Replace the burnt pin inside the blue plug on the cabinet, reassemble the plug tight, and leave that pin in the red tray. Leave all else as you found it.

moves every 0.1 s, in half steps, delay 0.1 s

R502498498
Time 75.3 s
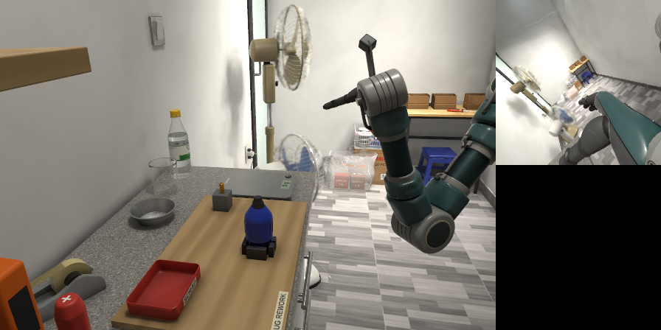C521 R559547471452537580586503550096t515488623i521606624m504606625r487607622l472604602e592605424

B504500500
B514500500
B528500500
B540500500
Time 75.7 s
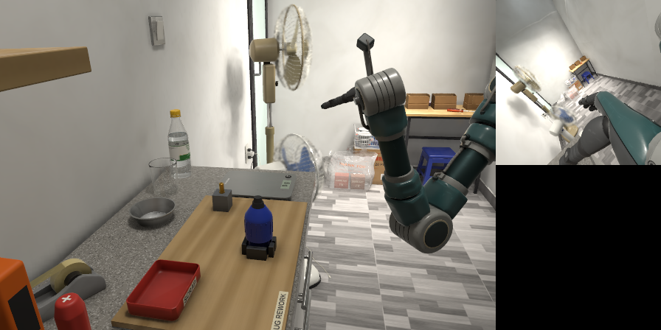C521 R557546470452537579586504550096t515488623i521606624m504606625r487607622l472604602e590605424

B545499500
B543499500
B535499500
B522500500
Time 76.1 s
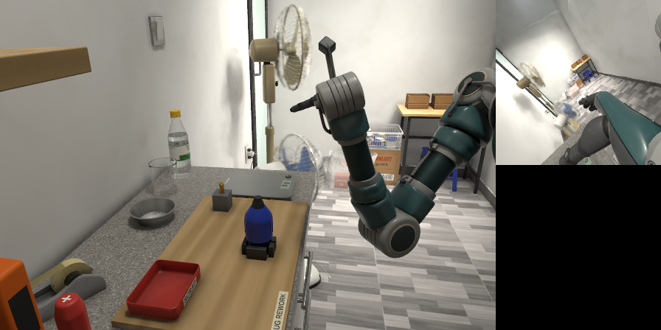C521 R538547468452537579586503550096t515488623i521606624m504606625r487607622l472604602e573605422

hold
hold
hold
hold
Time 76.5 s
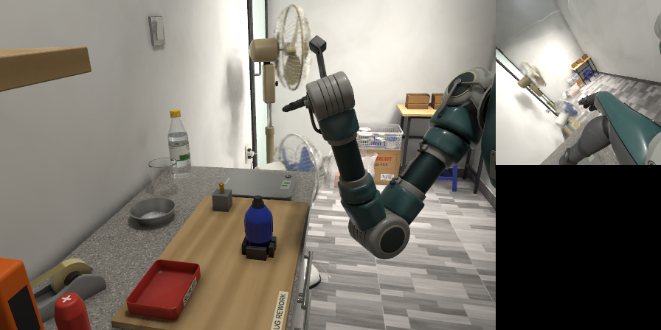C521 R536546467452537580586504550096t515488623i521606624m504606625r487607622l472604602e568605421

hold
hold
hold
hold
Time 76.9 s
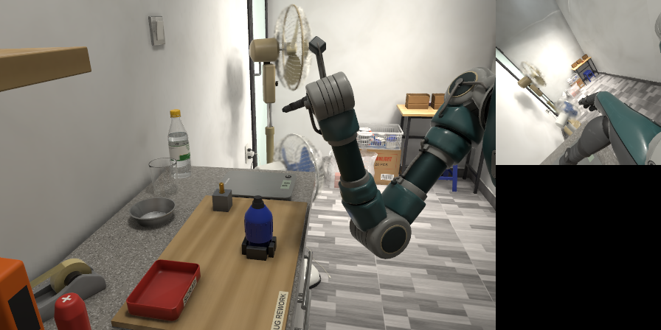C521 R536547467452537580586503550096t515488623i521606624m504606625r487607622l472604602e568605421

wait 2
Ri501500500m501500500r500484501l500495502
Ri502500500r500456492l502471507
Rm502500500r502438465l506442491
Ri502500500r503452448l507441463
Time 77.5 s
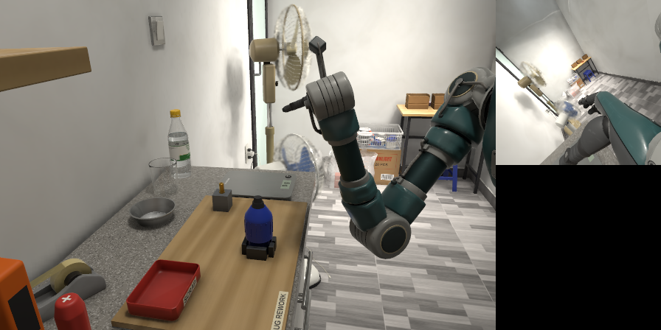C521 R535547467452537580586503550096t515488623i522605624m505606625r487575619l473586608e568605421

Rr502478457l505467455
Rl501493468
Rr500500495l500501489
R502498498t500501500i500496501m500498500r500501496l500500495
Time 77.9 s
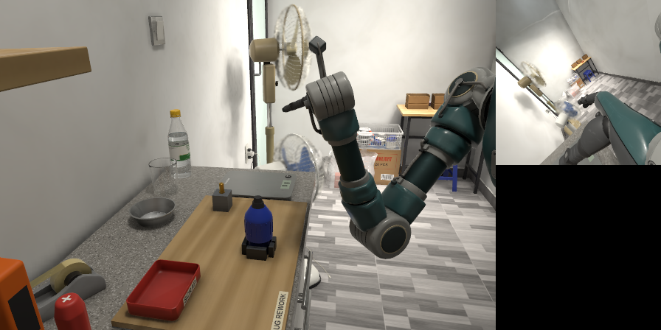C521 R535547467452537580586503550096t515488623i524605624m506606625r490539570l479539565e568605421

R489490491512494498500t500507501i500490501m500493500e500508528
R474480483529484494500t500511501i500486501m500488500e500514561
R456470476547476490500t500513501i500493500m500488500e508522574
R445462469557470488500t500506500i500496500m500495500e513522569
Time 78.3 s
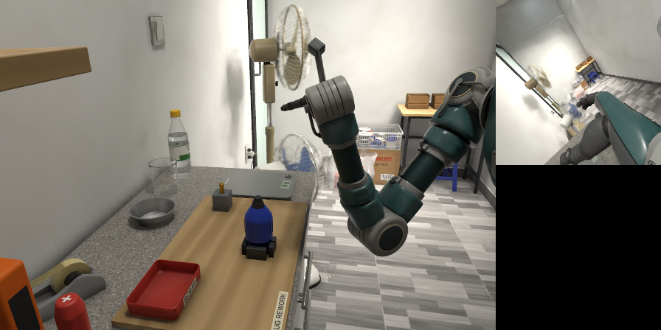C521 R533544466449531580584497554088t515494624i524595626m506600625r490540566l478539560e568606427

R439456466563466490500t500502500i500501500e517520570
R439454466565464491500t500506500i500495500m500497500r500500499l501500499e521516582
R439456470566462493500t500502500i500500499m500499500r501500500e521510594
R442458471566460493500t500504500i500499500m500498500r501500500e522504604
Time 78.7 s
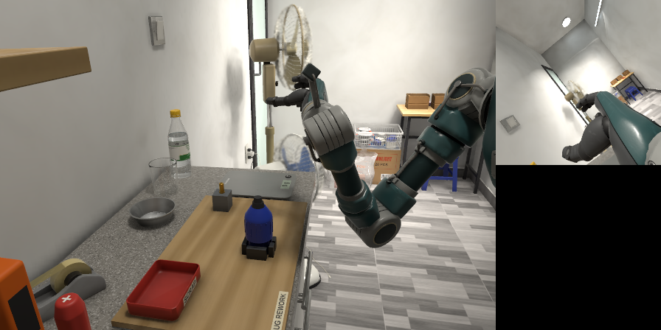C521 R518534459431498572567462564073t515503624i524590626m506593625r490540566l479539560e572611446

R444460473564458496500t500499500m500499500r500500501e523496614
R448462475560454498500r499500500e524484622
R457468478556450497500e534474633
R465474482556448495500t500499500
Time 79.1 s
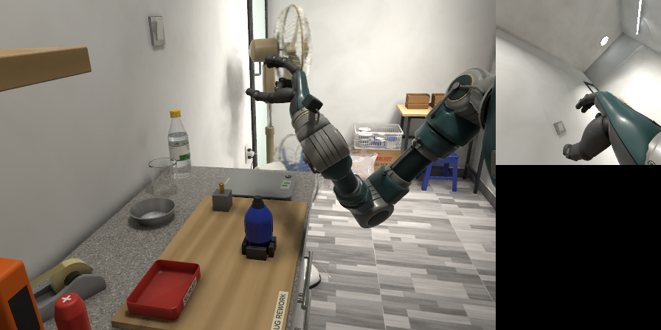C521 R507526453415477547550436558072t515504624i524591626m506591625r490540566l479539559e575610463

R477482491555450489500
R485490496556452484500
R492492497561456488500
R494494499562458496500e572374644
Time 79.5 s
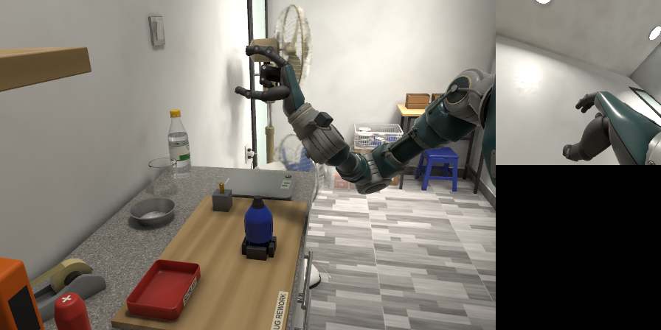C521 R500523449404474506526413542073t515503624i524591626m506591625r490540566l479539559e585599492

R496496499553454505500e558364615
R496498499540446509500
R493502495531440508500
R493508491526436501500
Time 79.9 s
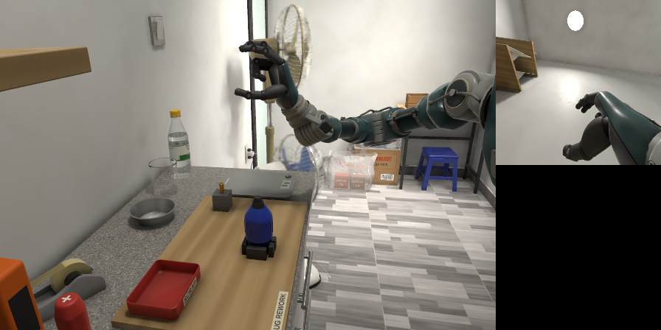C521 R499523448409478466519403514073t515503624i524591626m506591625r490540566l479539559e596575516

R496514484525432493500
R498520482526432482500
R499528476531436478500
R498534472539440475500
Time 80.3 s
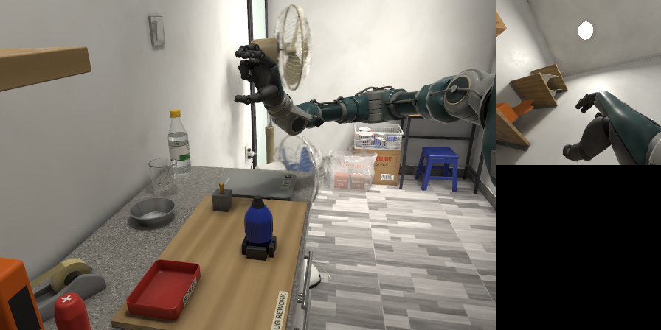C521 R497528444437494423509400500073t515503624i524591626m506591625r490540566l479539559e594558520

R499538466547446478500
R499540464556452478500
R501542460560456480500
R500546458562458482500
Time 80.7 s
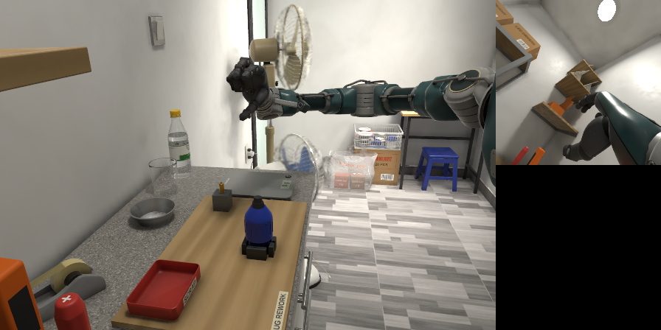C521 R498536438465525410500404473073t515503624i524591626m506591625r490540566l479539559e586555518

R502548455563460486500
R502550453565462489500
R504548453568466497500
R504548451569468505500
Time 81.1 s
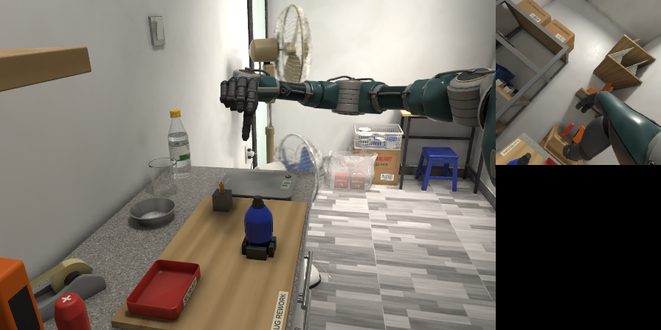C521 R499547430494565424504424435073t515503624i524591626m506591625r490540566l479539559e571551510

R506548451568468511500
R507552449568468511500
R508552451566470511500
R508548455560474510500
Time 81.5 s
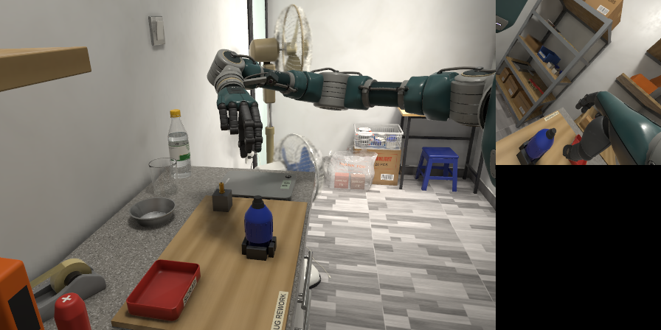C521 R499559422503593462525463411073t515503624i524591626m506591625r490540566l479539559e557544498

R507538463547478508500
R506526473533484506500
R504514485519492504500
R503506494508498503500
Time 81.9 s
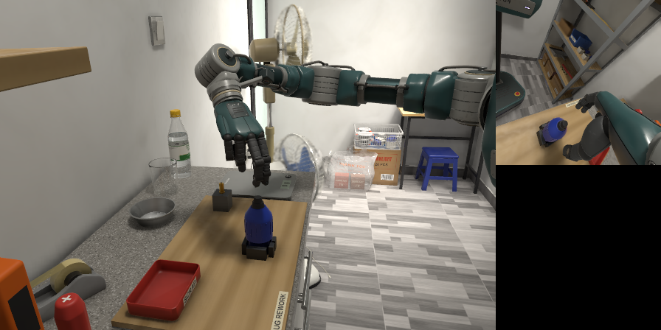C521 R500568415501600498541498409073t515503624i524591626m506591625r490540566l479539559e548538486

hold
hold
hold
hold
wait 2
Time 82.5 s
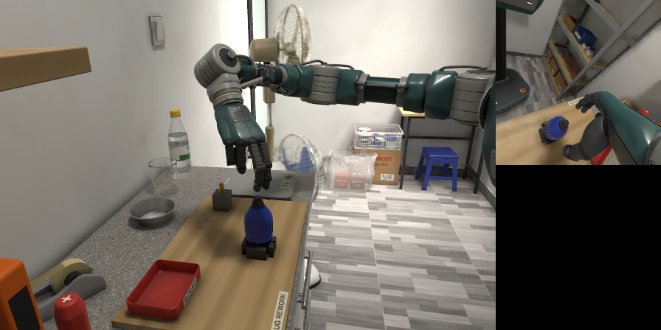C521 R500568415500600500541500409073t515503624i524591626m506591625r490540566l479539559e548538486

hold
hold
R506498497
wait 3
R509514495t500501500i500499500m500499500
R515534492t500506500i500498500m500497500
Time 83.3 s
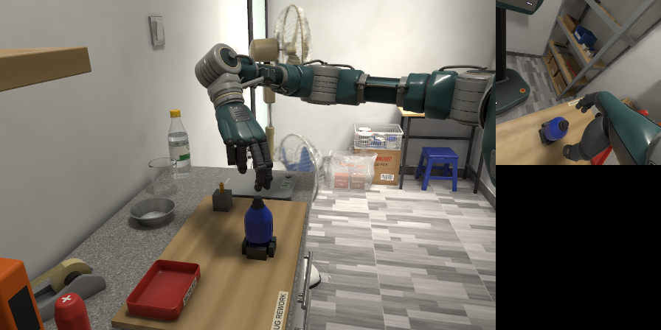C521 R501568415500600500541500409073t515503624i524591626m506591625r490540566l479539559e548538486

R517554492t500502500i500499500m500498500
R515564492t500506500i500498500m500497500e508524511
R511570494t501518499i499490500m500490499r500500498l500501498e505526507
R508568497t500501500i500501500m500499500r501500500l500500501e503526504
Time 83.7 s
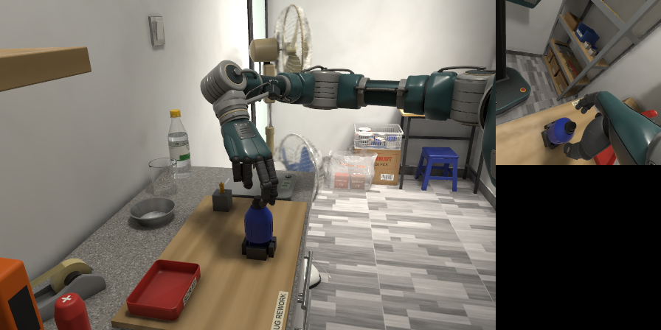C521 R503579414500600500541500409065t515508624i524589626m506588625r490540566l479539559e549543488

R504556499t500495500i500500499m500501500r500500501l500500501
R504540497r500500501
R504522497i500499500
hold
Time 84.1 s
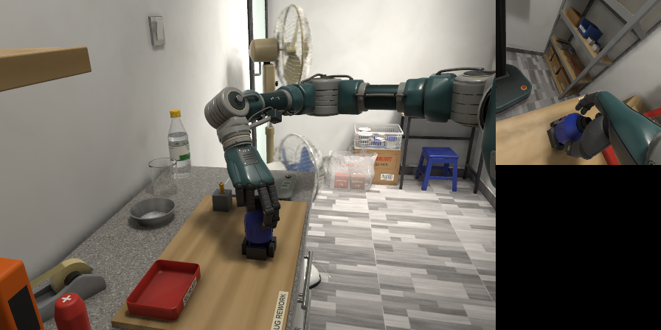C521 R504589414500600500541500409063t515508624i524587625m506587625r490540566l479539560e550546489

hold
Rt500503500i500497500m500497500
Rt500509500i500491500m500492500
Rt500512500i500488500m500488500
Rt500511500i500488500m500488500
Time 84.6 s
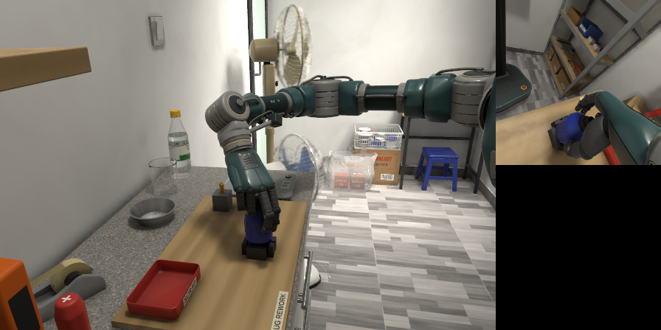C521 R504590413500600500541500409055t515511625i524581625m506582625r490540566l479539560e550547489

Rt500506500i500499500m500499500l500500499
Rt501522496i499494498m500494497r500500497l500500498
Rt503537490i498487497m500487495l501500497
Rt503539489i498483497m500483495r500500497
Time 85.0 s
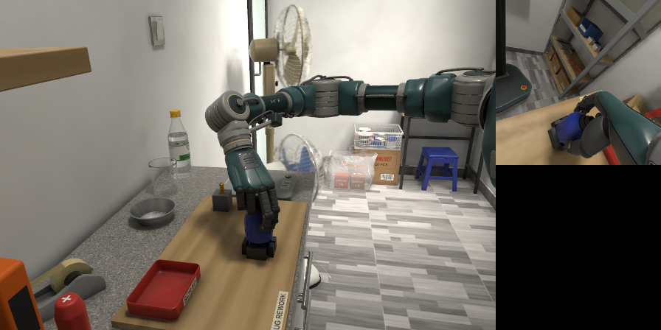C521 R504590414500600500541500409049t515515624i524578625m506579625r490540565l478539558e550547489

Rt503540488i498478496m500478494r500500497l501501497
Rr500500497
Ri498479495r500500497l500500498
Rt503541487r500500497l500500498
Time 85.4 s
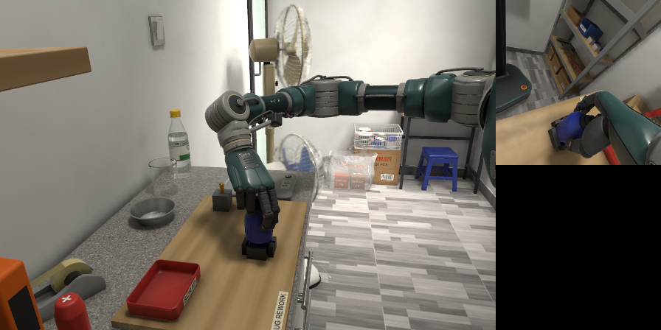C521 R504590414500600500541500409047t515515625i524577625m506578625r490540561l479540555e550547489

hold
R502500498500494500500t503540487i497482496m499481494r500501497l500501498
R502500498500468500500t504539488l500501498
R500500498500436500500
R500500498500404500500
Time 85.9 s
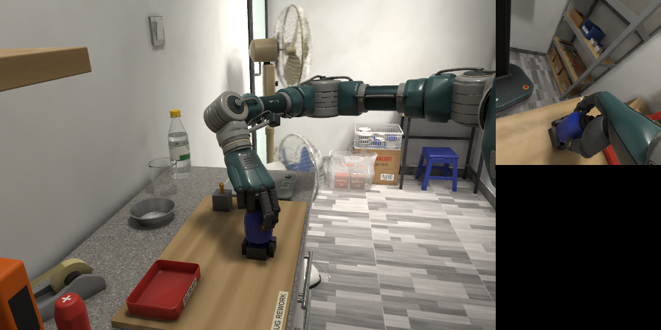C521 R504591414500600500548500412047t516515625i524576625m505578625r490541557l478541552e549547487

R502500498500384500500t497539488i499480496m501482495r500501499l500501499e453486401
R502500498500374500500e456454397
R502500498500374500500t494540488r499502499
R502500498500374500500
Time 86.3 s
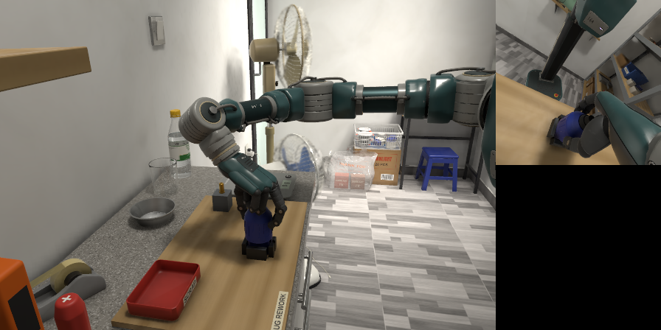C521 R503591414499600500595500468047t520515625i524577625m505577625r490541556l478542551e540543469

R501500496500374500500t496538488i498481496e490384413
R502500498502374500500e502372423
R502500500502368500500t497536489i498482496m501482494
R502502500500368500500t499535490m501482495e510446481
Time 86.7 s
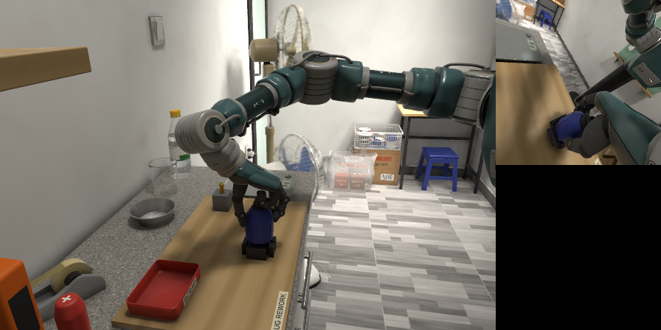C521 R503590414500600500579500561047t515515625i524577625m505579625r490543556l478542551e538522452

R502502500498374500500
R502502498498374500500i497483497
R501502496500374500500
R504502497500374500500
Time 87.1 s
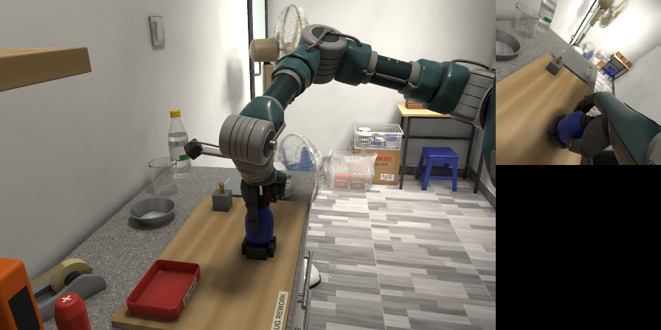C521 R502590414500600499514501599047t514515624i525576625m507579625r490543556l478542551e540516454

R504502497498374500500t503535491
R504502497498374500500
R504502497498374500500
R504502499498374500500
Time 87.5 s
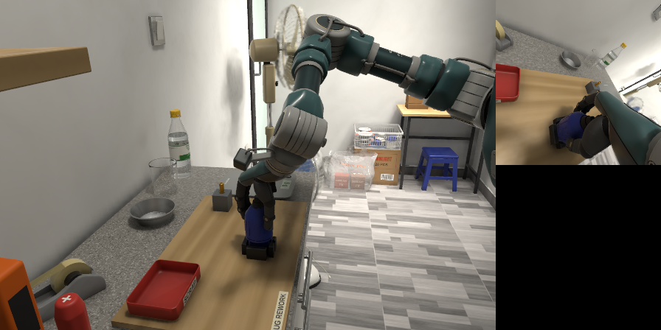C521 R502590413500600500425500566047t514515625i524576625m507579625r490543556l478542551e547511472

R506502499498376500500
R506502499498380500500t503536490m499482495e553522598
R506502499498386500500
R504502499498396500500t503537489e541536569
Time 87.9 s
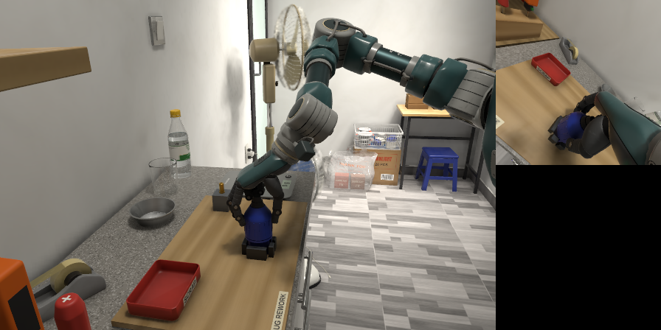C521 R503590413500600500400500498047t515515625i524576625m507578625r490543556l478542551e554513487

R504502501498410500500t503538488i498482496m500481494
R502500502498438500500
hold
R502502498498492500500
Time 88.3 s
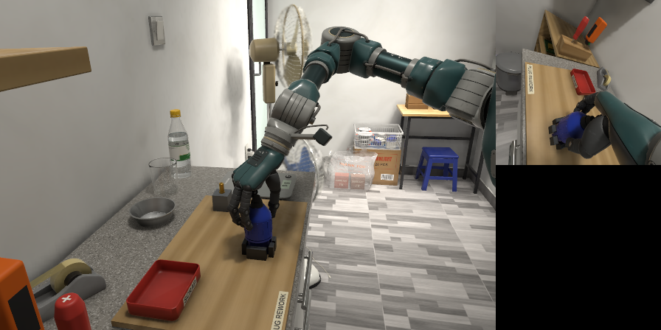C521 R503590413500600500420500440047t515515624i525577625m506579625r490543556l478542551e560518497

hold
hold
R502500500
hold
hold
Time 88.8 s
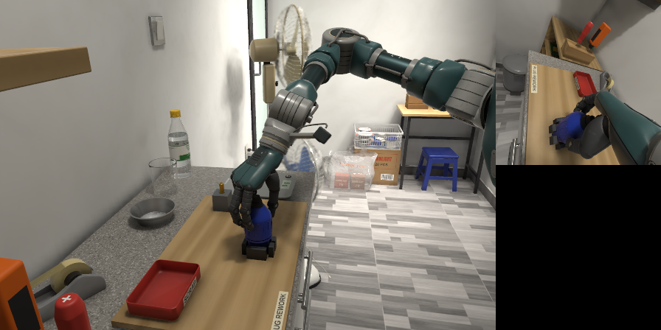C521 R503590413500600499422499438047t515515624i525576625m506579625r490543556l478542551e561519498

Rt502534491i497483497m500482495
Rt501516498i499492499m500492499
Rt500499500i500501500m500500501
Rm500501500
Rt500499500i500502500m500502500
R502500500502506500500t500499500i500502500m500502500e498510502
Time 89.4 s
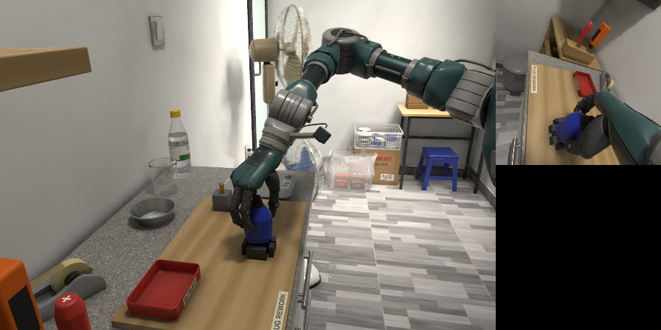C521 R503590413500600499422499438052t516512624i525578625m506580626r490543556l478542551e561519498

R504500499502532498500t500497500i500504500m500504500e492522499
R504500499502562500500t499492500i499509500m500508500r500500503l501498504
R502498500500592500500t499494500i499507500m500506500r500499504l500499503e468518468
R500496498500610502500t500497500i499503500m500502500r500498507l501498506
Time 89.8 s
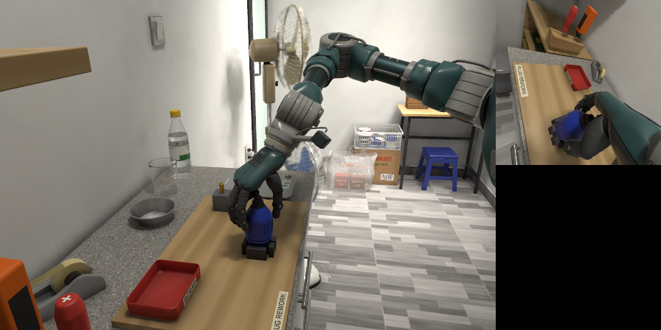C521 R503590414501600500404501471065t515506625i524586626m506587626r490542559l478540554e558522496

R500500498502620502500t500501500r500499504l500499503
R500498498502624502500r500501503l500500503
R502498498502626500500r500500502l500500502e445480392
R502498500502626500500r500500502
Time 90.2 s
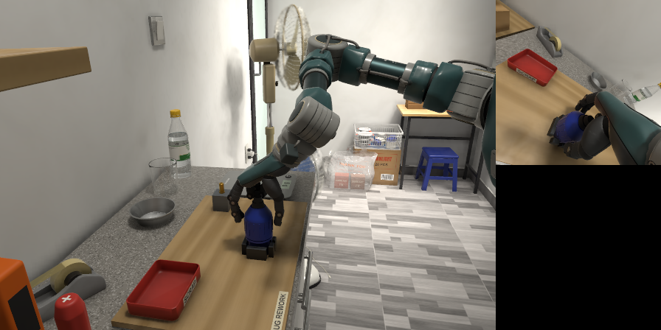C521 R503590414500600498416501554064t515507625i524586626m506587626r490542563l478540558e546520478

R504498499504624499500e462486396
R504500499504624497500r500500501l501500501e474472397
R502498498502626498500r500499501e484470407
R502496498502626500500e488488425
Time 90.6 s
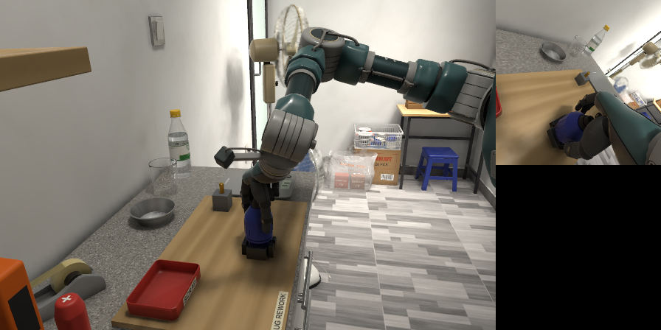C521 R503590414499600499487501599064t515507625i524586626m506587626r490541565l479539559e541516458

R504498497502624498500r500499501e488506441
R504498497502624498500
R502498498500624500500
R502498500500624500500
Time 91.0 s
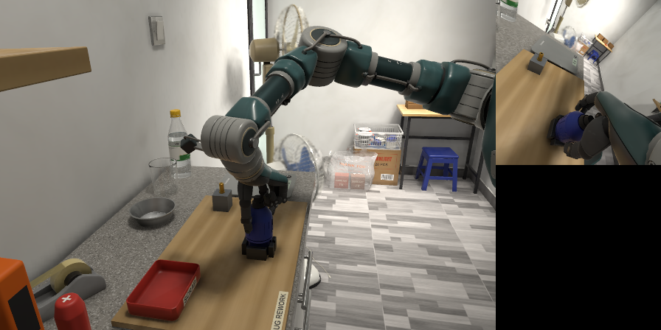C521 R503590414500600500568500573064t515507625i524586626m506587626r490540566l479539559e538519451

R504500499500624500500e497526527
R504500499500624500500
R504498497502624500500
R504498499500624500500
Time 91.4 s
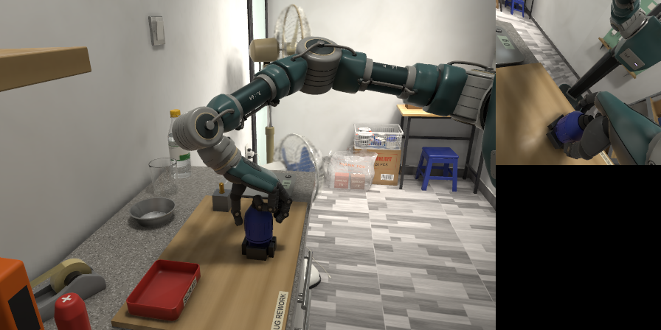C521 R503590414500600500600500505064t515507625i524586626m506587626r490540566l479539559e538522456

R504498497500624500500
R504498497500624502500
R504498497500610502500
R504498497498590502500t500501500i500498500m500497500
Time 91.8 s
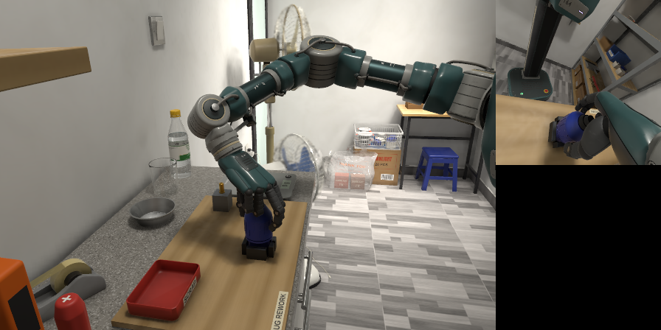C521 R503590414501600501569501427064t515507625i524586626m506587626r490540566l479539559e544522474

R504500497498554502500t500507500i500493500m500492500
R504500497498522502500t500511500i500488500m500488500
Rt500511500i500488500m500488500
R502500498500500500500t500498500i500495500m500499500
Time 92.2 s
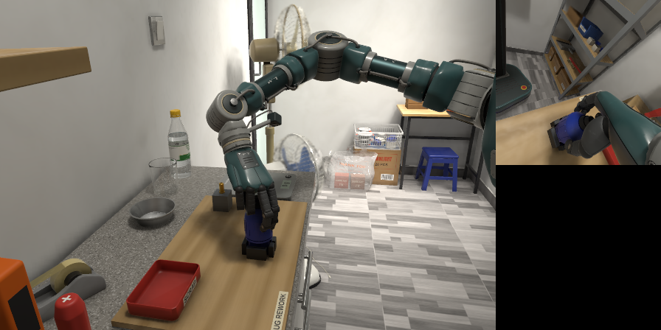C521 R503590413500600500541500409050t515512625i524577626m506578626r490540566l479539559e550520484

Rt500505499m500496498
R502502500500496500500t501522496i499491498m500490496r500500498l500500498
R502500500500470500500t503538491i498484496m499483494r500500497
R502498500500440500500t503541489i498481496m499480494l501500497
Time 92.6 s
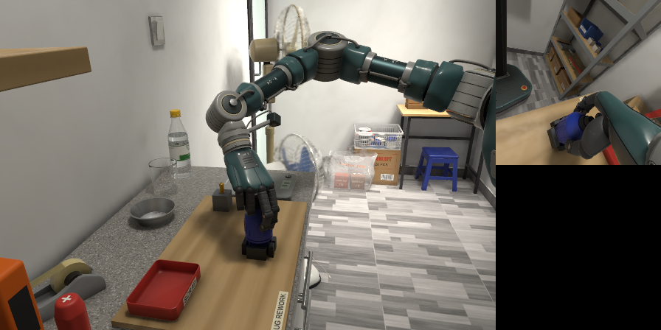C521 R504590414500600500544500410048t516513624i524576626m506578625r490540565l479539558e549520484

R500498498500408502500t503541488i498479495m499478493r500500497
R502498498500388502500r500500497l501501498e455514405
R502500498500376500500l500500498
R502498498500374500500r500500497l500500498
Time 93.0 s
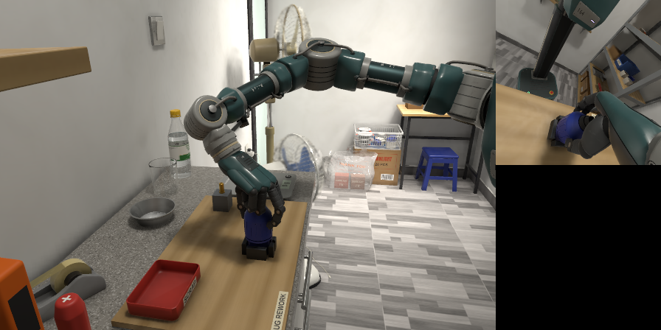C521 R503590414500600500594501466047t516514624i525576625m505577625r490540561l479540555e541524466

R502498498500374500500
R502498500500374500500t501539488m501479494r500501497l500501498e489490433
R502498498500374500500t501538489i497480495m501480494l500501498
R502498498500374500500
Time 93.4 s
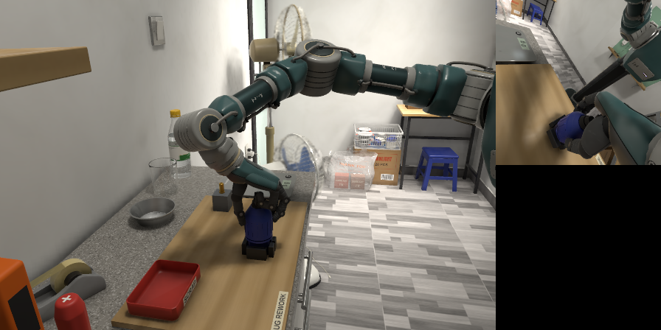C521 R503590414500600499586501551047t516514624i525576625m506577626r490541558l478541553e538522453

R502498498500374502500t500536490i497481496r500501499l500501498e506466487
R502498498500374502500m499481494r500501499
R502498498500374502500t500535491
R502498498500374500500i498482496r500501499
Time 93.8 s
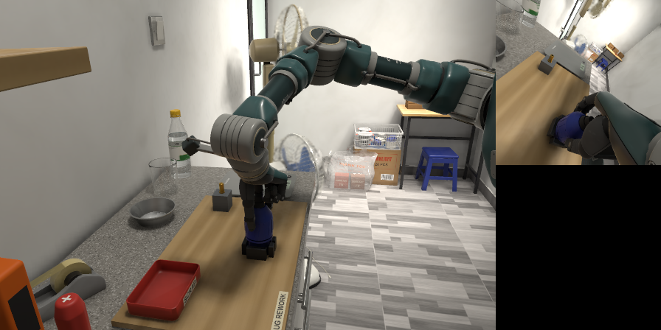C521 R503590414500600499516501599047t516514625i524576625m506577625r490542557l478542551e540515454

R502498498500374500500
R504498497500374502500e527470565
R504498497498374502500
R504498497498374500500
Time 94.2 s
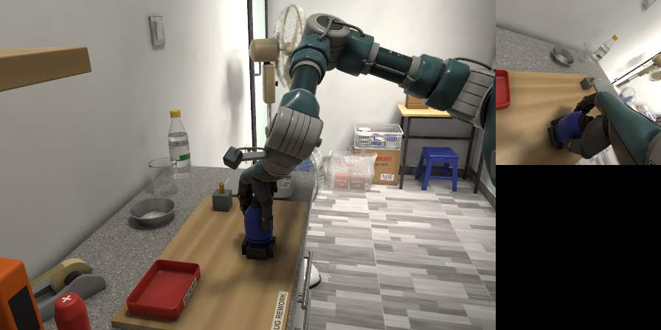C521 R502590414500600500435500576047t516514625i524576625m506577625r490542556l478542551e545510467

R504498497498374500500e546502603
R506498497498374500500
R508498499498378500500
R508498499498382500500e554518588
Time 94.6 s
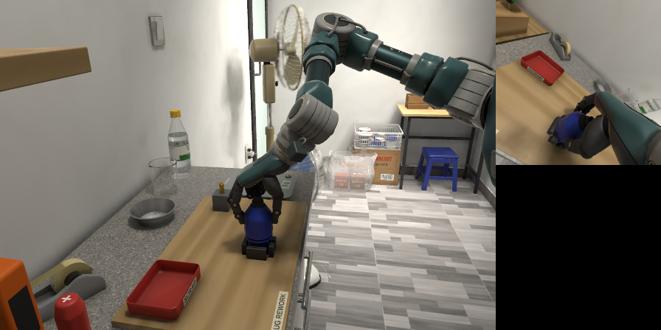C521 R503590413501600500400501510047t516514625i524576625m506577625r490542556l478542551e552510482

R506498499498392500500e543528569
R506498497498406500500e532540556
R504498499496438501500
R504498499496472501500
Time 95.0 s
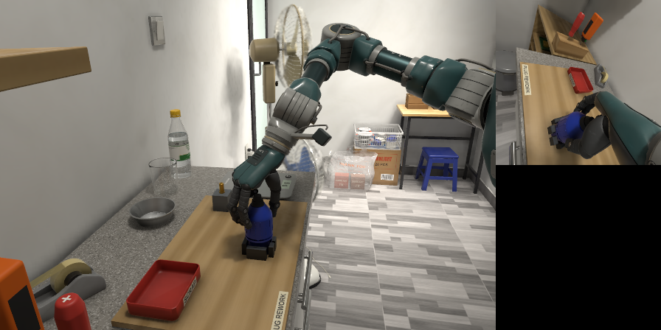C521 R503589413500600500420500440047t516514625i524576625m506577625r490542556l478542551e561518498

hold
R506498497500498500500
hold
hold
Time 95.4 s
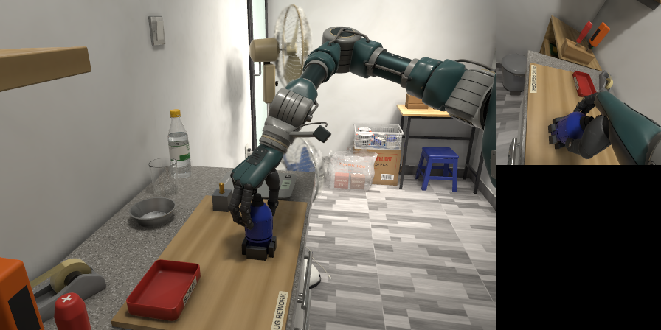C521 R503589413500600500422499438047t515514625i524576625m506577625r490542556l478542551e561518498

Rt500531492i498484496m500483495r499501500
Rt499515498i499493499m500492498r500501500
Rt500499500i500501500m500500501r500499500
Ri500501500m500501500r500499500
Rt500499500i500502500m500501500
R502498500502506498500t500499500i500502500m500502499
R502498498502532498500t500497500i500503500m500503500e492512497
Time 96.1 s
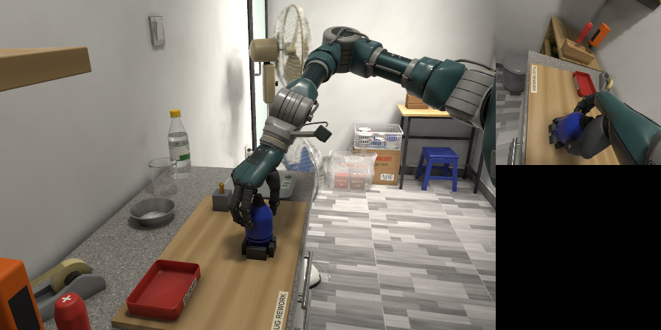C521 R503589413500600499422499438052t515512625i524578625m506580626r490542556l478542551e561518498

R502500498502562500500t500493500i500509500m500509500r500500503l500499503
R502500498500592500500t500495500i499509500m500507500r500499504e468520472
R500498498500610502500t500498500i499505500m500503500r500499507l501498506
R500500498502620502500l501499503
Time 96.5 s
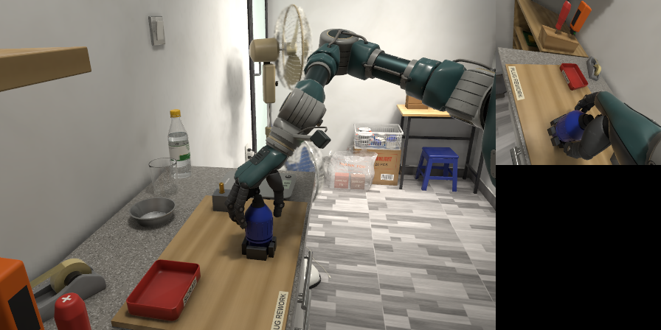C521 R503589414501600499402501481066t515506625i524587626m506588626r490541559l478541553e555521492

R500498498502624502500i500498500r500499504
R502500498502626500500t500501500r500500502l500500502e445480392
R502498500502626500500r500500502
R502498500504624499500r500500502e462490398
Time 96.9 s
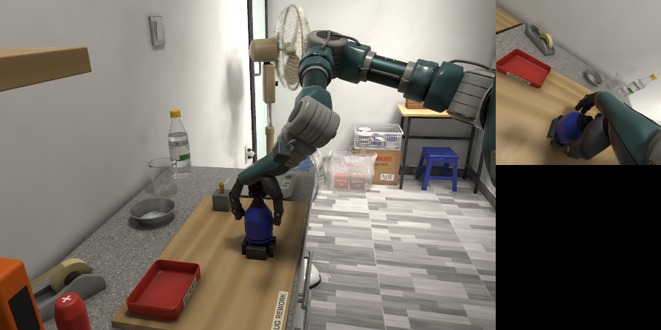C521 R503589414500600498422501563064t515507625i524586626m506587626r490540564l479539557e544518472

R504500499504624497500l500500502e471490403
R504500499504624497500e481478406
R504498497502626498500e488488423
R502496498500626500500
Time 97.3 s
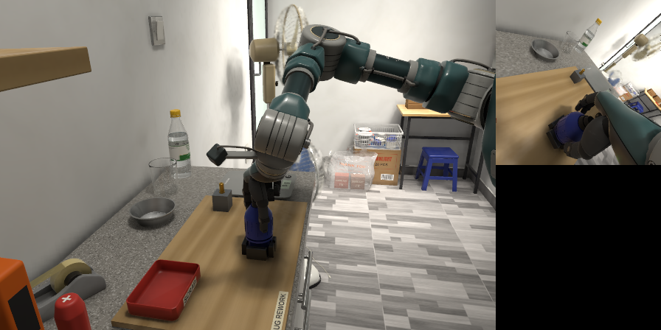C521 R503590414500600500487500599064t515507625i524586626m506587626r490540566l478539559e541515458

R502498498500626500500
R502500500500624500500
R504500497500624500500
R504500497502624500500e499524522
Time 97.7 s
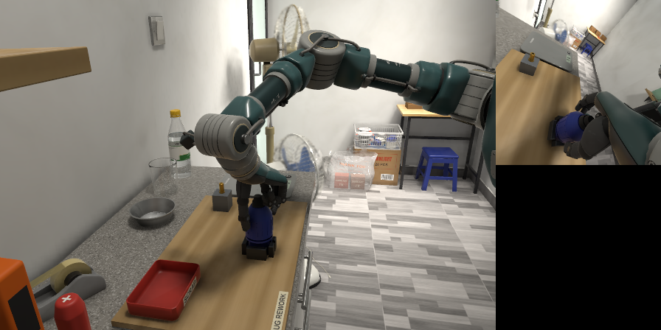C521 R503589414499600500569501573064t515507625i524586626m506587626r490540566l478539559e538520452

R504500497500624500500
R504500499500624500500
R504500499500624500500
R504498499500624500500
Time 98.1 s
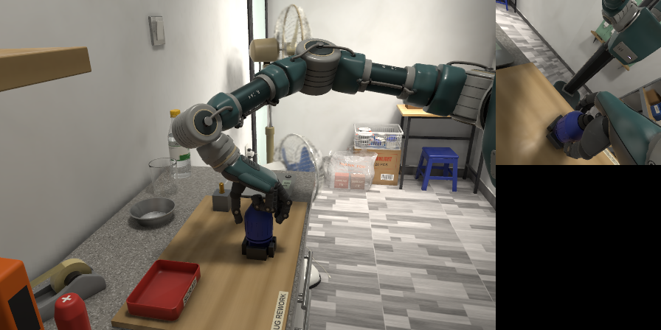C521 R503590414500600501600500494064t515507625i524586626m506587626r490540566l478539559e539524460

R504498497500622500500
R504498497498610502500
R503498496498590502500t500501500i500498500m501497500
R504500497498554502500t500507500i500493500m501492500
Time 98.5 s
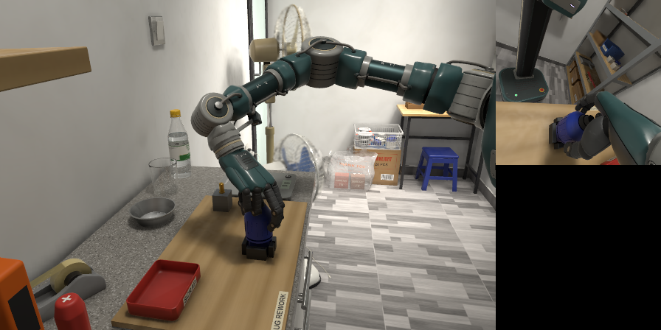C521 R503590414501600501562500422064t515507625i524586626m506587626r490540566l478539559e546522479

R502500498500522502500t500511500i500489500m500488500
Rt500511500i500488500m500488500
R502500498t500498500i500495500m500499500
Rt500512499i499495499m500494498r500500499l501500499
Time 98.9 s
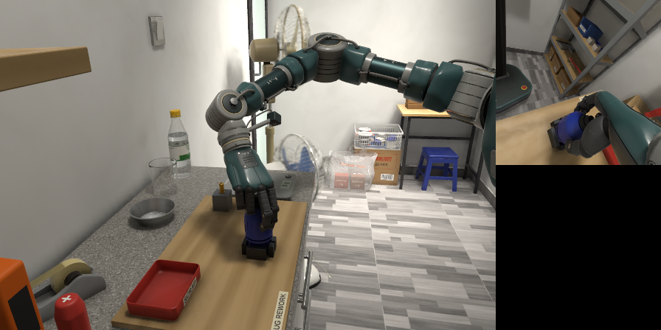C521 R503590413500600501541500409050t515512625i524577626m507578626r490540566l478539559e549521484

R502500500498496500500t502528494i499489497m499487495r500500497l501500498
R502500500500472500500t503542488i498482496m499481493l501500497
R502498498500440500500r500500497
R501498496500408500500t502541487i498479495m500478493r500500497l500500498
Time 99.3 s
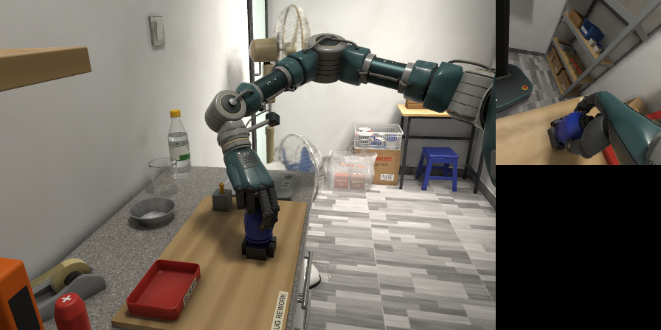C521 R503590414500600500553500415047t516514624i524577625m506577625r490540564l479539557e547523480

R502498498500388500500r500500497l500500498
R502498500500376500500r500500497l500501498e460510396
R502498500500374500500
R502498498500374500500t502539488r500501497l500501498
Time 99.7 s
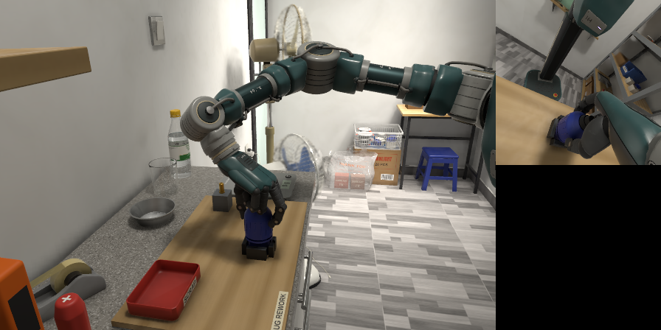C521 R503590414500600500597500477047t516515624i524577625m507577625r490540560l479540554e539525462

R502498498500374500500t502538489i498480496m499479494l500501498
R502498498500374500500t501537490i498481496r500501498l500501498e495480448
R502498498500374500500t501536490m499480494r500501498l500501498e505454459
R502498498500374502500t501535490
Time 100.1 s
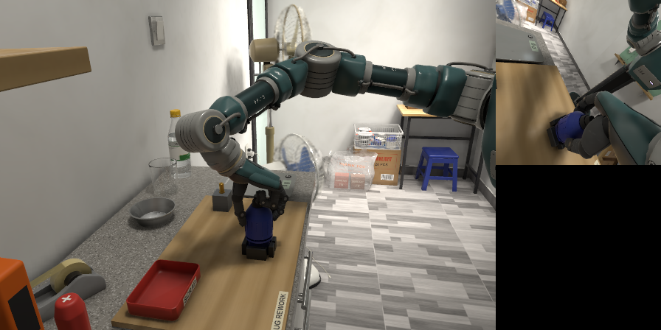C521 R503590414500600499586501551047t516515625i524576625m507577626r490541558l478541552e538523454

R502498498500374502500t501534491i498482496m499481494r499501499
R502498500500374502500r499501499e515460520
R502498500500374500500
R504498499500374500500
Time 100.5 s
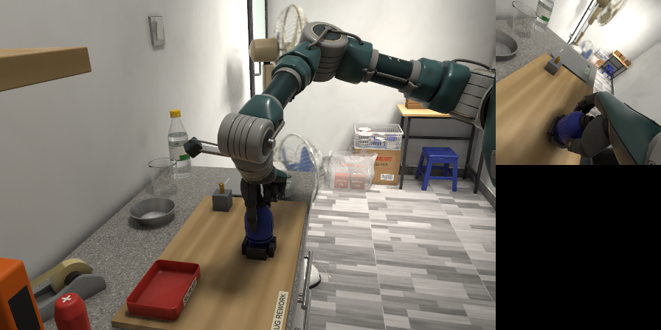C521 R503590414500600499516501599047t516514625i524576625m506577626r490542556l478542551e540514453

R504498497500374502500
R504498497498374502500
R504498497498374500500
R504498499498374500500
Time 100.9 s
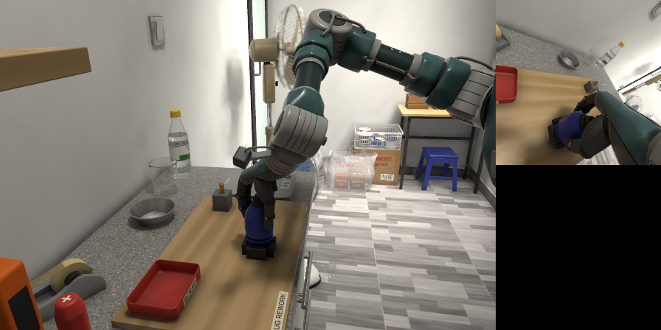C521 R503589413500600500434500576047t516514625i524576625m506577626r490542556l478542551e545509466

R504498499498376500500
R506498499498382500500
R506498497498388502500e552522584
R506498497498398500500e542536571
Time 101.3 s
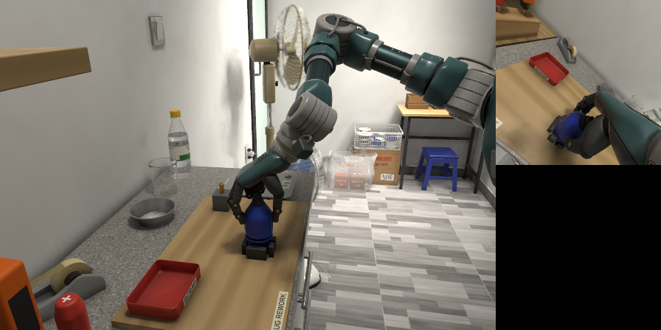C521 R503589413501600500400501491047t516514625i524576625m506577626r490542556l478542551e557512491

R506498499498408500500e532548560
R504498499496432501500
R504496499496464501500
hold
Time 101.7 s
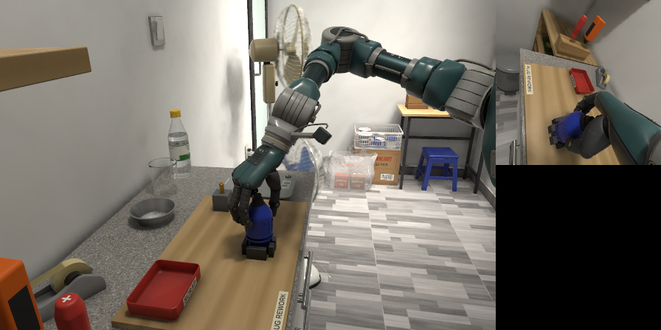C521 R503589413500600500421500439047t516514625i524576625m506577626r490542556l478542551e561519498

R502498498500498500500
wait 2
R504496499t500518497i499491499m500490498
Rt500499500i500499500m500499500
Ri500501500m500501500
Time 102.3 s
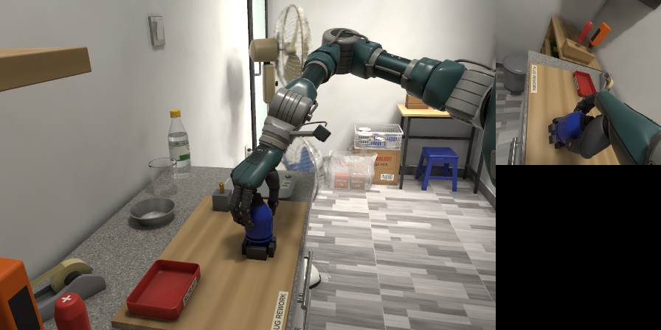C521 R503589413500600500422500438048t516514625i524577625m506577626r490542556l478542551e561519499

Rt500499500i500502500m500502500
Rt500499500i500502500m500502500
R502498498500506500500t500498500i500502500m500502500
R502498498500532500500t500493500i500508500m500507500r500500503l501498502e491516495
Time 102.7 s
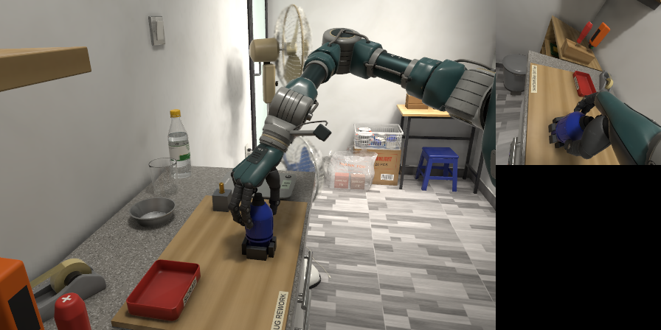C521 R503589414500600500422500438053t516511625i524579625m506580626r490542556l478542551e561519499

R502500498502562500500t499495500i499508500m500507500r500499503l501498503e483520490
R502502498502592500500t499497500i499505500m500504500r500498507l501498506e466522470
R500500498502610500500t499500500l500499505
R499500496502620502500t500501500i500499500l500499503
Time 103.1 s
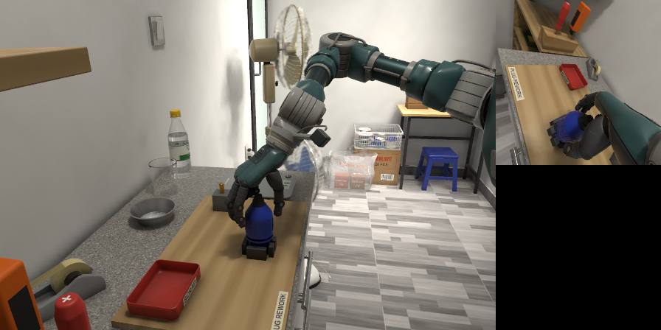C521 R503589414501600500404501471065t515506625i524587625m506587626r490541560l479540554e558522496

R500498498502624502500m500500499r500500502l500500502
R502500498502626500500r500500502l500500502e446478394
R502498500502626500500r500500502
R504498499504624499500r500500502e462486396
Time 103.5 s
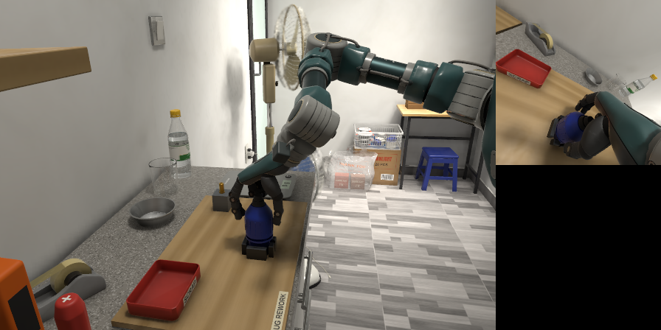C521 R503589414500600498422501563064t515507625i524586625m506586625r490540565l478539559e544519473

R504500499504624497500e472480399
R504500499504626497500e483472405
R502498498502626500500
R502498498502624500500
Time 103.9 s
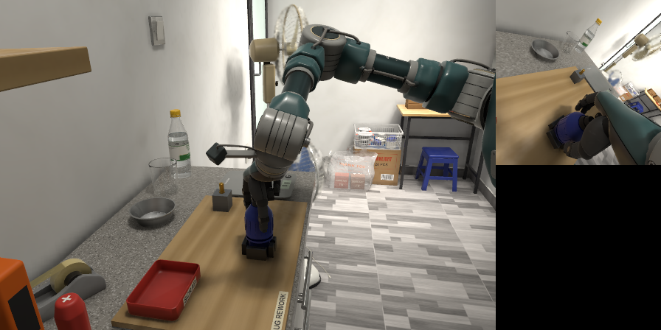C521 R503589414500600499487501599064t515507625i524586625m506586625r490540566l478539559e541515458

R504500499500624498500
R504500499500624498500
R504498499502624500500
R504498497502624500500
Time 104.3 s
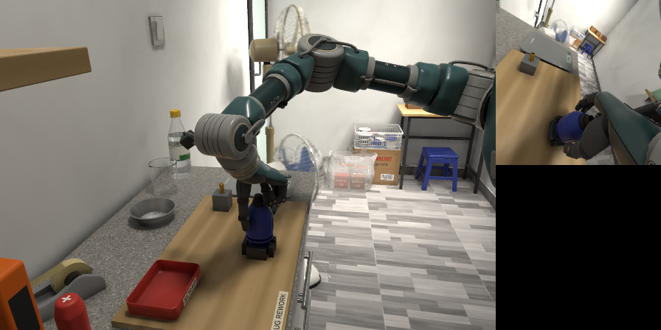C521 R503589414500600500576500565064t515507625i524586625m506586625r490540566l478539559e538523453

R504500497500624500500
R504500499500624500500
R504500499500624500500
R504498497500624502500e530494593
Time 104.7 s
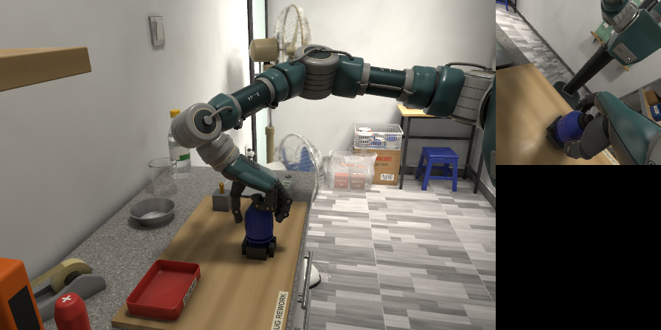C521 R503589414500600500600500494064t515507625i524586625m506586625r490540566l478539559e539526461

R504498497500622502500
R504498497500610502500
R504500497500590500500t500501500i500498500m500498500
R501500496498556500500t500507500i500493500m500492500
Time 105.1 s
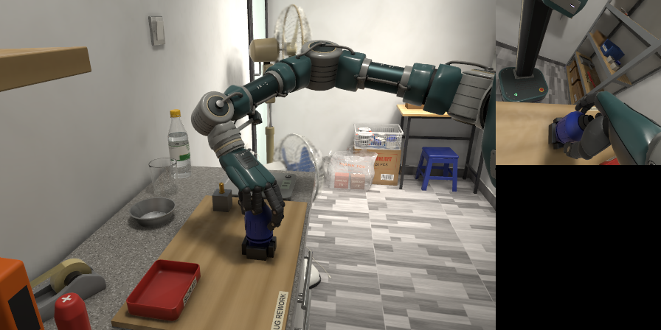C521 R503589414501600501562500422064t515507625i524586625m506586625r490540566l478539559e546525480

Rt500511500i500488500m500488500
R502502498t500510500i500488500m500488500
Rt500501500i500500499m501500500
R504500499t501516498i499495499m500496498r500500498l501500499
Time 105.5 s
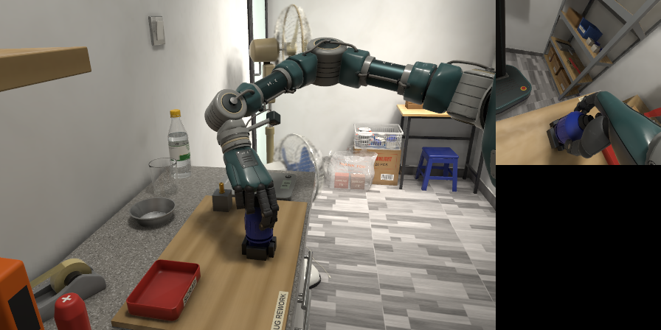C521 R503589413501600500541499409050t515512625i524577626m506577625r490540566l478539559e549524485

R502500500500496502500t502531493i498488498m500489496r500500497l501500497
R504500499500472502500t503540489i498482497m499483495
R504498497500440500500t503537489r500500497
R502500498500408500500t503540488i498477495m500478494r500500497l501501498e457512421
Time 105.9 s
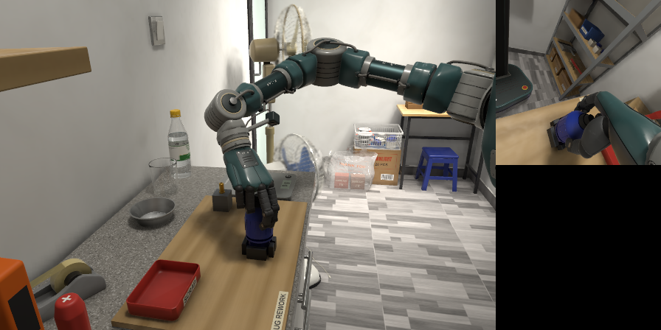C521 R503590414500600500548500412048t516515624i524578625m506578625r490540563l479539557e549524484

R502500498500386500500l501501498
R502498500500376500500t502539488r500500497l500501498
R502498500500374500500
R502498500500374502500m499480494r500501497l500500498
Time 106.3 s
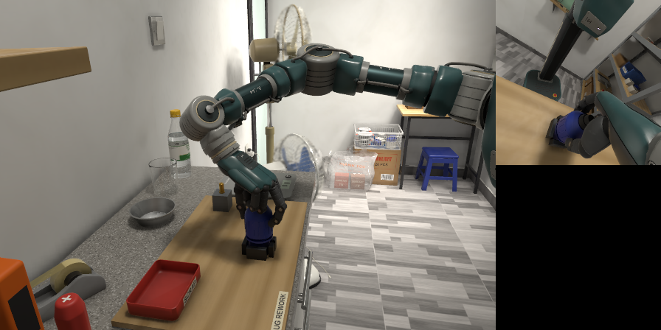C521 R503589414500600499594500466047t516515625i524577625m506577625r490540560l479540555e540526467

R502498500500374502500t502539488i497479496l500501498e488476427
R500498500502374502500e498460442
R500498500502374502500t502538489i498480496m500481494r500501498l500501498
R500498500500376502500e506464485
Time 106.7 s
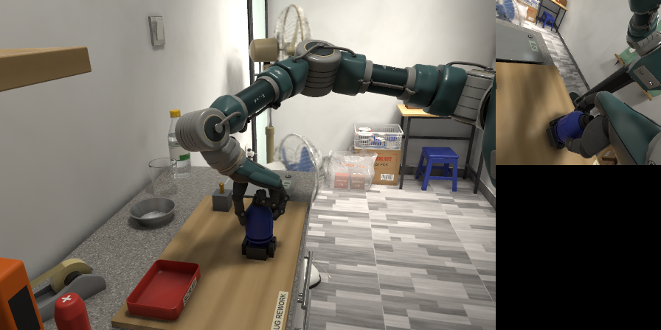C521 R503589414500600499586501551047t516515625i524577626m505577625r490541558l478541552e538522453

R500498500500376500500
R502498500500376502500t502536489r500502499
R502500498500376502500t502536490i498481496m501482495
R502500498500376500500
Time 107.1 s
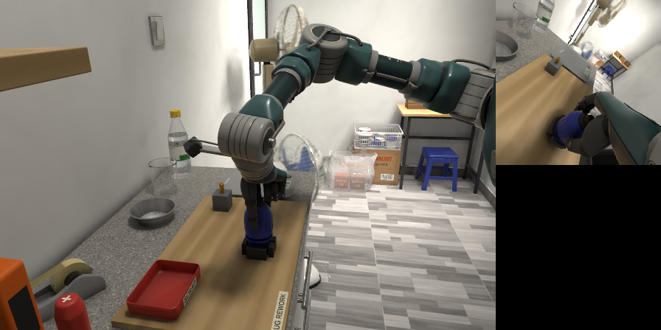C521 R503589414500600500516500599047t516515625i524577626m505577625r490542556l478542551e540515454

R502498498500376500500
R502498498498376500500
R504500497498376500500
R504498497500376500500t501535490
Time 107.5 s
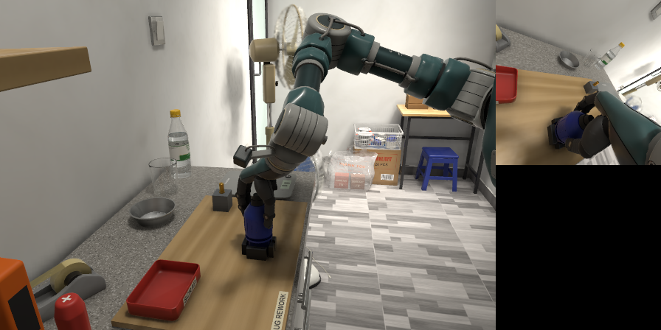C521 R503589414500600500434500575047t516514625i524577626m506577625r490543556l478542551e545511468

R504498497500376500500
R504498497498382500500e556518600
R504498499498390498500
R504498499498400498500
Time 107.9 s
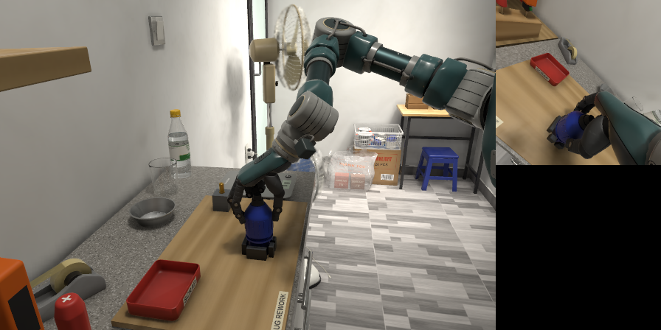C521 R503589413500600501400500499047t515515625i525577626m506577625r490543556l478542551e555513488

R502500500498412498500
R502496500496436501500t504534491i497482496
R502490500498468500500
R502486498
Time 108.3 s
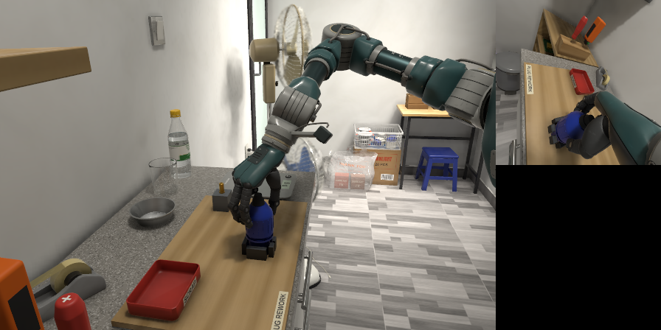C521 R503588413500600500421500439047t514514624i524577626m506577625r490543556l478542551e562517498

R502484498500500498500
R500486498t503536490i498481496
R500488500
hold
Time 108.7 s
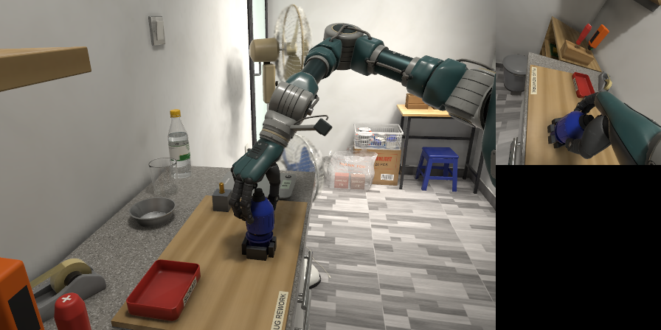C521 R503586413500600500422500438047t515514625i524577626m506577625r490543556l478542551e562516498

hold
hold
hold
Rt503535491i497482496
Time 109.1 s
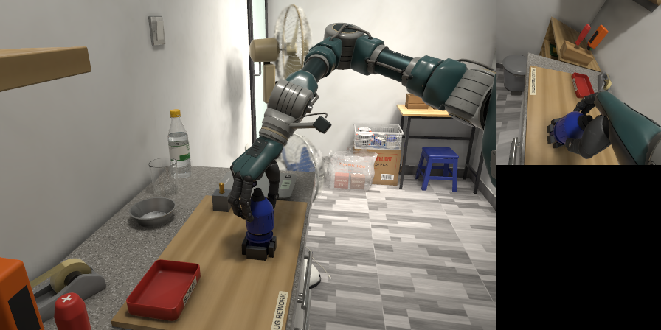C521 R503585413501600500422500438047t515514625i524577626m506577625r490543556l478542551e562516498

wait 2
R504474499
R505452507500502500500
R511454539500514502500
R520478572500528500500
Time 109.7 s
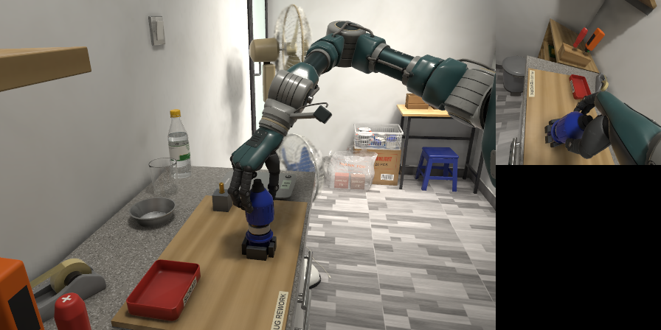C521 R504579415500600500421500439047t515514625i524577625m506577625r490543556l478542551e563515499

R525496598500538500500
R526504602500540500500e569548565
R525522596502538500500e562556554
R521544584502534500500
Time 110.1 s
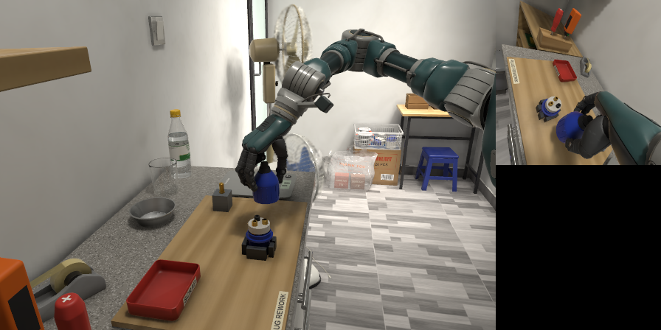C521 R509580437500600499407500464047t515514625i524577625m506577625r490543556l478542551e579523514

R515568552502522500500
R509582521e510542513
R502572502
R502554500
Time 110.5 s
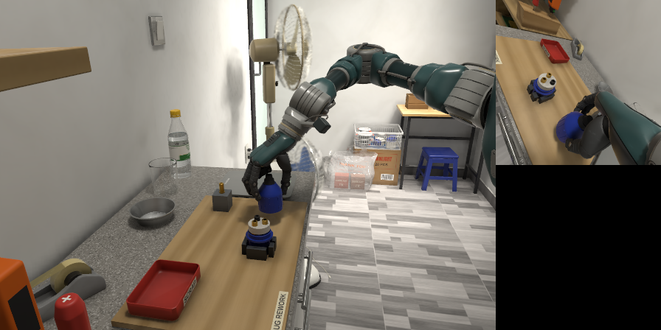C521 R510593444500600500404500473047t515514625i524577626m506577625r490543556l478542551e583529517

R502534498
R504526499
R502516498
R502508500
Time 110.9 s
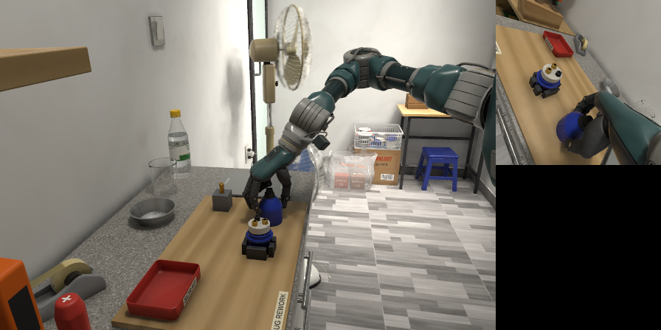C521 R510600444500600500404500473047t515514625i524576625m506576625r490543556l478542551e581532516

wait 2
R502506500t501519497i499491499m500491498
R502504500t500501500i500500501m500500501
Rt500499500i500501500m500501500
Rt500499500i500502500m500502500
Rt500499500i500502500m500502500
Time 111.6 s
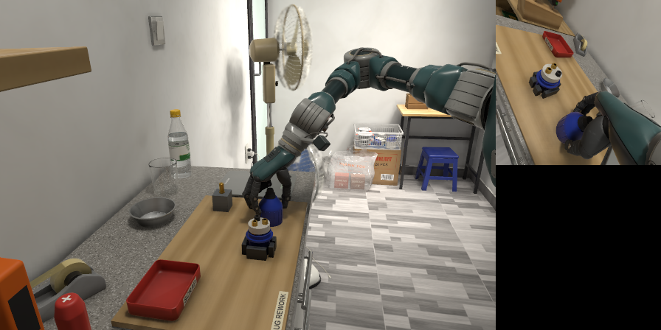C521 R510600444499600500404499473051t516511625i525577626m506577626r490543556l478542551e581533516

R504496499t500499500i500503500m500503500
R502474500t500494500i499508500m500508500r500498504l500499503
R502448498t500492500i499510500m500510500
R502420498t500495500r500498507l501498506
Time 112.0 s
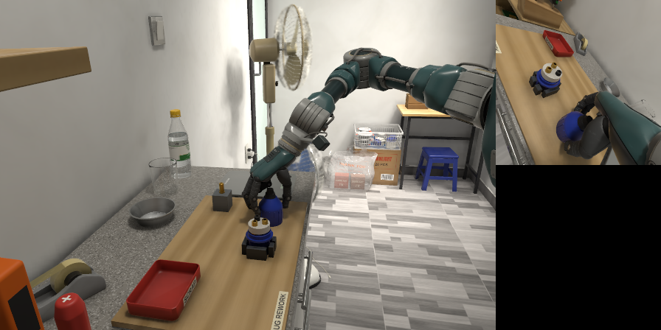C521 R510599444500600500404500473057t515509625i524581626m506581625r490543556l478541551e582532517

R501406492500502500500t500502500i500500499m501500500
R493422463500512500500i500497500r500499504l500500503e471460478
R487452429500524500500l500500502e433444450
R479482404502534500500r500500502l500500502
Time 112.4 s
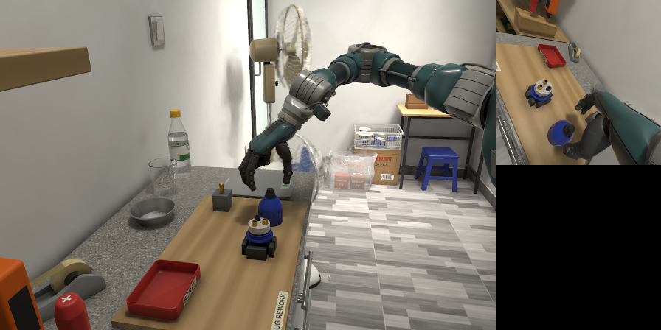C521 R510583442500600499403500476064t516506625i524586625m507586625r490540563l479539557e581528516

R476496398500538500500
R479504404500536500500r500500502
R483504418500532500500
R490502441500524502500
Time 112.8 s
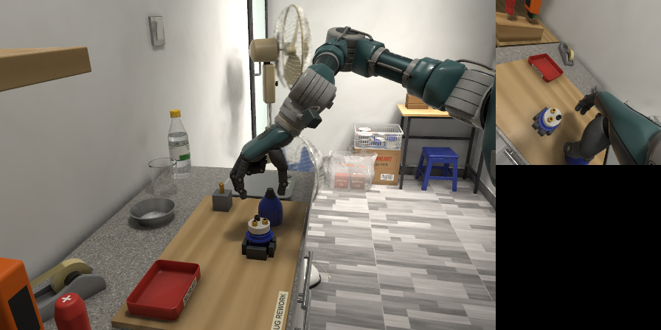C521 R505581422500600500400500501062t516508625i524585626m507585625r490540565l479539559e562517498

R495500462500516502500
R498500482
R501500492
hold
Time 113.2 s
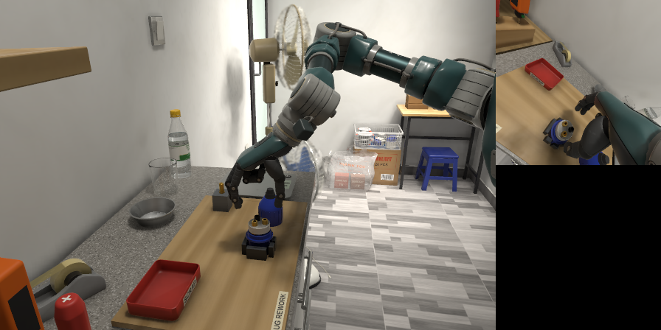C521 R503581413500600500401500513062t516508625i524585626m507585625r490540566l479539559e554515488

hold
hold
R502512500i500501500
R504526499t500505500i500498500m499497500r500500499
R504540499t499501500i500499500m500499500r499500500e494512497
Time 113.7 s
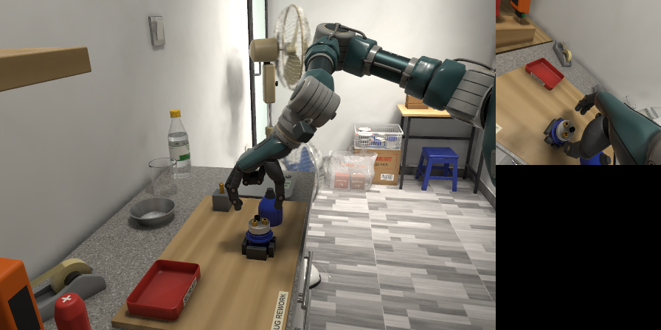C521 R503584414500600500401500513061t516508625i524585626m507585625r490540566l479539559e553516488

R504544497500500500500t500503500m500498500
R504542497t500499500m500501500
R504532497
R502516500
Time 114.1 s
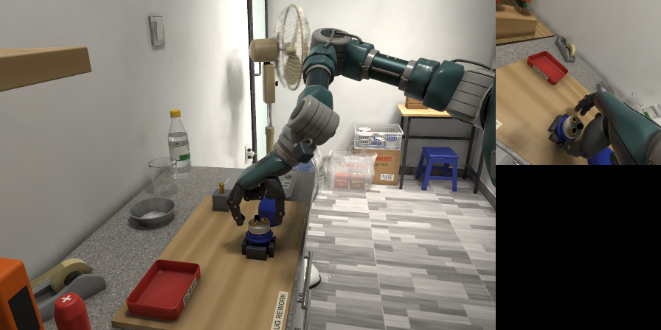C521 R503591413500600500401500513059t515510625i524584626m506584625r490540566l478539559e552518487

hold
hold
Rt500501500i500498500m500497500
Rt500507500i500493500m500491500
Rt500511500i500489500m500488500
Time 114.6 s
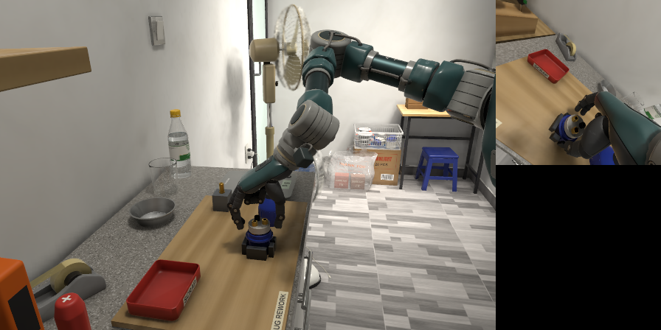C521 R503593414500600500401500513055t515511625i524582626m506581626r490540566l478539559e551519487

Rt500511500i500488500m500488500
Rt500510500i500494500m500495500
Rt500498500i500494500m500500499
Rt500505499i500497499m500497499r500500499
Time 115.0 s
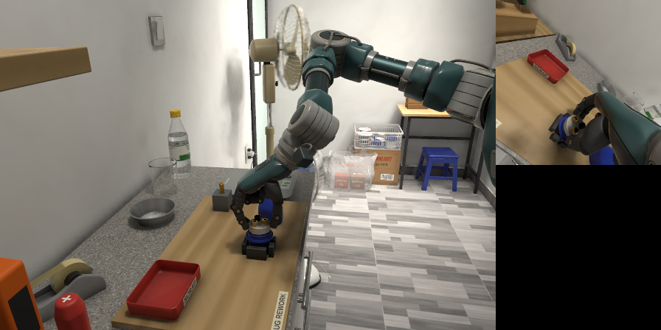C521 R503593414500600500401500513039t515519625i524573626m506573626r490540566l478539559e552519487

Rt501512497i499494498m500493498r500500497l501500498
R504500497
Rt501514497i499493498m500493498r500500497l501500497
Ri499493499r500500497
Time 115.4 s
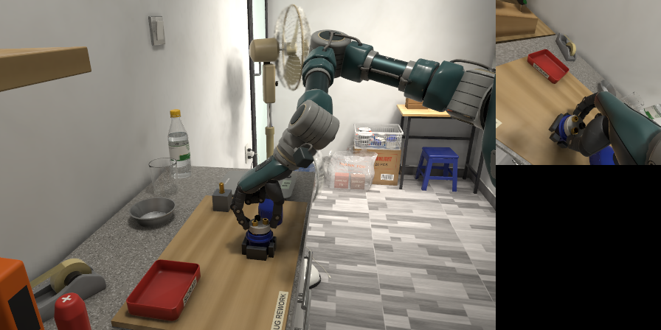C521 R503593413500600500401500513037t515520624i524572625m506572625r490540563l479539557e551519487

Rl501500498
Rr500500497l500500498
R502496498
R502486498t500512498m500492498r500501497l500500498
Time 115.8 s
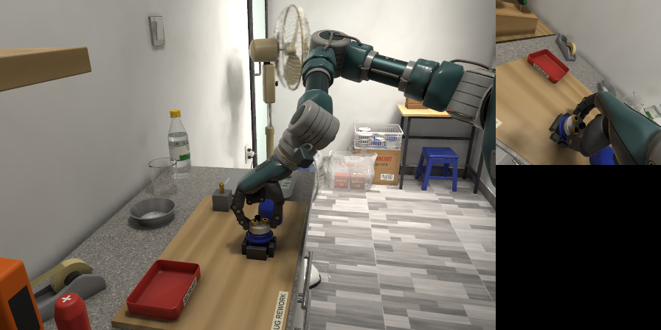C521 R503593413500600500401500513037t515520624i524572625m506572625r490540560l479540555e551519487

R502474498
R502464500r500501498l501501498
R502462500
R502468498
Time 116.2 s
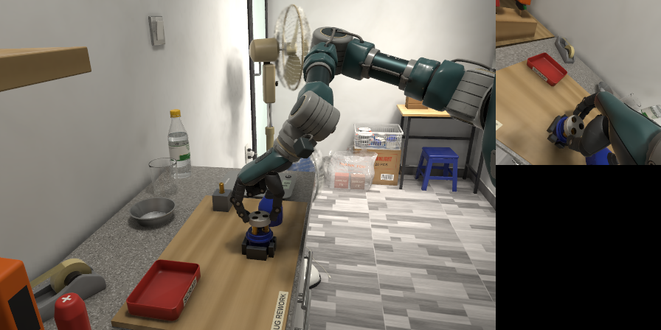C521 R503588413500600500401500513037t515519624i524571625m506572625r490540558l479540552e552518487

R502478498t501513498m500493498r500501499l500501499
hold
hold
Rr500501499l500501499
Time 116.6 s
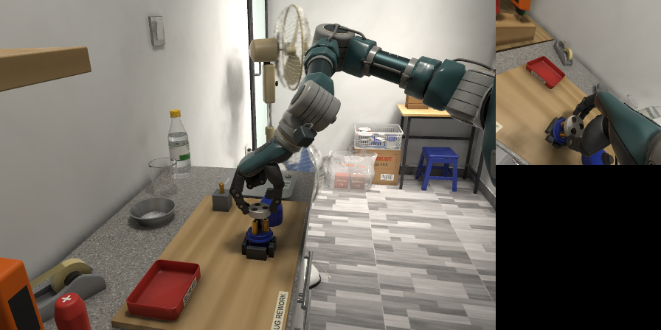C521 R503584413500600500401500513037t515519624i524571625m506572625r490542556l478542551e553516488

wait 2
R497500476
R491500449
R484502421
R482506410e459494417
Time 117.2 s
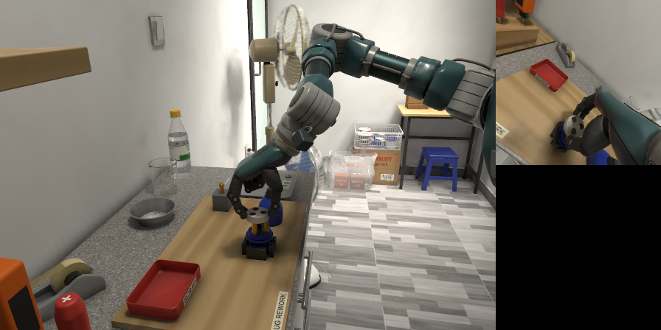C521 R502584407500600500401500513037t515519624i524571625m506572625r490542556l478542551e551516483

R482520408
R483536416
R489562445t501514497r499501500
R496576472t501516497i499492499m500492498
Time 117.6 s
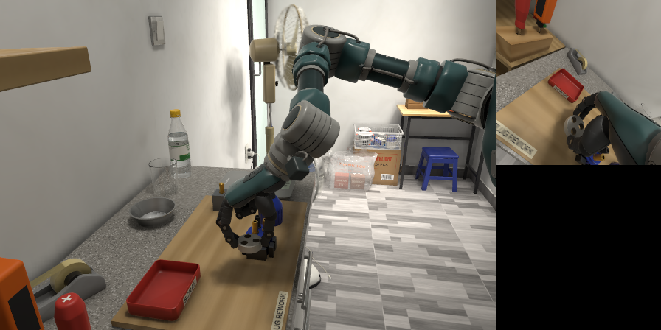C521 R498590389500600500401500513037t515519624i524571625m506572625r490542556l478542551e542516466

R501572494t502518496i499491498m499491497
R502554498
R502536500
R504528497
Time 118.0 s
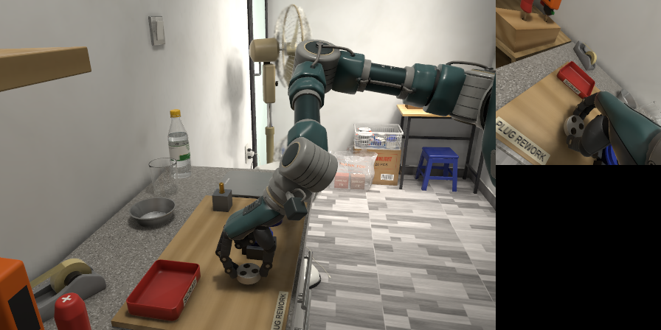C521 R497603388500600500401500513036t516520624i524571625m506571625r490543556l478542551e539524461

hold
hold
R502498500t500517497
hold
hold
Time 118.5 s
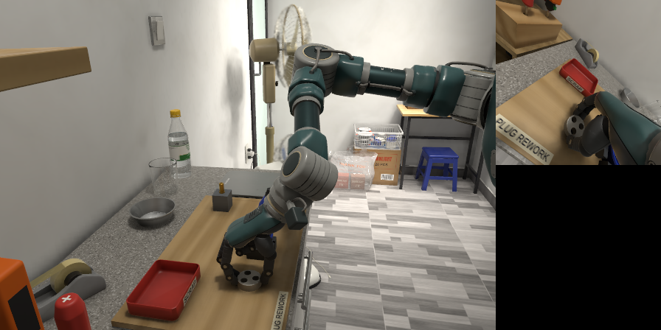C521 R497606388500600500401500513036t516520624i524571625m506571625r490543556l478542551e539526461

hold
Rt500509498i500496499m500496499
Rt501500500i500500501m500499500
Rt500499500i500501500m500501500
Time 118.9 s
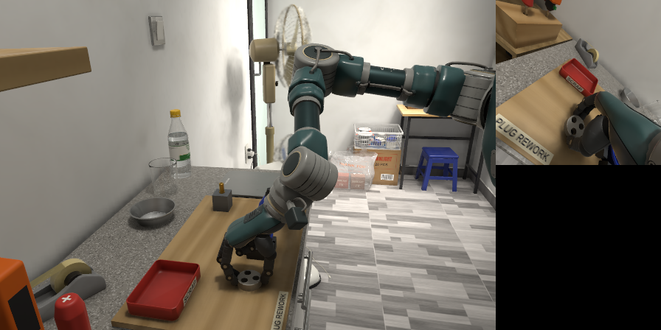C521 R497606388500600500401500513037t515519624i524571625m506571625r490543556l478542551e539526461

R502494498t500499500i500502500m500502500
R502474498t500499500i500502500m500502500
R502450500t500498500i500503500m500503500
R502440500t500493500i500509500m500508500r500499502l500498503
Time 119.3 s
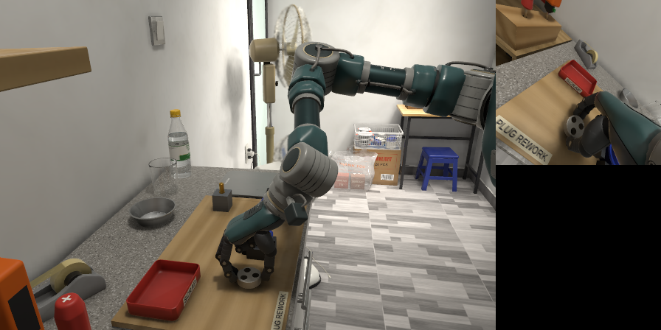C521 R497603388500600500401500513042t516517625i524574626m506574625r490543556l478542551e539525461

R502448500t500491500i500512500m500511500r500498506l500499503
R502468498r500499505l501498506
Rm501505500r500499503l500499504
Rr500500502l500500503
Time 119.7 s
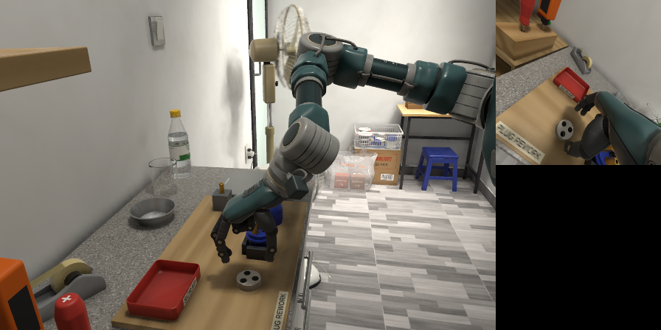C521 R497594388500600500401500513061t516508625i524585626m506584625r490541561l478540555e540520463

Rr500500502l500500502
Rr500500502
Rt500498500i499503500m499495499r500500502
Rt499492500i496510500m498479490r500500502
Rt499485500i494516499m499465472l501500501
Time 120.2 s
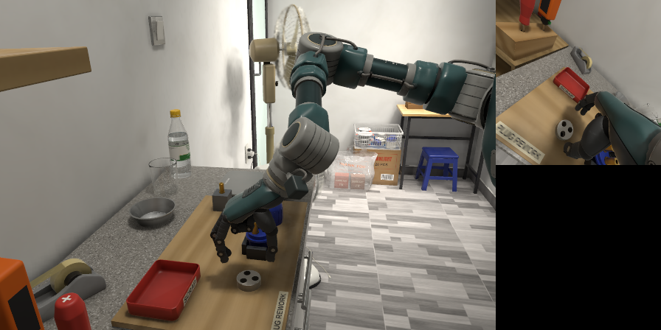C521 R497594388500600500401500513063t516507625i523587626m506582625r490541564l478540558e540520462

Rt500483498i494514498m500466457
Ri495510498m503480465r500499501
Rl500499501
Rm500498493
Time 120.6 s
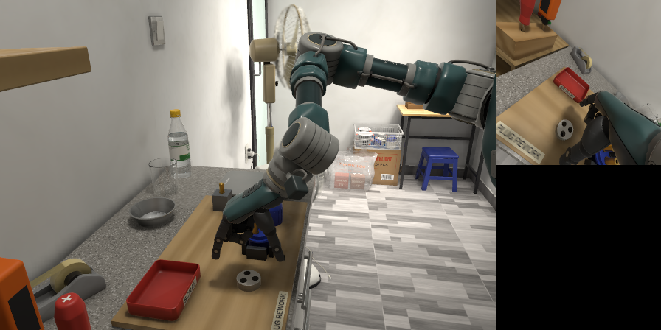C521 R497594388500600500401500513070t515489623i516606624m506544580r490540566l479540559e540520462

Rm500500495
Rt500499500m500500496
hold
Rt500502501m500500499
R502488498t500513502i500494502
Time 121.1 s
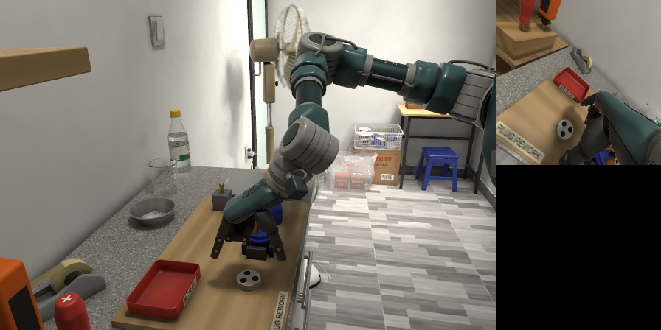C521 R497594388500600500401500513072t515488623i515606624m506543575r490540566l478539560e540520462

R502474498t500517502i500489502
R502456502i500489501e509476507
R505444507t500510500i500488500e514468512
R507448523500492500500t500509499i500490499
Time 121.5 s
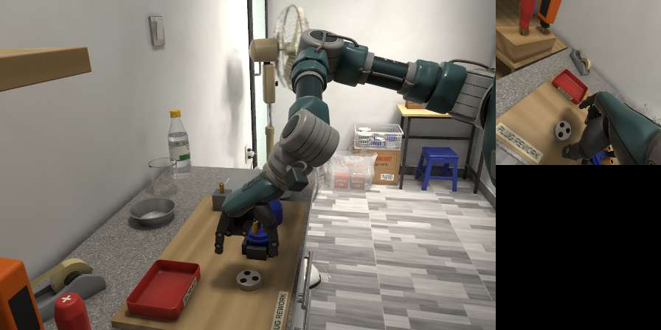C521 R497588388500600500401500513049t515504625i516594626m506543575r490540566l478539560e542516464

R512464545500482500500t500511500i500488500
R512486561500474500500t500511500i500488500
R515498565500474500500t500510500i500487500
R515504565500474500500t500509500i500488500
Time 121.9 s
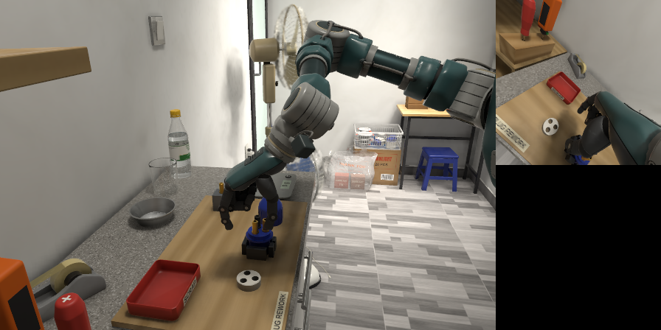C521 R499582398500600500400500500030t515516625i516579625m506543575r490540566l478539560e548515478

R514506563500474500500t500508500i500490500
R514506561500476500500t500502500i500496500
R513506555500478500500t500504500i500497500
R511504541500484500500t500503499i500496499m500500499
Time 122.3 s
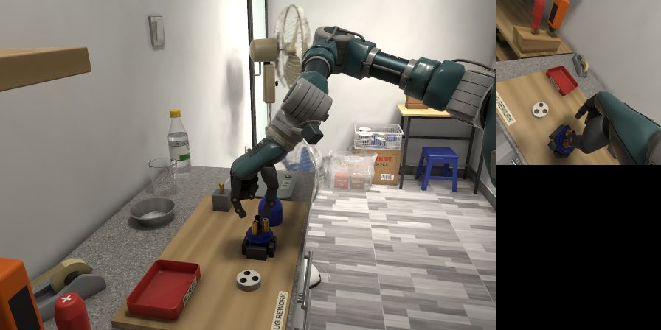C521 R501583410500600500401500485017t515524625i516569625m506543574r490540566l478539560e555518490

R508502527500488500500t501509498i501490498m500500497r500501498l501501498
R504500514t500503499i500498499m500501500r500501500l501500500
Rt500507499i500495499m500500499r500500499l501500499
R502500500t499497501i499505501m500500502r500500501l500500501
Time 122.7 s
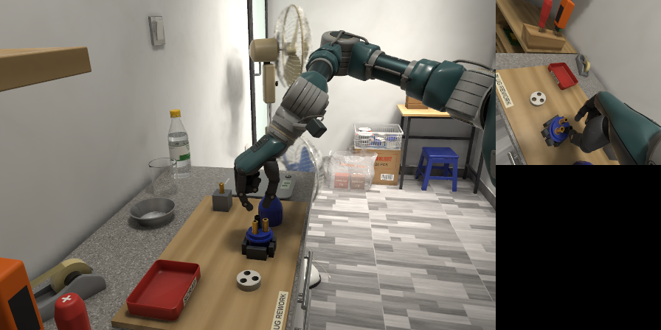C521 R503584416500600499403500476007t516530623i516562624m506544572r490541565l479539559e560520498

hold
Rr500500501
hold
Rt500499500
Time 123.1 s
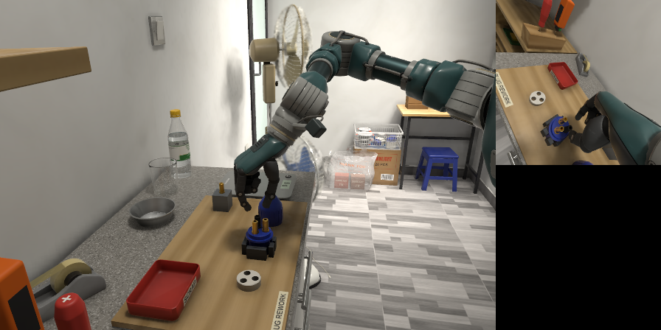C521 R503584416500600500403500476012t515527624i515567625m506544574r490540566l479539560e560520498

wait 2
R502504498500498500500
R502514498500494500500e500500500
R502526500
R502532500500496500500
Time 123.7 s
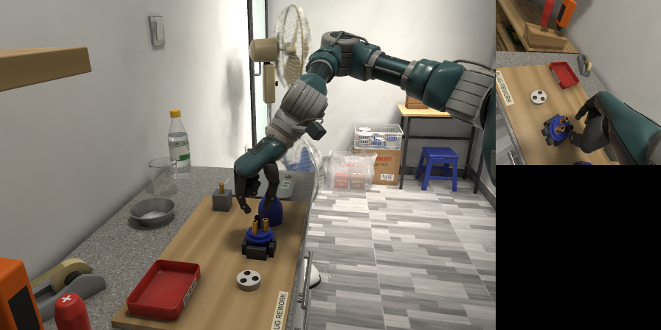C521 R502587417500600500404500473013t515527624i515567625m506544574r490540566l479539560e560520498

R502532500
R502524500
R502516498
hold
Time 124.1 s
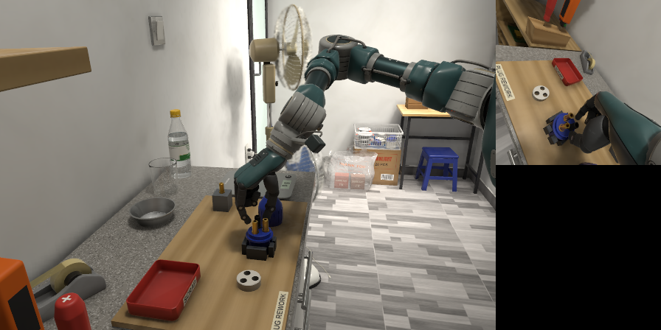C521 R502592417500600499404500472013t515527624i515567625m506544574r490540566l479539560e559523498

hold
Ri499501500
Rt500505500i500497500
hold
Ri500496500
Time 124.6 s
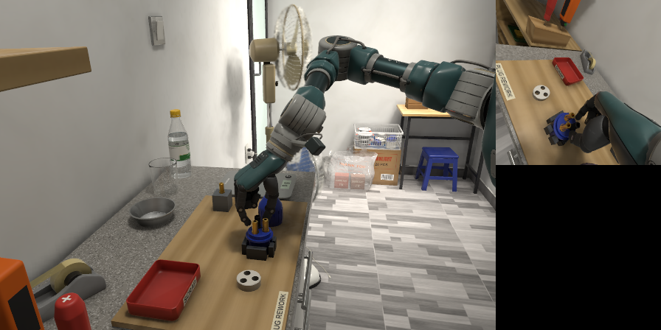C521 R502592417500600499404500472010t515529624i515566625m506544574r490540566l479539560e559523498

Rt500504500i500496500
Rt500504500
Rt500504500i500496500
Rt500504500i500496500
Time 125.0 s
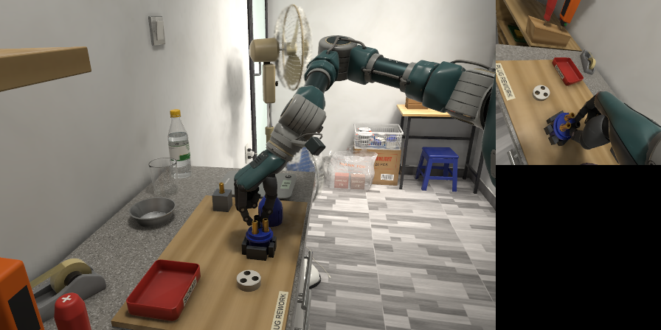C521 R502592417500600499404500472003t515534624i515561625m506544574r490540566l479539560e559523498

Rt500504500i500496500
Rt500501500i500499500
Rt501506498i501495498m500500499r500500499l500500499
Rt501510496i501491496m500500497r500500497l500500497
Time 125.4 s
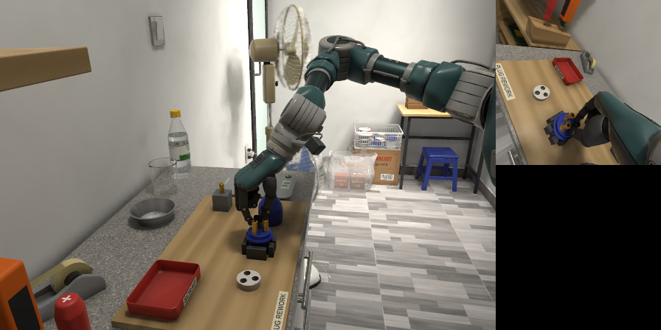C521 R502592417500600499404500472001t515535625i516560626m506544574r490540566l479539560e559523498

Rt501512496i502490496l501500497
Ri502490497m500500497r500500497
Rm500500497r500500497l501501498
Rm500500497l501501498
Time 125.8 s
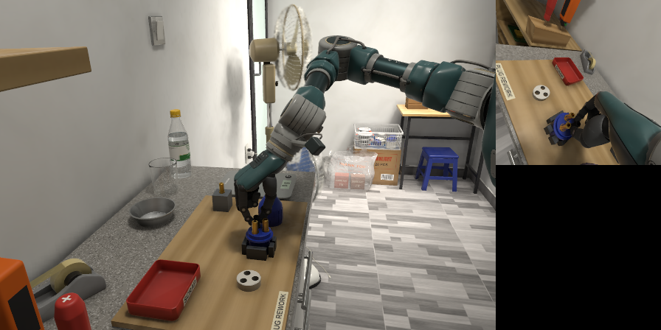C521 R502592417500600499404500472000t515537624i516559625m506544571r490540563l479539557e559523498

Rm500500497r500500497l500500498
Rm500500497r500500497l500500498
R504488499
R504472499m500500497r500501497l500501498
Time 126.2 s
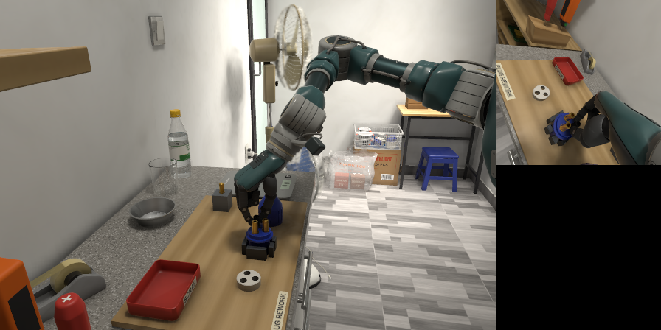C521 R502592417500600499404500472000t515537624i516559625m507544567r490540559l479540554e559523498

R502452498
R502440498m500500497l500501498
R502436498t502509497i501491497m500501498r500501499
R502440500t501505498i500495498r500502499
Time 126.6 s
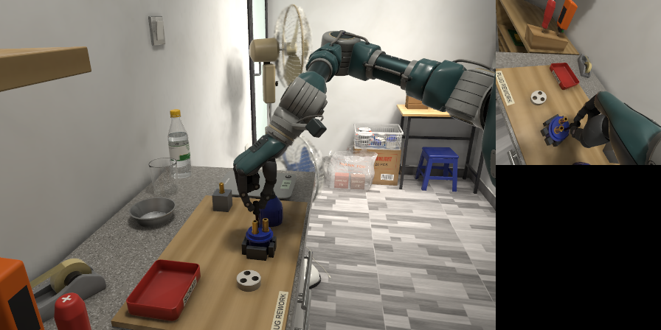C521 R502583417500600499404500472000t515537624i516559625m507544564r490541557l478541552e560520498

R502454500t501504499i500496499m500500501r500501501l500500501
R502468498m500500502
R502484498r500500502l501499502
R502492498m500500502
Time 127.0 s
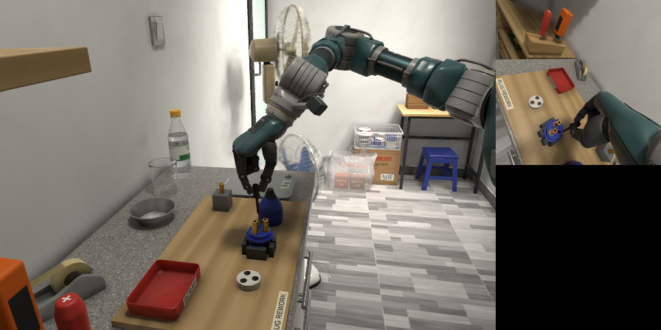C521 R502574417500600499404500472001t516536624i516559625m507544565r490542558l478541552e562517499

hold
hold
hold
R482498486490506499500t501506498i501494498e495498495
R460500471478514499500
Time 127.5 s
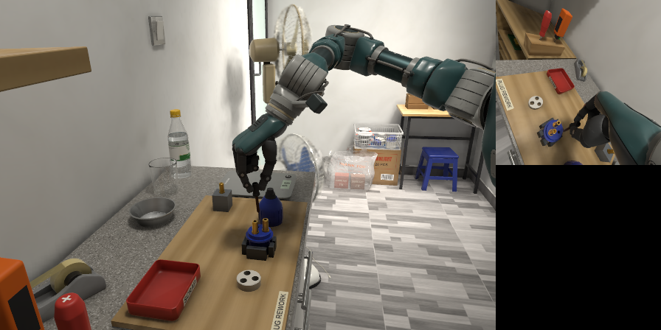C521 R501574416500600497404499474001t516536624i516559625m507544566r490542559l479540553e562516498

R438502458466522499500t500506498
R427504449458528500500t500507498i501493498m500500499
R418504446454530500500t500508498i501492498r500500499l500501499
R418504444452530500500t501509497i501491497m500500498r499500498
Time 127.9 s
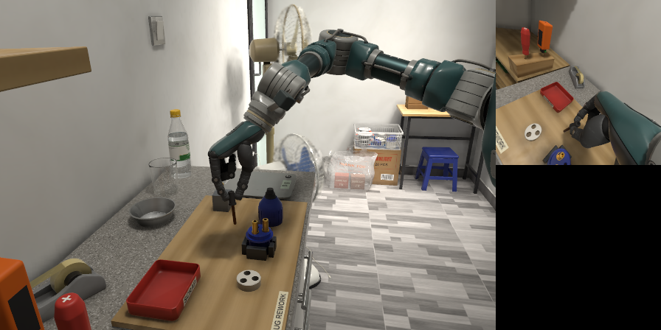C521 R487574405499595470400496492000t515536624i516559625m507544566r490542558l479541553e556521493

R418504442450530501500t501510497i501490497m500500498l500501498
R420506442450532501500t501511496i502489496r500501498e465540462
R422512446450532501500m500501498r500501499e467546462
R431520449452530500500e466554458
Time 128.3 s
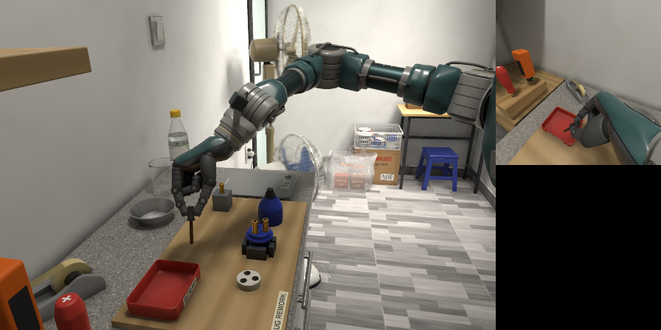C521 R471575395491582444401497511000t515537624i516559625m507545564r490543556l478542551e550526487

R450538456468520500500e473554463
R471552464e477546465
R489546475e484534474
R498534486e492520485
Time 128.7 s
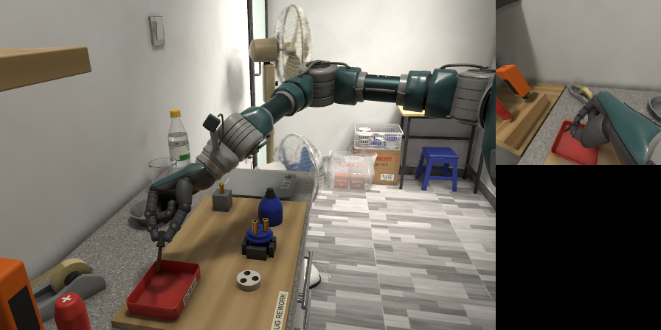C521 R461584385485571431402501522000t515537624i516558625m507545563r490543556l478542551e544537478

R501516494
R502504498
hold
hold
hold
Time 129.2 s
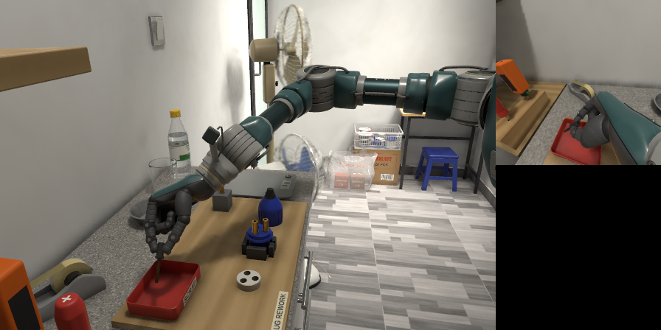C521 R461586385485571431403501522000t515537624i516558625m507545563r490543556l478542551e543538477

R504512501t501510497i501491497
R505526505t501509497i501492497
R507542507t501508498i501492498
R507546509i501493498
R507544507t501507498
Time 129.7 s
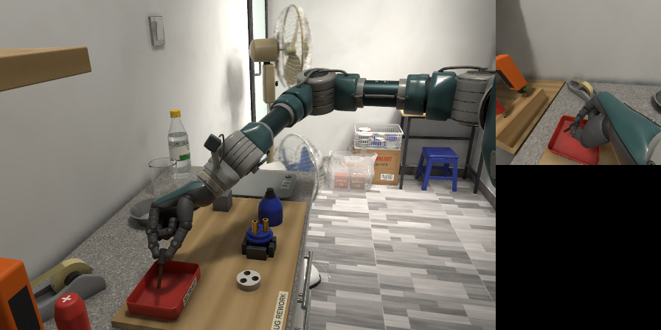C521 R462592386485571431403501522001t515536624i516559625m507545563r490543556l478542551e544543478

R507536507
R505532505m500499501
R505530505
R505528505
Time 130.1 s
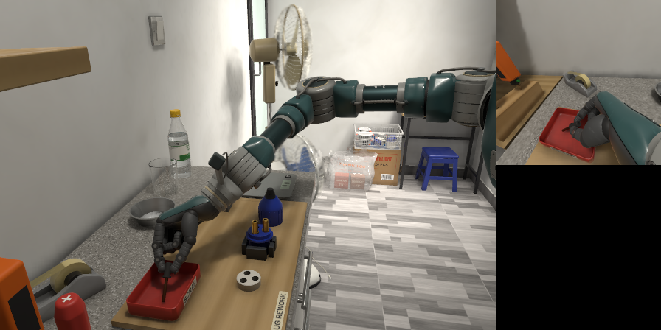C521 R463599388485571431403501522001t516536624i516559625m507545563r490543556l478542551e544546479

R505524505t500507498l500500501
R503514504r500500501
hold
Rt500506498i501494498m500500501
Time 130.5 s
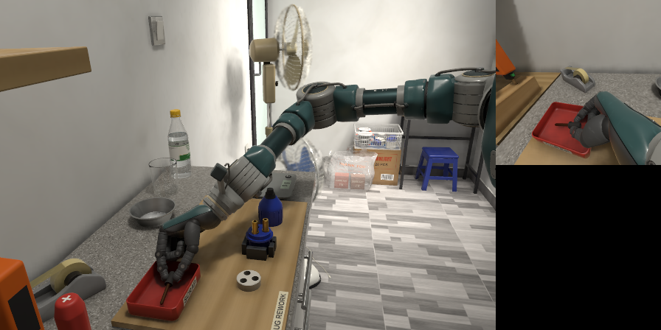C521 R463604389485571431403501522000t516537624i516559625m507544563r490543557l478542552e545549479

R504500497t500504499i501495499m500500502r500499501l501499501
hold
Rt500503499i500497499
R502498498t500501499i500499499m500500499r500501500l500501500
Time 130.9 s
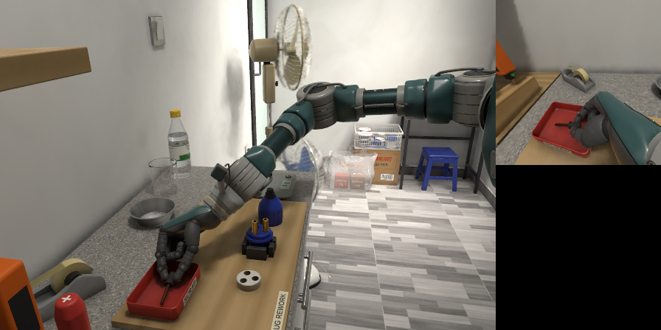C521 R463604389484571431403500522000t515536624i516559626m507544565r490542558l479541553e545550479

Rt500500499i500501500r500501499
Rt500499500i500501500
R502494500t500498500i500502500
R502470500t500497501i499503500
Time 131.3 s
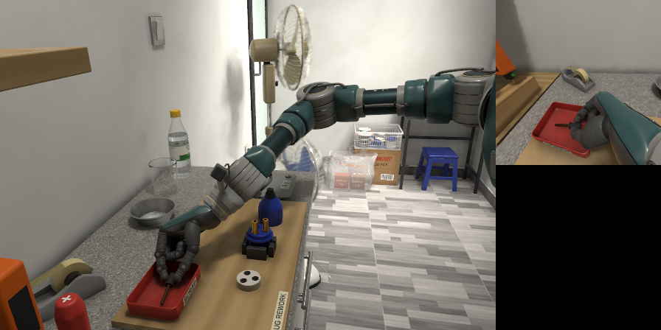C521 R463604389485571431403500522001t515535624i516560625m507544564r490543558l478542553e545549479

R502442500t500493500i499506500m500500502r500500502l500499501e499462504
R504416499t500493500m500498504r500498504l500498503e501448508
R505408509i500504500m499499507r500500504l500499503
R511416535510496501500m499500505r500498505l501499505
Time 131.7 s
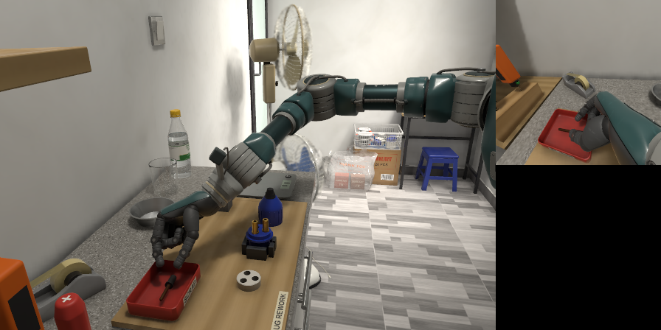C521 R463594389484571431403500523009t515529624i515565625m507544566r490542559l478541554e545543481

R519438564522492499500m500500503r500499505l501499504
R524460590532488498500m500500502e537440548
R528480601534486496500m500500502e541452549
R528490607536488495500m500500502l500500501
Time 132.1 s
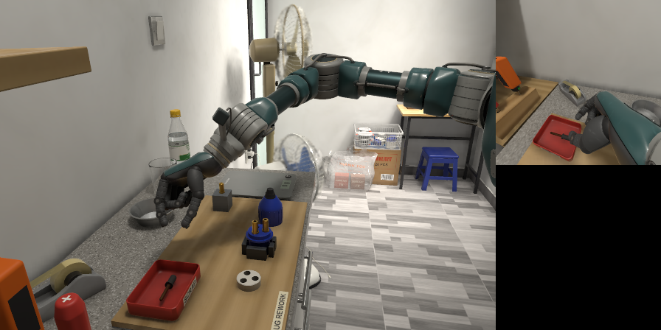C521 R466581401487579440402498518013t515527624i515567625m507543571r490540565l479539559e550531488

R530492607536488495500m500500502
R530492607536486497500m500501502
R530492607536486497500
R528492607536486497500
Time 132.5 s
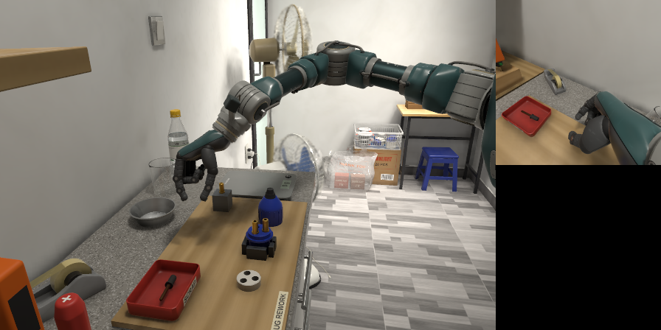C521 R472580427494593463400497508013t515527624i515567625m506543574r490541566l479539560e562526501

R528492605536486495500e541490535
R528494605536486495500e541494533
R528496601536488497500e540498531
R525510583530490498500e531504524
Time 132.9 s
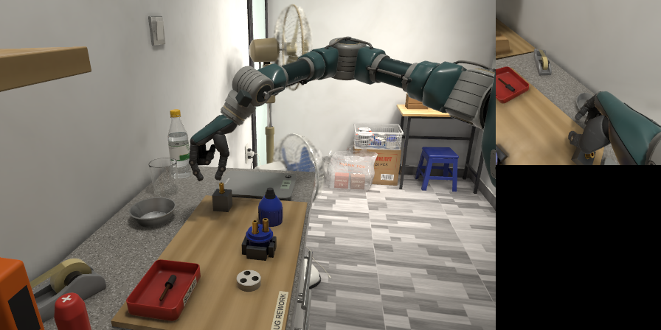C521 R477579447498599483400498499013t515527624i515567625m506544574r490541566l479539560e568524507

R518522560522492499500
R510532531512496498500
R503532510
R502520500
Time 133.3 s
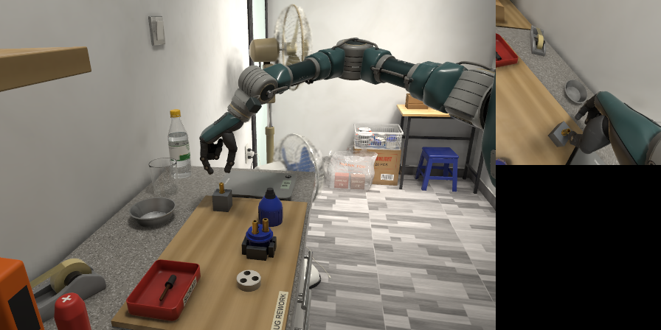C521 R480583462500600499400500493013t515527624i515567625m506544574r490541566l479539560e573526511

hold
hold
hold
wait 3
R504508499
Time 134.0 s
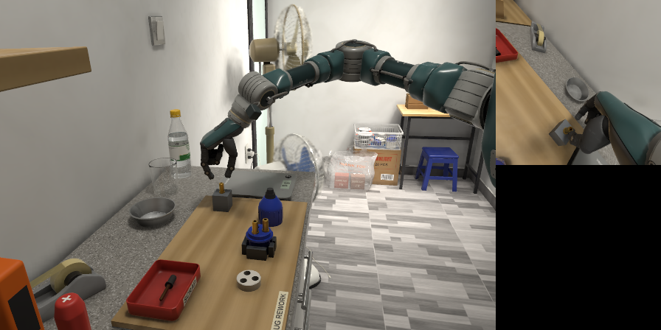C521 R480586462500600500400500494013t515527624i515567625m506544574r490541566l479539560e573527511

R506518503
R506528503
R504530501
R504528499
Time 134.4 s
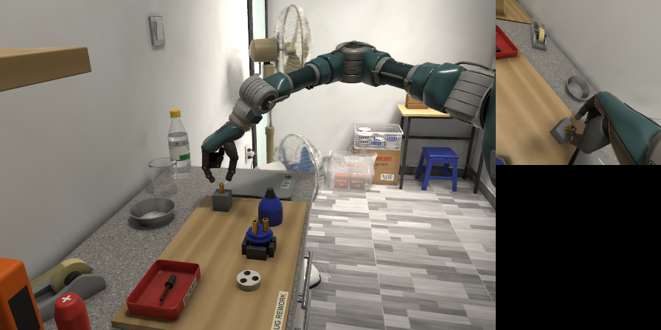C521 R481590463500600500400500493013t515527624i515567625m506544574r490541566l479539560e573528511

R502520500
R502510500
hold
R502498498
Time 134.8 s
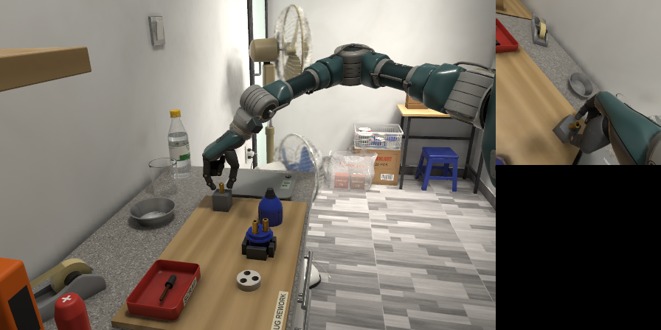C521 R481594463500600500400500494013t515527624i515567625m506544574r490541566l479539560e573529511

Rt500502500i500497500
Rt500504500i500495500
Ri500495500
Rt500504500i500495500
Rt500503500i500495500
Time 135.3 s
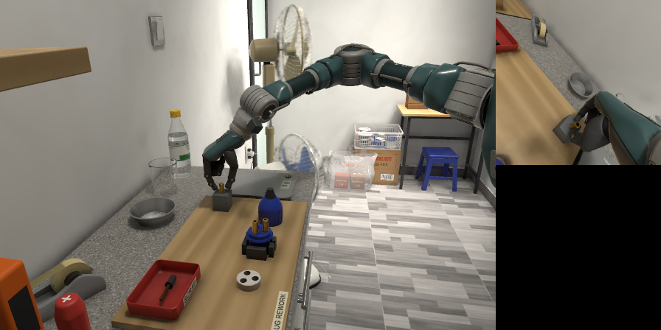C521 R481594463500600500400500494007t515530624i515562626m506544574r490541566l479539560e573529511

Rt500503500i501495500
Rt500503500i501494500
Rt500503500i501494500
Rt500501500i500497499
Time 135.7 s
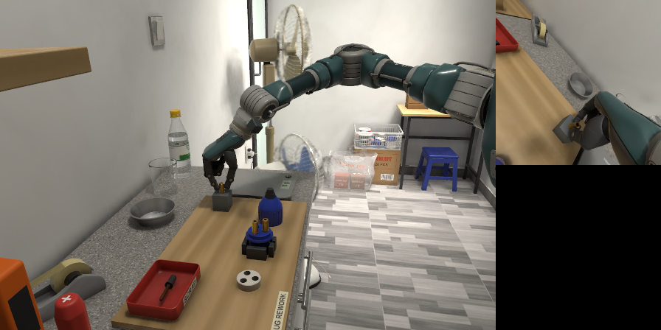C521 R481594463500600500400500494002t515533624i516557626m506544574r490541566l479539560e573529511

Rt501505498i501494497m500500499r500500499l500500499
Rt501510497i502491496m500500497r500500497l501500497
Rt501512496i502490496
Rm500500497r500500497l501501497
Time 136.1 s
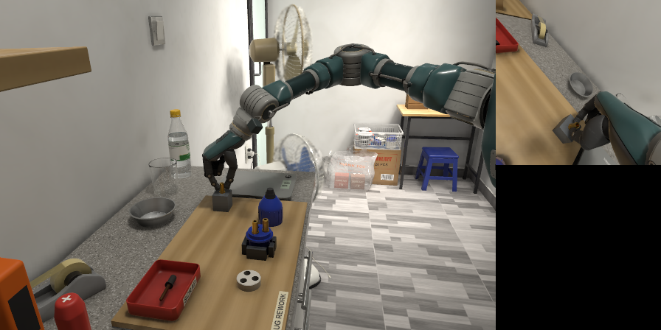C521 R481594463500600500400500494001t515534624i517556625m506544572r490541564l479539558e573529511

Ri501489496m500500497r500500497l501500497
Rm500500497
Rm500500497r500500497l500500498
hold
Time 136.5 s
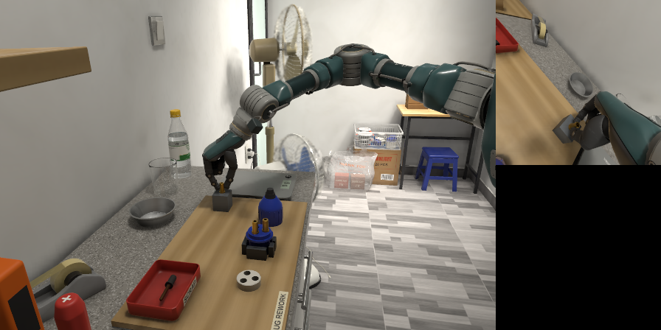C521 R481594463500600500400500494001t515534624i516556625m507544568r490540560l479539554e573529511

R504496497m500500497r500501497l500500498
R502484498
R502470498m500500497r500501498l500501498
R502454498
R504448497m500501498r499501499
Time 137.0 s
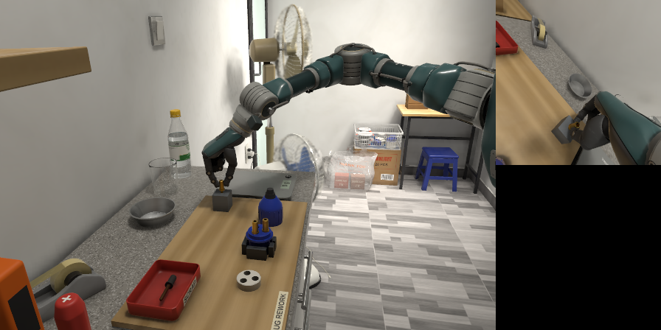C521 R481590463500600500400500494001t515534624i516556625m507544565r491541557l479540552e574528511

R502448498
R502456498m500501498r499501499l500501499
R502468498
R504480499
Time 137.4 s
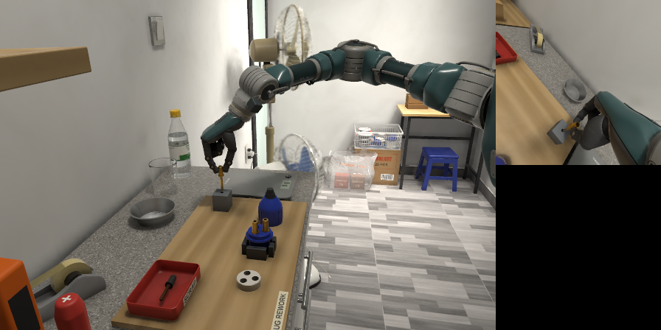C521 R481581463500600500400500494001t515534624i516556625m507545563r490542557l478541551e574526511

R502488500
R502494498
hold
hold
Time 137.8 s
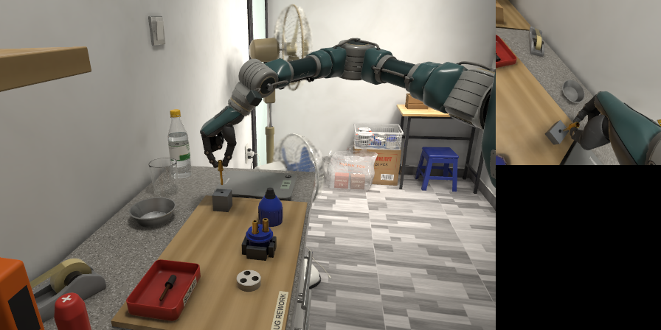C521 R481579463500600500400500494001t515534624i516556625m507545562r490542556l478542551e574526511

hold
R505474493
R510452483500498500500e501478496
R526454450500494500500
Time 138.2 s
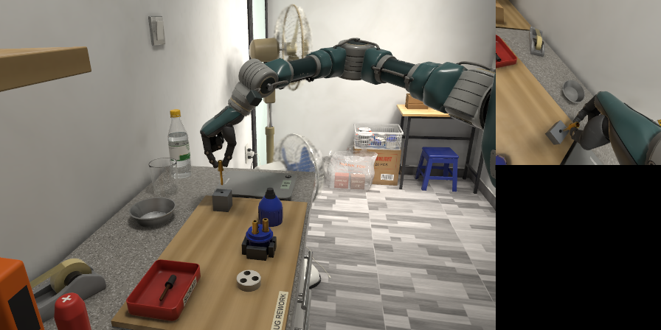C521 R481577463500600500400500494001t515534624i516556625m507545562r490542556l478542551e574526511

R540476420500488500500
R547492401498486500500
R549494397498486500500
R549496397498486500500
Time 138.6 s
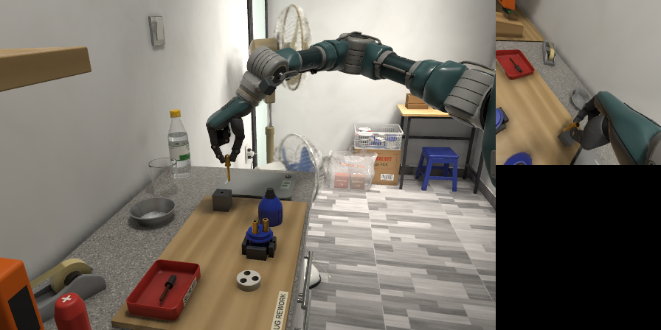C521 R489571446500600499401500486001t515534624i516556625m507545562r490542556l478542551e572521508

R549498397498486500500e475480475
R547498401498486502500e472478469
R544500407498488502500e472480469
R537510427498490500500
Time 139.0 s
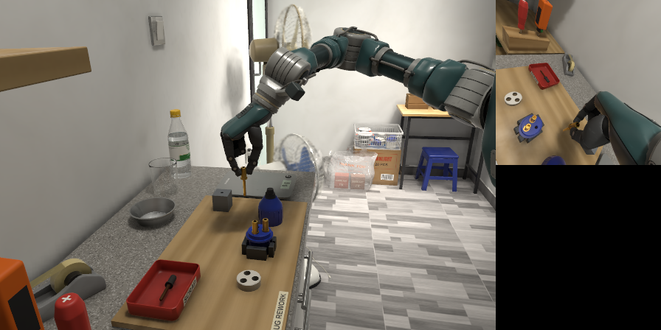C521 R498571426499600498403498476001t515534624i516556625m507545562r490542556l478542551e566517502

R526522450
R513528474498496500500
R505526491
R504518497
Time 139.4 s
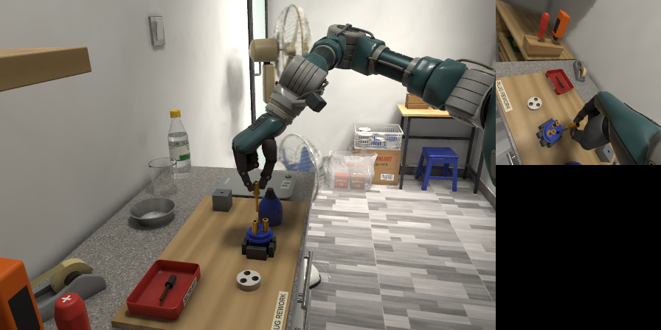C521 R502574417499600497404498473001t515534624i516556625m507545562r490542556l478542551e563517500

hold
hold
hold
hold
hold
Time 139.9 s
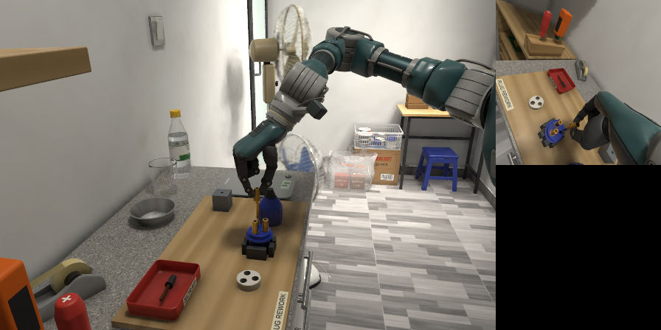C521 R502577417499600497404498472001t515534624i516556625m507545562r490542556l478542551e563518500

hold
R502508500
R502516500
R502524500t503510497i502490496r500501500
R502522498
R502520498
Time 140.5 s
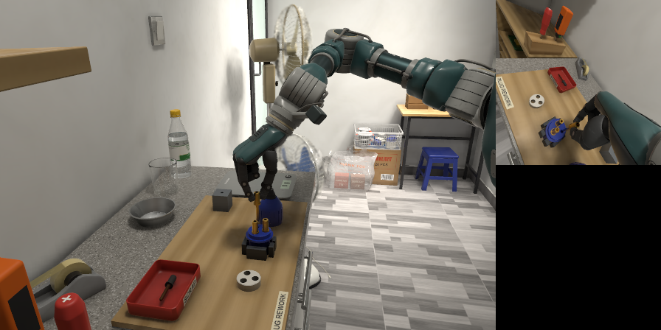C521 R502581417499600497404498472001t516534624i516556625m507545562r490543556l478542551e562520500

R502518498
hold
hold
hold
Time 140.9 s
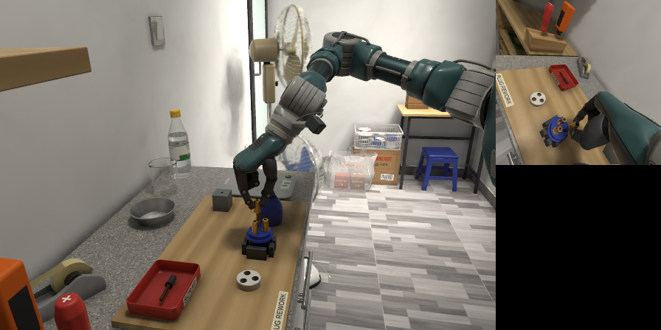C521 R502584417499600497404498472001t516534624i517556625m507545562r490543556l478542551e562521500

R504510497
R502520498
R502532500
R502534500
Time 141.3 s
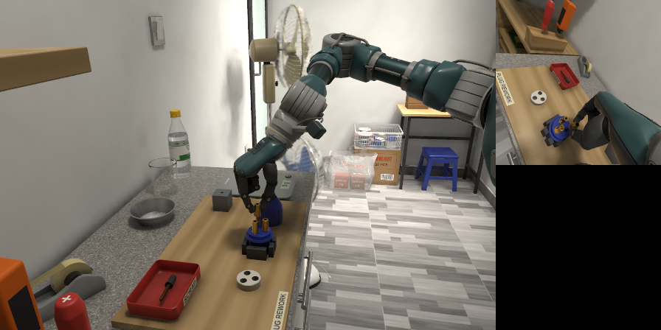C521 R502586417499600497404498472001t516534624i517556625m507545562r490543556l478542551e561522500

R504530497
R504522497e495504495
R502510498t500511497i501490497
hold
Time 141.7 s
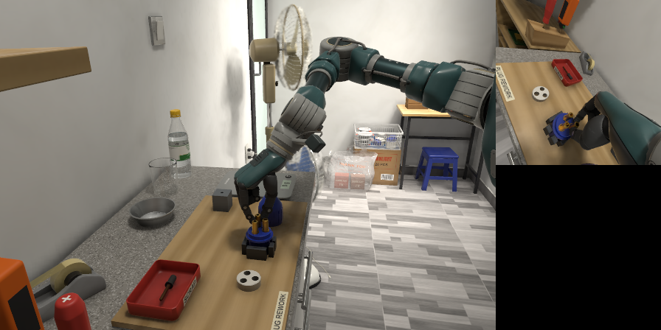C521 R502592417499600497404498472001t516534624i517556625m507545562r490543556l478542551e560524499

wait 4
Rt501505498i501494498
Rt500499500i500499500
Ri500501500
R502496498t500499500i500502500
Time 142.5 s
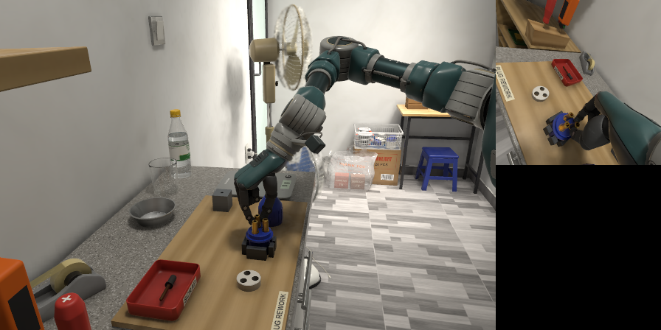C521 R502592417499600497404498472003t515533624i516557626m507545562r490543556l478542551e560524499

R502484498t500498500i500502500
R502470498t500497500i499503500
R504462499t500493500i499508500m500499504r500498503l500499503
R504462499r500499503
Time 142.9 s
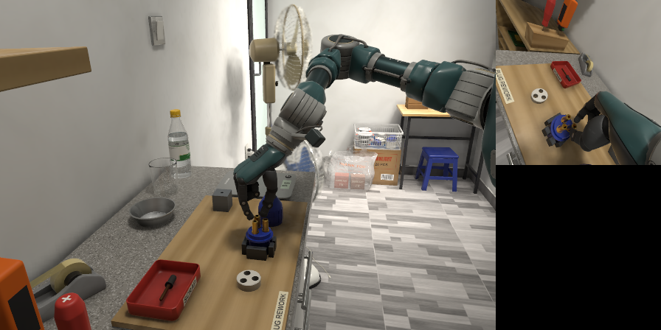C521 R502587417499600496404498472008t515530624i515561626m507545563r490543557l478541551e561522500

R502468498t500497500m500499508r500498507l501498506
R502478498m500500504
Rm500498505r500500504l500500503
Rm500499504r500500502l500500502
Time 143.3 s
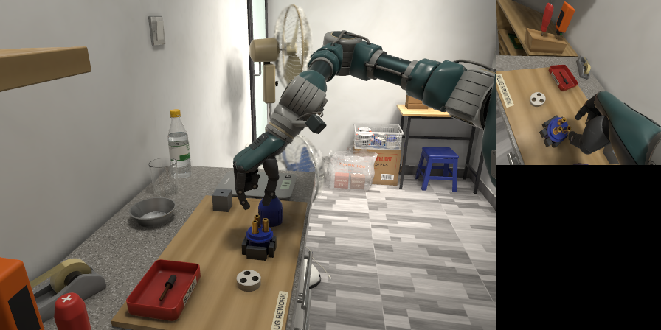C521 R502583417499600497404498472014t515527624i515567626m507544569r490541563l479539557e562520500

Rr500500502l500500502
hold
Rm499501502
Rr500499501
R502498498
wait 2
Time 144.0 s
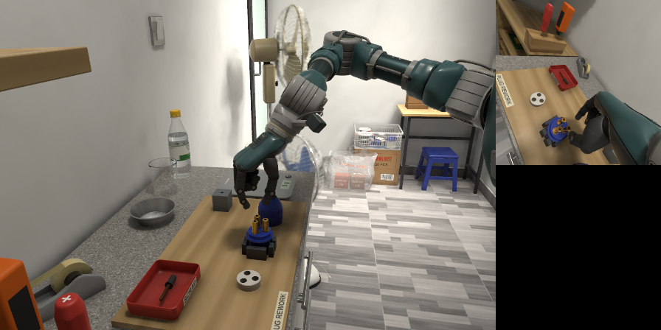C521 R502583417499600497404498472013t515527624i515567626m506543574r490540566l478539559e562520500

hold
Rt500499501i500502500m500500501
Rt500491502i500511502m500501510
Rt500477502i502524501m499512532
Rt500468499i506532499m498541547
Rt500470497i506525497m499554539
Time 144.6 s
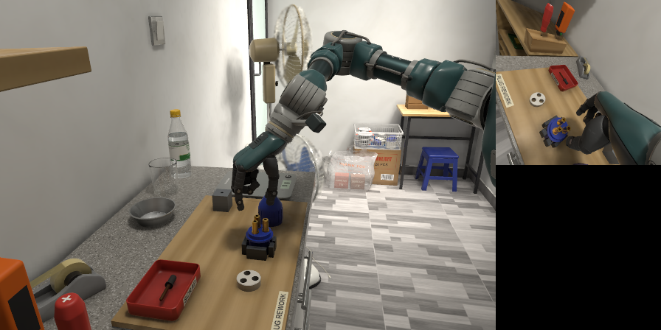C521 R502583417499600497404498472051t515506626i517590627m505555607r490540566l478539559e562520500

Ri507516497m501548519
Ri504506498m502527502
Rm502512499
hold
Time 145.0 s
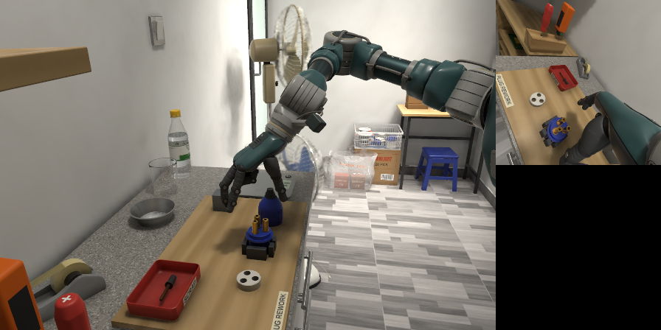C521 R502583417499600497404498472096t515488623i523603625m506603626r490540566l478539559e562520500

hold
Rm500501500
R500500486502498500500t500510501i500496500m500494500
R497500462502496500500t500515501i500490500m500489500
R491502435502492500500i500491500m500488500
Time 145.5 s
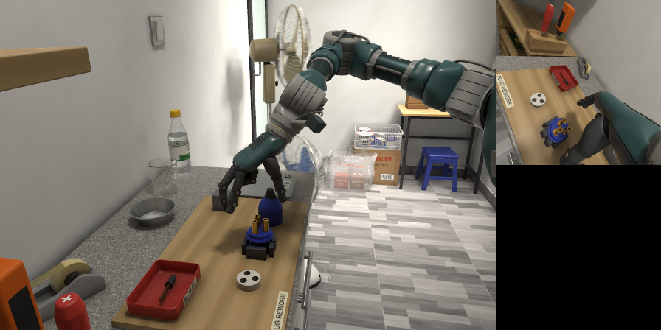C521 R502583416499600497404498471093t515493624i523599626m506603625r490540566l478539559e561520499

R489502415502490500500t500512500i500494499m500488500e451484432
R487504403502488500500t500506500i500493499m500490500
R486508397504486499500t500506501i500500499m500499500
R488524413502488500500t501510500i500497500m500498500r500501498l501500499
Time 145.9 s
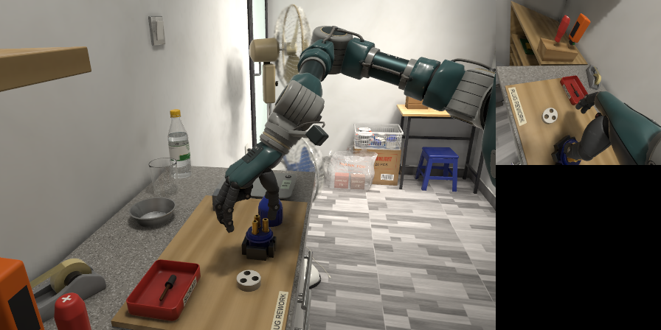C521 R499584396500600499407500463066t515507624i523588625m506588625r490540566l478539559e549517482

R492544443t500501500i500498500m500497500r500501500l501500501
R499550474500498500500t500500499i500497500m500498500
R501542492t500496500i500497500m500498500r500500501
R501524496
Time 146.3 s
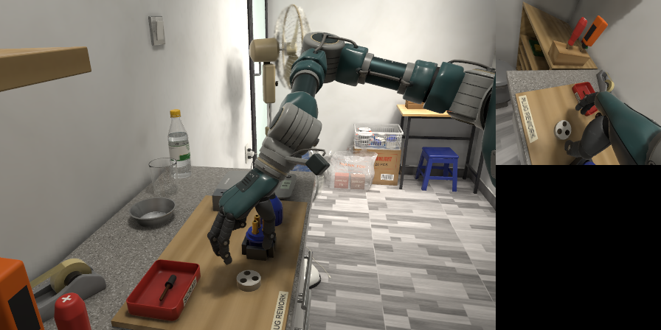C521 R497593388501600500408501460062t515510624i523587625m506587625r490541566l479539560e544521474

R502510498
Rt500499500
hold
hold
hold
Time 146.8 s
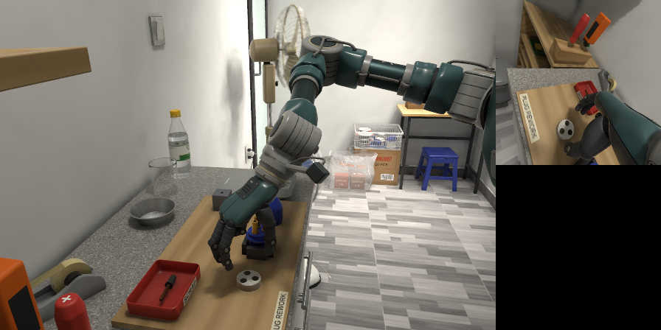C521 R497594388501600500408501460063t515508624i523585625m506586625r490541566l479539560e544522474

R502512500t500503500i500499500m500499500
R502528500t500507500i500497500m500496500r500500498l500500498
R502542500t500502500i500499500m500499500r500499500l500500499
R502542498t500499500l500499500
R502538498r500500501l500500501e493520491
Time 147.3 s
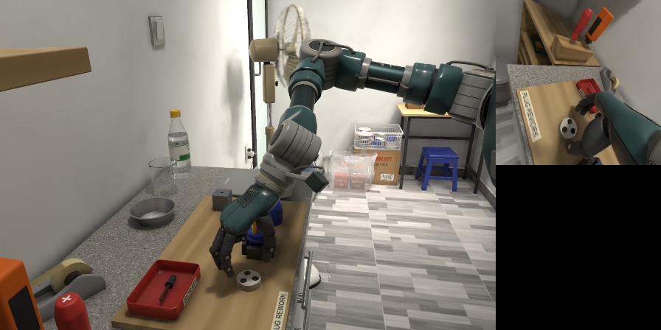C521 R497599388501600500408501460056t515512624i523584625m506584626r490540565l479539559e543525474

R502530498t500498500e495512495
R502518500
hold
hold
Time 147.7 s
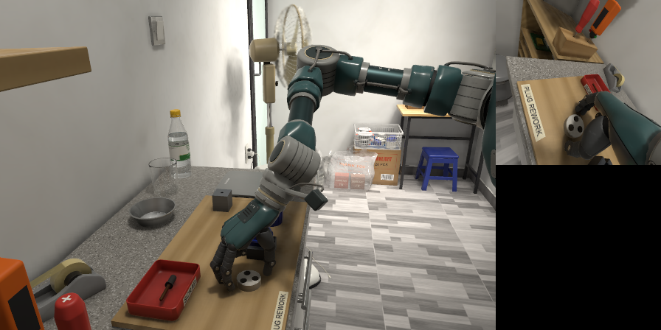C521 R497606388501600500408501460059t515510624i523584625m506585625r490540566l479539560e542527473

R504498497t500503500i500498500m500497500
Rt500508500i500492500m500491500
Rt500512500i500488500m500488500
Rt500511500i500488500m500488500
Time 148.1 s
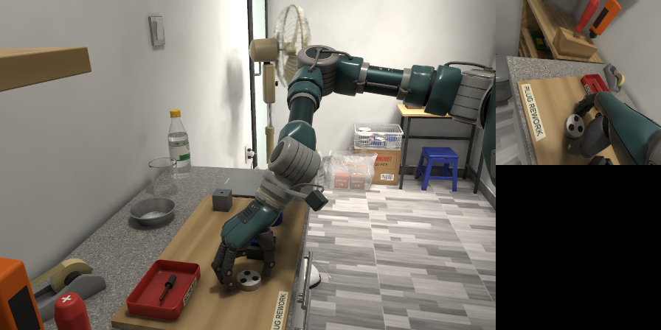C521 R497606388501600500408501460050t515514624i523579626m506579626r490540566l479539560e542528473

Rt500509500i500495500m500495500
Rt500499500i500499500m500499500
Rt501506498i500497499m500497498r500500499l500500499
Rt501513497i499493498m500493497r500500497l501500497
Rt501518496i499492498m500492497
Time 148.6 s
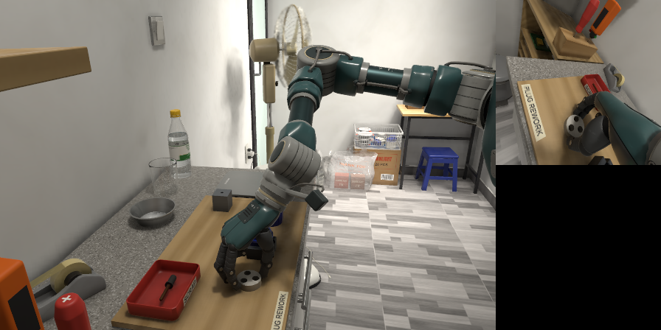C521 R497606388501600500408501460039t515519624i524573625m506573625r490540566l478539559e542528473

Rt501516497r500500497
Rt501517497i499492499m500491498r500500497l501500498
Rl500500498
Rr500500497l500500498
R502494500r500500497l500500498
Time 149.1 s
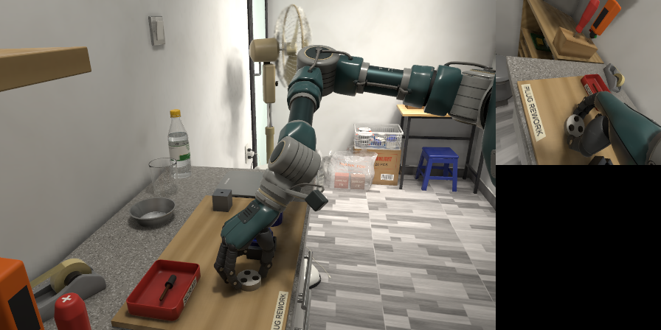C521 R497606388501600500408501460037t515520624i523572625m507572625r490540562l479539555e542528473

R502472500
R502444498r500501497l500501498
R502414498
R503400506
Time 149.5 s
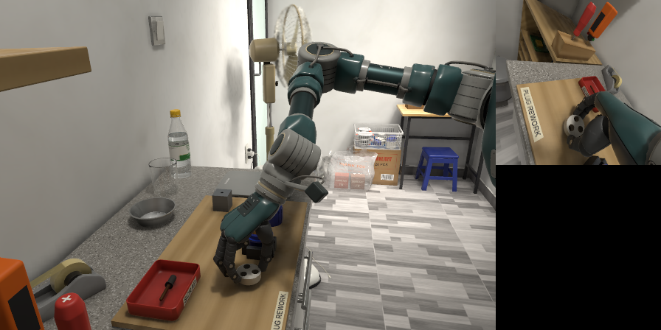C521 R497598388501600500408500460037t515520624i523572625m507572625r490540558l479540553e544522474

R508408531500498500500r500501499l500501499
R516430560500496500500
R522460588500494500500e553490584
R525486598500492500500r499501499l500501499e560504589
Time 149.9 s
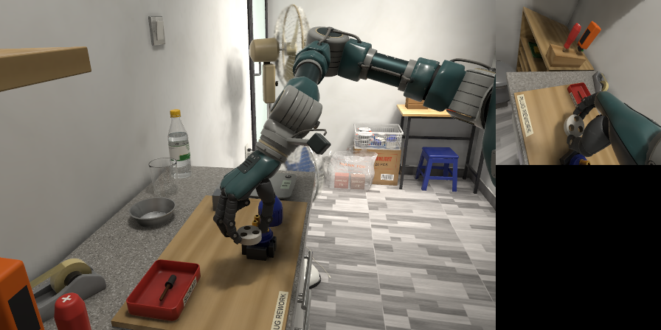C521 R499583394500600500409500459037t515520624i523572625m507572625r490541557l478541552e549517481

R523504586500492500500
R519510564
R511516535502498500500
R506522513
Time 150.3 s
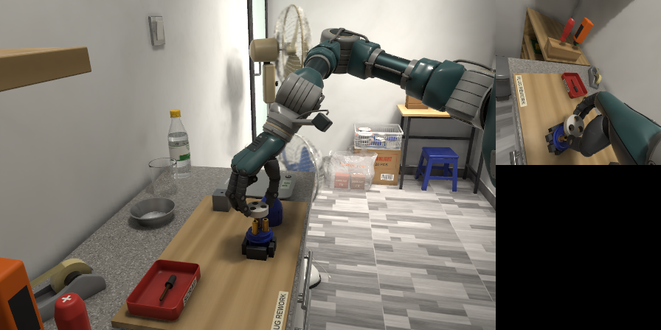C521 R503582412500600499411500455037t515520624i523572625m507572625r490542556l478542551e560519497

R504516501
R502506500
R502500500500500500500
hold
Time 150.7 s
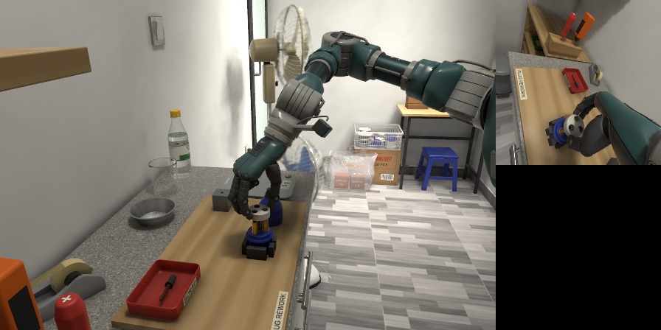C521 R503585414500600500411500455037t515520624i523572625m507572625r490542556l478542551e561521499

R502498498
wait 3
R502506498500502500500
R502512500500504500500
R502516500500504500500
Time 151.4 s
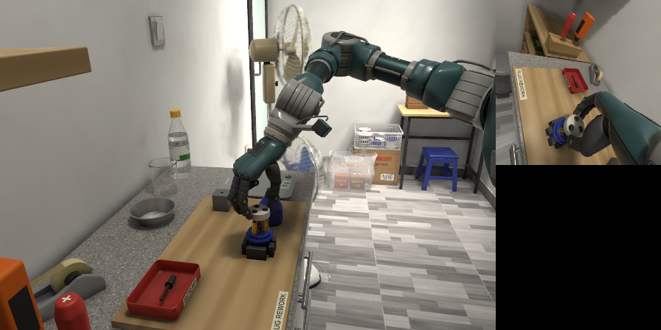C521 R503585414500600500411500455037t515520624i523572625m507572625r490542556l478542551e560521498

R504514499
R502508498
R502502498
hold
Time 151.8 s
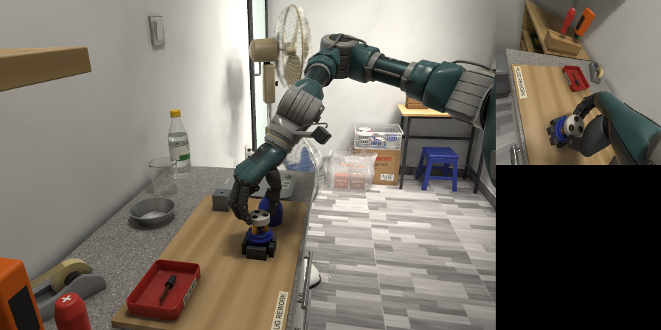C521 R503588414500600500410500456037t515520624i523572625m507572625r490542556l478542551e560522498

hold
R502508498
R502518498
R502524500
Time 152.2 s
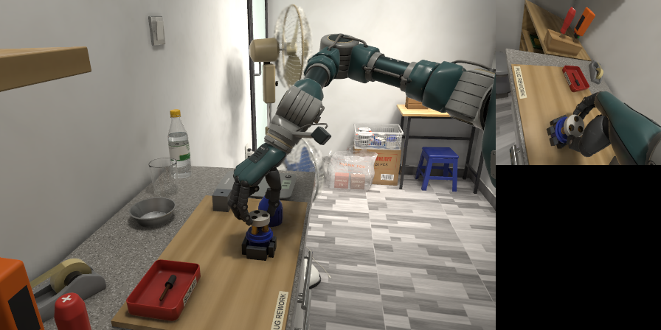C521 R503589414500600500410500456037t515520624i523572625m507572625r490542556l478542551e560522498

R504520499
R504512497
hold
R502500498t502517496i499491498m499492498r500501500
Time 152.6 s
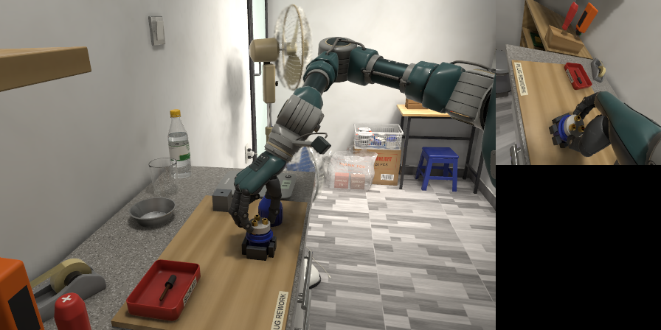C521 R503593414500600500410500456037t515520624i523572625m507572625r490542556l478542551e559524498

hold
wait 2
Rt501509499i500496499m500496499
Rt499500500i500500501m501500500
R502498500t500499500i500501500m500501500
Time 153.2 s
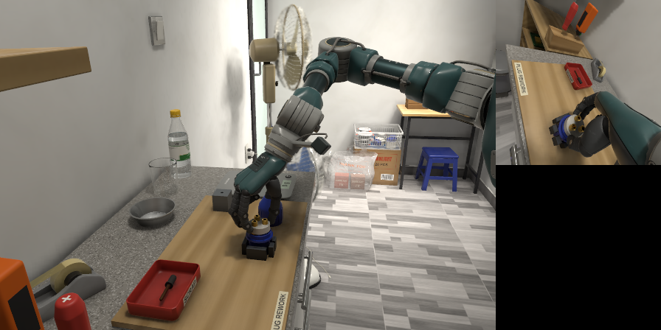C521 R503593414500600500410500456037t515520624i524572625m506572625r490543556l478542551e559524498

R502494500t500499500i500502500m500502500
R502472498t500498500m500502500
R502446502t500501500i499500500m500499500e513474506
R509432523t500495500i500506500m500505500r500499501l500499501
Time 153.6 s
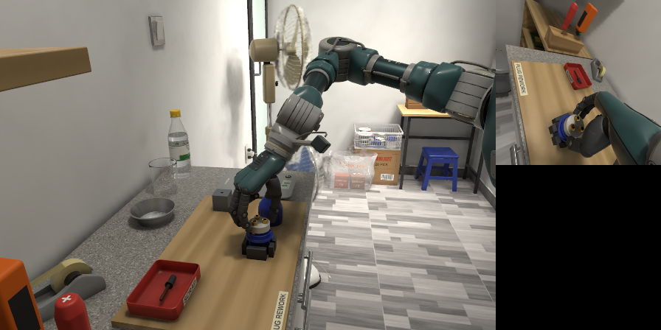C521 R503590414501600500410500456042t515517624i524574626m506575625r490543556l478542551e560522498

R515436552500502500500t500490500i500511500m500511500r500500503
R521458582t500485500i500516500m500516500r500498506l501498505
R525482600500502500500t500489500r500499504l501499503
R525498600502502500500r500497504l501499506
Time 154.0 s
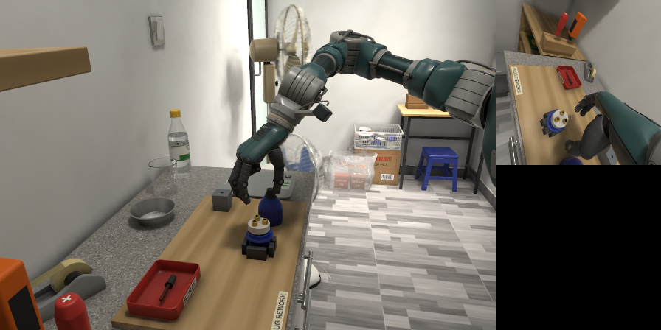C521 R506579426500600499410500457066t515506624i523587626m506587626r490541560l478540554e573523510

R523498586502502500500r500498503
R516498560502502500500r500499503l500499504
R511498539500502500500
R506500517r500501502
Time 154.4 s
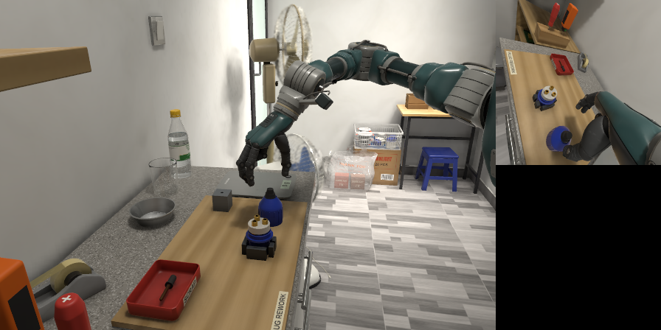C521 R510579442500600500409500459073t515503624i523591626m506591625r490539564l478539558e583528517

R503500506
Rl501500500
hold
hold
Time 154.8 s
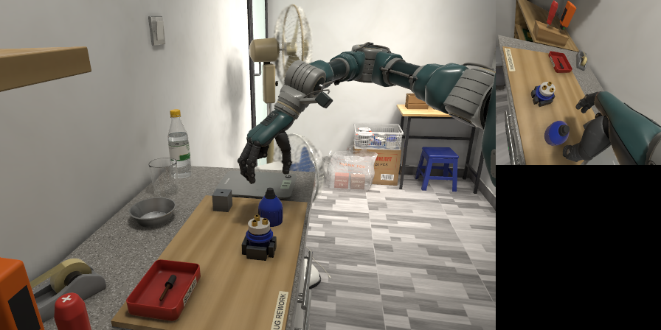C521 R510579444500600500409500459073t515502624i523591626m506591625r490540566l479539559e585530518

R504514497t500502500m500499500
R506532497t501509500i500497500m500496499r500500499l500500499
R508552499t500504500m500496500r500500501l500500501e502508502
R506562499i500496500l500500501
R504564497t500508500i500496500m500495500r500500499l500500499
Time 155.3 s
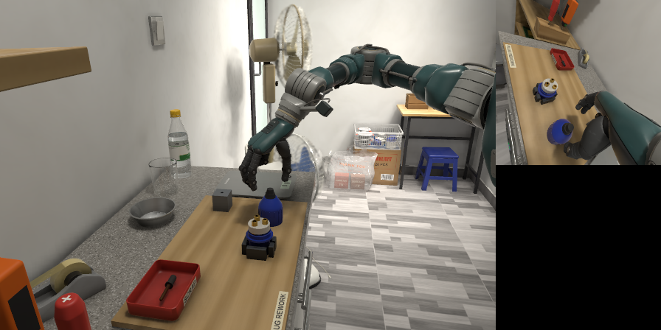C521 R511587444500600500409500459064t515508624i523588626m506587625r490540566l479539560e585531518

R504564497t500499500i500499500m500499500r500500499l500500499
R502552498m500501500r500500499
R502538500r500500501l500500501
R502518498t500498500
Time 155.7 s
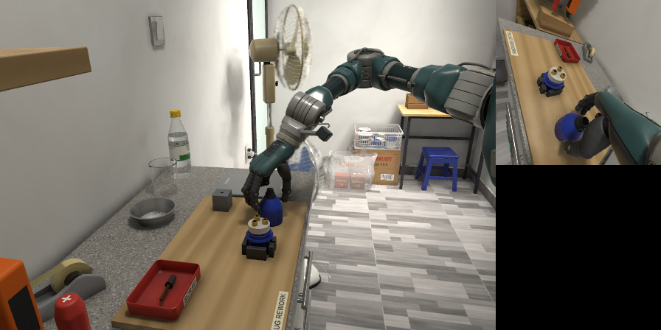C521 R511598444500600500409500459062t515509624i523586626m506585625r490540565l478539559e584533518

hold
R502500498
Rt500503500i500498500m500497500
Rt500509500i500493500m500492500
Rt500512500i500489500m500488500
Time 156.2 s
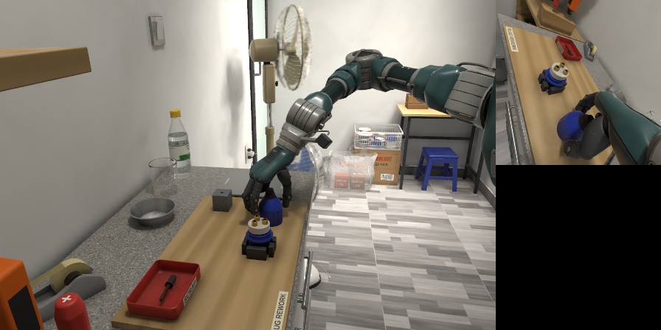C521 R511600444500600500409500459064t515507624i523586626m506586625r490540566l478539560e583534518

Rt500511500i500489500m500488500
Rt500505499i500499499m500498499
Rt501521496i499493498m500492497r500500498l501500498
Rt503536490i499487497m500486495r500500497
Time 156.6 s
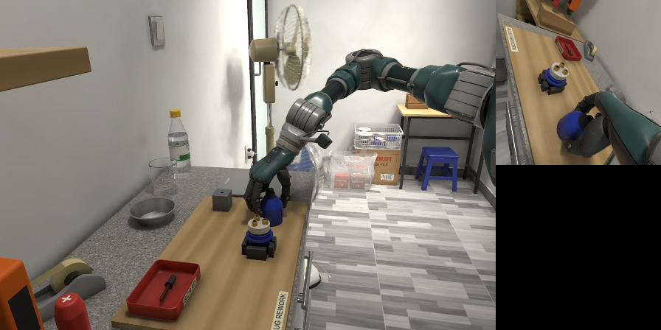C521 R511600444500600500409500459051t515513625i524579626m506578626r490540566l478539560e583534518

Rt503538489i499482497m500482494l501501497
Rt503539488i498479496m499478494r500500497l501500497
Rr500500497
Rr500500497l500500498
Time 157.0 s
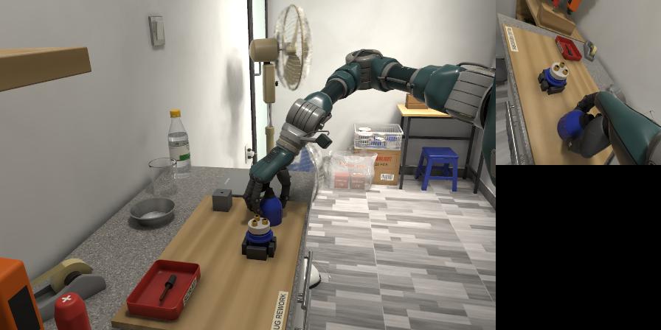C521 R511600444500600500409500459048t515516624i524579625m506579625r490540562l479539556e583534518

Rt504540487r500500497l500500498
hold
R502494498r500501497l500501498
R504474497
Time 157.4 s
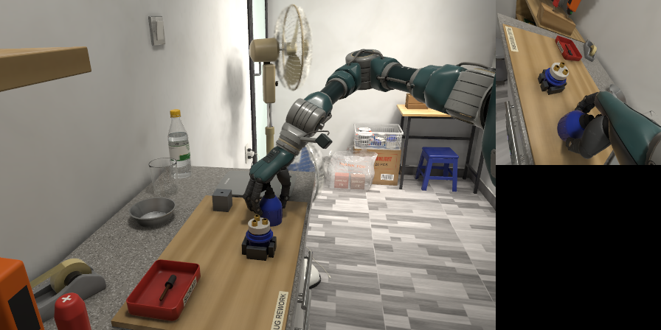C521 R511600444500600500409500459048t515516624i523579625m505579625r490540559l479539554e583534518

R504450497
R502424498t503540487r500501498l500501498
R501410496
R497408478500496500500e490468489
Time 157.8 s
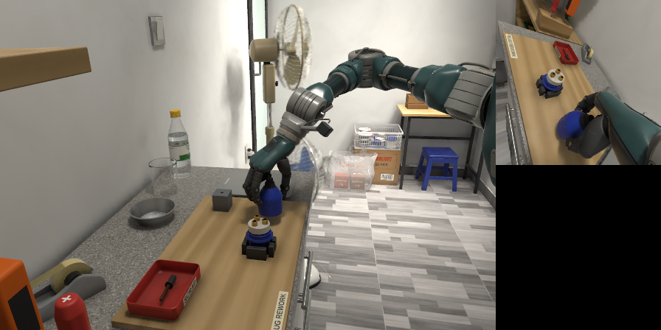C521 R511589444500600500409500459048t515516624i523579625m505579625r490541557l478541552e585532518

R492420457500490498500r499502499
R483450430502484500500
R478480410500478500500
R477498402500476500500
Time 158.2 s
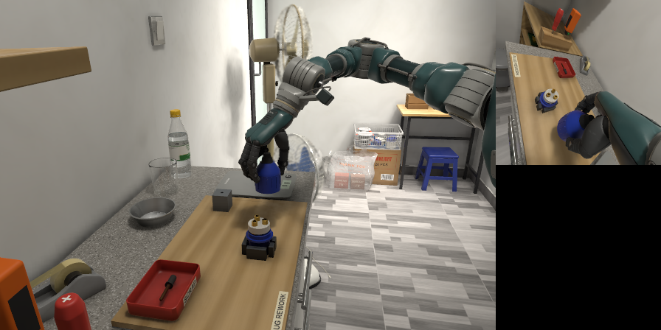C521 R509576437500600500411500454048t515516624i523579625m505579625r490543556l478541551e580525514

R477500406500478500500
R484504421500482500500e447478453
R488506439498486500500
R494512467498492502500
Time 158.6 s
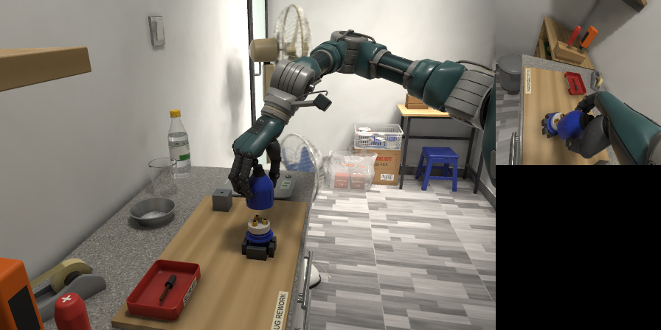C521 R504576418501600500420501441048t515516624i523579625m505579625r490543556l478541551e566519503

R498518486t502540487
R502514498
R504504497500500500500
hold
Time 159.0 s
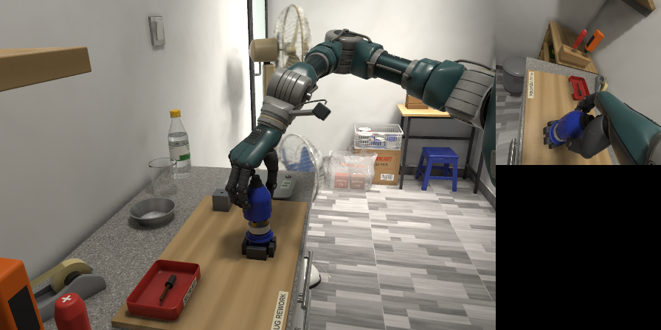C521 R503579414500600500422500438048t515516624i523579625m505579625r490543556l478541551e563520500

hold
hold
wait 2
R502506500
R504514499
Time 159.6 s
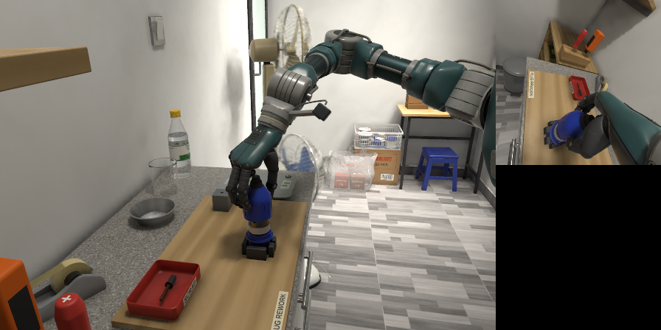C521 R503579414500600500422500438048t514516624i523579625m505579625r490543556l478541551e563519500

R504520501
R504522499
R504518499
R504514497
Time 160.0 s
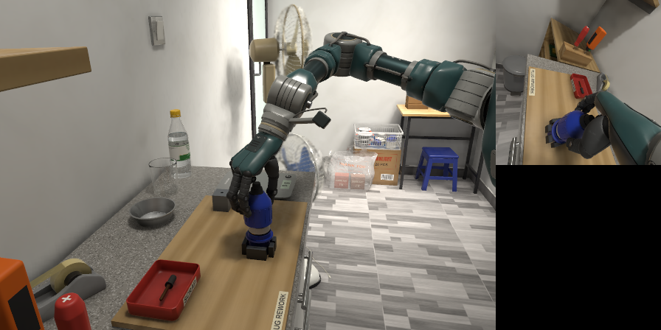C521 R503584414500600500422500438048t514516624i523579625m505579625r490543556l478541551e562521500

hold
hold
hold
R502508498
R502516498
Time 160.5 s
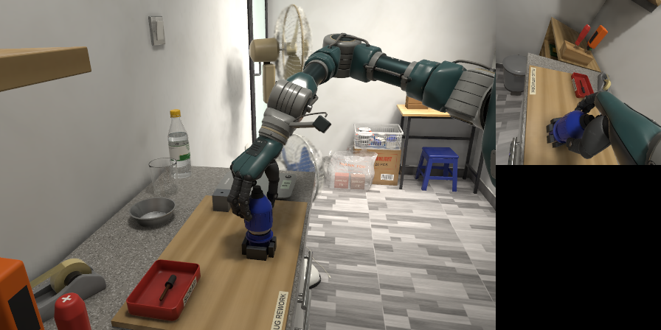C521 R503585414500600500422500438048t514516624i523579625m505579625r490543556l478541551e562522500

R502522500
R502518500
hold
hold
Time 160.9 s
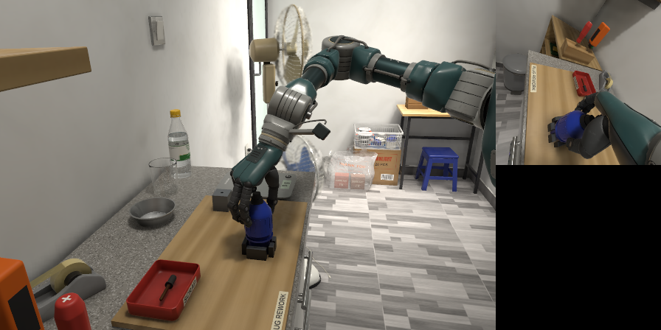C521 R503589414500600500422500438048t514516624i523579625m505579625r490543556l478541551e561523500

R502502498
hold
R502502498500506500500
R502502498500532500500
R500502498500562500500
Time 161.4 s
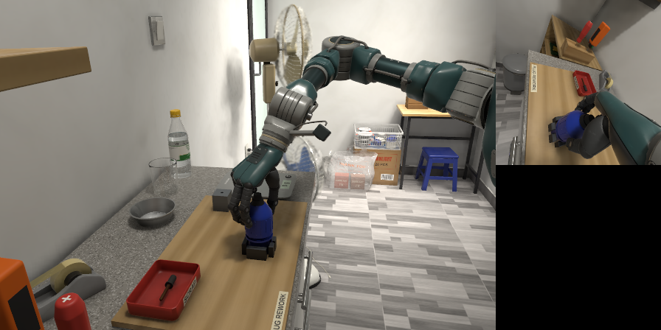C521 R503589414500600500421500439048t514516624i523579625m505579625r490543556l478541551e561523500

R500504498502592500500e464502460
R500504498502612500500
R500502498502622502500
R500502500502624502500
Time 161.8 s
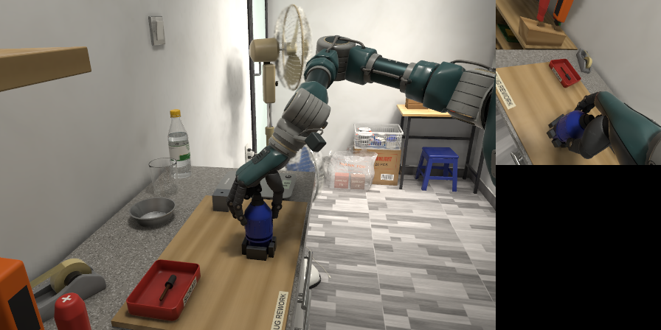C521 R503589414501600499400501491048t514516624i523578625m505579625r490543556l478541551e555523493

R500504500502626502500e444484395
R500502500502628500500
R500502502504628499500e462484394
R502504502504626499500e474470397
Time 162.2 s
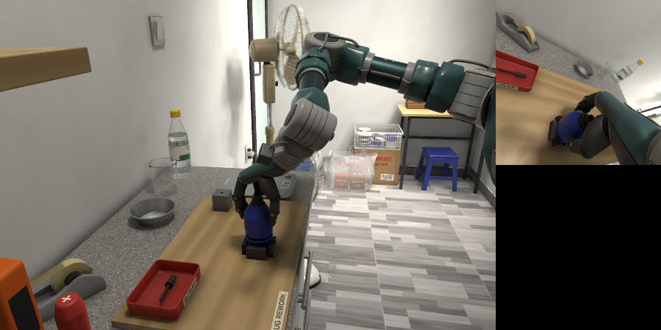C521 R503589414500600498429501570047t513516624i523578625m505579625r490543556l478541551e544520473

R502502502504626499500e484470407
R502502502504626499500e487484419
R502502502502626500500t506540487i498481497m501479493
R502502500502626500500e487526465
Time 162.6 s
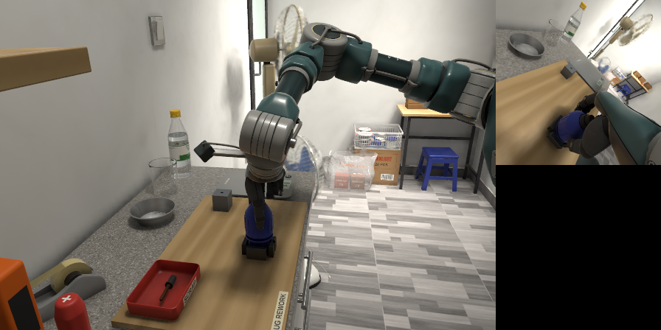C521 R503589414500600499519501598047t512516624i523578625m505579625r490543556l478541551e540516453

R504502501502626500500
R504502499502626500500
R504502499502626500500
R502502498500626498500t507540487i498481496
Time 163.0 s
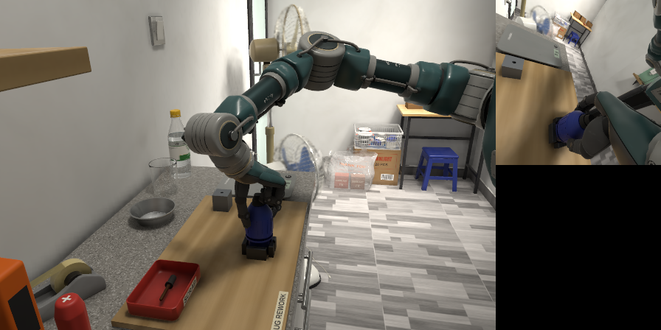C521 R503589414499600500582501557048t513516624i523578625m507579625r490543556l478541551e538521452

R502502500500628498500
R502502500500628500500
R504502497500626500500
R504502497500624500500
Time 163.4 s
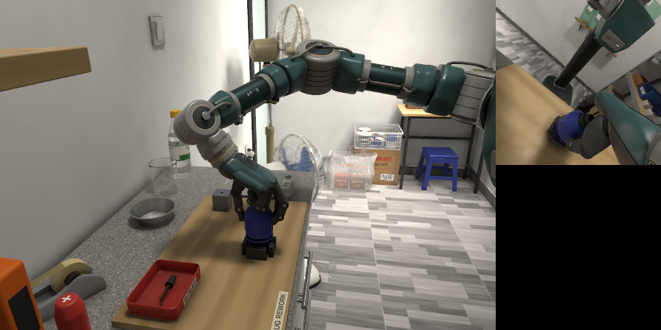C521 R503590414499600501596501473048t514516624i523578625m507579625r490543556l478541551e540524464

R502502498500612498500
R504502497500592498500e539484569
R504502497498556500500
R504502497498524500500
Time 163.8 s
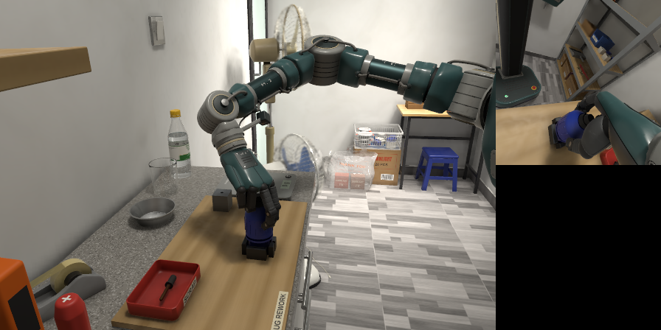C521 R503590414500600501546501411048t515516624i523578625m507578625r490543556l478541551e549521484

hold
hold
R503500496t504533491i498484497m499483495
Rt501513498i499494499m500493498
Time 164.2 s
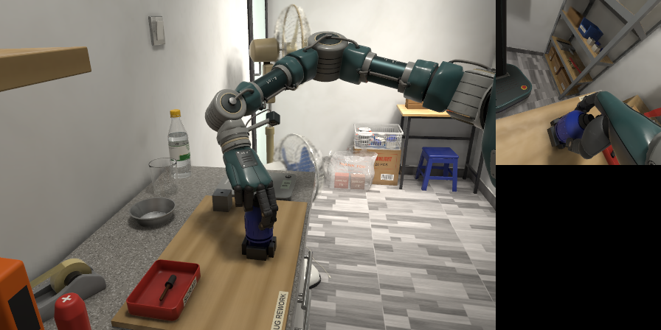C521 R503590414500600500542500409048t515515624i523578625m507578625r490543556l478541551e550521484

Rt500499500i500501500m500501500
hold
Rt500499500i500502500m500502500
R502500500500496500500t500499500i500503500m500503500
R502500500500470500500t500496500i500505500m500505500r500499501l500500501
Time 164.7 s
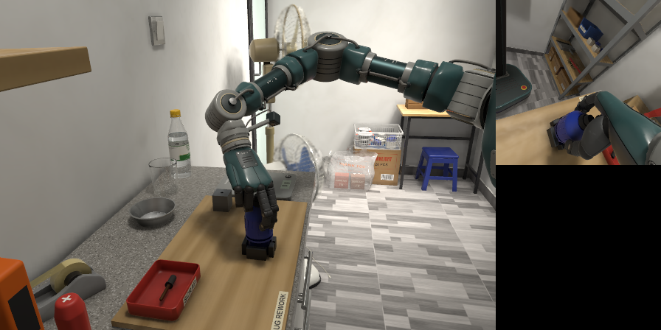C521 R503590414500600500542500409053t515512624i523580625m507580625r490543556l478541551e549521484

R502498500500436500500t500492500i500508500m500508500r500498504l500500503
R502498498500404500500t500495500i500504500m500505500l500499503
R502498498500386502500t500498500m500502500r500499507l501498506
R502498500500378500500t500501500l501499503e460512398
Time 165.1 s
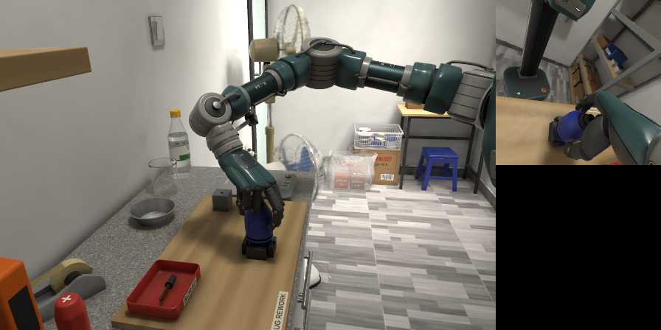C521 R503590414499600500586500449066t515506624i523586625m507587625r490541560l478540555e542524471

R502498500500376500500t500502500l500500503
R502498500500374500500r500500502l500500502
R502498500500374500500r500500502
R504498501502374500500e498478454
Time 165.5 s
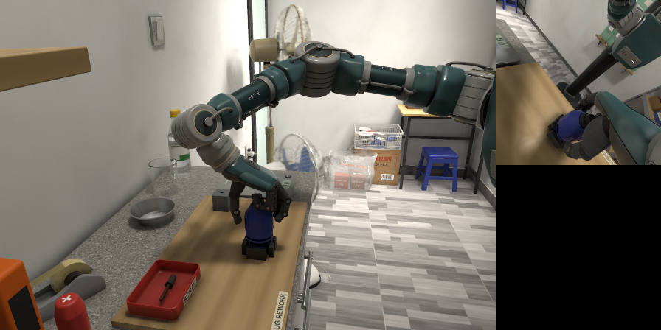C521 R503590414500600499594500533064t515507624i523586625m507587625r490541565l478540558e538524455

R502498500502374502500l501500501
R502496500500374502500
R502498500500376502500
R502498500500376502500e515462522
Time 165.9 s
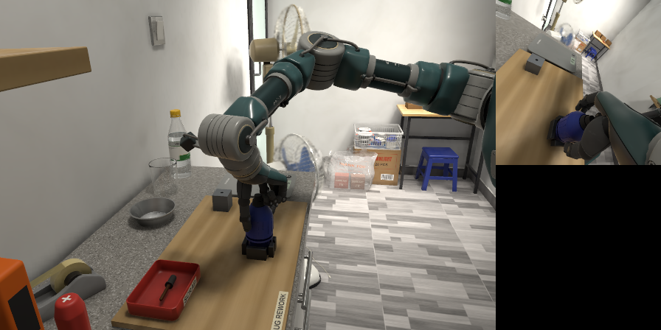C521 R503590414500600499535501594064t515507624i523586625m507587625r490541566l479539559e539518454

R500498498500376502500
R502496498500376500500
R502498498500376500500
R502498498500376500500e533480580
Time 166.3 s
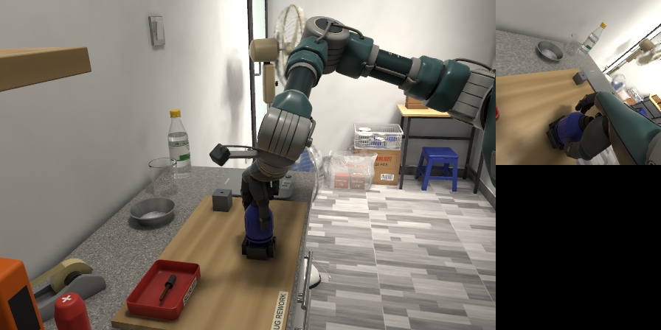C521 R503589414500600499450501587064t515507624i523586625m507587625r490541566l479540559e544512464

R504500497500376500500
R504498497498376500500
R504500497498376500500e552516606
R502498498498380500500
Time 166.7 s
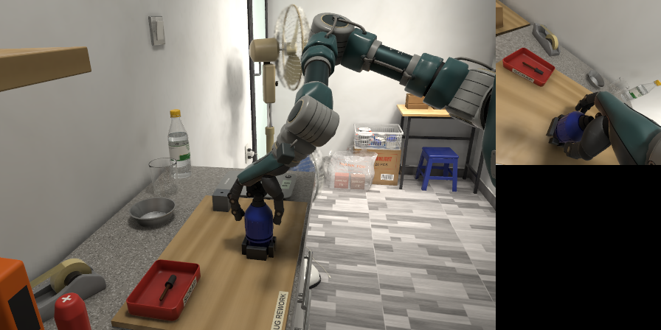C521 R503589414501600500404501527064t515507624i523586625m507587625r490541566l479540559e550511478

R504498497498386500500e551518580
R502498498496398501500e541534569
R500498500496412501500t500502500i500499500m500498500e529542553
R500500500496444501500t500508500i500493500m500493500
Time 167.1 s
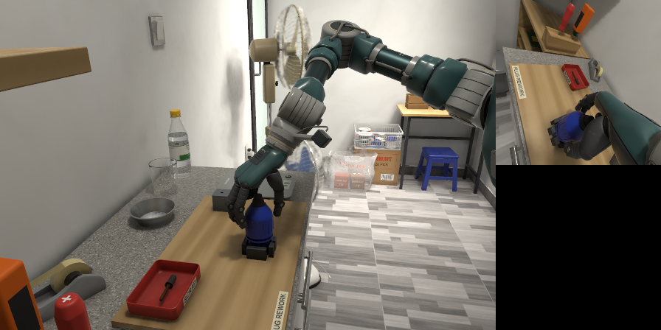C521 R503589413501600501412501452064t515507624i523586625m507587625r490541566l479540559e559515495

R500500500498476500500t500512500i500488500m500488500
Rt500512500i500488500m500488500
Rt500503500i500500499m499500500
Rt501519497i499494499m499495498r500500498l500500498
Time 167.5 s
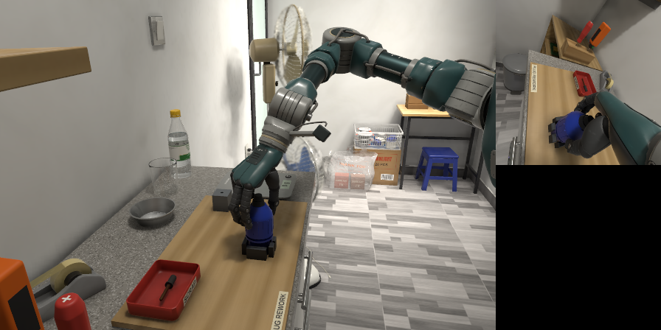C521 R503589414500600500422500438050t515513625i524578626m507579626r490541566l479540559e561518498

R502500500500502500500t503534492i499487498m499488496r500500497
R502500498500526500500t503539489i498482497m500483495l501500497e494516501
R502500498500558500500t504540487i498478496m500480494r500500497
R500502498502588500500m500479493r500500497l501501498e471518476
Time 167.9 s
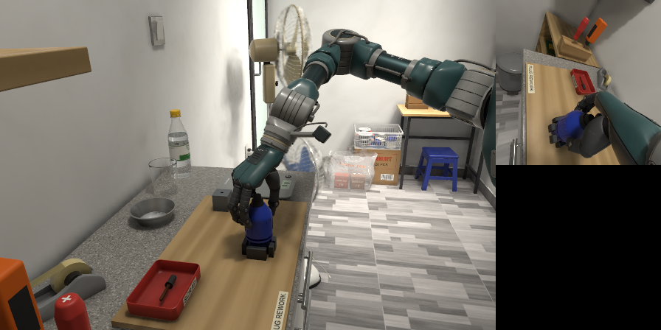C521 R503589414501600500415500447048t515516624i524579625m506579625r490541563l479540557e561519498

R500502498502606500500l500500498
R500502498502620502500m500479494r500500497l500500498
R500502500502624502500
R500502500502626500500t504540487r500501497l500501498e441488393
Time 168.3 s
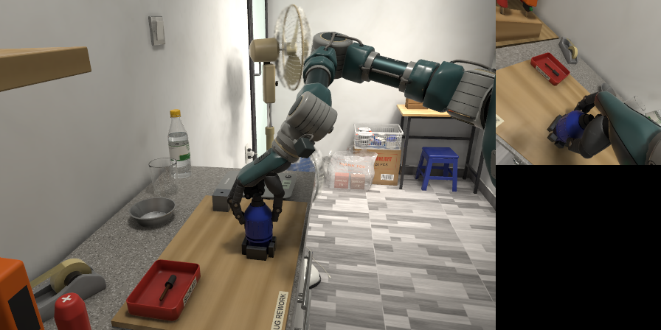C521 R503589414500600499402501519047t515516624i524578625m506578625r490541560l479540554e553521489

R500502500502626500500
R500502500504626499500e458496397
R502502502504626499500r500501498l500501498e471484401
R502502502504626497500e481472402
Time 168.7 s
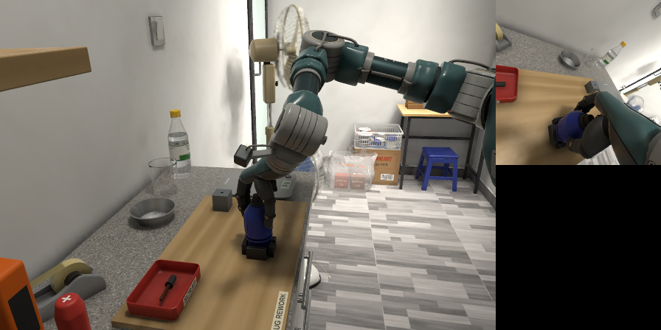C521 R503590414500600498451501587047t514516624i524578625m506578625r490541558l478541552e543519469

R502502502504626499500e485488419
R502502500502626500500
R504502501502626500500t506539488m499481495r500501500
R502502502502626498500
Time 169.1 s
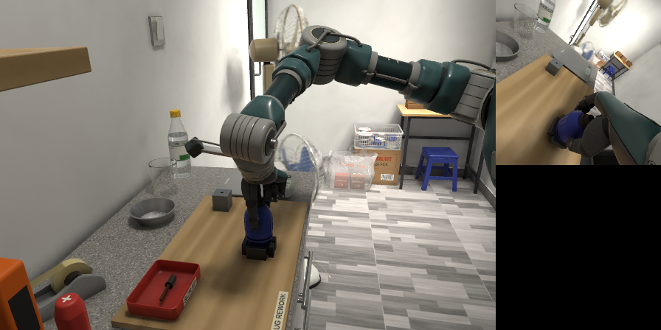C521 R503590414499600499536501593047t514516624i524578625m506578625r490542556l478542551e539517454

R502502500502626498500e492534497
R504502499500626498500
R504502499500626500500
R502502500500626500500
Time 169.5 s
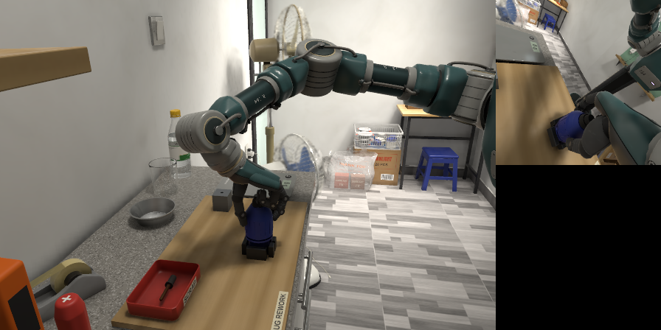C521 R503590414499600500595500532047t515516624i524578625m505578625r490543556l478542551e538523454

R502502498500626500500
R502502498500628500500
R502502498500626500500
R502502498498614498500
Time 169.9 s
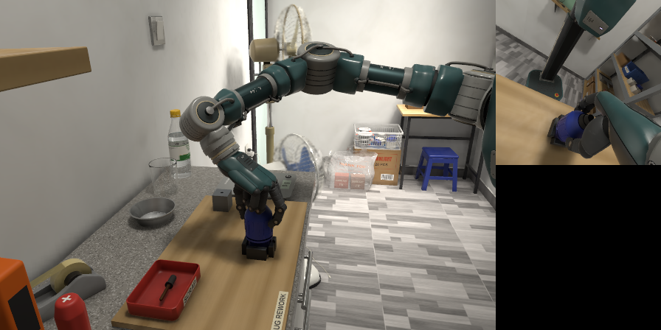C521 R503590414499600501585501447047t516516624i524578625m505578625r490543556l478542551e541525469

R502502498498598500500
R504502497498564500500
R503502496498530500500
hold
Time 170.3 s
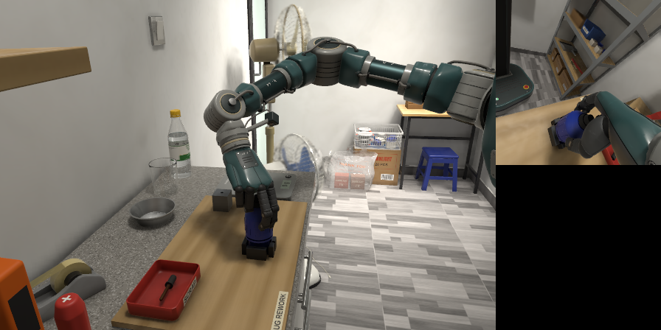C521 R503590414500600500543500410047t516516624i524578625m505578625r490543556l478542551e549523484

Rt503539488i498480496m501482495
Rt502535490i498482496m501484495
R502500498t500517497i499492499m500493498
Rt500499500i500501500m499500500
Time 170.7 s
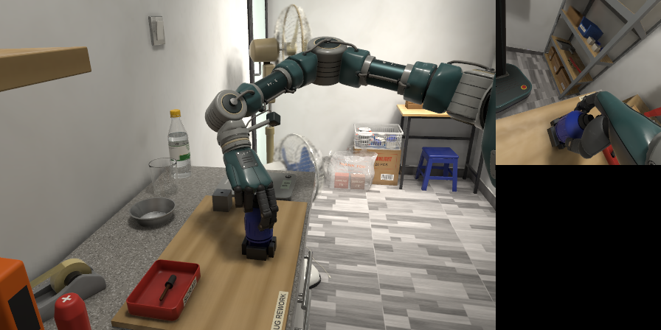C521 R503590414500600500541500409048t516515624i524578625m506578625r490543556l478542551e549523485

Rm499501500
Rt500499500i500502500m500502500
Rt500499500i500502500m500502500
Rt500498500i500504500m500504500
R504498497500478500500t499492500i500508500m500508500r500499502l500499504
R504498499500446500500t499494500i500506500m501506500r500498506l500499503
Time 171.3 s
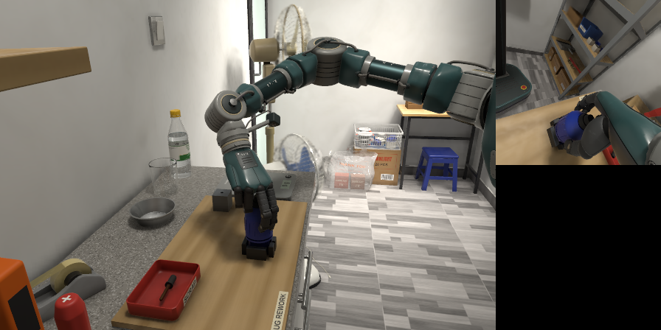C521 R503590414500600500542500409056t516511624i524582625m505582625r490543556l478542551e549523485

R502498498500412500500t499497500i500502500m501503500r500499504l501498506e460512427
R500500498500390500500l500500503
R502498498500378500500t500501500r500500502l500500503
R502500500500376500500t500501500l500500502
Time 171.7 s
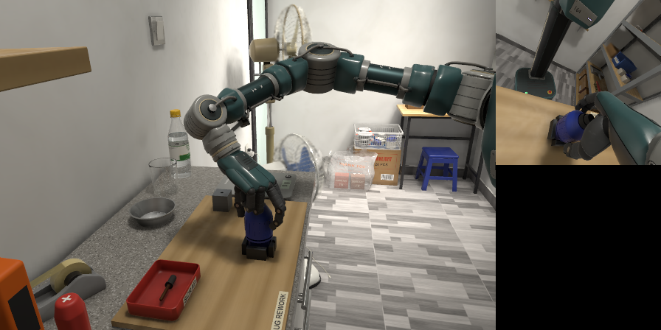C521 R503590414500600500593500462064t515506625i524586625m506586625r490541561l478540557e541526468

R504498501500376500500e479494414
R504498501500374502500r500500502
R502496500500374502500l501500501e496464440
R502498500502374502500r500500502
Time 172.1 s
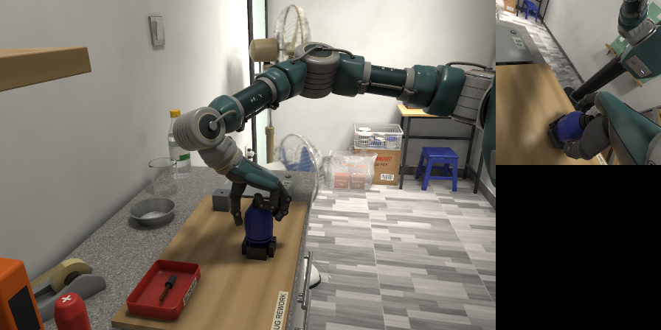C521 R503590414500600499588501547064t515507625i524586626m506586625r490541564l478540558e538523454

R502498500502374502500e505462477
R502498500502374500500r500499502l500499501
R500498500500376500500
R502498498500376500500e518462532
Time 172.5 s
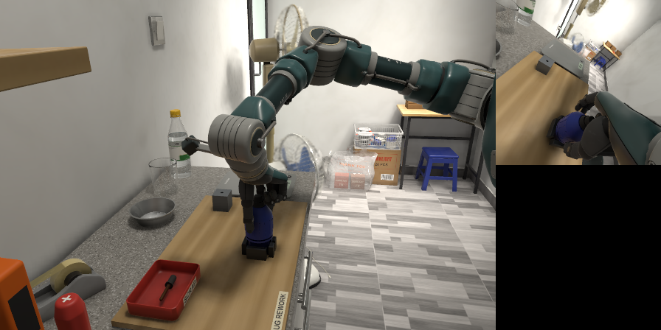C521 R503590414500600500530500595064t515507625i524586626m506586625r490541565l479539559e539517452

R502498498500376502500
R501498496500376502500e523480568
R502498498498376500500
R502498498498376500500
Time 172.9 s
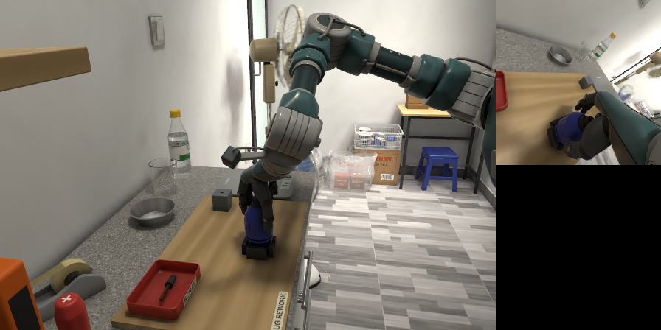C521 R503590414500600500446500584064t515507625i524586626m506586625r490540566l479539560e543511462

R504498497498376500500
R503498496500378500500e550512604
R504498497498382500500
R502500498498390500500e552520588
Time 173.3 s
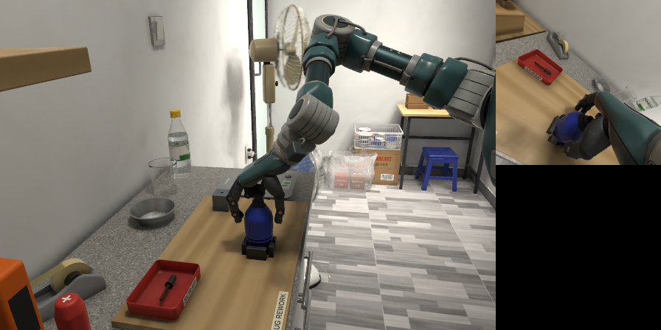C521 R503590414501600501401501513064t515507625i524586626m506586625r490540566l479539560e551511482

R502498500498398500500
R502498500498408500500e533528552
R500498500496428501500t500504500i500496500m500496500
R498500500496462501500t500510500i500490500m500490500
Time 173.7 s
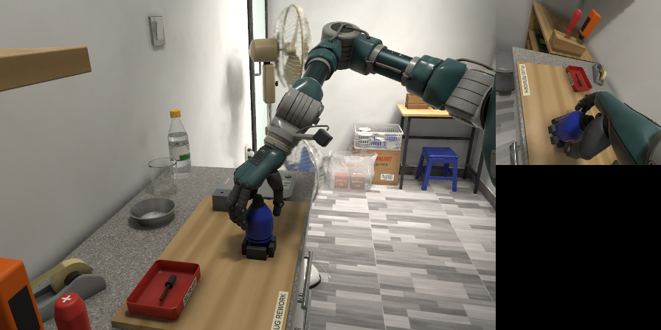C521 R503590414500600501419501442063t515508625i524585626m506586625r490540566l479539560e561517497

R500500498t500512500i500488500m500488500
Rt500511500i500490500m500489500
Rt500503500i499498500m500499500
Rt501519497i498492498m500493497r500500498l500501498
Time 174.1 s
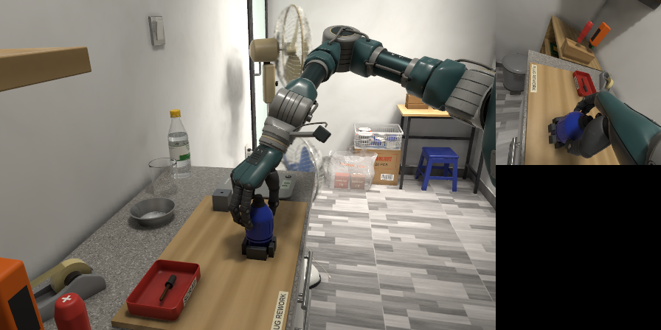C521 R503589413500600500422500438050t515512625i524577626m506577626r490540566l479539560e561517498

R502502500500512500500t503534492i498485497m500486495r500500497l501500497
R502502500502540500500t504540488i498480496m500481494l501500497e489514493
R502500498502572500500r500500497l501501497e478522485
R500502498500598500500t504540488i498477495m499479494r500500497l501500497
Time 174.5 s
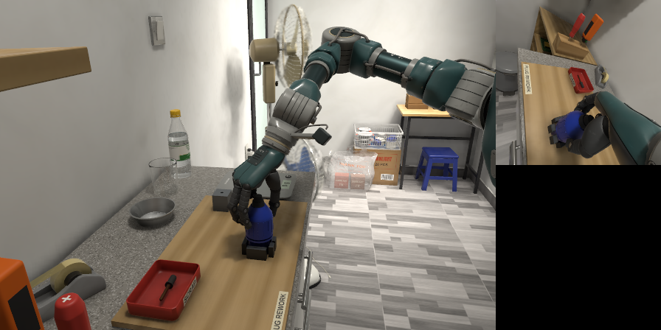C521 R503590414500600500412500452048t515515624i524578625m506578625r491540563l479539557e561518498

R500502498500614500500l500500498
R500502498502622500500r500500497l500500498
R500502500502626500500
R500502500502628500500t505539488i497480495m500481494r499501497l500501498e446492394
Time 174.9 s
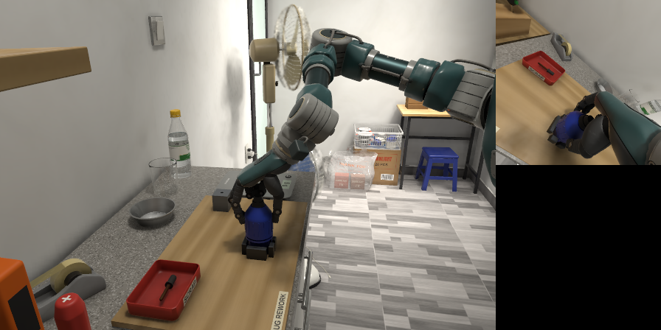C521 R503590414500600499408501539047t514514625i524577625m506577625r491540559l479540554e549518481

R500502500504628499500
R502502500504626499500t505538489i498481496m500482495l500501498e463500400
R502502500504626499500e475486406
R504502499502626500500r500501499l500501499e484480411
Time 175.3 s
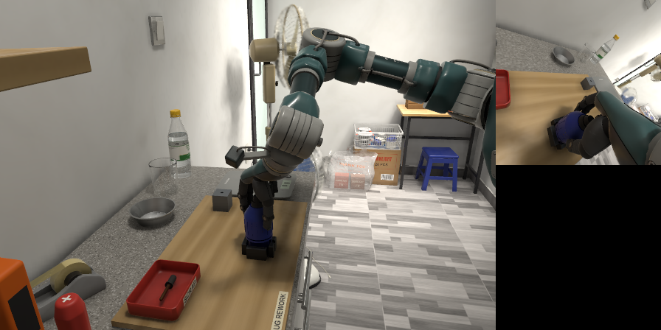C521 R503590414500600499472501596047t514514624i524577625m506577625r490541557l478541552e541517462

R502502500502626500500e487496429
R502502500502626498500
R502502500500626498500t506538489r500502499
R502502500500626500500
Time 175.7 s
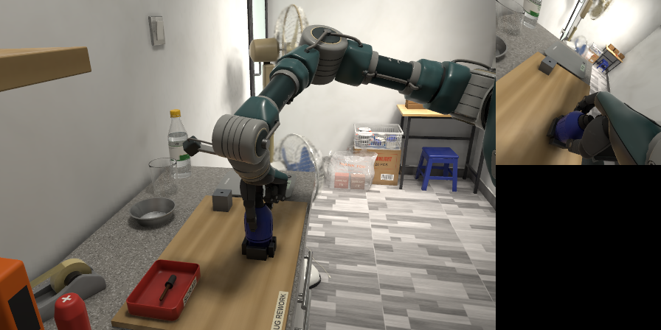C521 R503590414500600500556500583048t514514624i524577625m506577625r490542556l478542551e539519452

R502502498502626500500e495530509
R502502498502626498500
R502502498500626500500t505537490
R502502500498626500500
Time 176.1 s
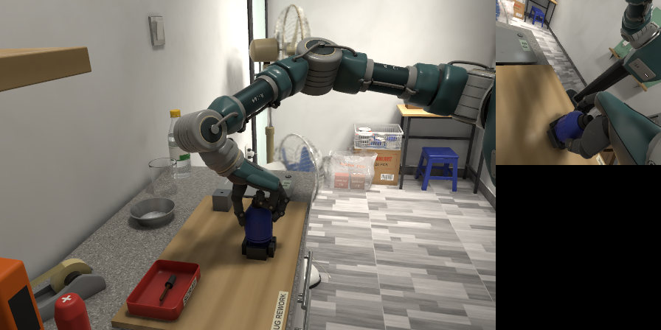C521 R503590414500600501599500511048t515514625i524577625m506577625r490543556l478542551e538524457

R502502500500628500500
R502502498500628500500
R502502498500622500500
R502502498498606500500
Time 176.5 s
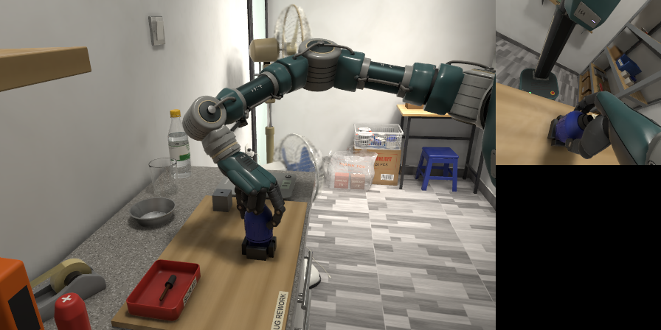C521 R503590414500600501572501431048t516514625i524577625m506577625r490543556l478542551e544523476

R502502498498582500500
R502502498498546500500
hold
hold
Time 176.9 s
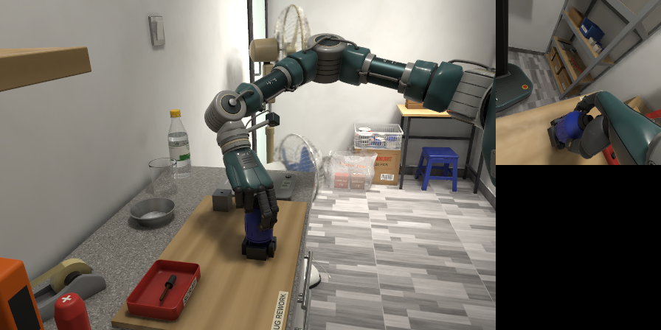C521 R503590414500600501542501409048t516514625i524577625m506577625r490543556l478542551e549522484

Rt504533492i498483497m499484496
R504500499t501516498i499492499m500493498
Rt499500500i500501500m501500500
Rt500499500m501501500
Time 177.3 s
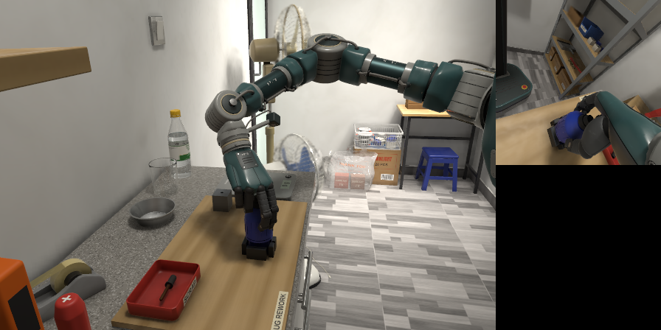C521 R503590414500600500542500409049t516513625i524577626m506577625r490543556l478542551e549522484

Rt500499500i500502500m500502500
R502500498500496500500t500499500i500502500m500502500
R502500500500470500500t500497500i500504500m500504500
R502498500500438500500t500492499i500508500m500509500r500498503l500499501
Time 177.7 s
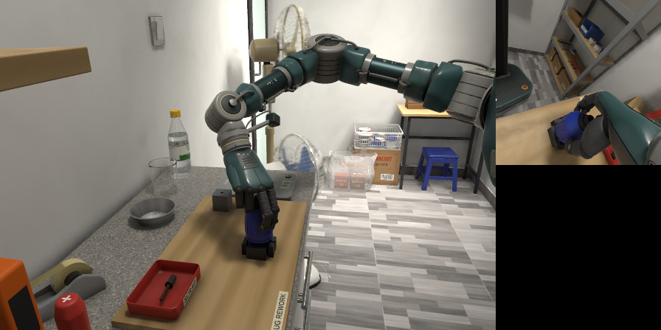C521 R503590414500600500544500410054t515511625i524580626m506580625r490543556l478542551e549522484

R500498498500406500500t500495500i500506500m500507500r500497504l501498505
R500498498500386500500t500498500i500503500m500503500r500499505l500499504e455514401
R502498498500376500500t500501500r500499503l500499503
R504498499500374500500t500502500r500500502l500500502
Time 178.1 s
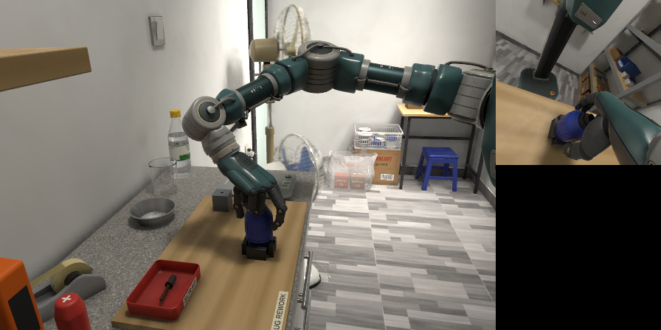C521 R503590414500600500591500458066t515506624i524586626m506587625r490541561l478540555e542525471

R504498499500374500500r500500502
R502498500500374500500r500500502l501500502e489488433
R502498500500374500500r500500502
R502498500502376502500r500500502l500500502e502468467
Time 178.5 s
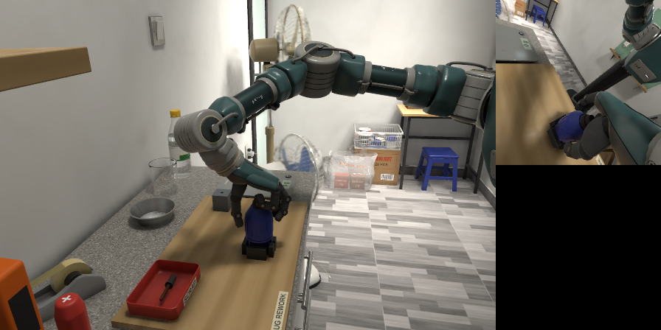C521 R503590414500600499585501553064t515507624i524586626m506586626r490541563l479540557e538523454

R502498500502376502500r500500502e511446478
R500496500500374502500r500500502
R502496498500374500500l501500501
R502498498500376500500
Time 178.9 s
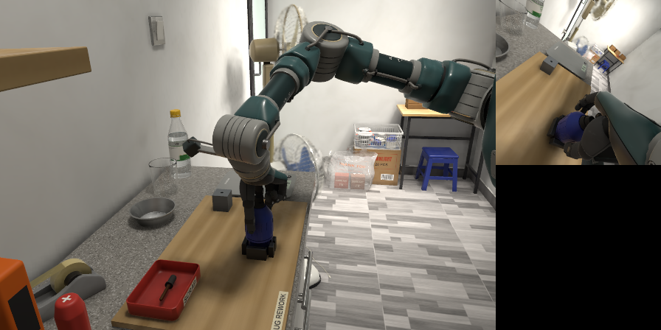C521 R503590414500600499524501597064t515507624i524586626m506586626r490541565l478540559e540515452

R502498498500376500500
R502498498500376500500
R502498498500376500500
R502498498498378502500
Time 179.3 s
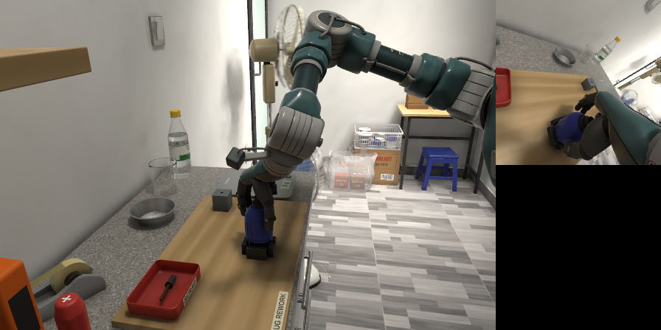C521 R503590414501600500432500573064t515507624i524586626m506586626r490541566l479540559e546509467

R504498497498378500500
R504498497498378500500e550516604
R504500497498384500500
R502500498498390500500
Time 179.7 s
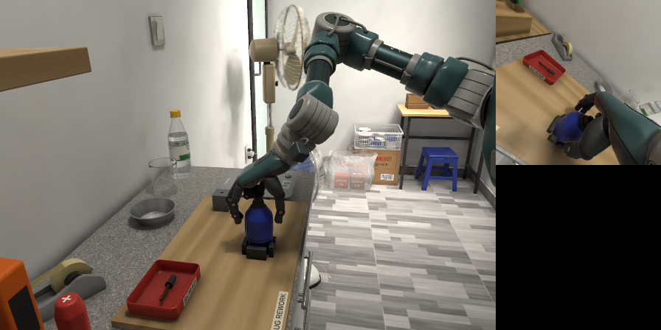C521 R503590414501600501400501497064t515507624i524586626m506586626r490541566l479540559e555511487

R502498498498400500500e539538569
R500496500496412501500m500499500e532546558
R500498500496438501500t500506500i499495500m500494500
R500500500t500512500i499489500m500488500
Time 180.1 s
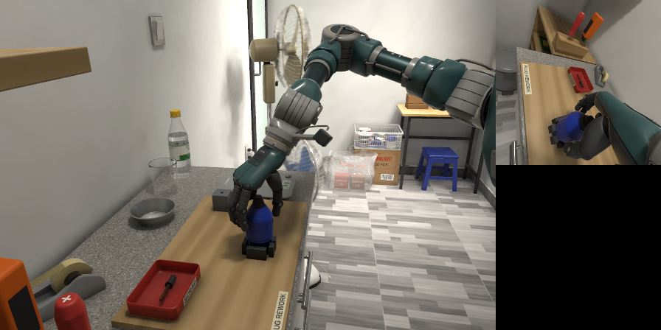C521 R503590414500600501418500443063t515507624i524586626m506586626r490541566l479540559e560517497

Rt500512500i500489500m500488500
R502500498500500498500t500501500i500490500m500495500
Rt501509499i500498499m500496498
Rt502525495i499492498m500489496r500500497l500500498
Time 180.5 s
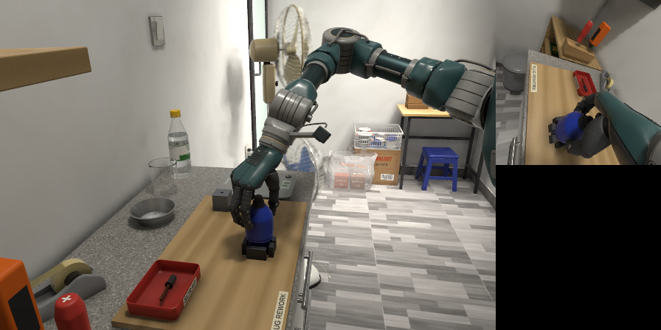C521 R503590413500600500422500438050t515512625i524577626m506578626r490541566l479540559e561519498

R504502499500520500500t503540489i498486496m499483494
R502500500500548500500t503540488i498483496m499481494r500500497l500500497
R502500498502578500500t503540488i498480496m499478494r500500497e475506475
R500500498502602500500i498479496m500478493l501500498
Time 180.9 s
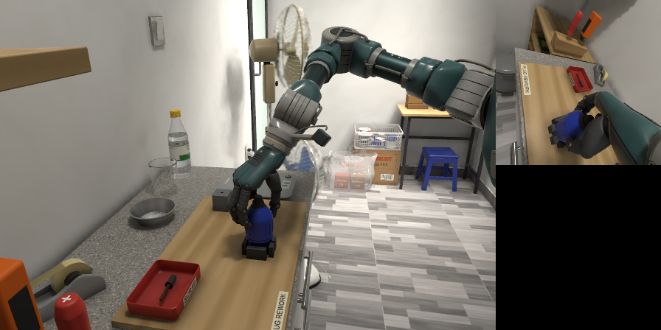C521 R503590414501600500410501455047t515515624i524578625m505578625r490541563l479540557e560518497

R500500498500616502500r500500497l501501498
R500500498502620502500t504540487r500500497l501501498
R500502500502620500500
R500502500502620500500i497481496r500501497l500500498e452486399
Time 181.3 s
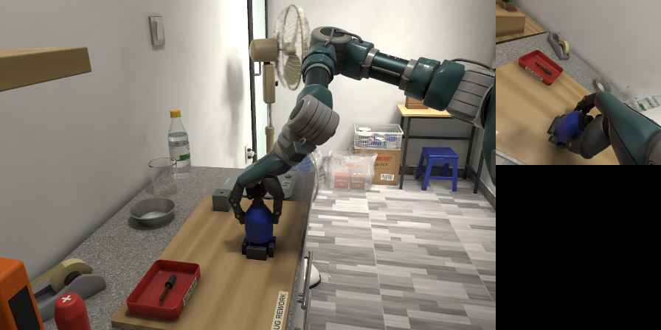C521 R503590414500600499405501533047t514515624i524577625m506578625r490541559l479541554e551518485

R502502500502618500500
R502500500504618499500m500479494l499500498
R502502502504620497500e473506415
R502502502502620498500t505540488r499501499l500501499e481492418
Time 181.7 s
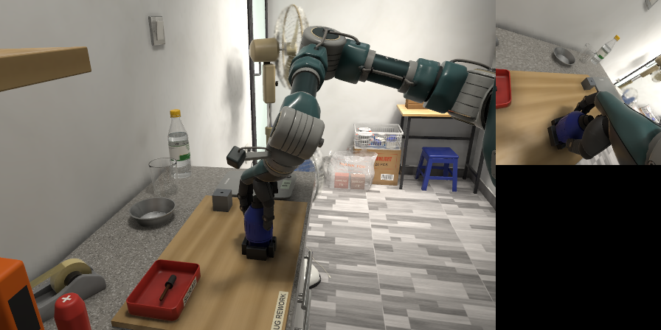C521 R503590414499600499460501592047t514515624i524577625m506578625r491541557l478541552e542517466

R502502500502620500500
R502502500502620500500e489508447
R504502499500618498500e489514459
R502502500500618498500t506539489i498482497m500480494r500501499
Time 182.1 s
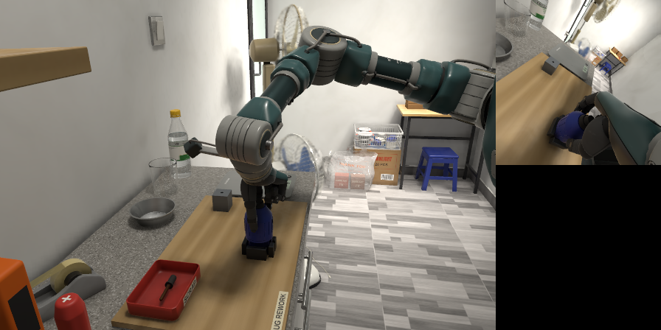C521 R503590414499600500550501586047t514515624i524577625m506578625r490542556l478541551e539517451

R502502500500620498500
R502502498500620498500
R502502498500620500500
R502502498500620500500t505537489i498482496
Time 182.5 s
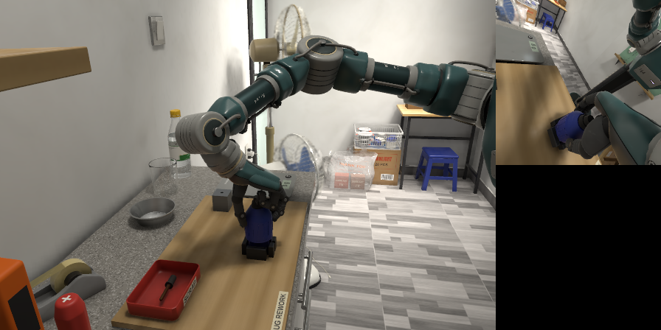C521 R503590414500600501595500531048t515515624i524577626m506578625r490543556l478542551e538522453

R502502498500610500500m499481494
R502502498498594500500t506537490
R501502496498564500500t508536490i497483496
R501502496498532500500t510536490
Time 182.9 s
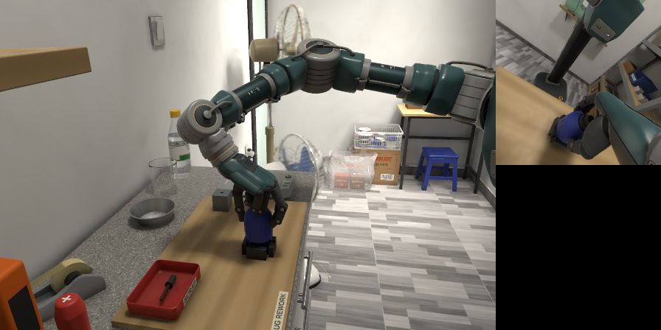C521 R503591415500600501591500459047t508515624i525576625m507579625r490543556l478542551e541524467

hold
Rt517535491i497485497
Rt516533492i497486497m499481494
Rt508516498i498493499m499491498
R499500496t499500500i499500500m499500500
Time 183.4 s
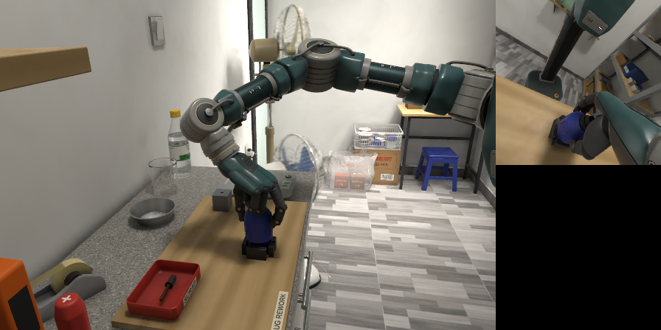C521 R503591414500600501590500457047t508515624i526576625m507579625r490543556l478542551e541524468

Rt499499500i499501500m500501500
Rt500499500i499502500m500501500
Rt501499500i499502500m500502500
R501498496t500497500i500502500m500503500
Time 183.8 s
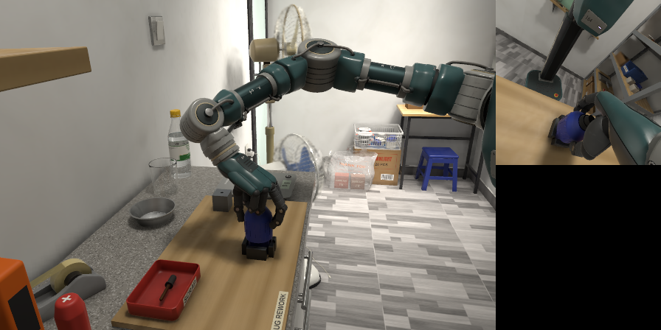C521 R503591414500600501590500456051t507513624i525579625m507580626r490543556l478542551e541524468

R502480498t504491500i499508500m500508500r500499502l500499503
R502454498t506491500i499511500m500510500r500498506
R506424501498500502500t506494501i499508500m499506500r500499504l501497504
R512406502499498504500t504498501i499502500m499501500r500499503l501499504
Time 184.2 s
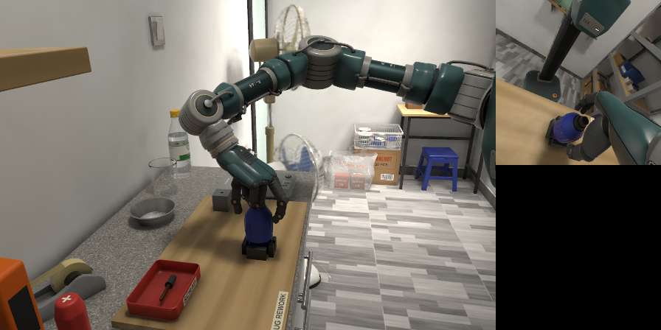C521 R503585414500600500589500455069t511505624i524588625m507589626r490541560l478540554e542522468

R530410510494488519500r500498504l501499504
R548432516491476538500t502501500e554444572
R562450524487468552500r500499503
R568460527485466556500r500500502l500500502
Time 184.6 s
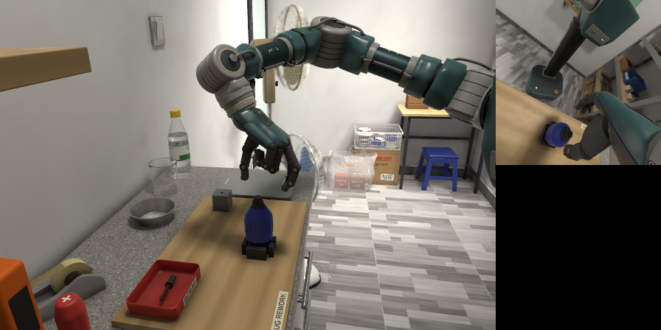C521 R509569416482598495592515465069t514505624i524589625m506589626r490539564l479539558e549512477

R568466527488466558500l500500501
R570472525494470559500r500501501
R566480524497472557500r500501501
R561484520497476553500
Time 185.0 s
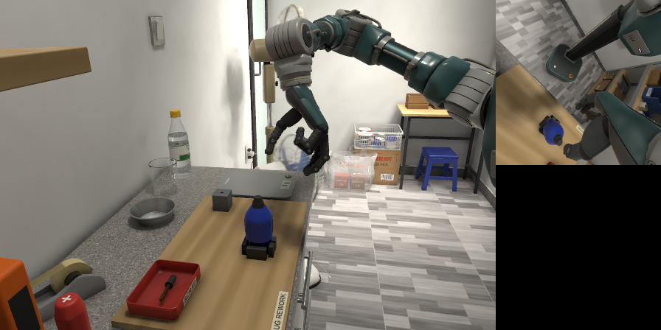C521 R521562422446582480584551483069t515505624i524589625m506589626r490540565l479539559e565508498

R547490516497480541500
R532494512500486528500
R517496506500492514500
hold
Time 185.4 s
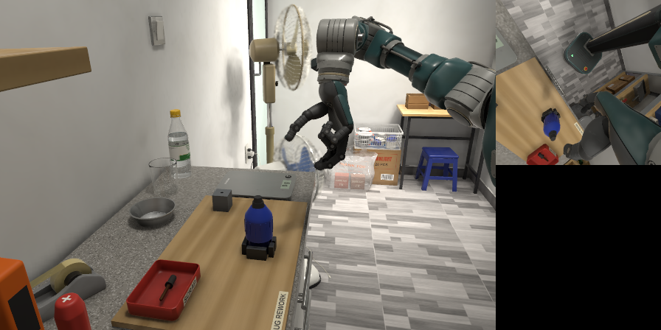C521 R528559425429565471569572492069t515505624i524589625m506589626r490540566l479539559e577513509

hold
hold
hold
hold
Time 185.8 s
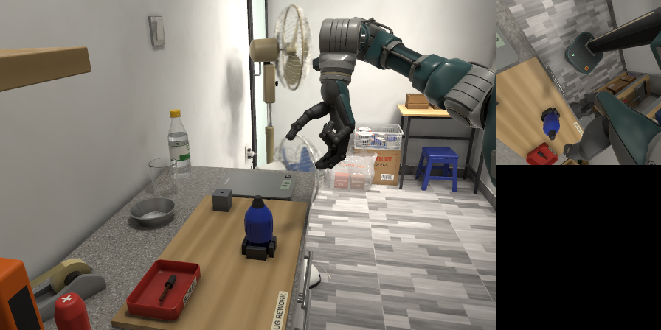C521 R529559425429564470569572492069t515505624i524589625m506589626r490540566l479539559e578513510

hold
hold
hold
hold
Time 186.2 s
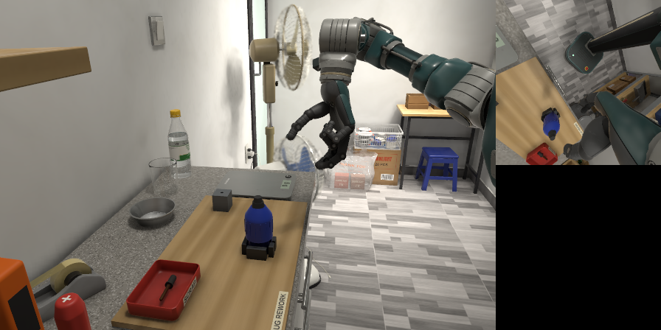C521 R529559425429564470569572492069t515505624i524589625m506589626r490540566l479539559e578513510

hold
hold
hold
hold
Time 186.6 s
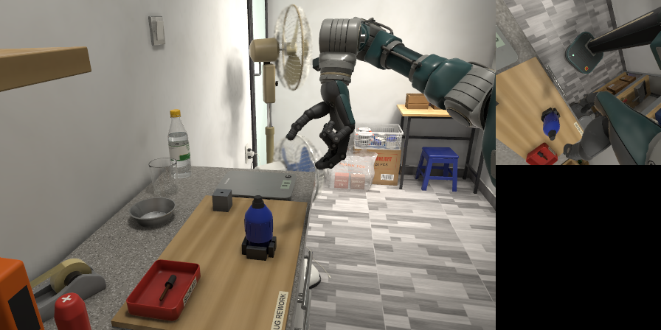C521 R529559425429564470569572492069t515505624i524589625m506589626r490540566l479539559e578513510

done
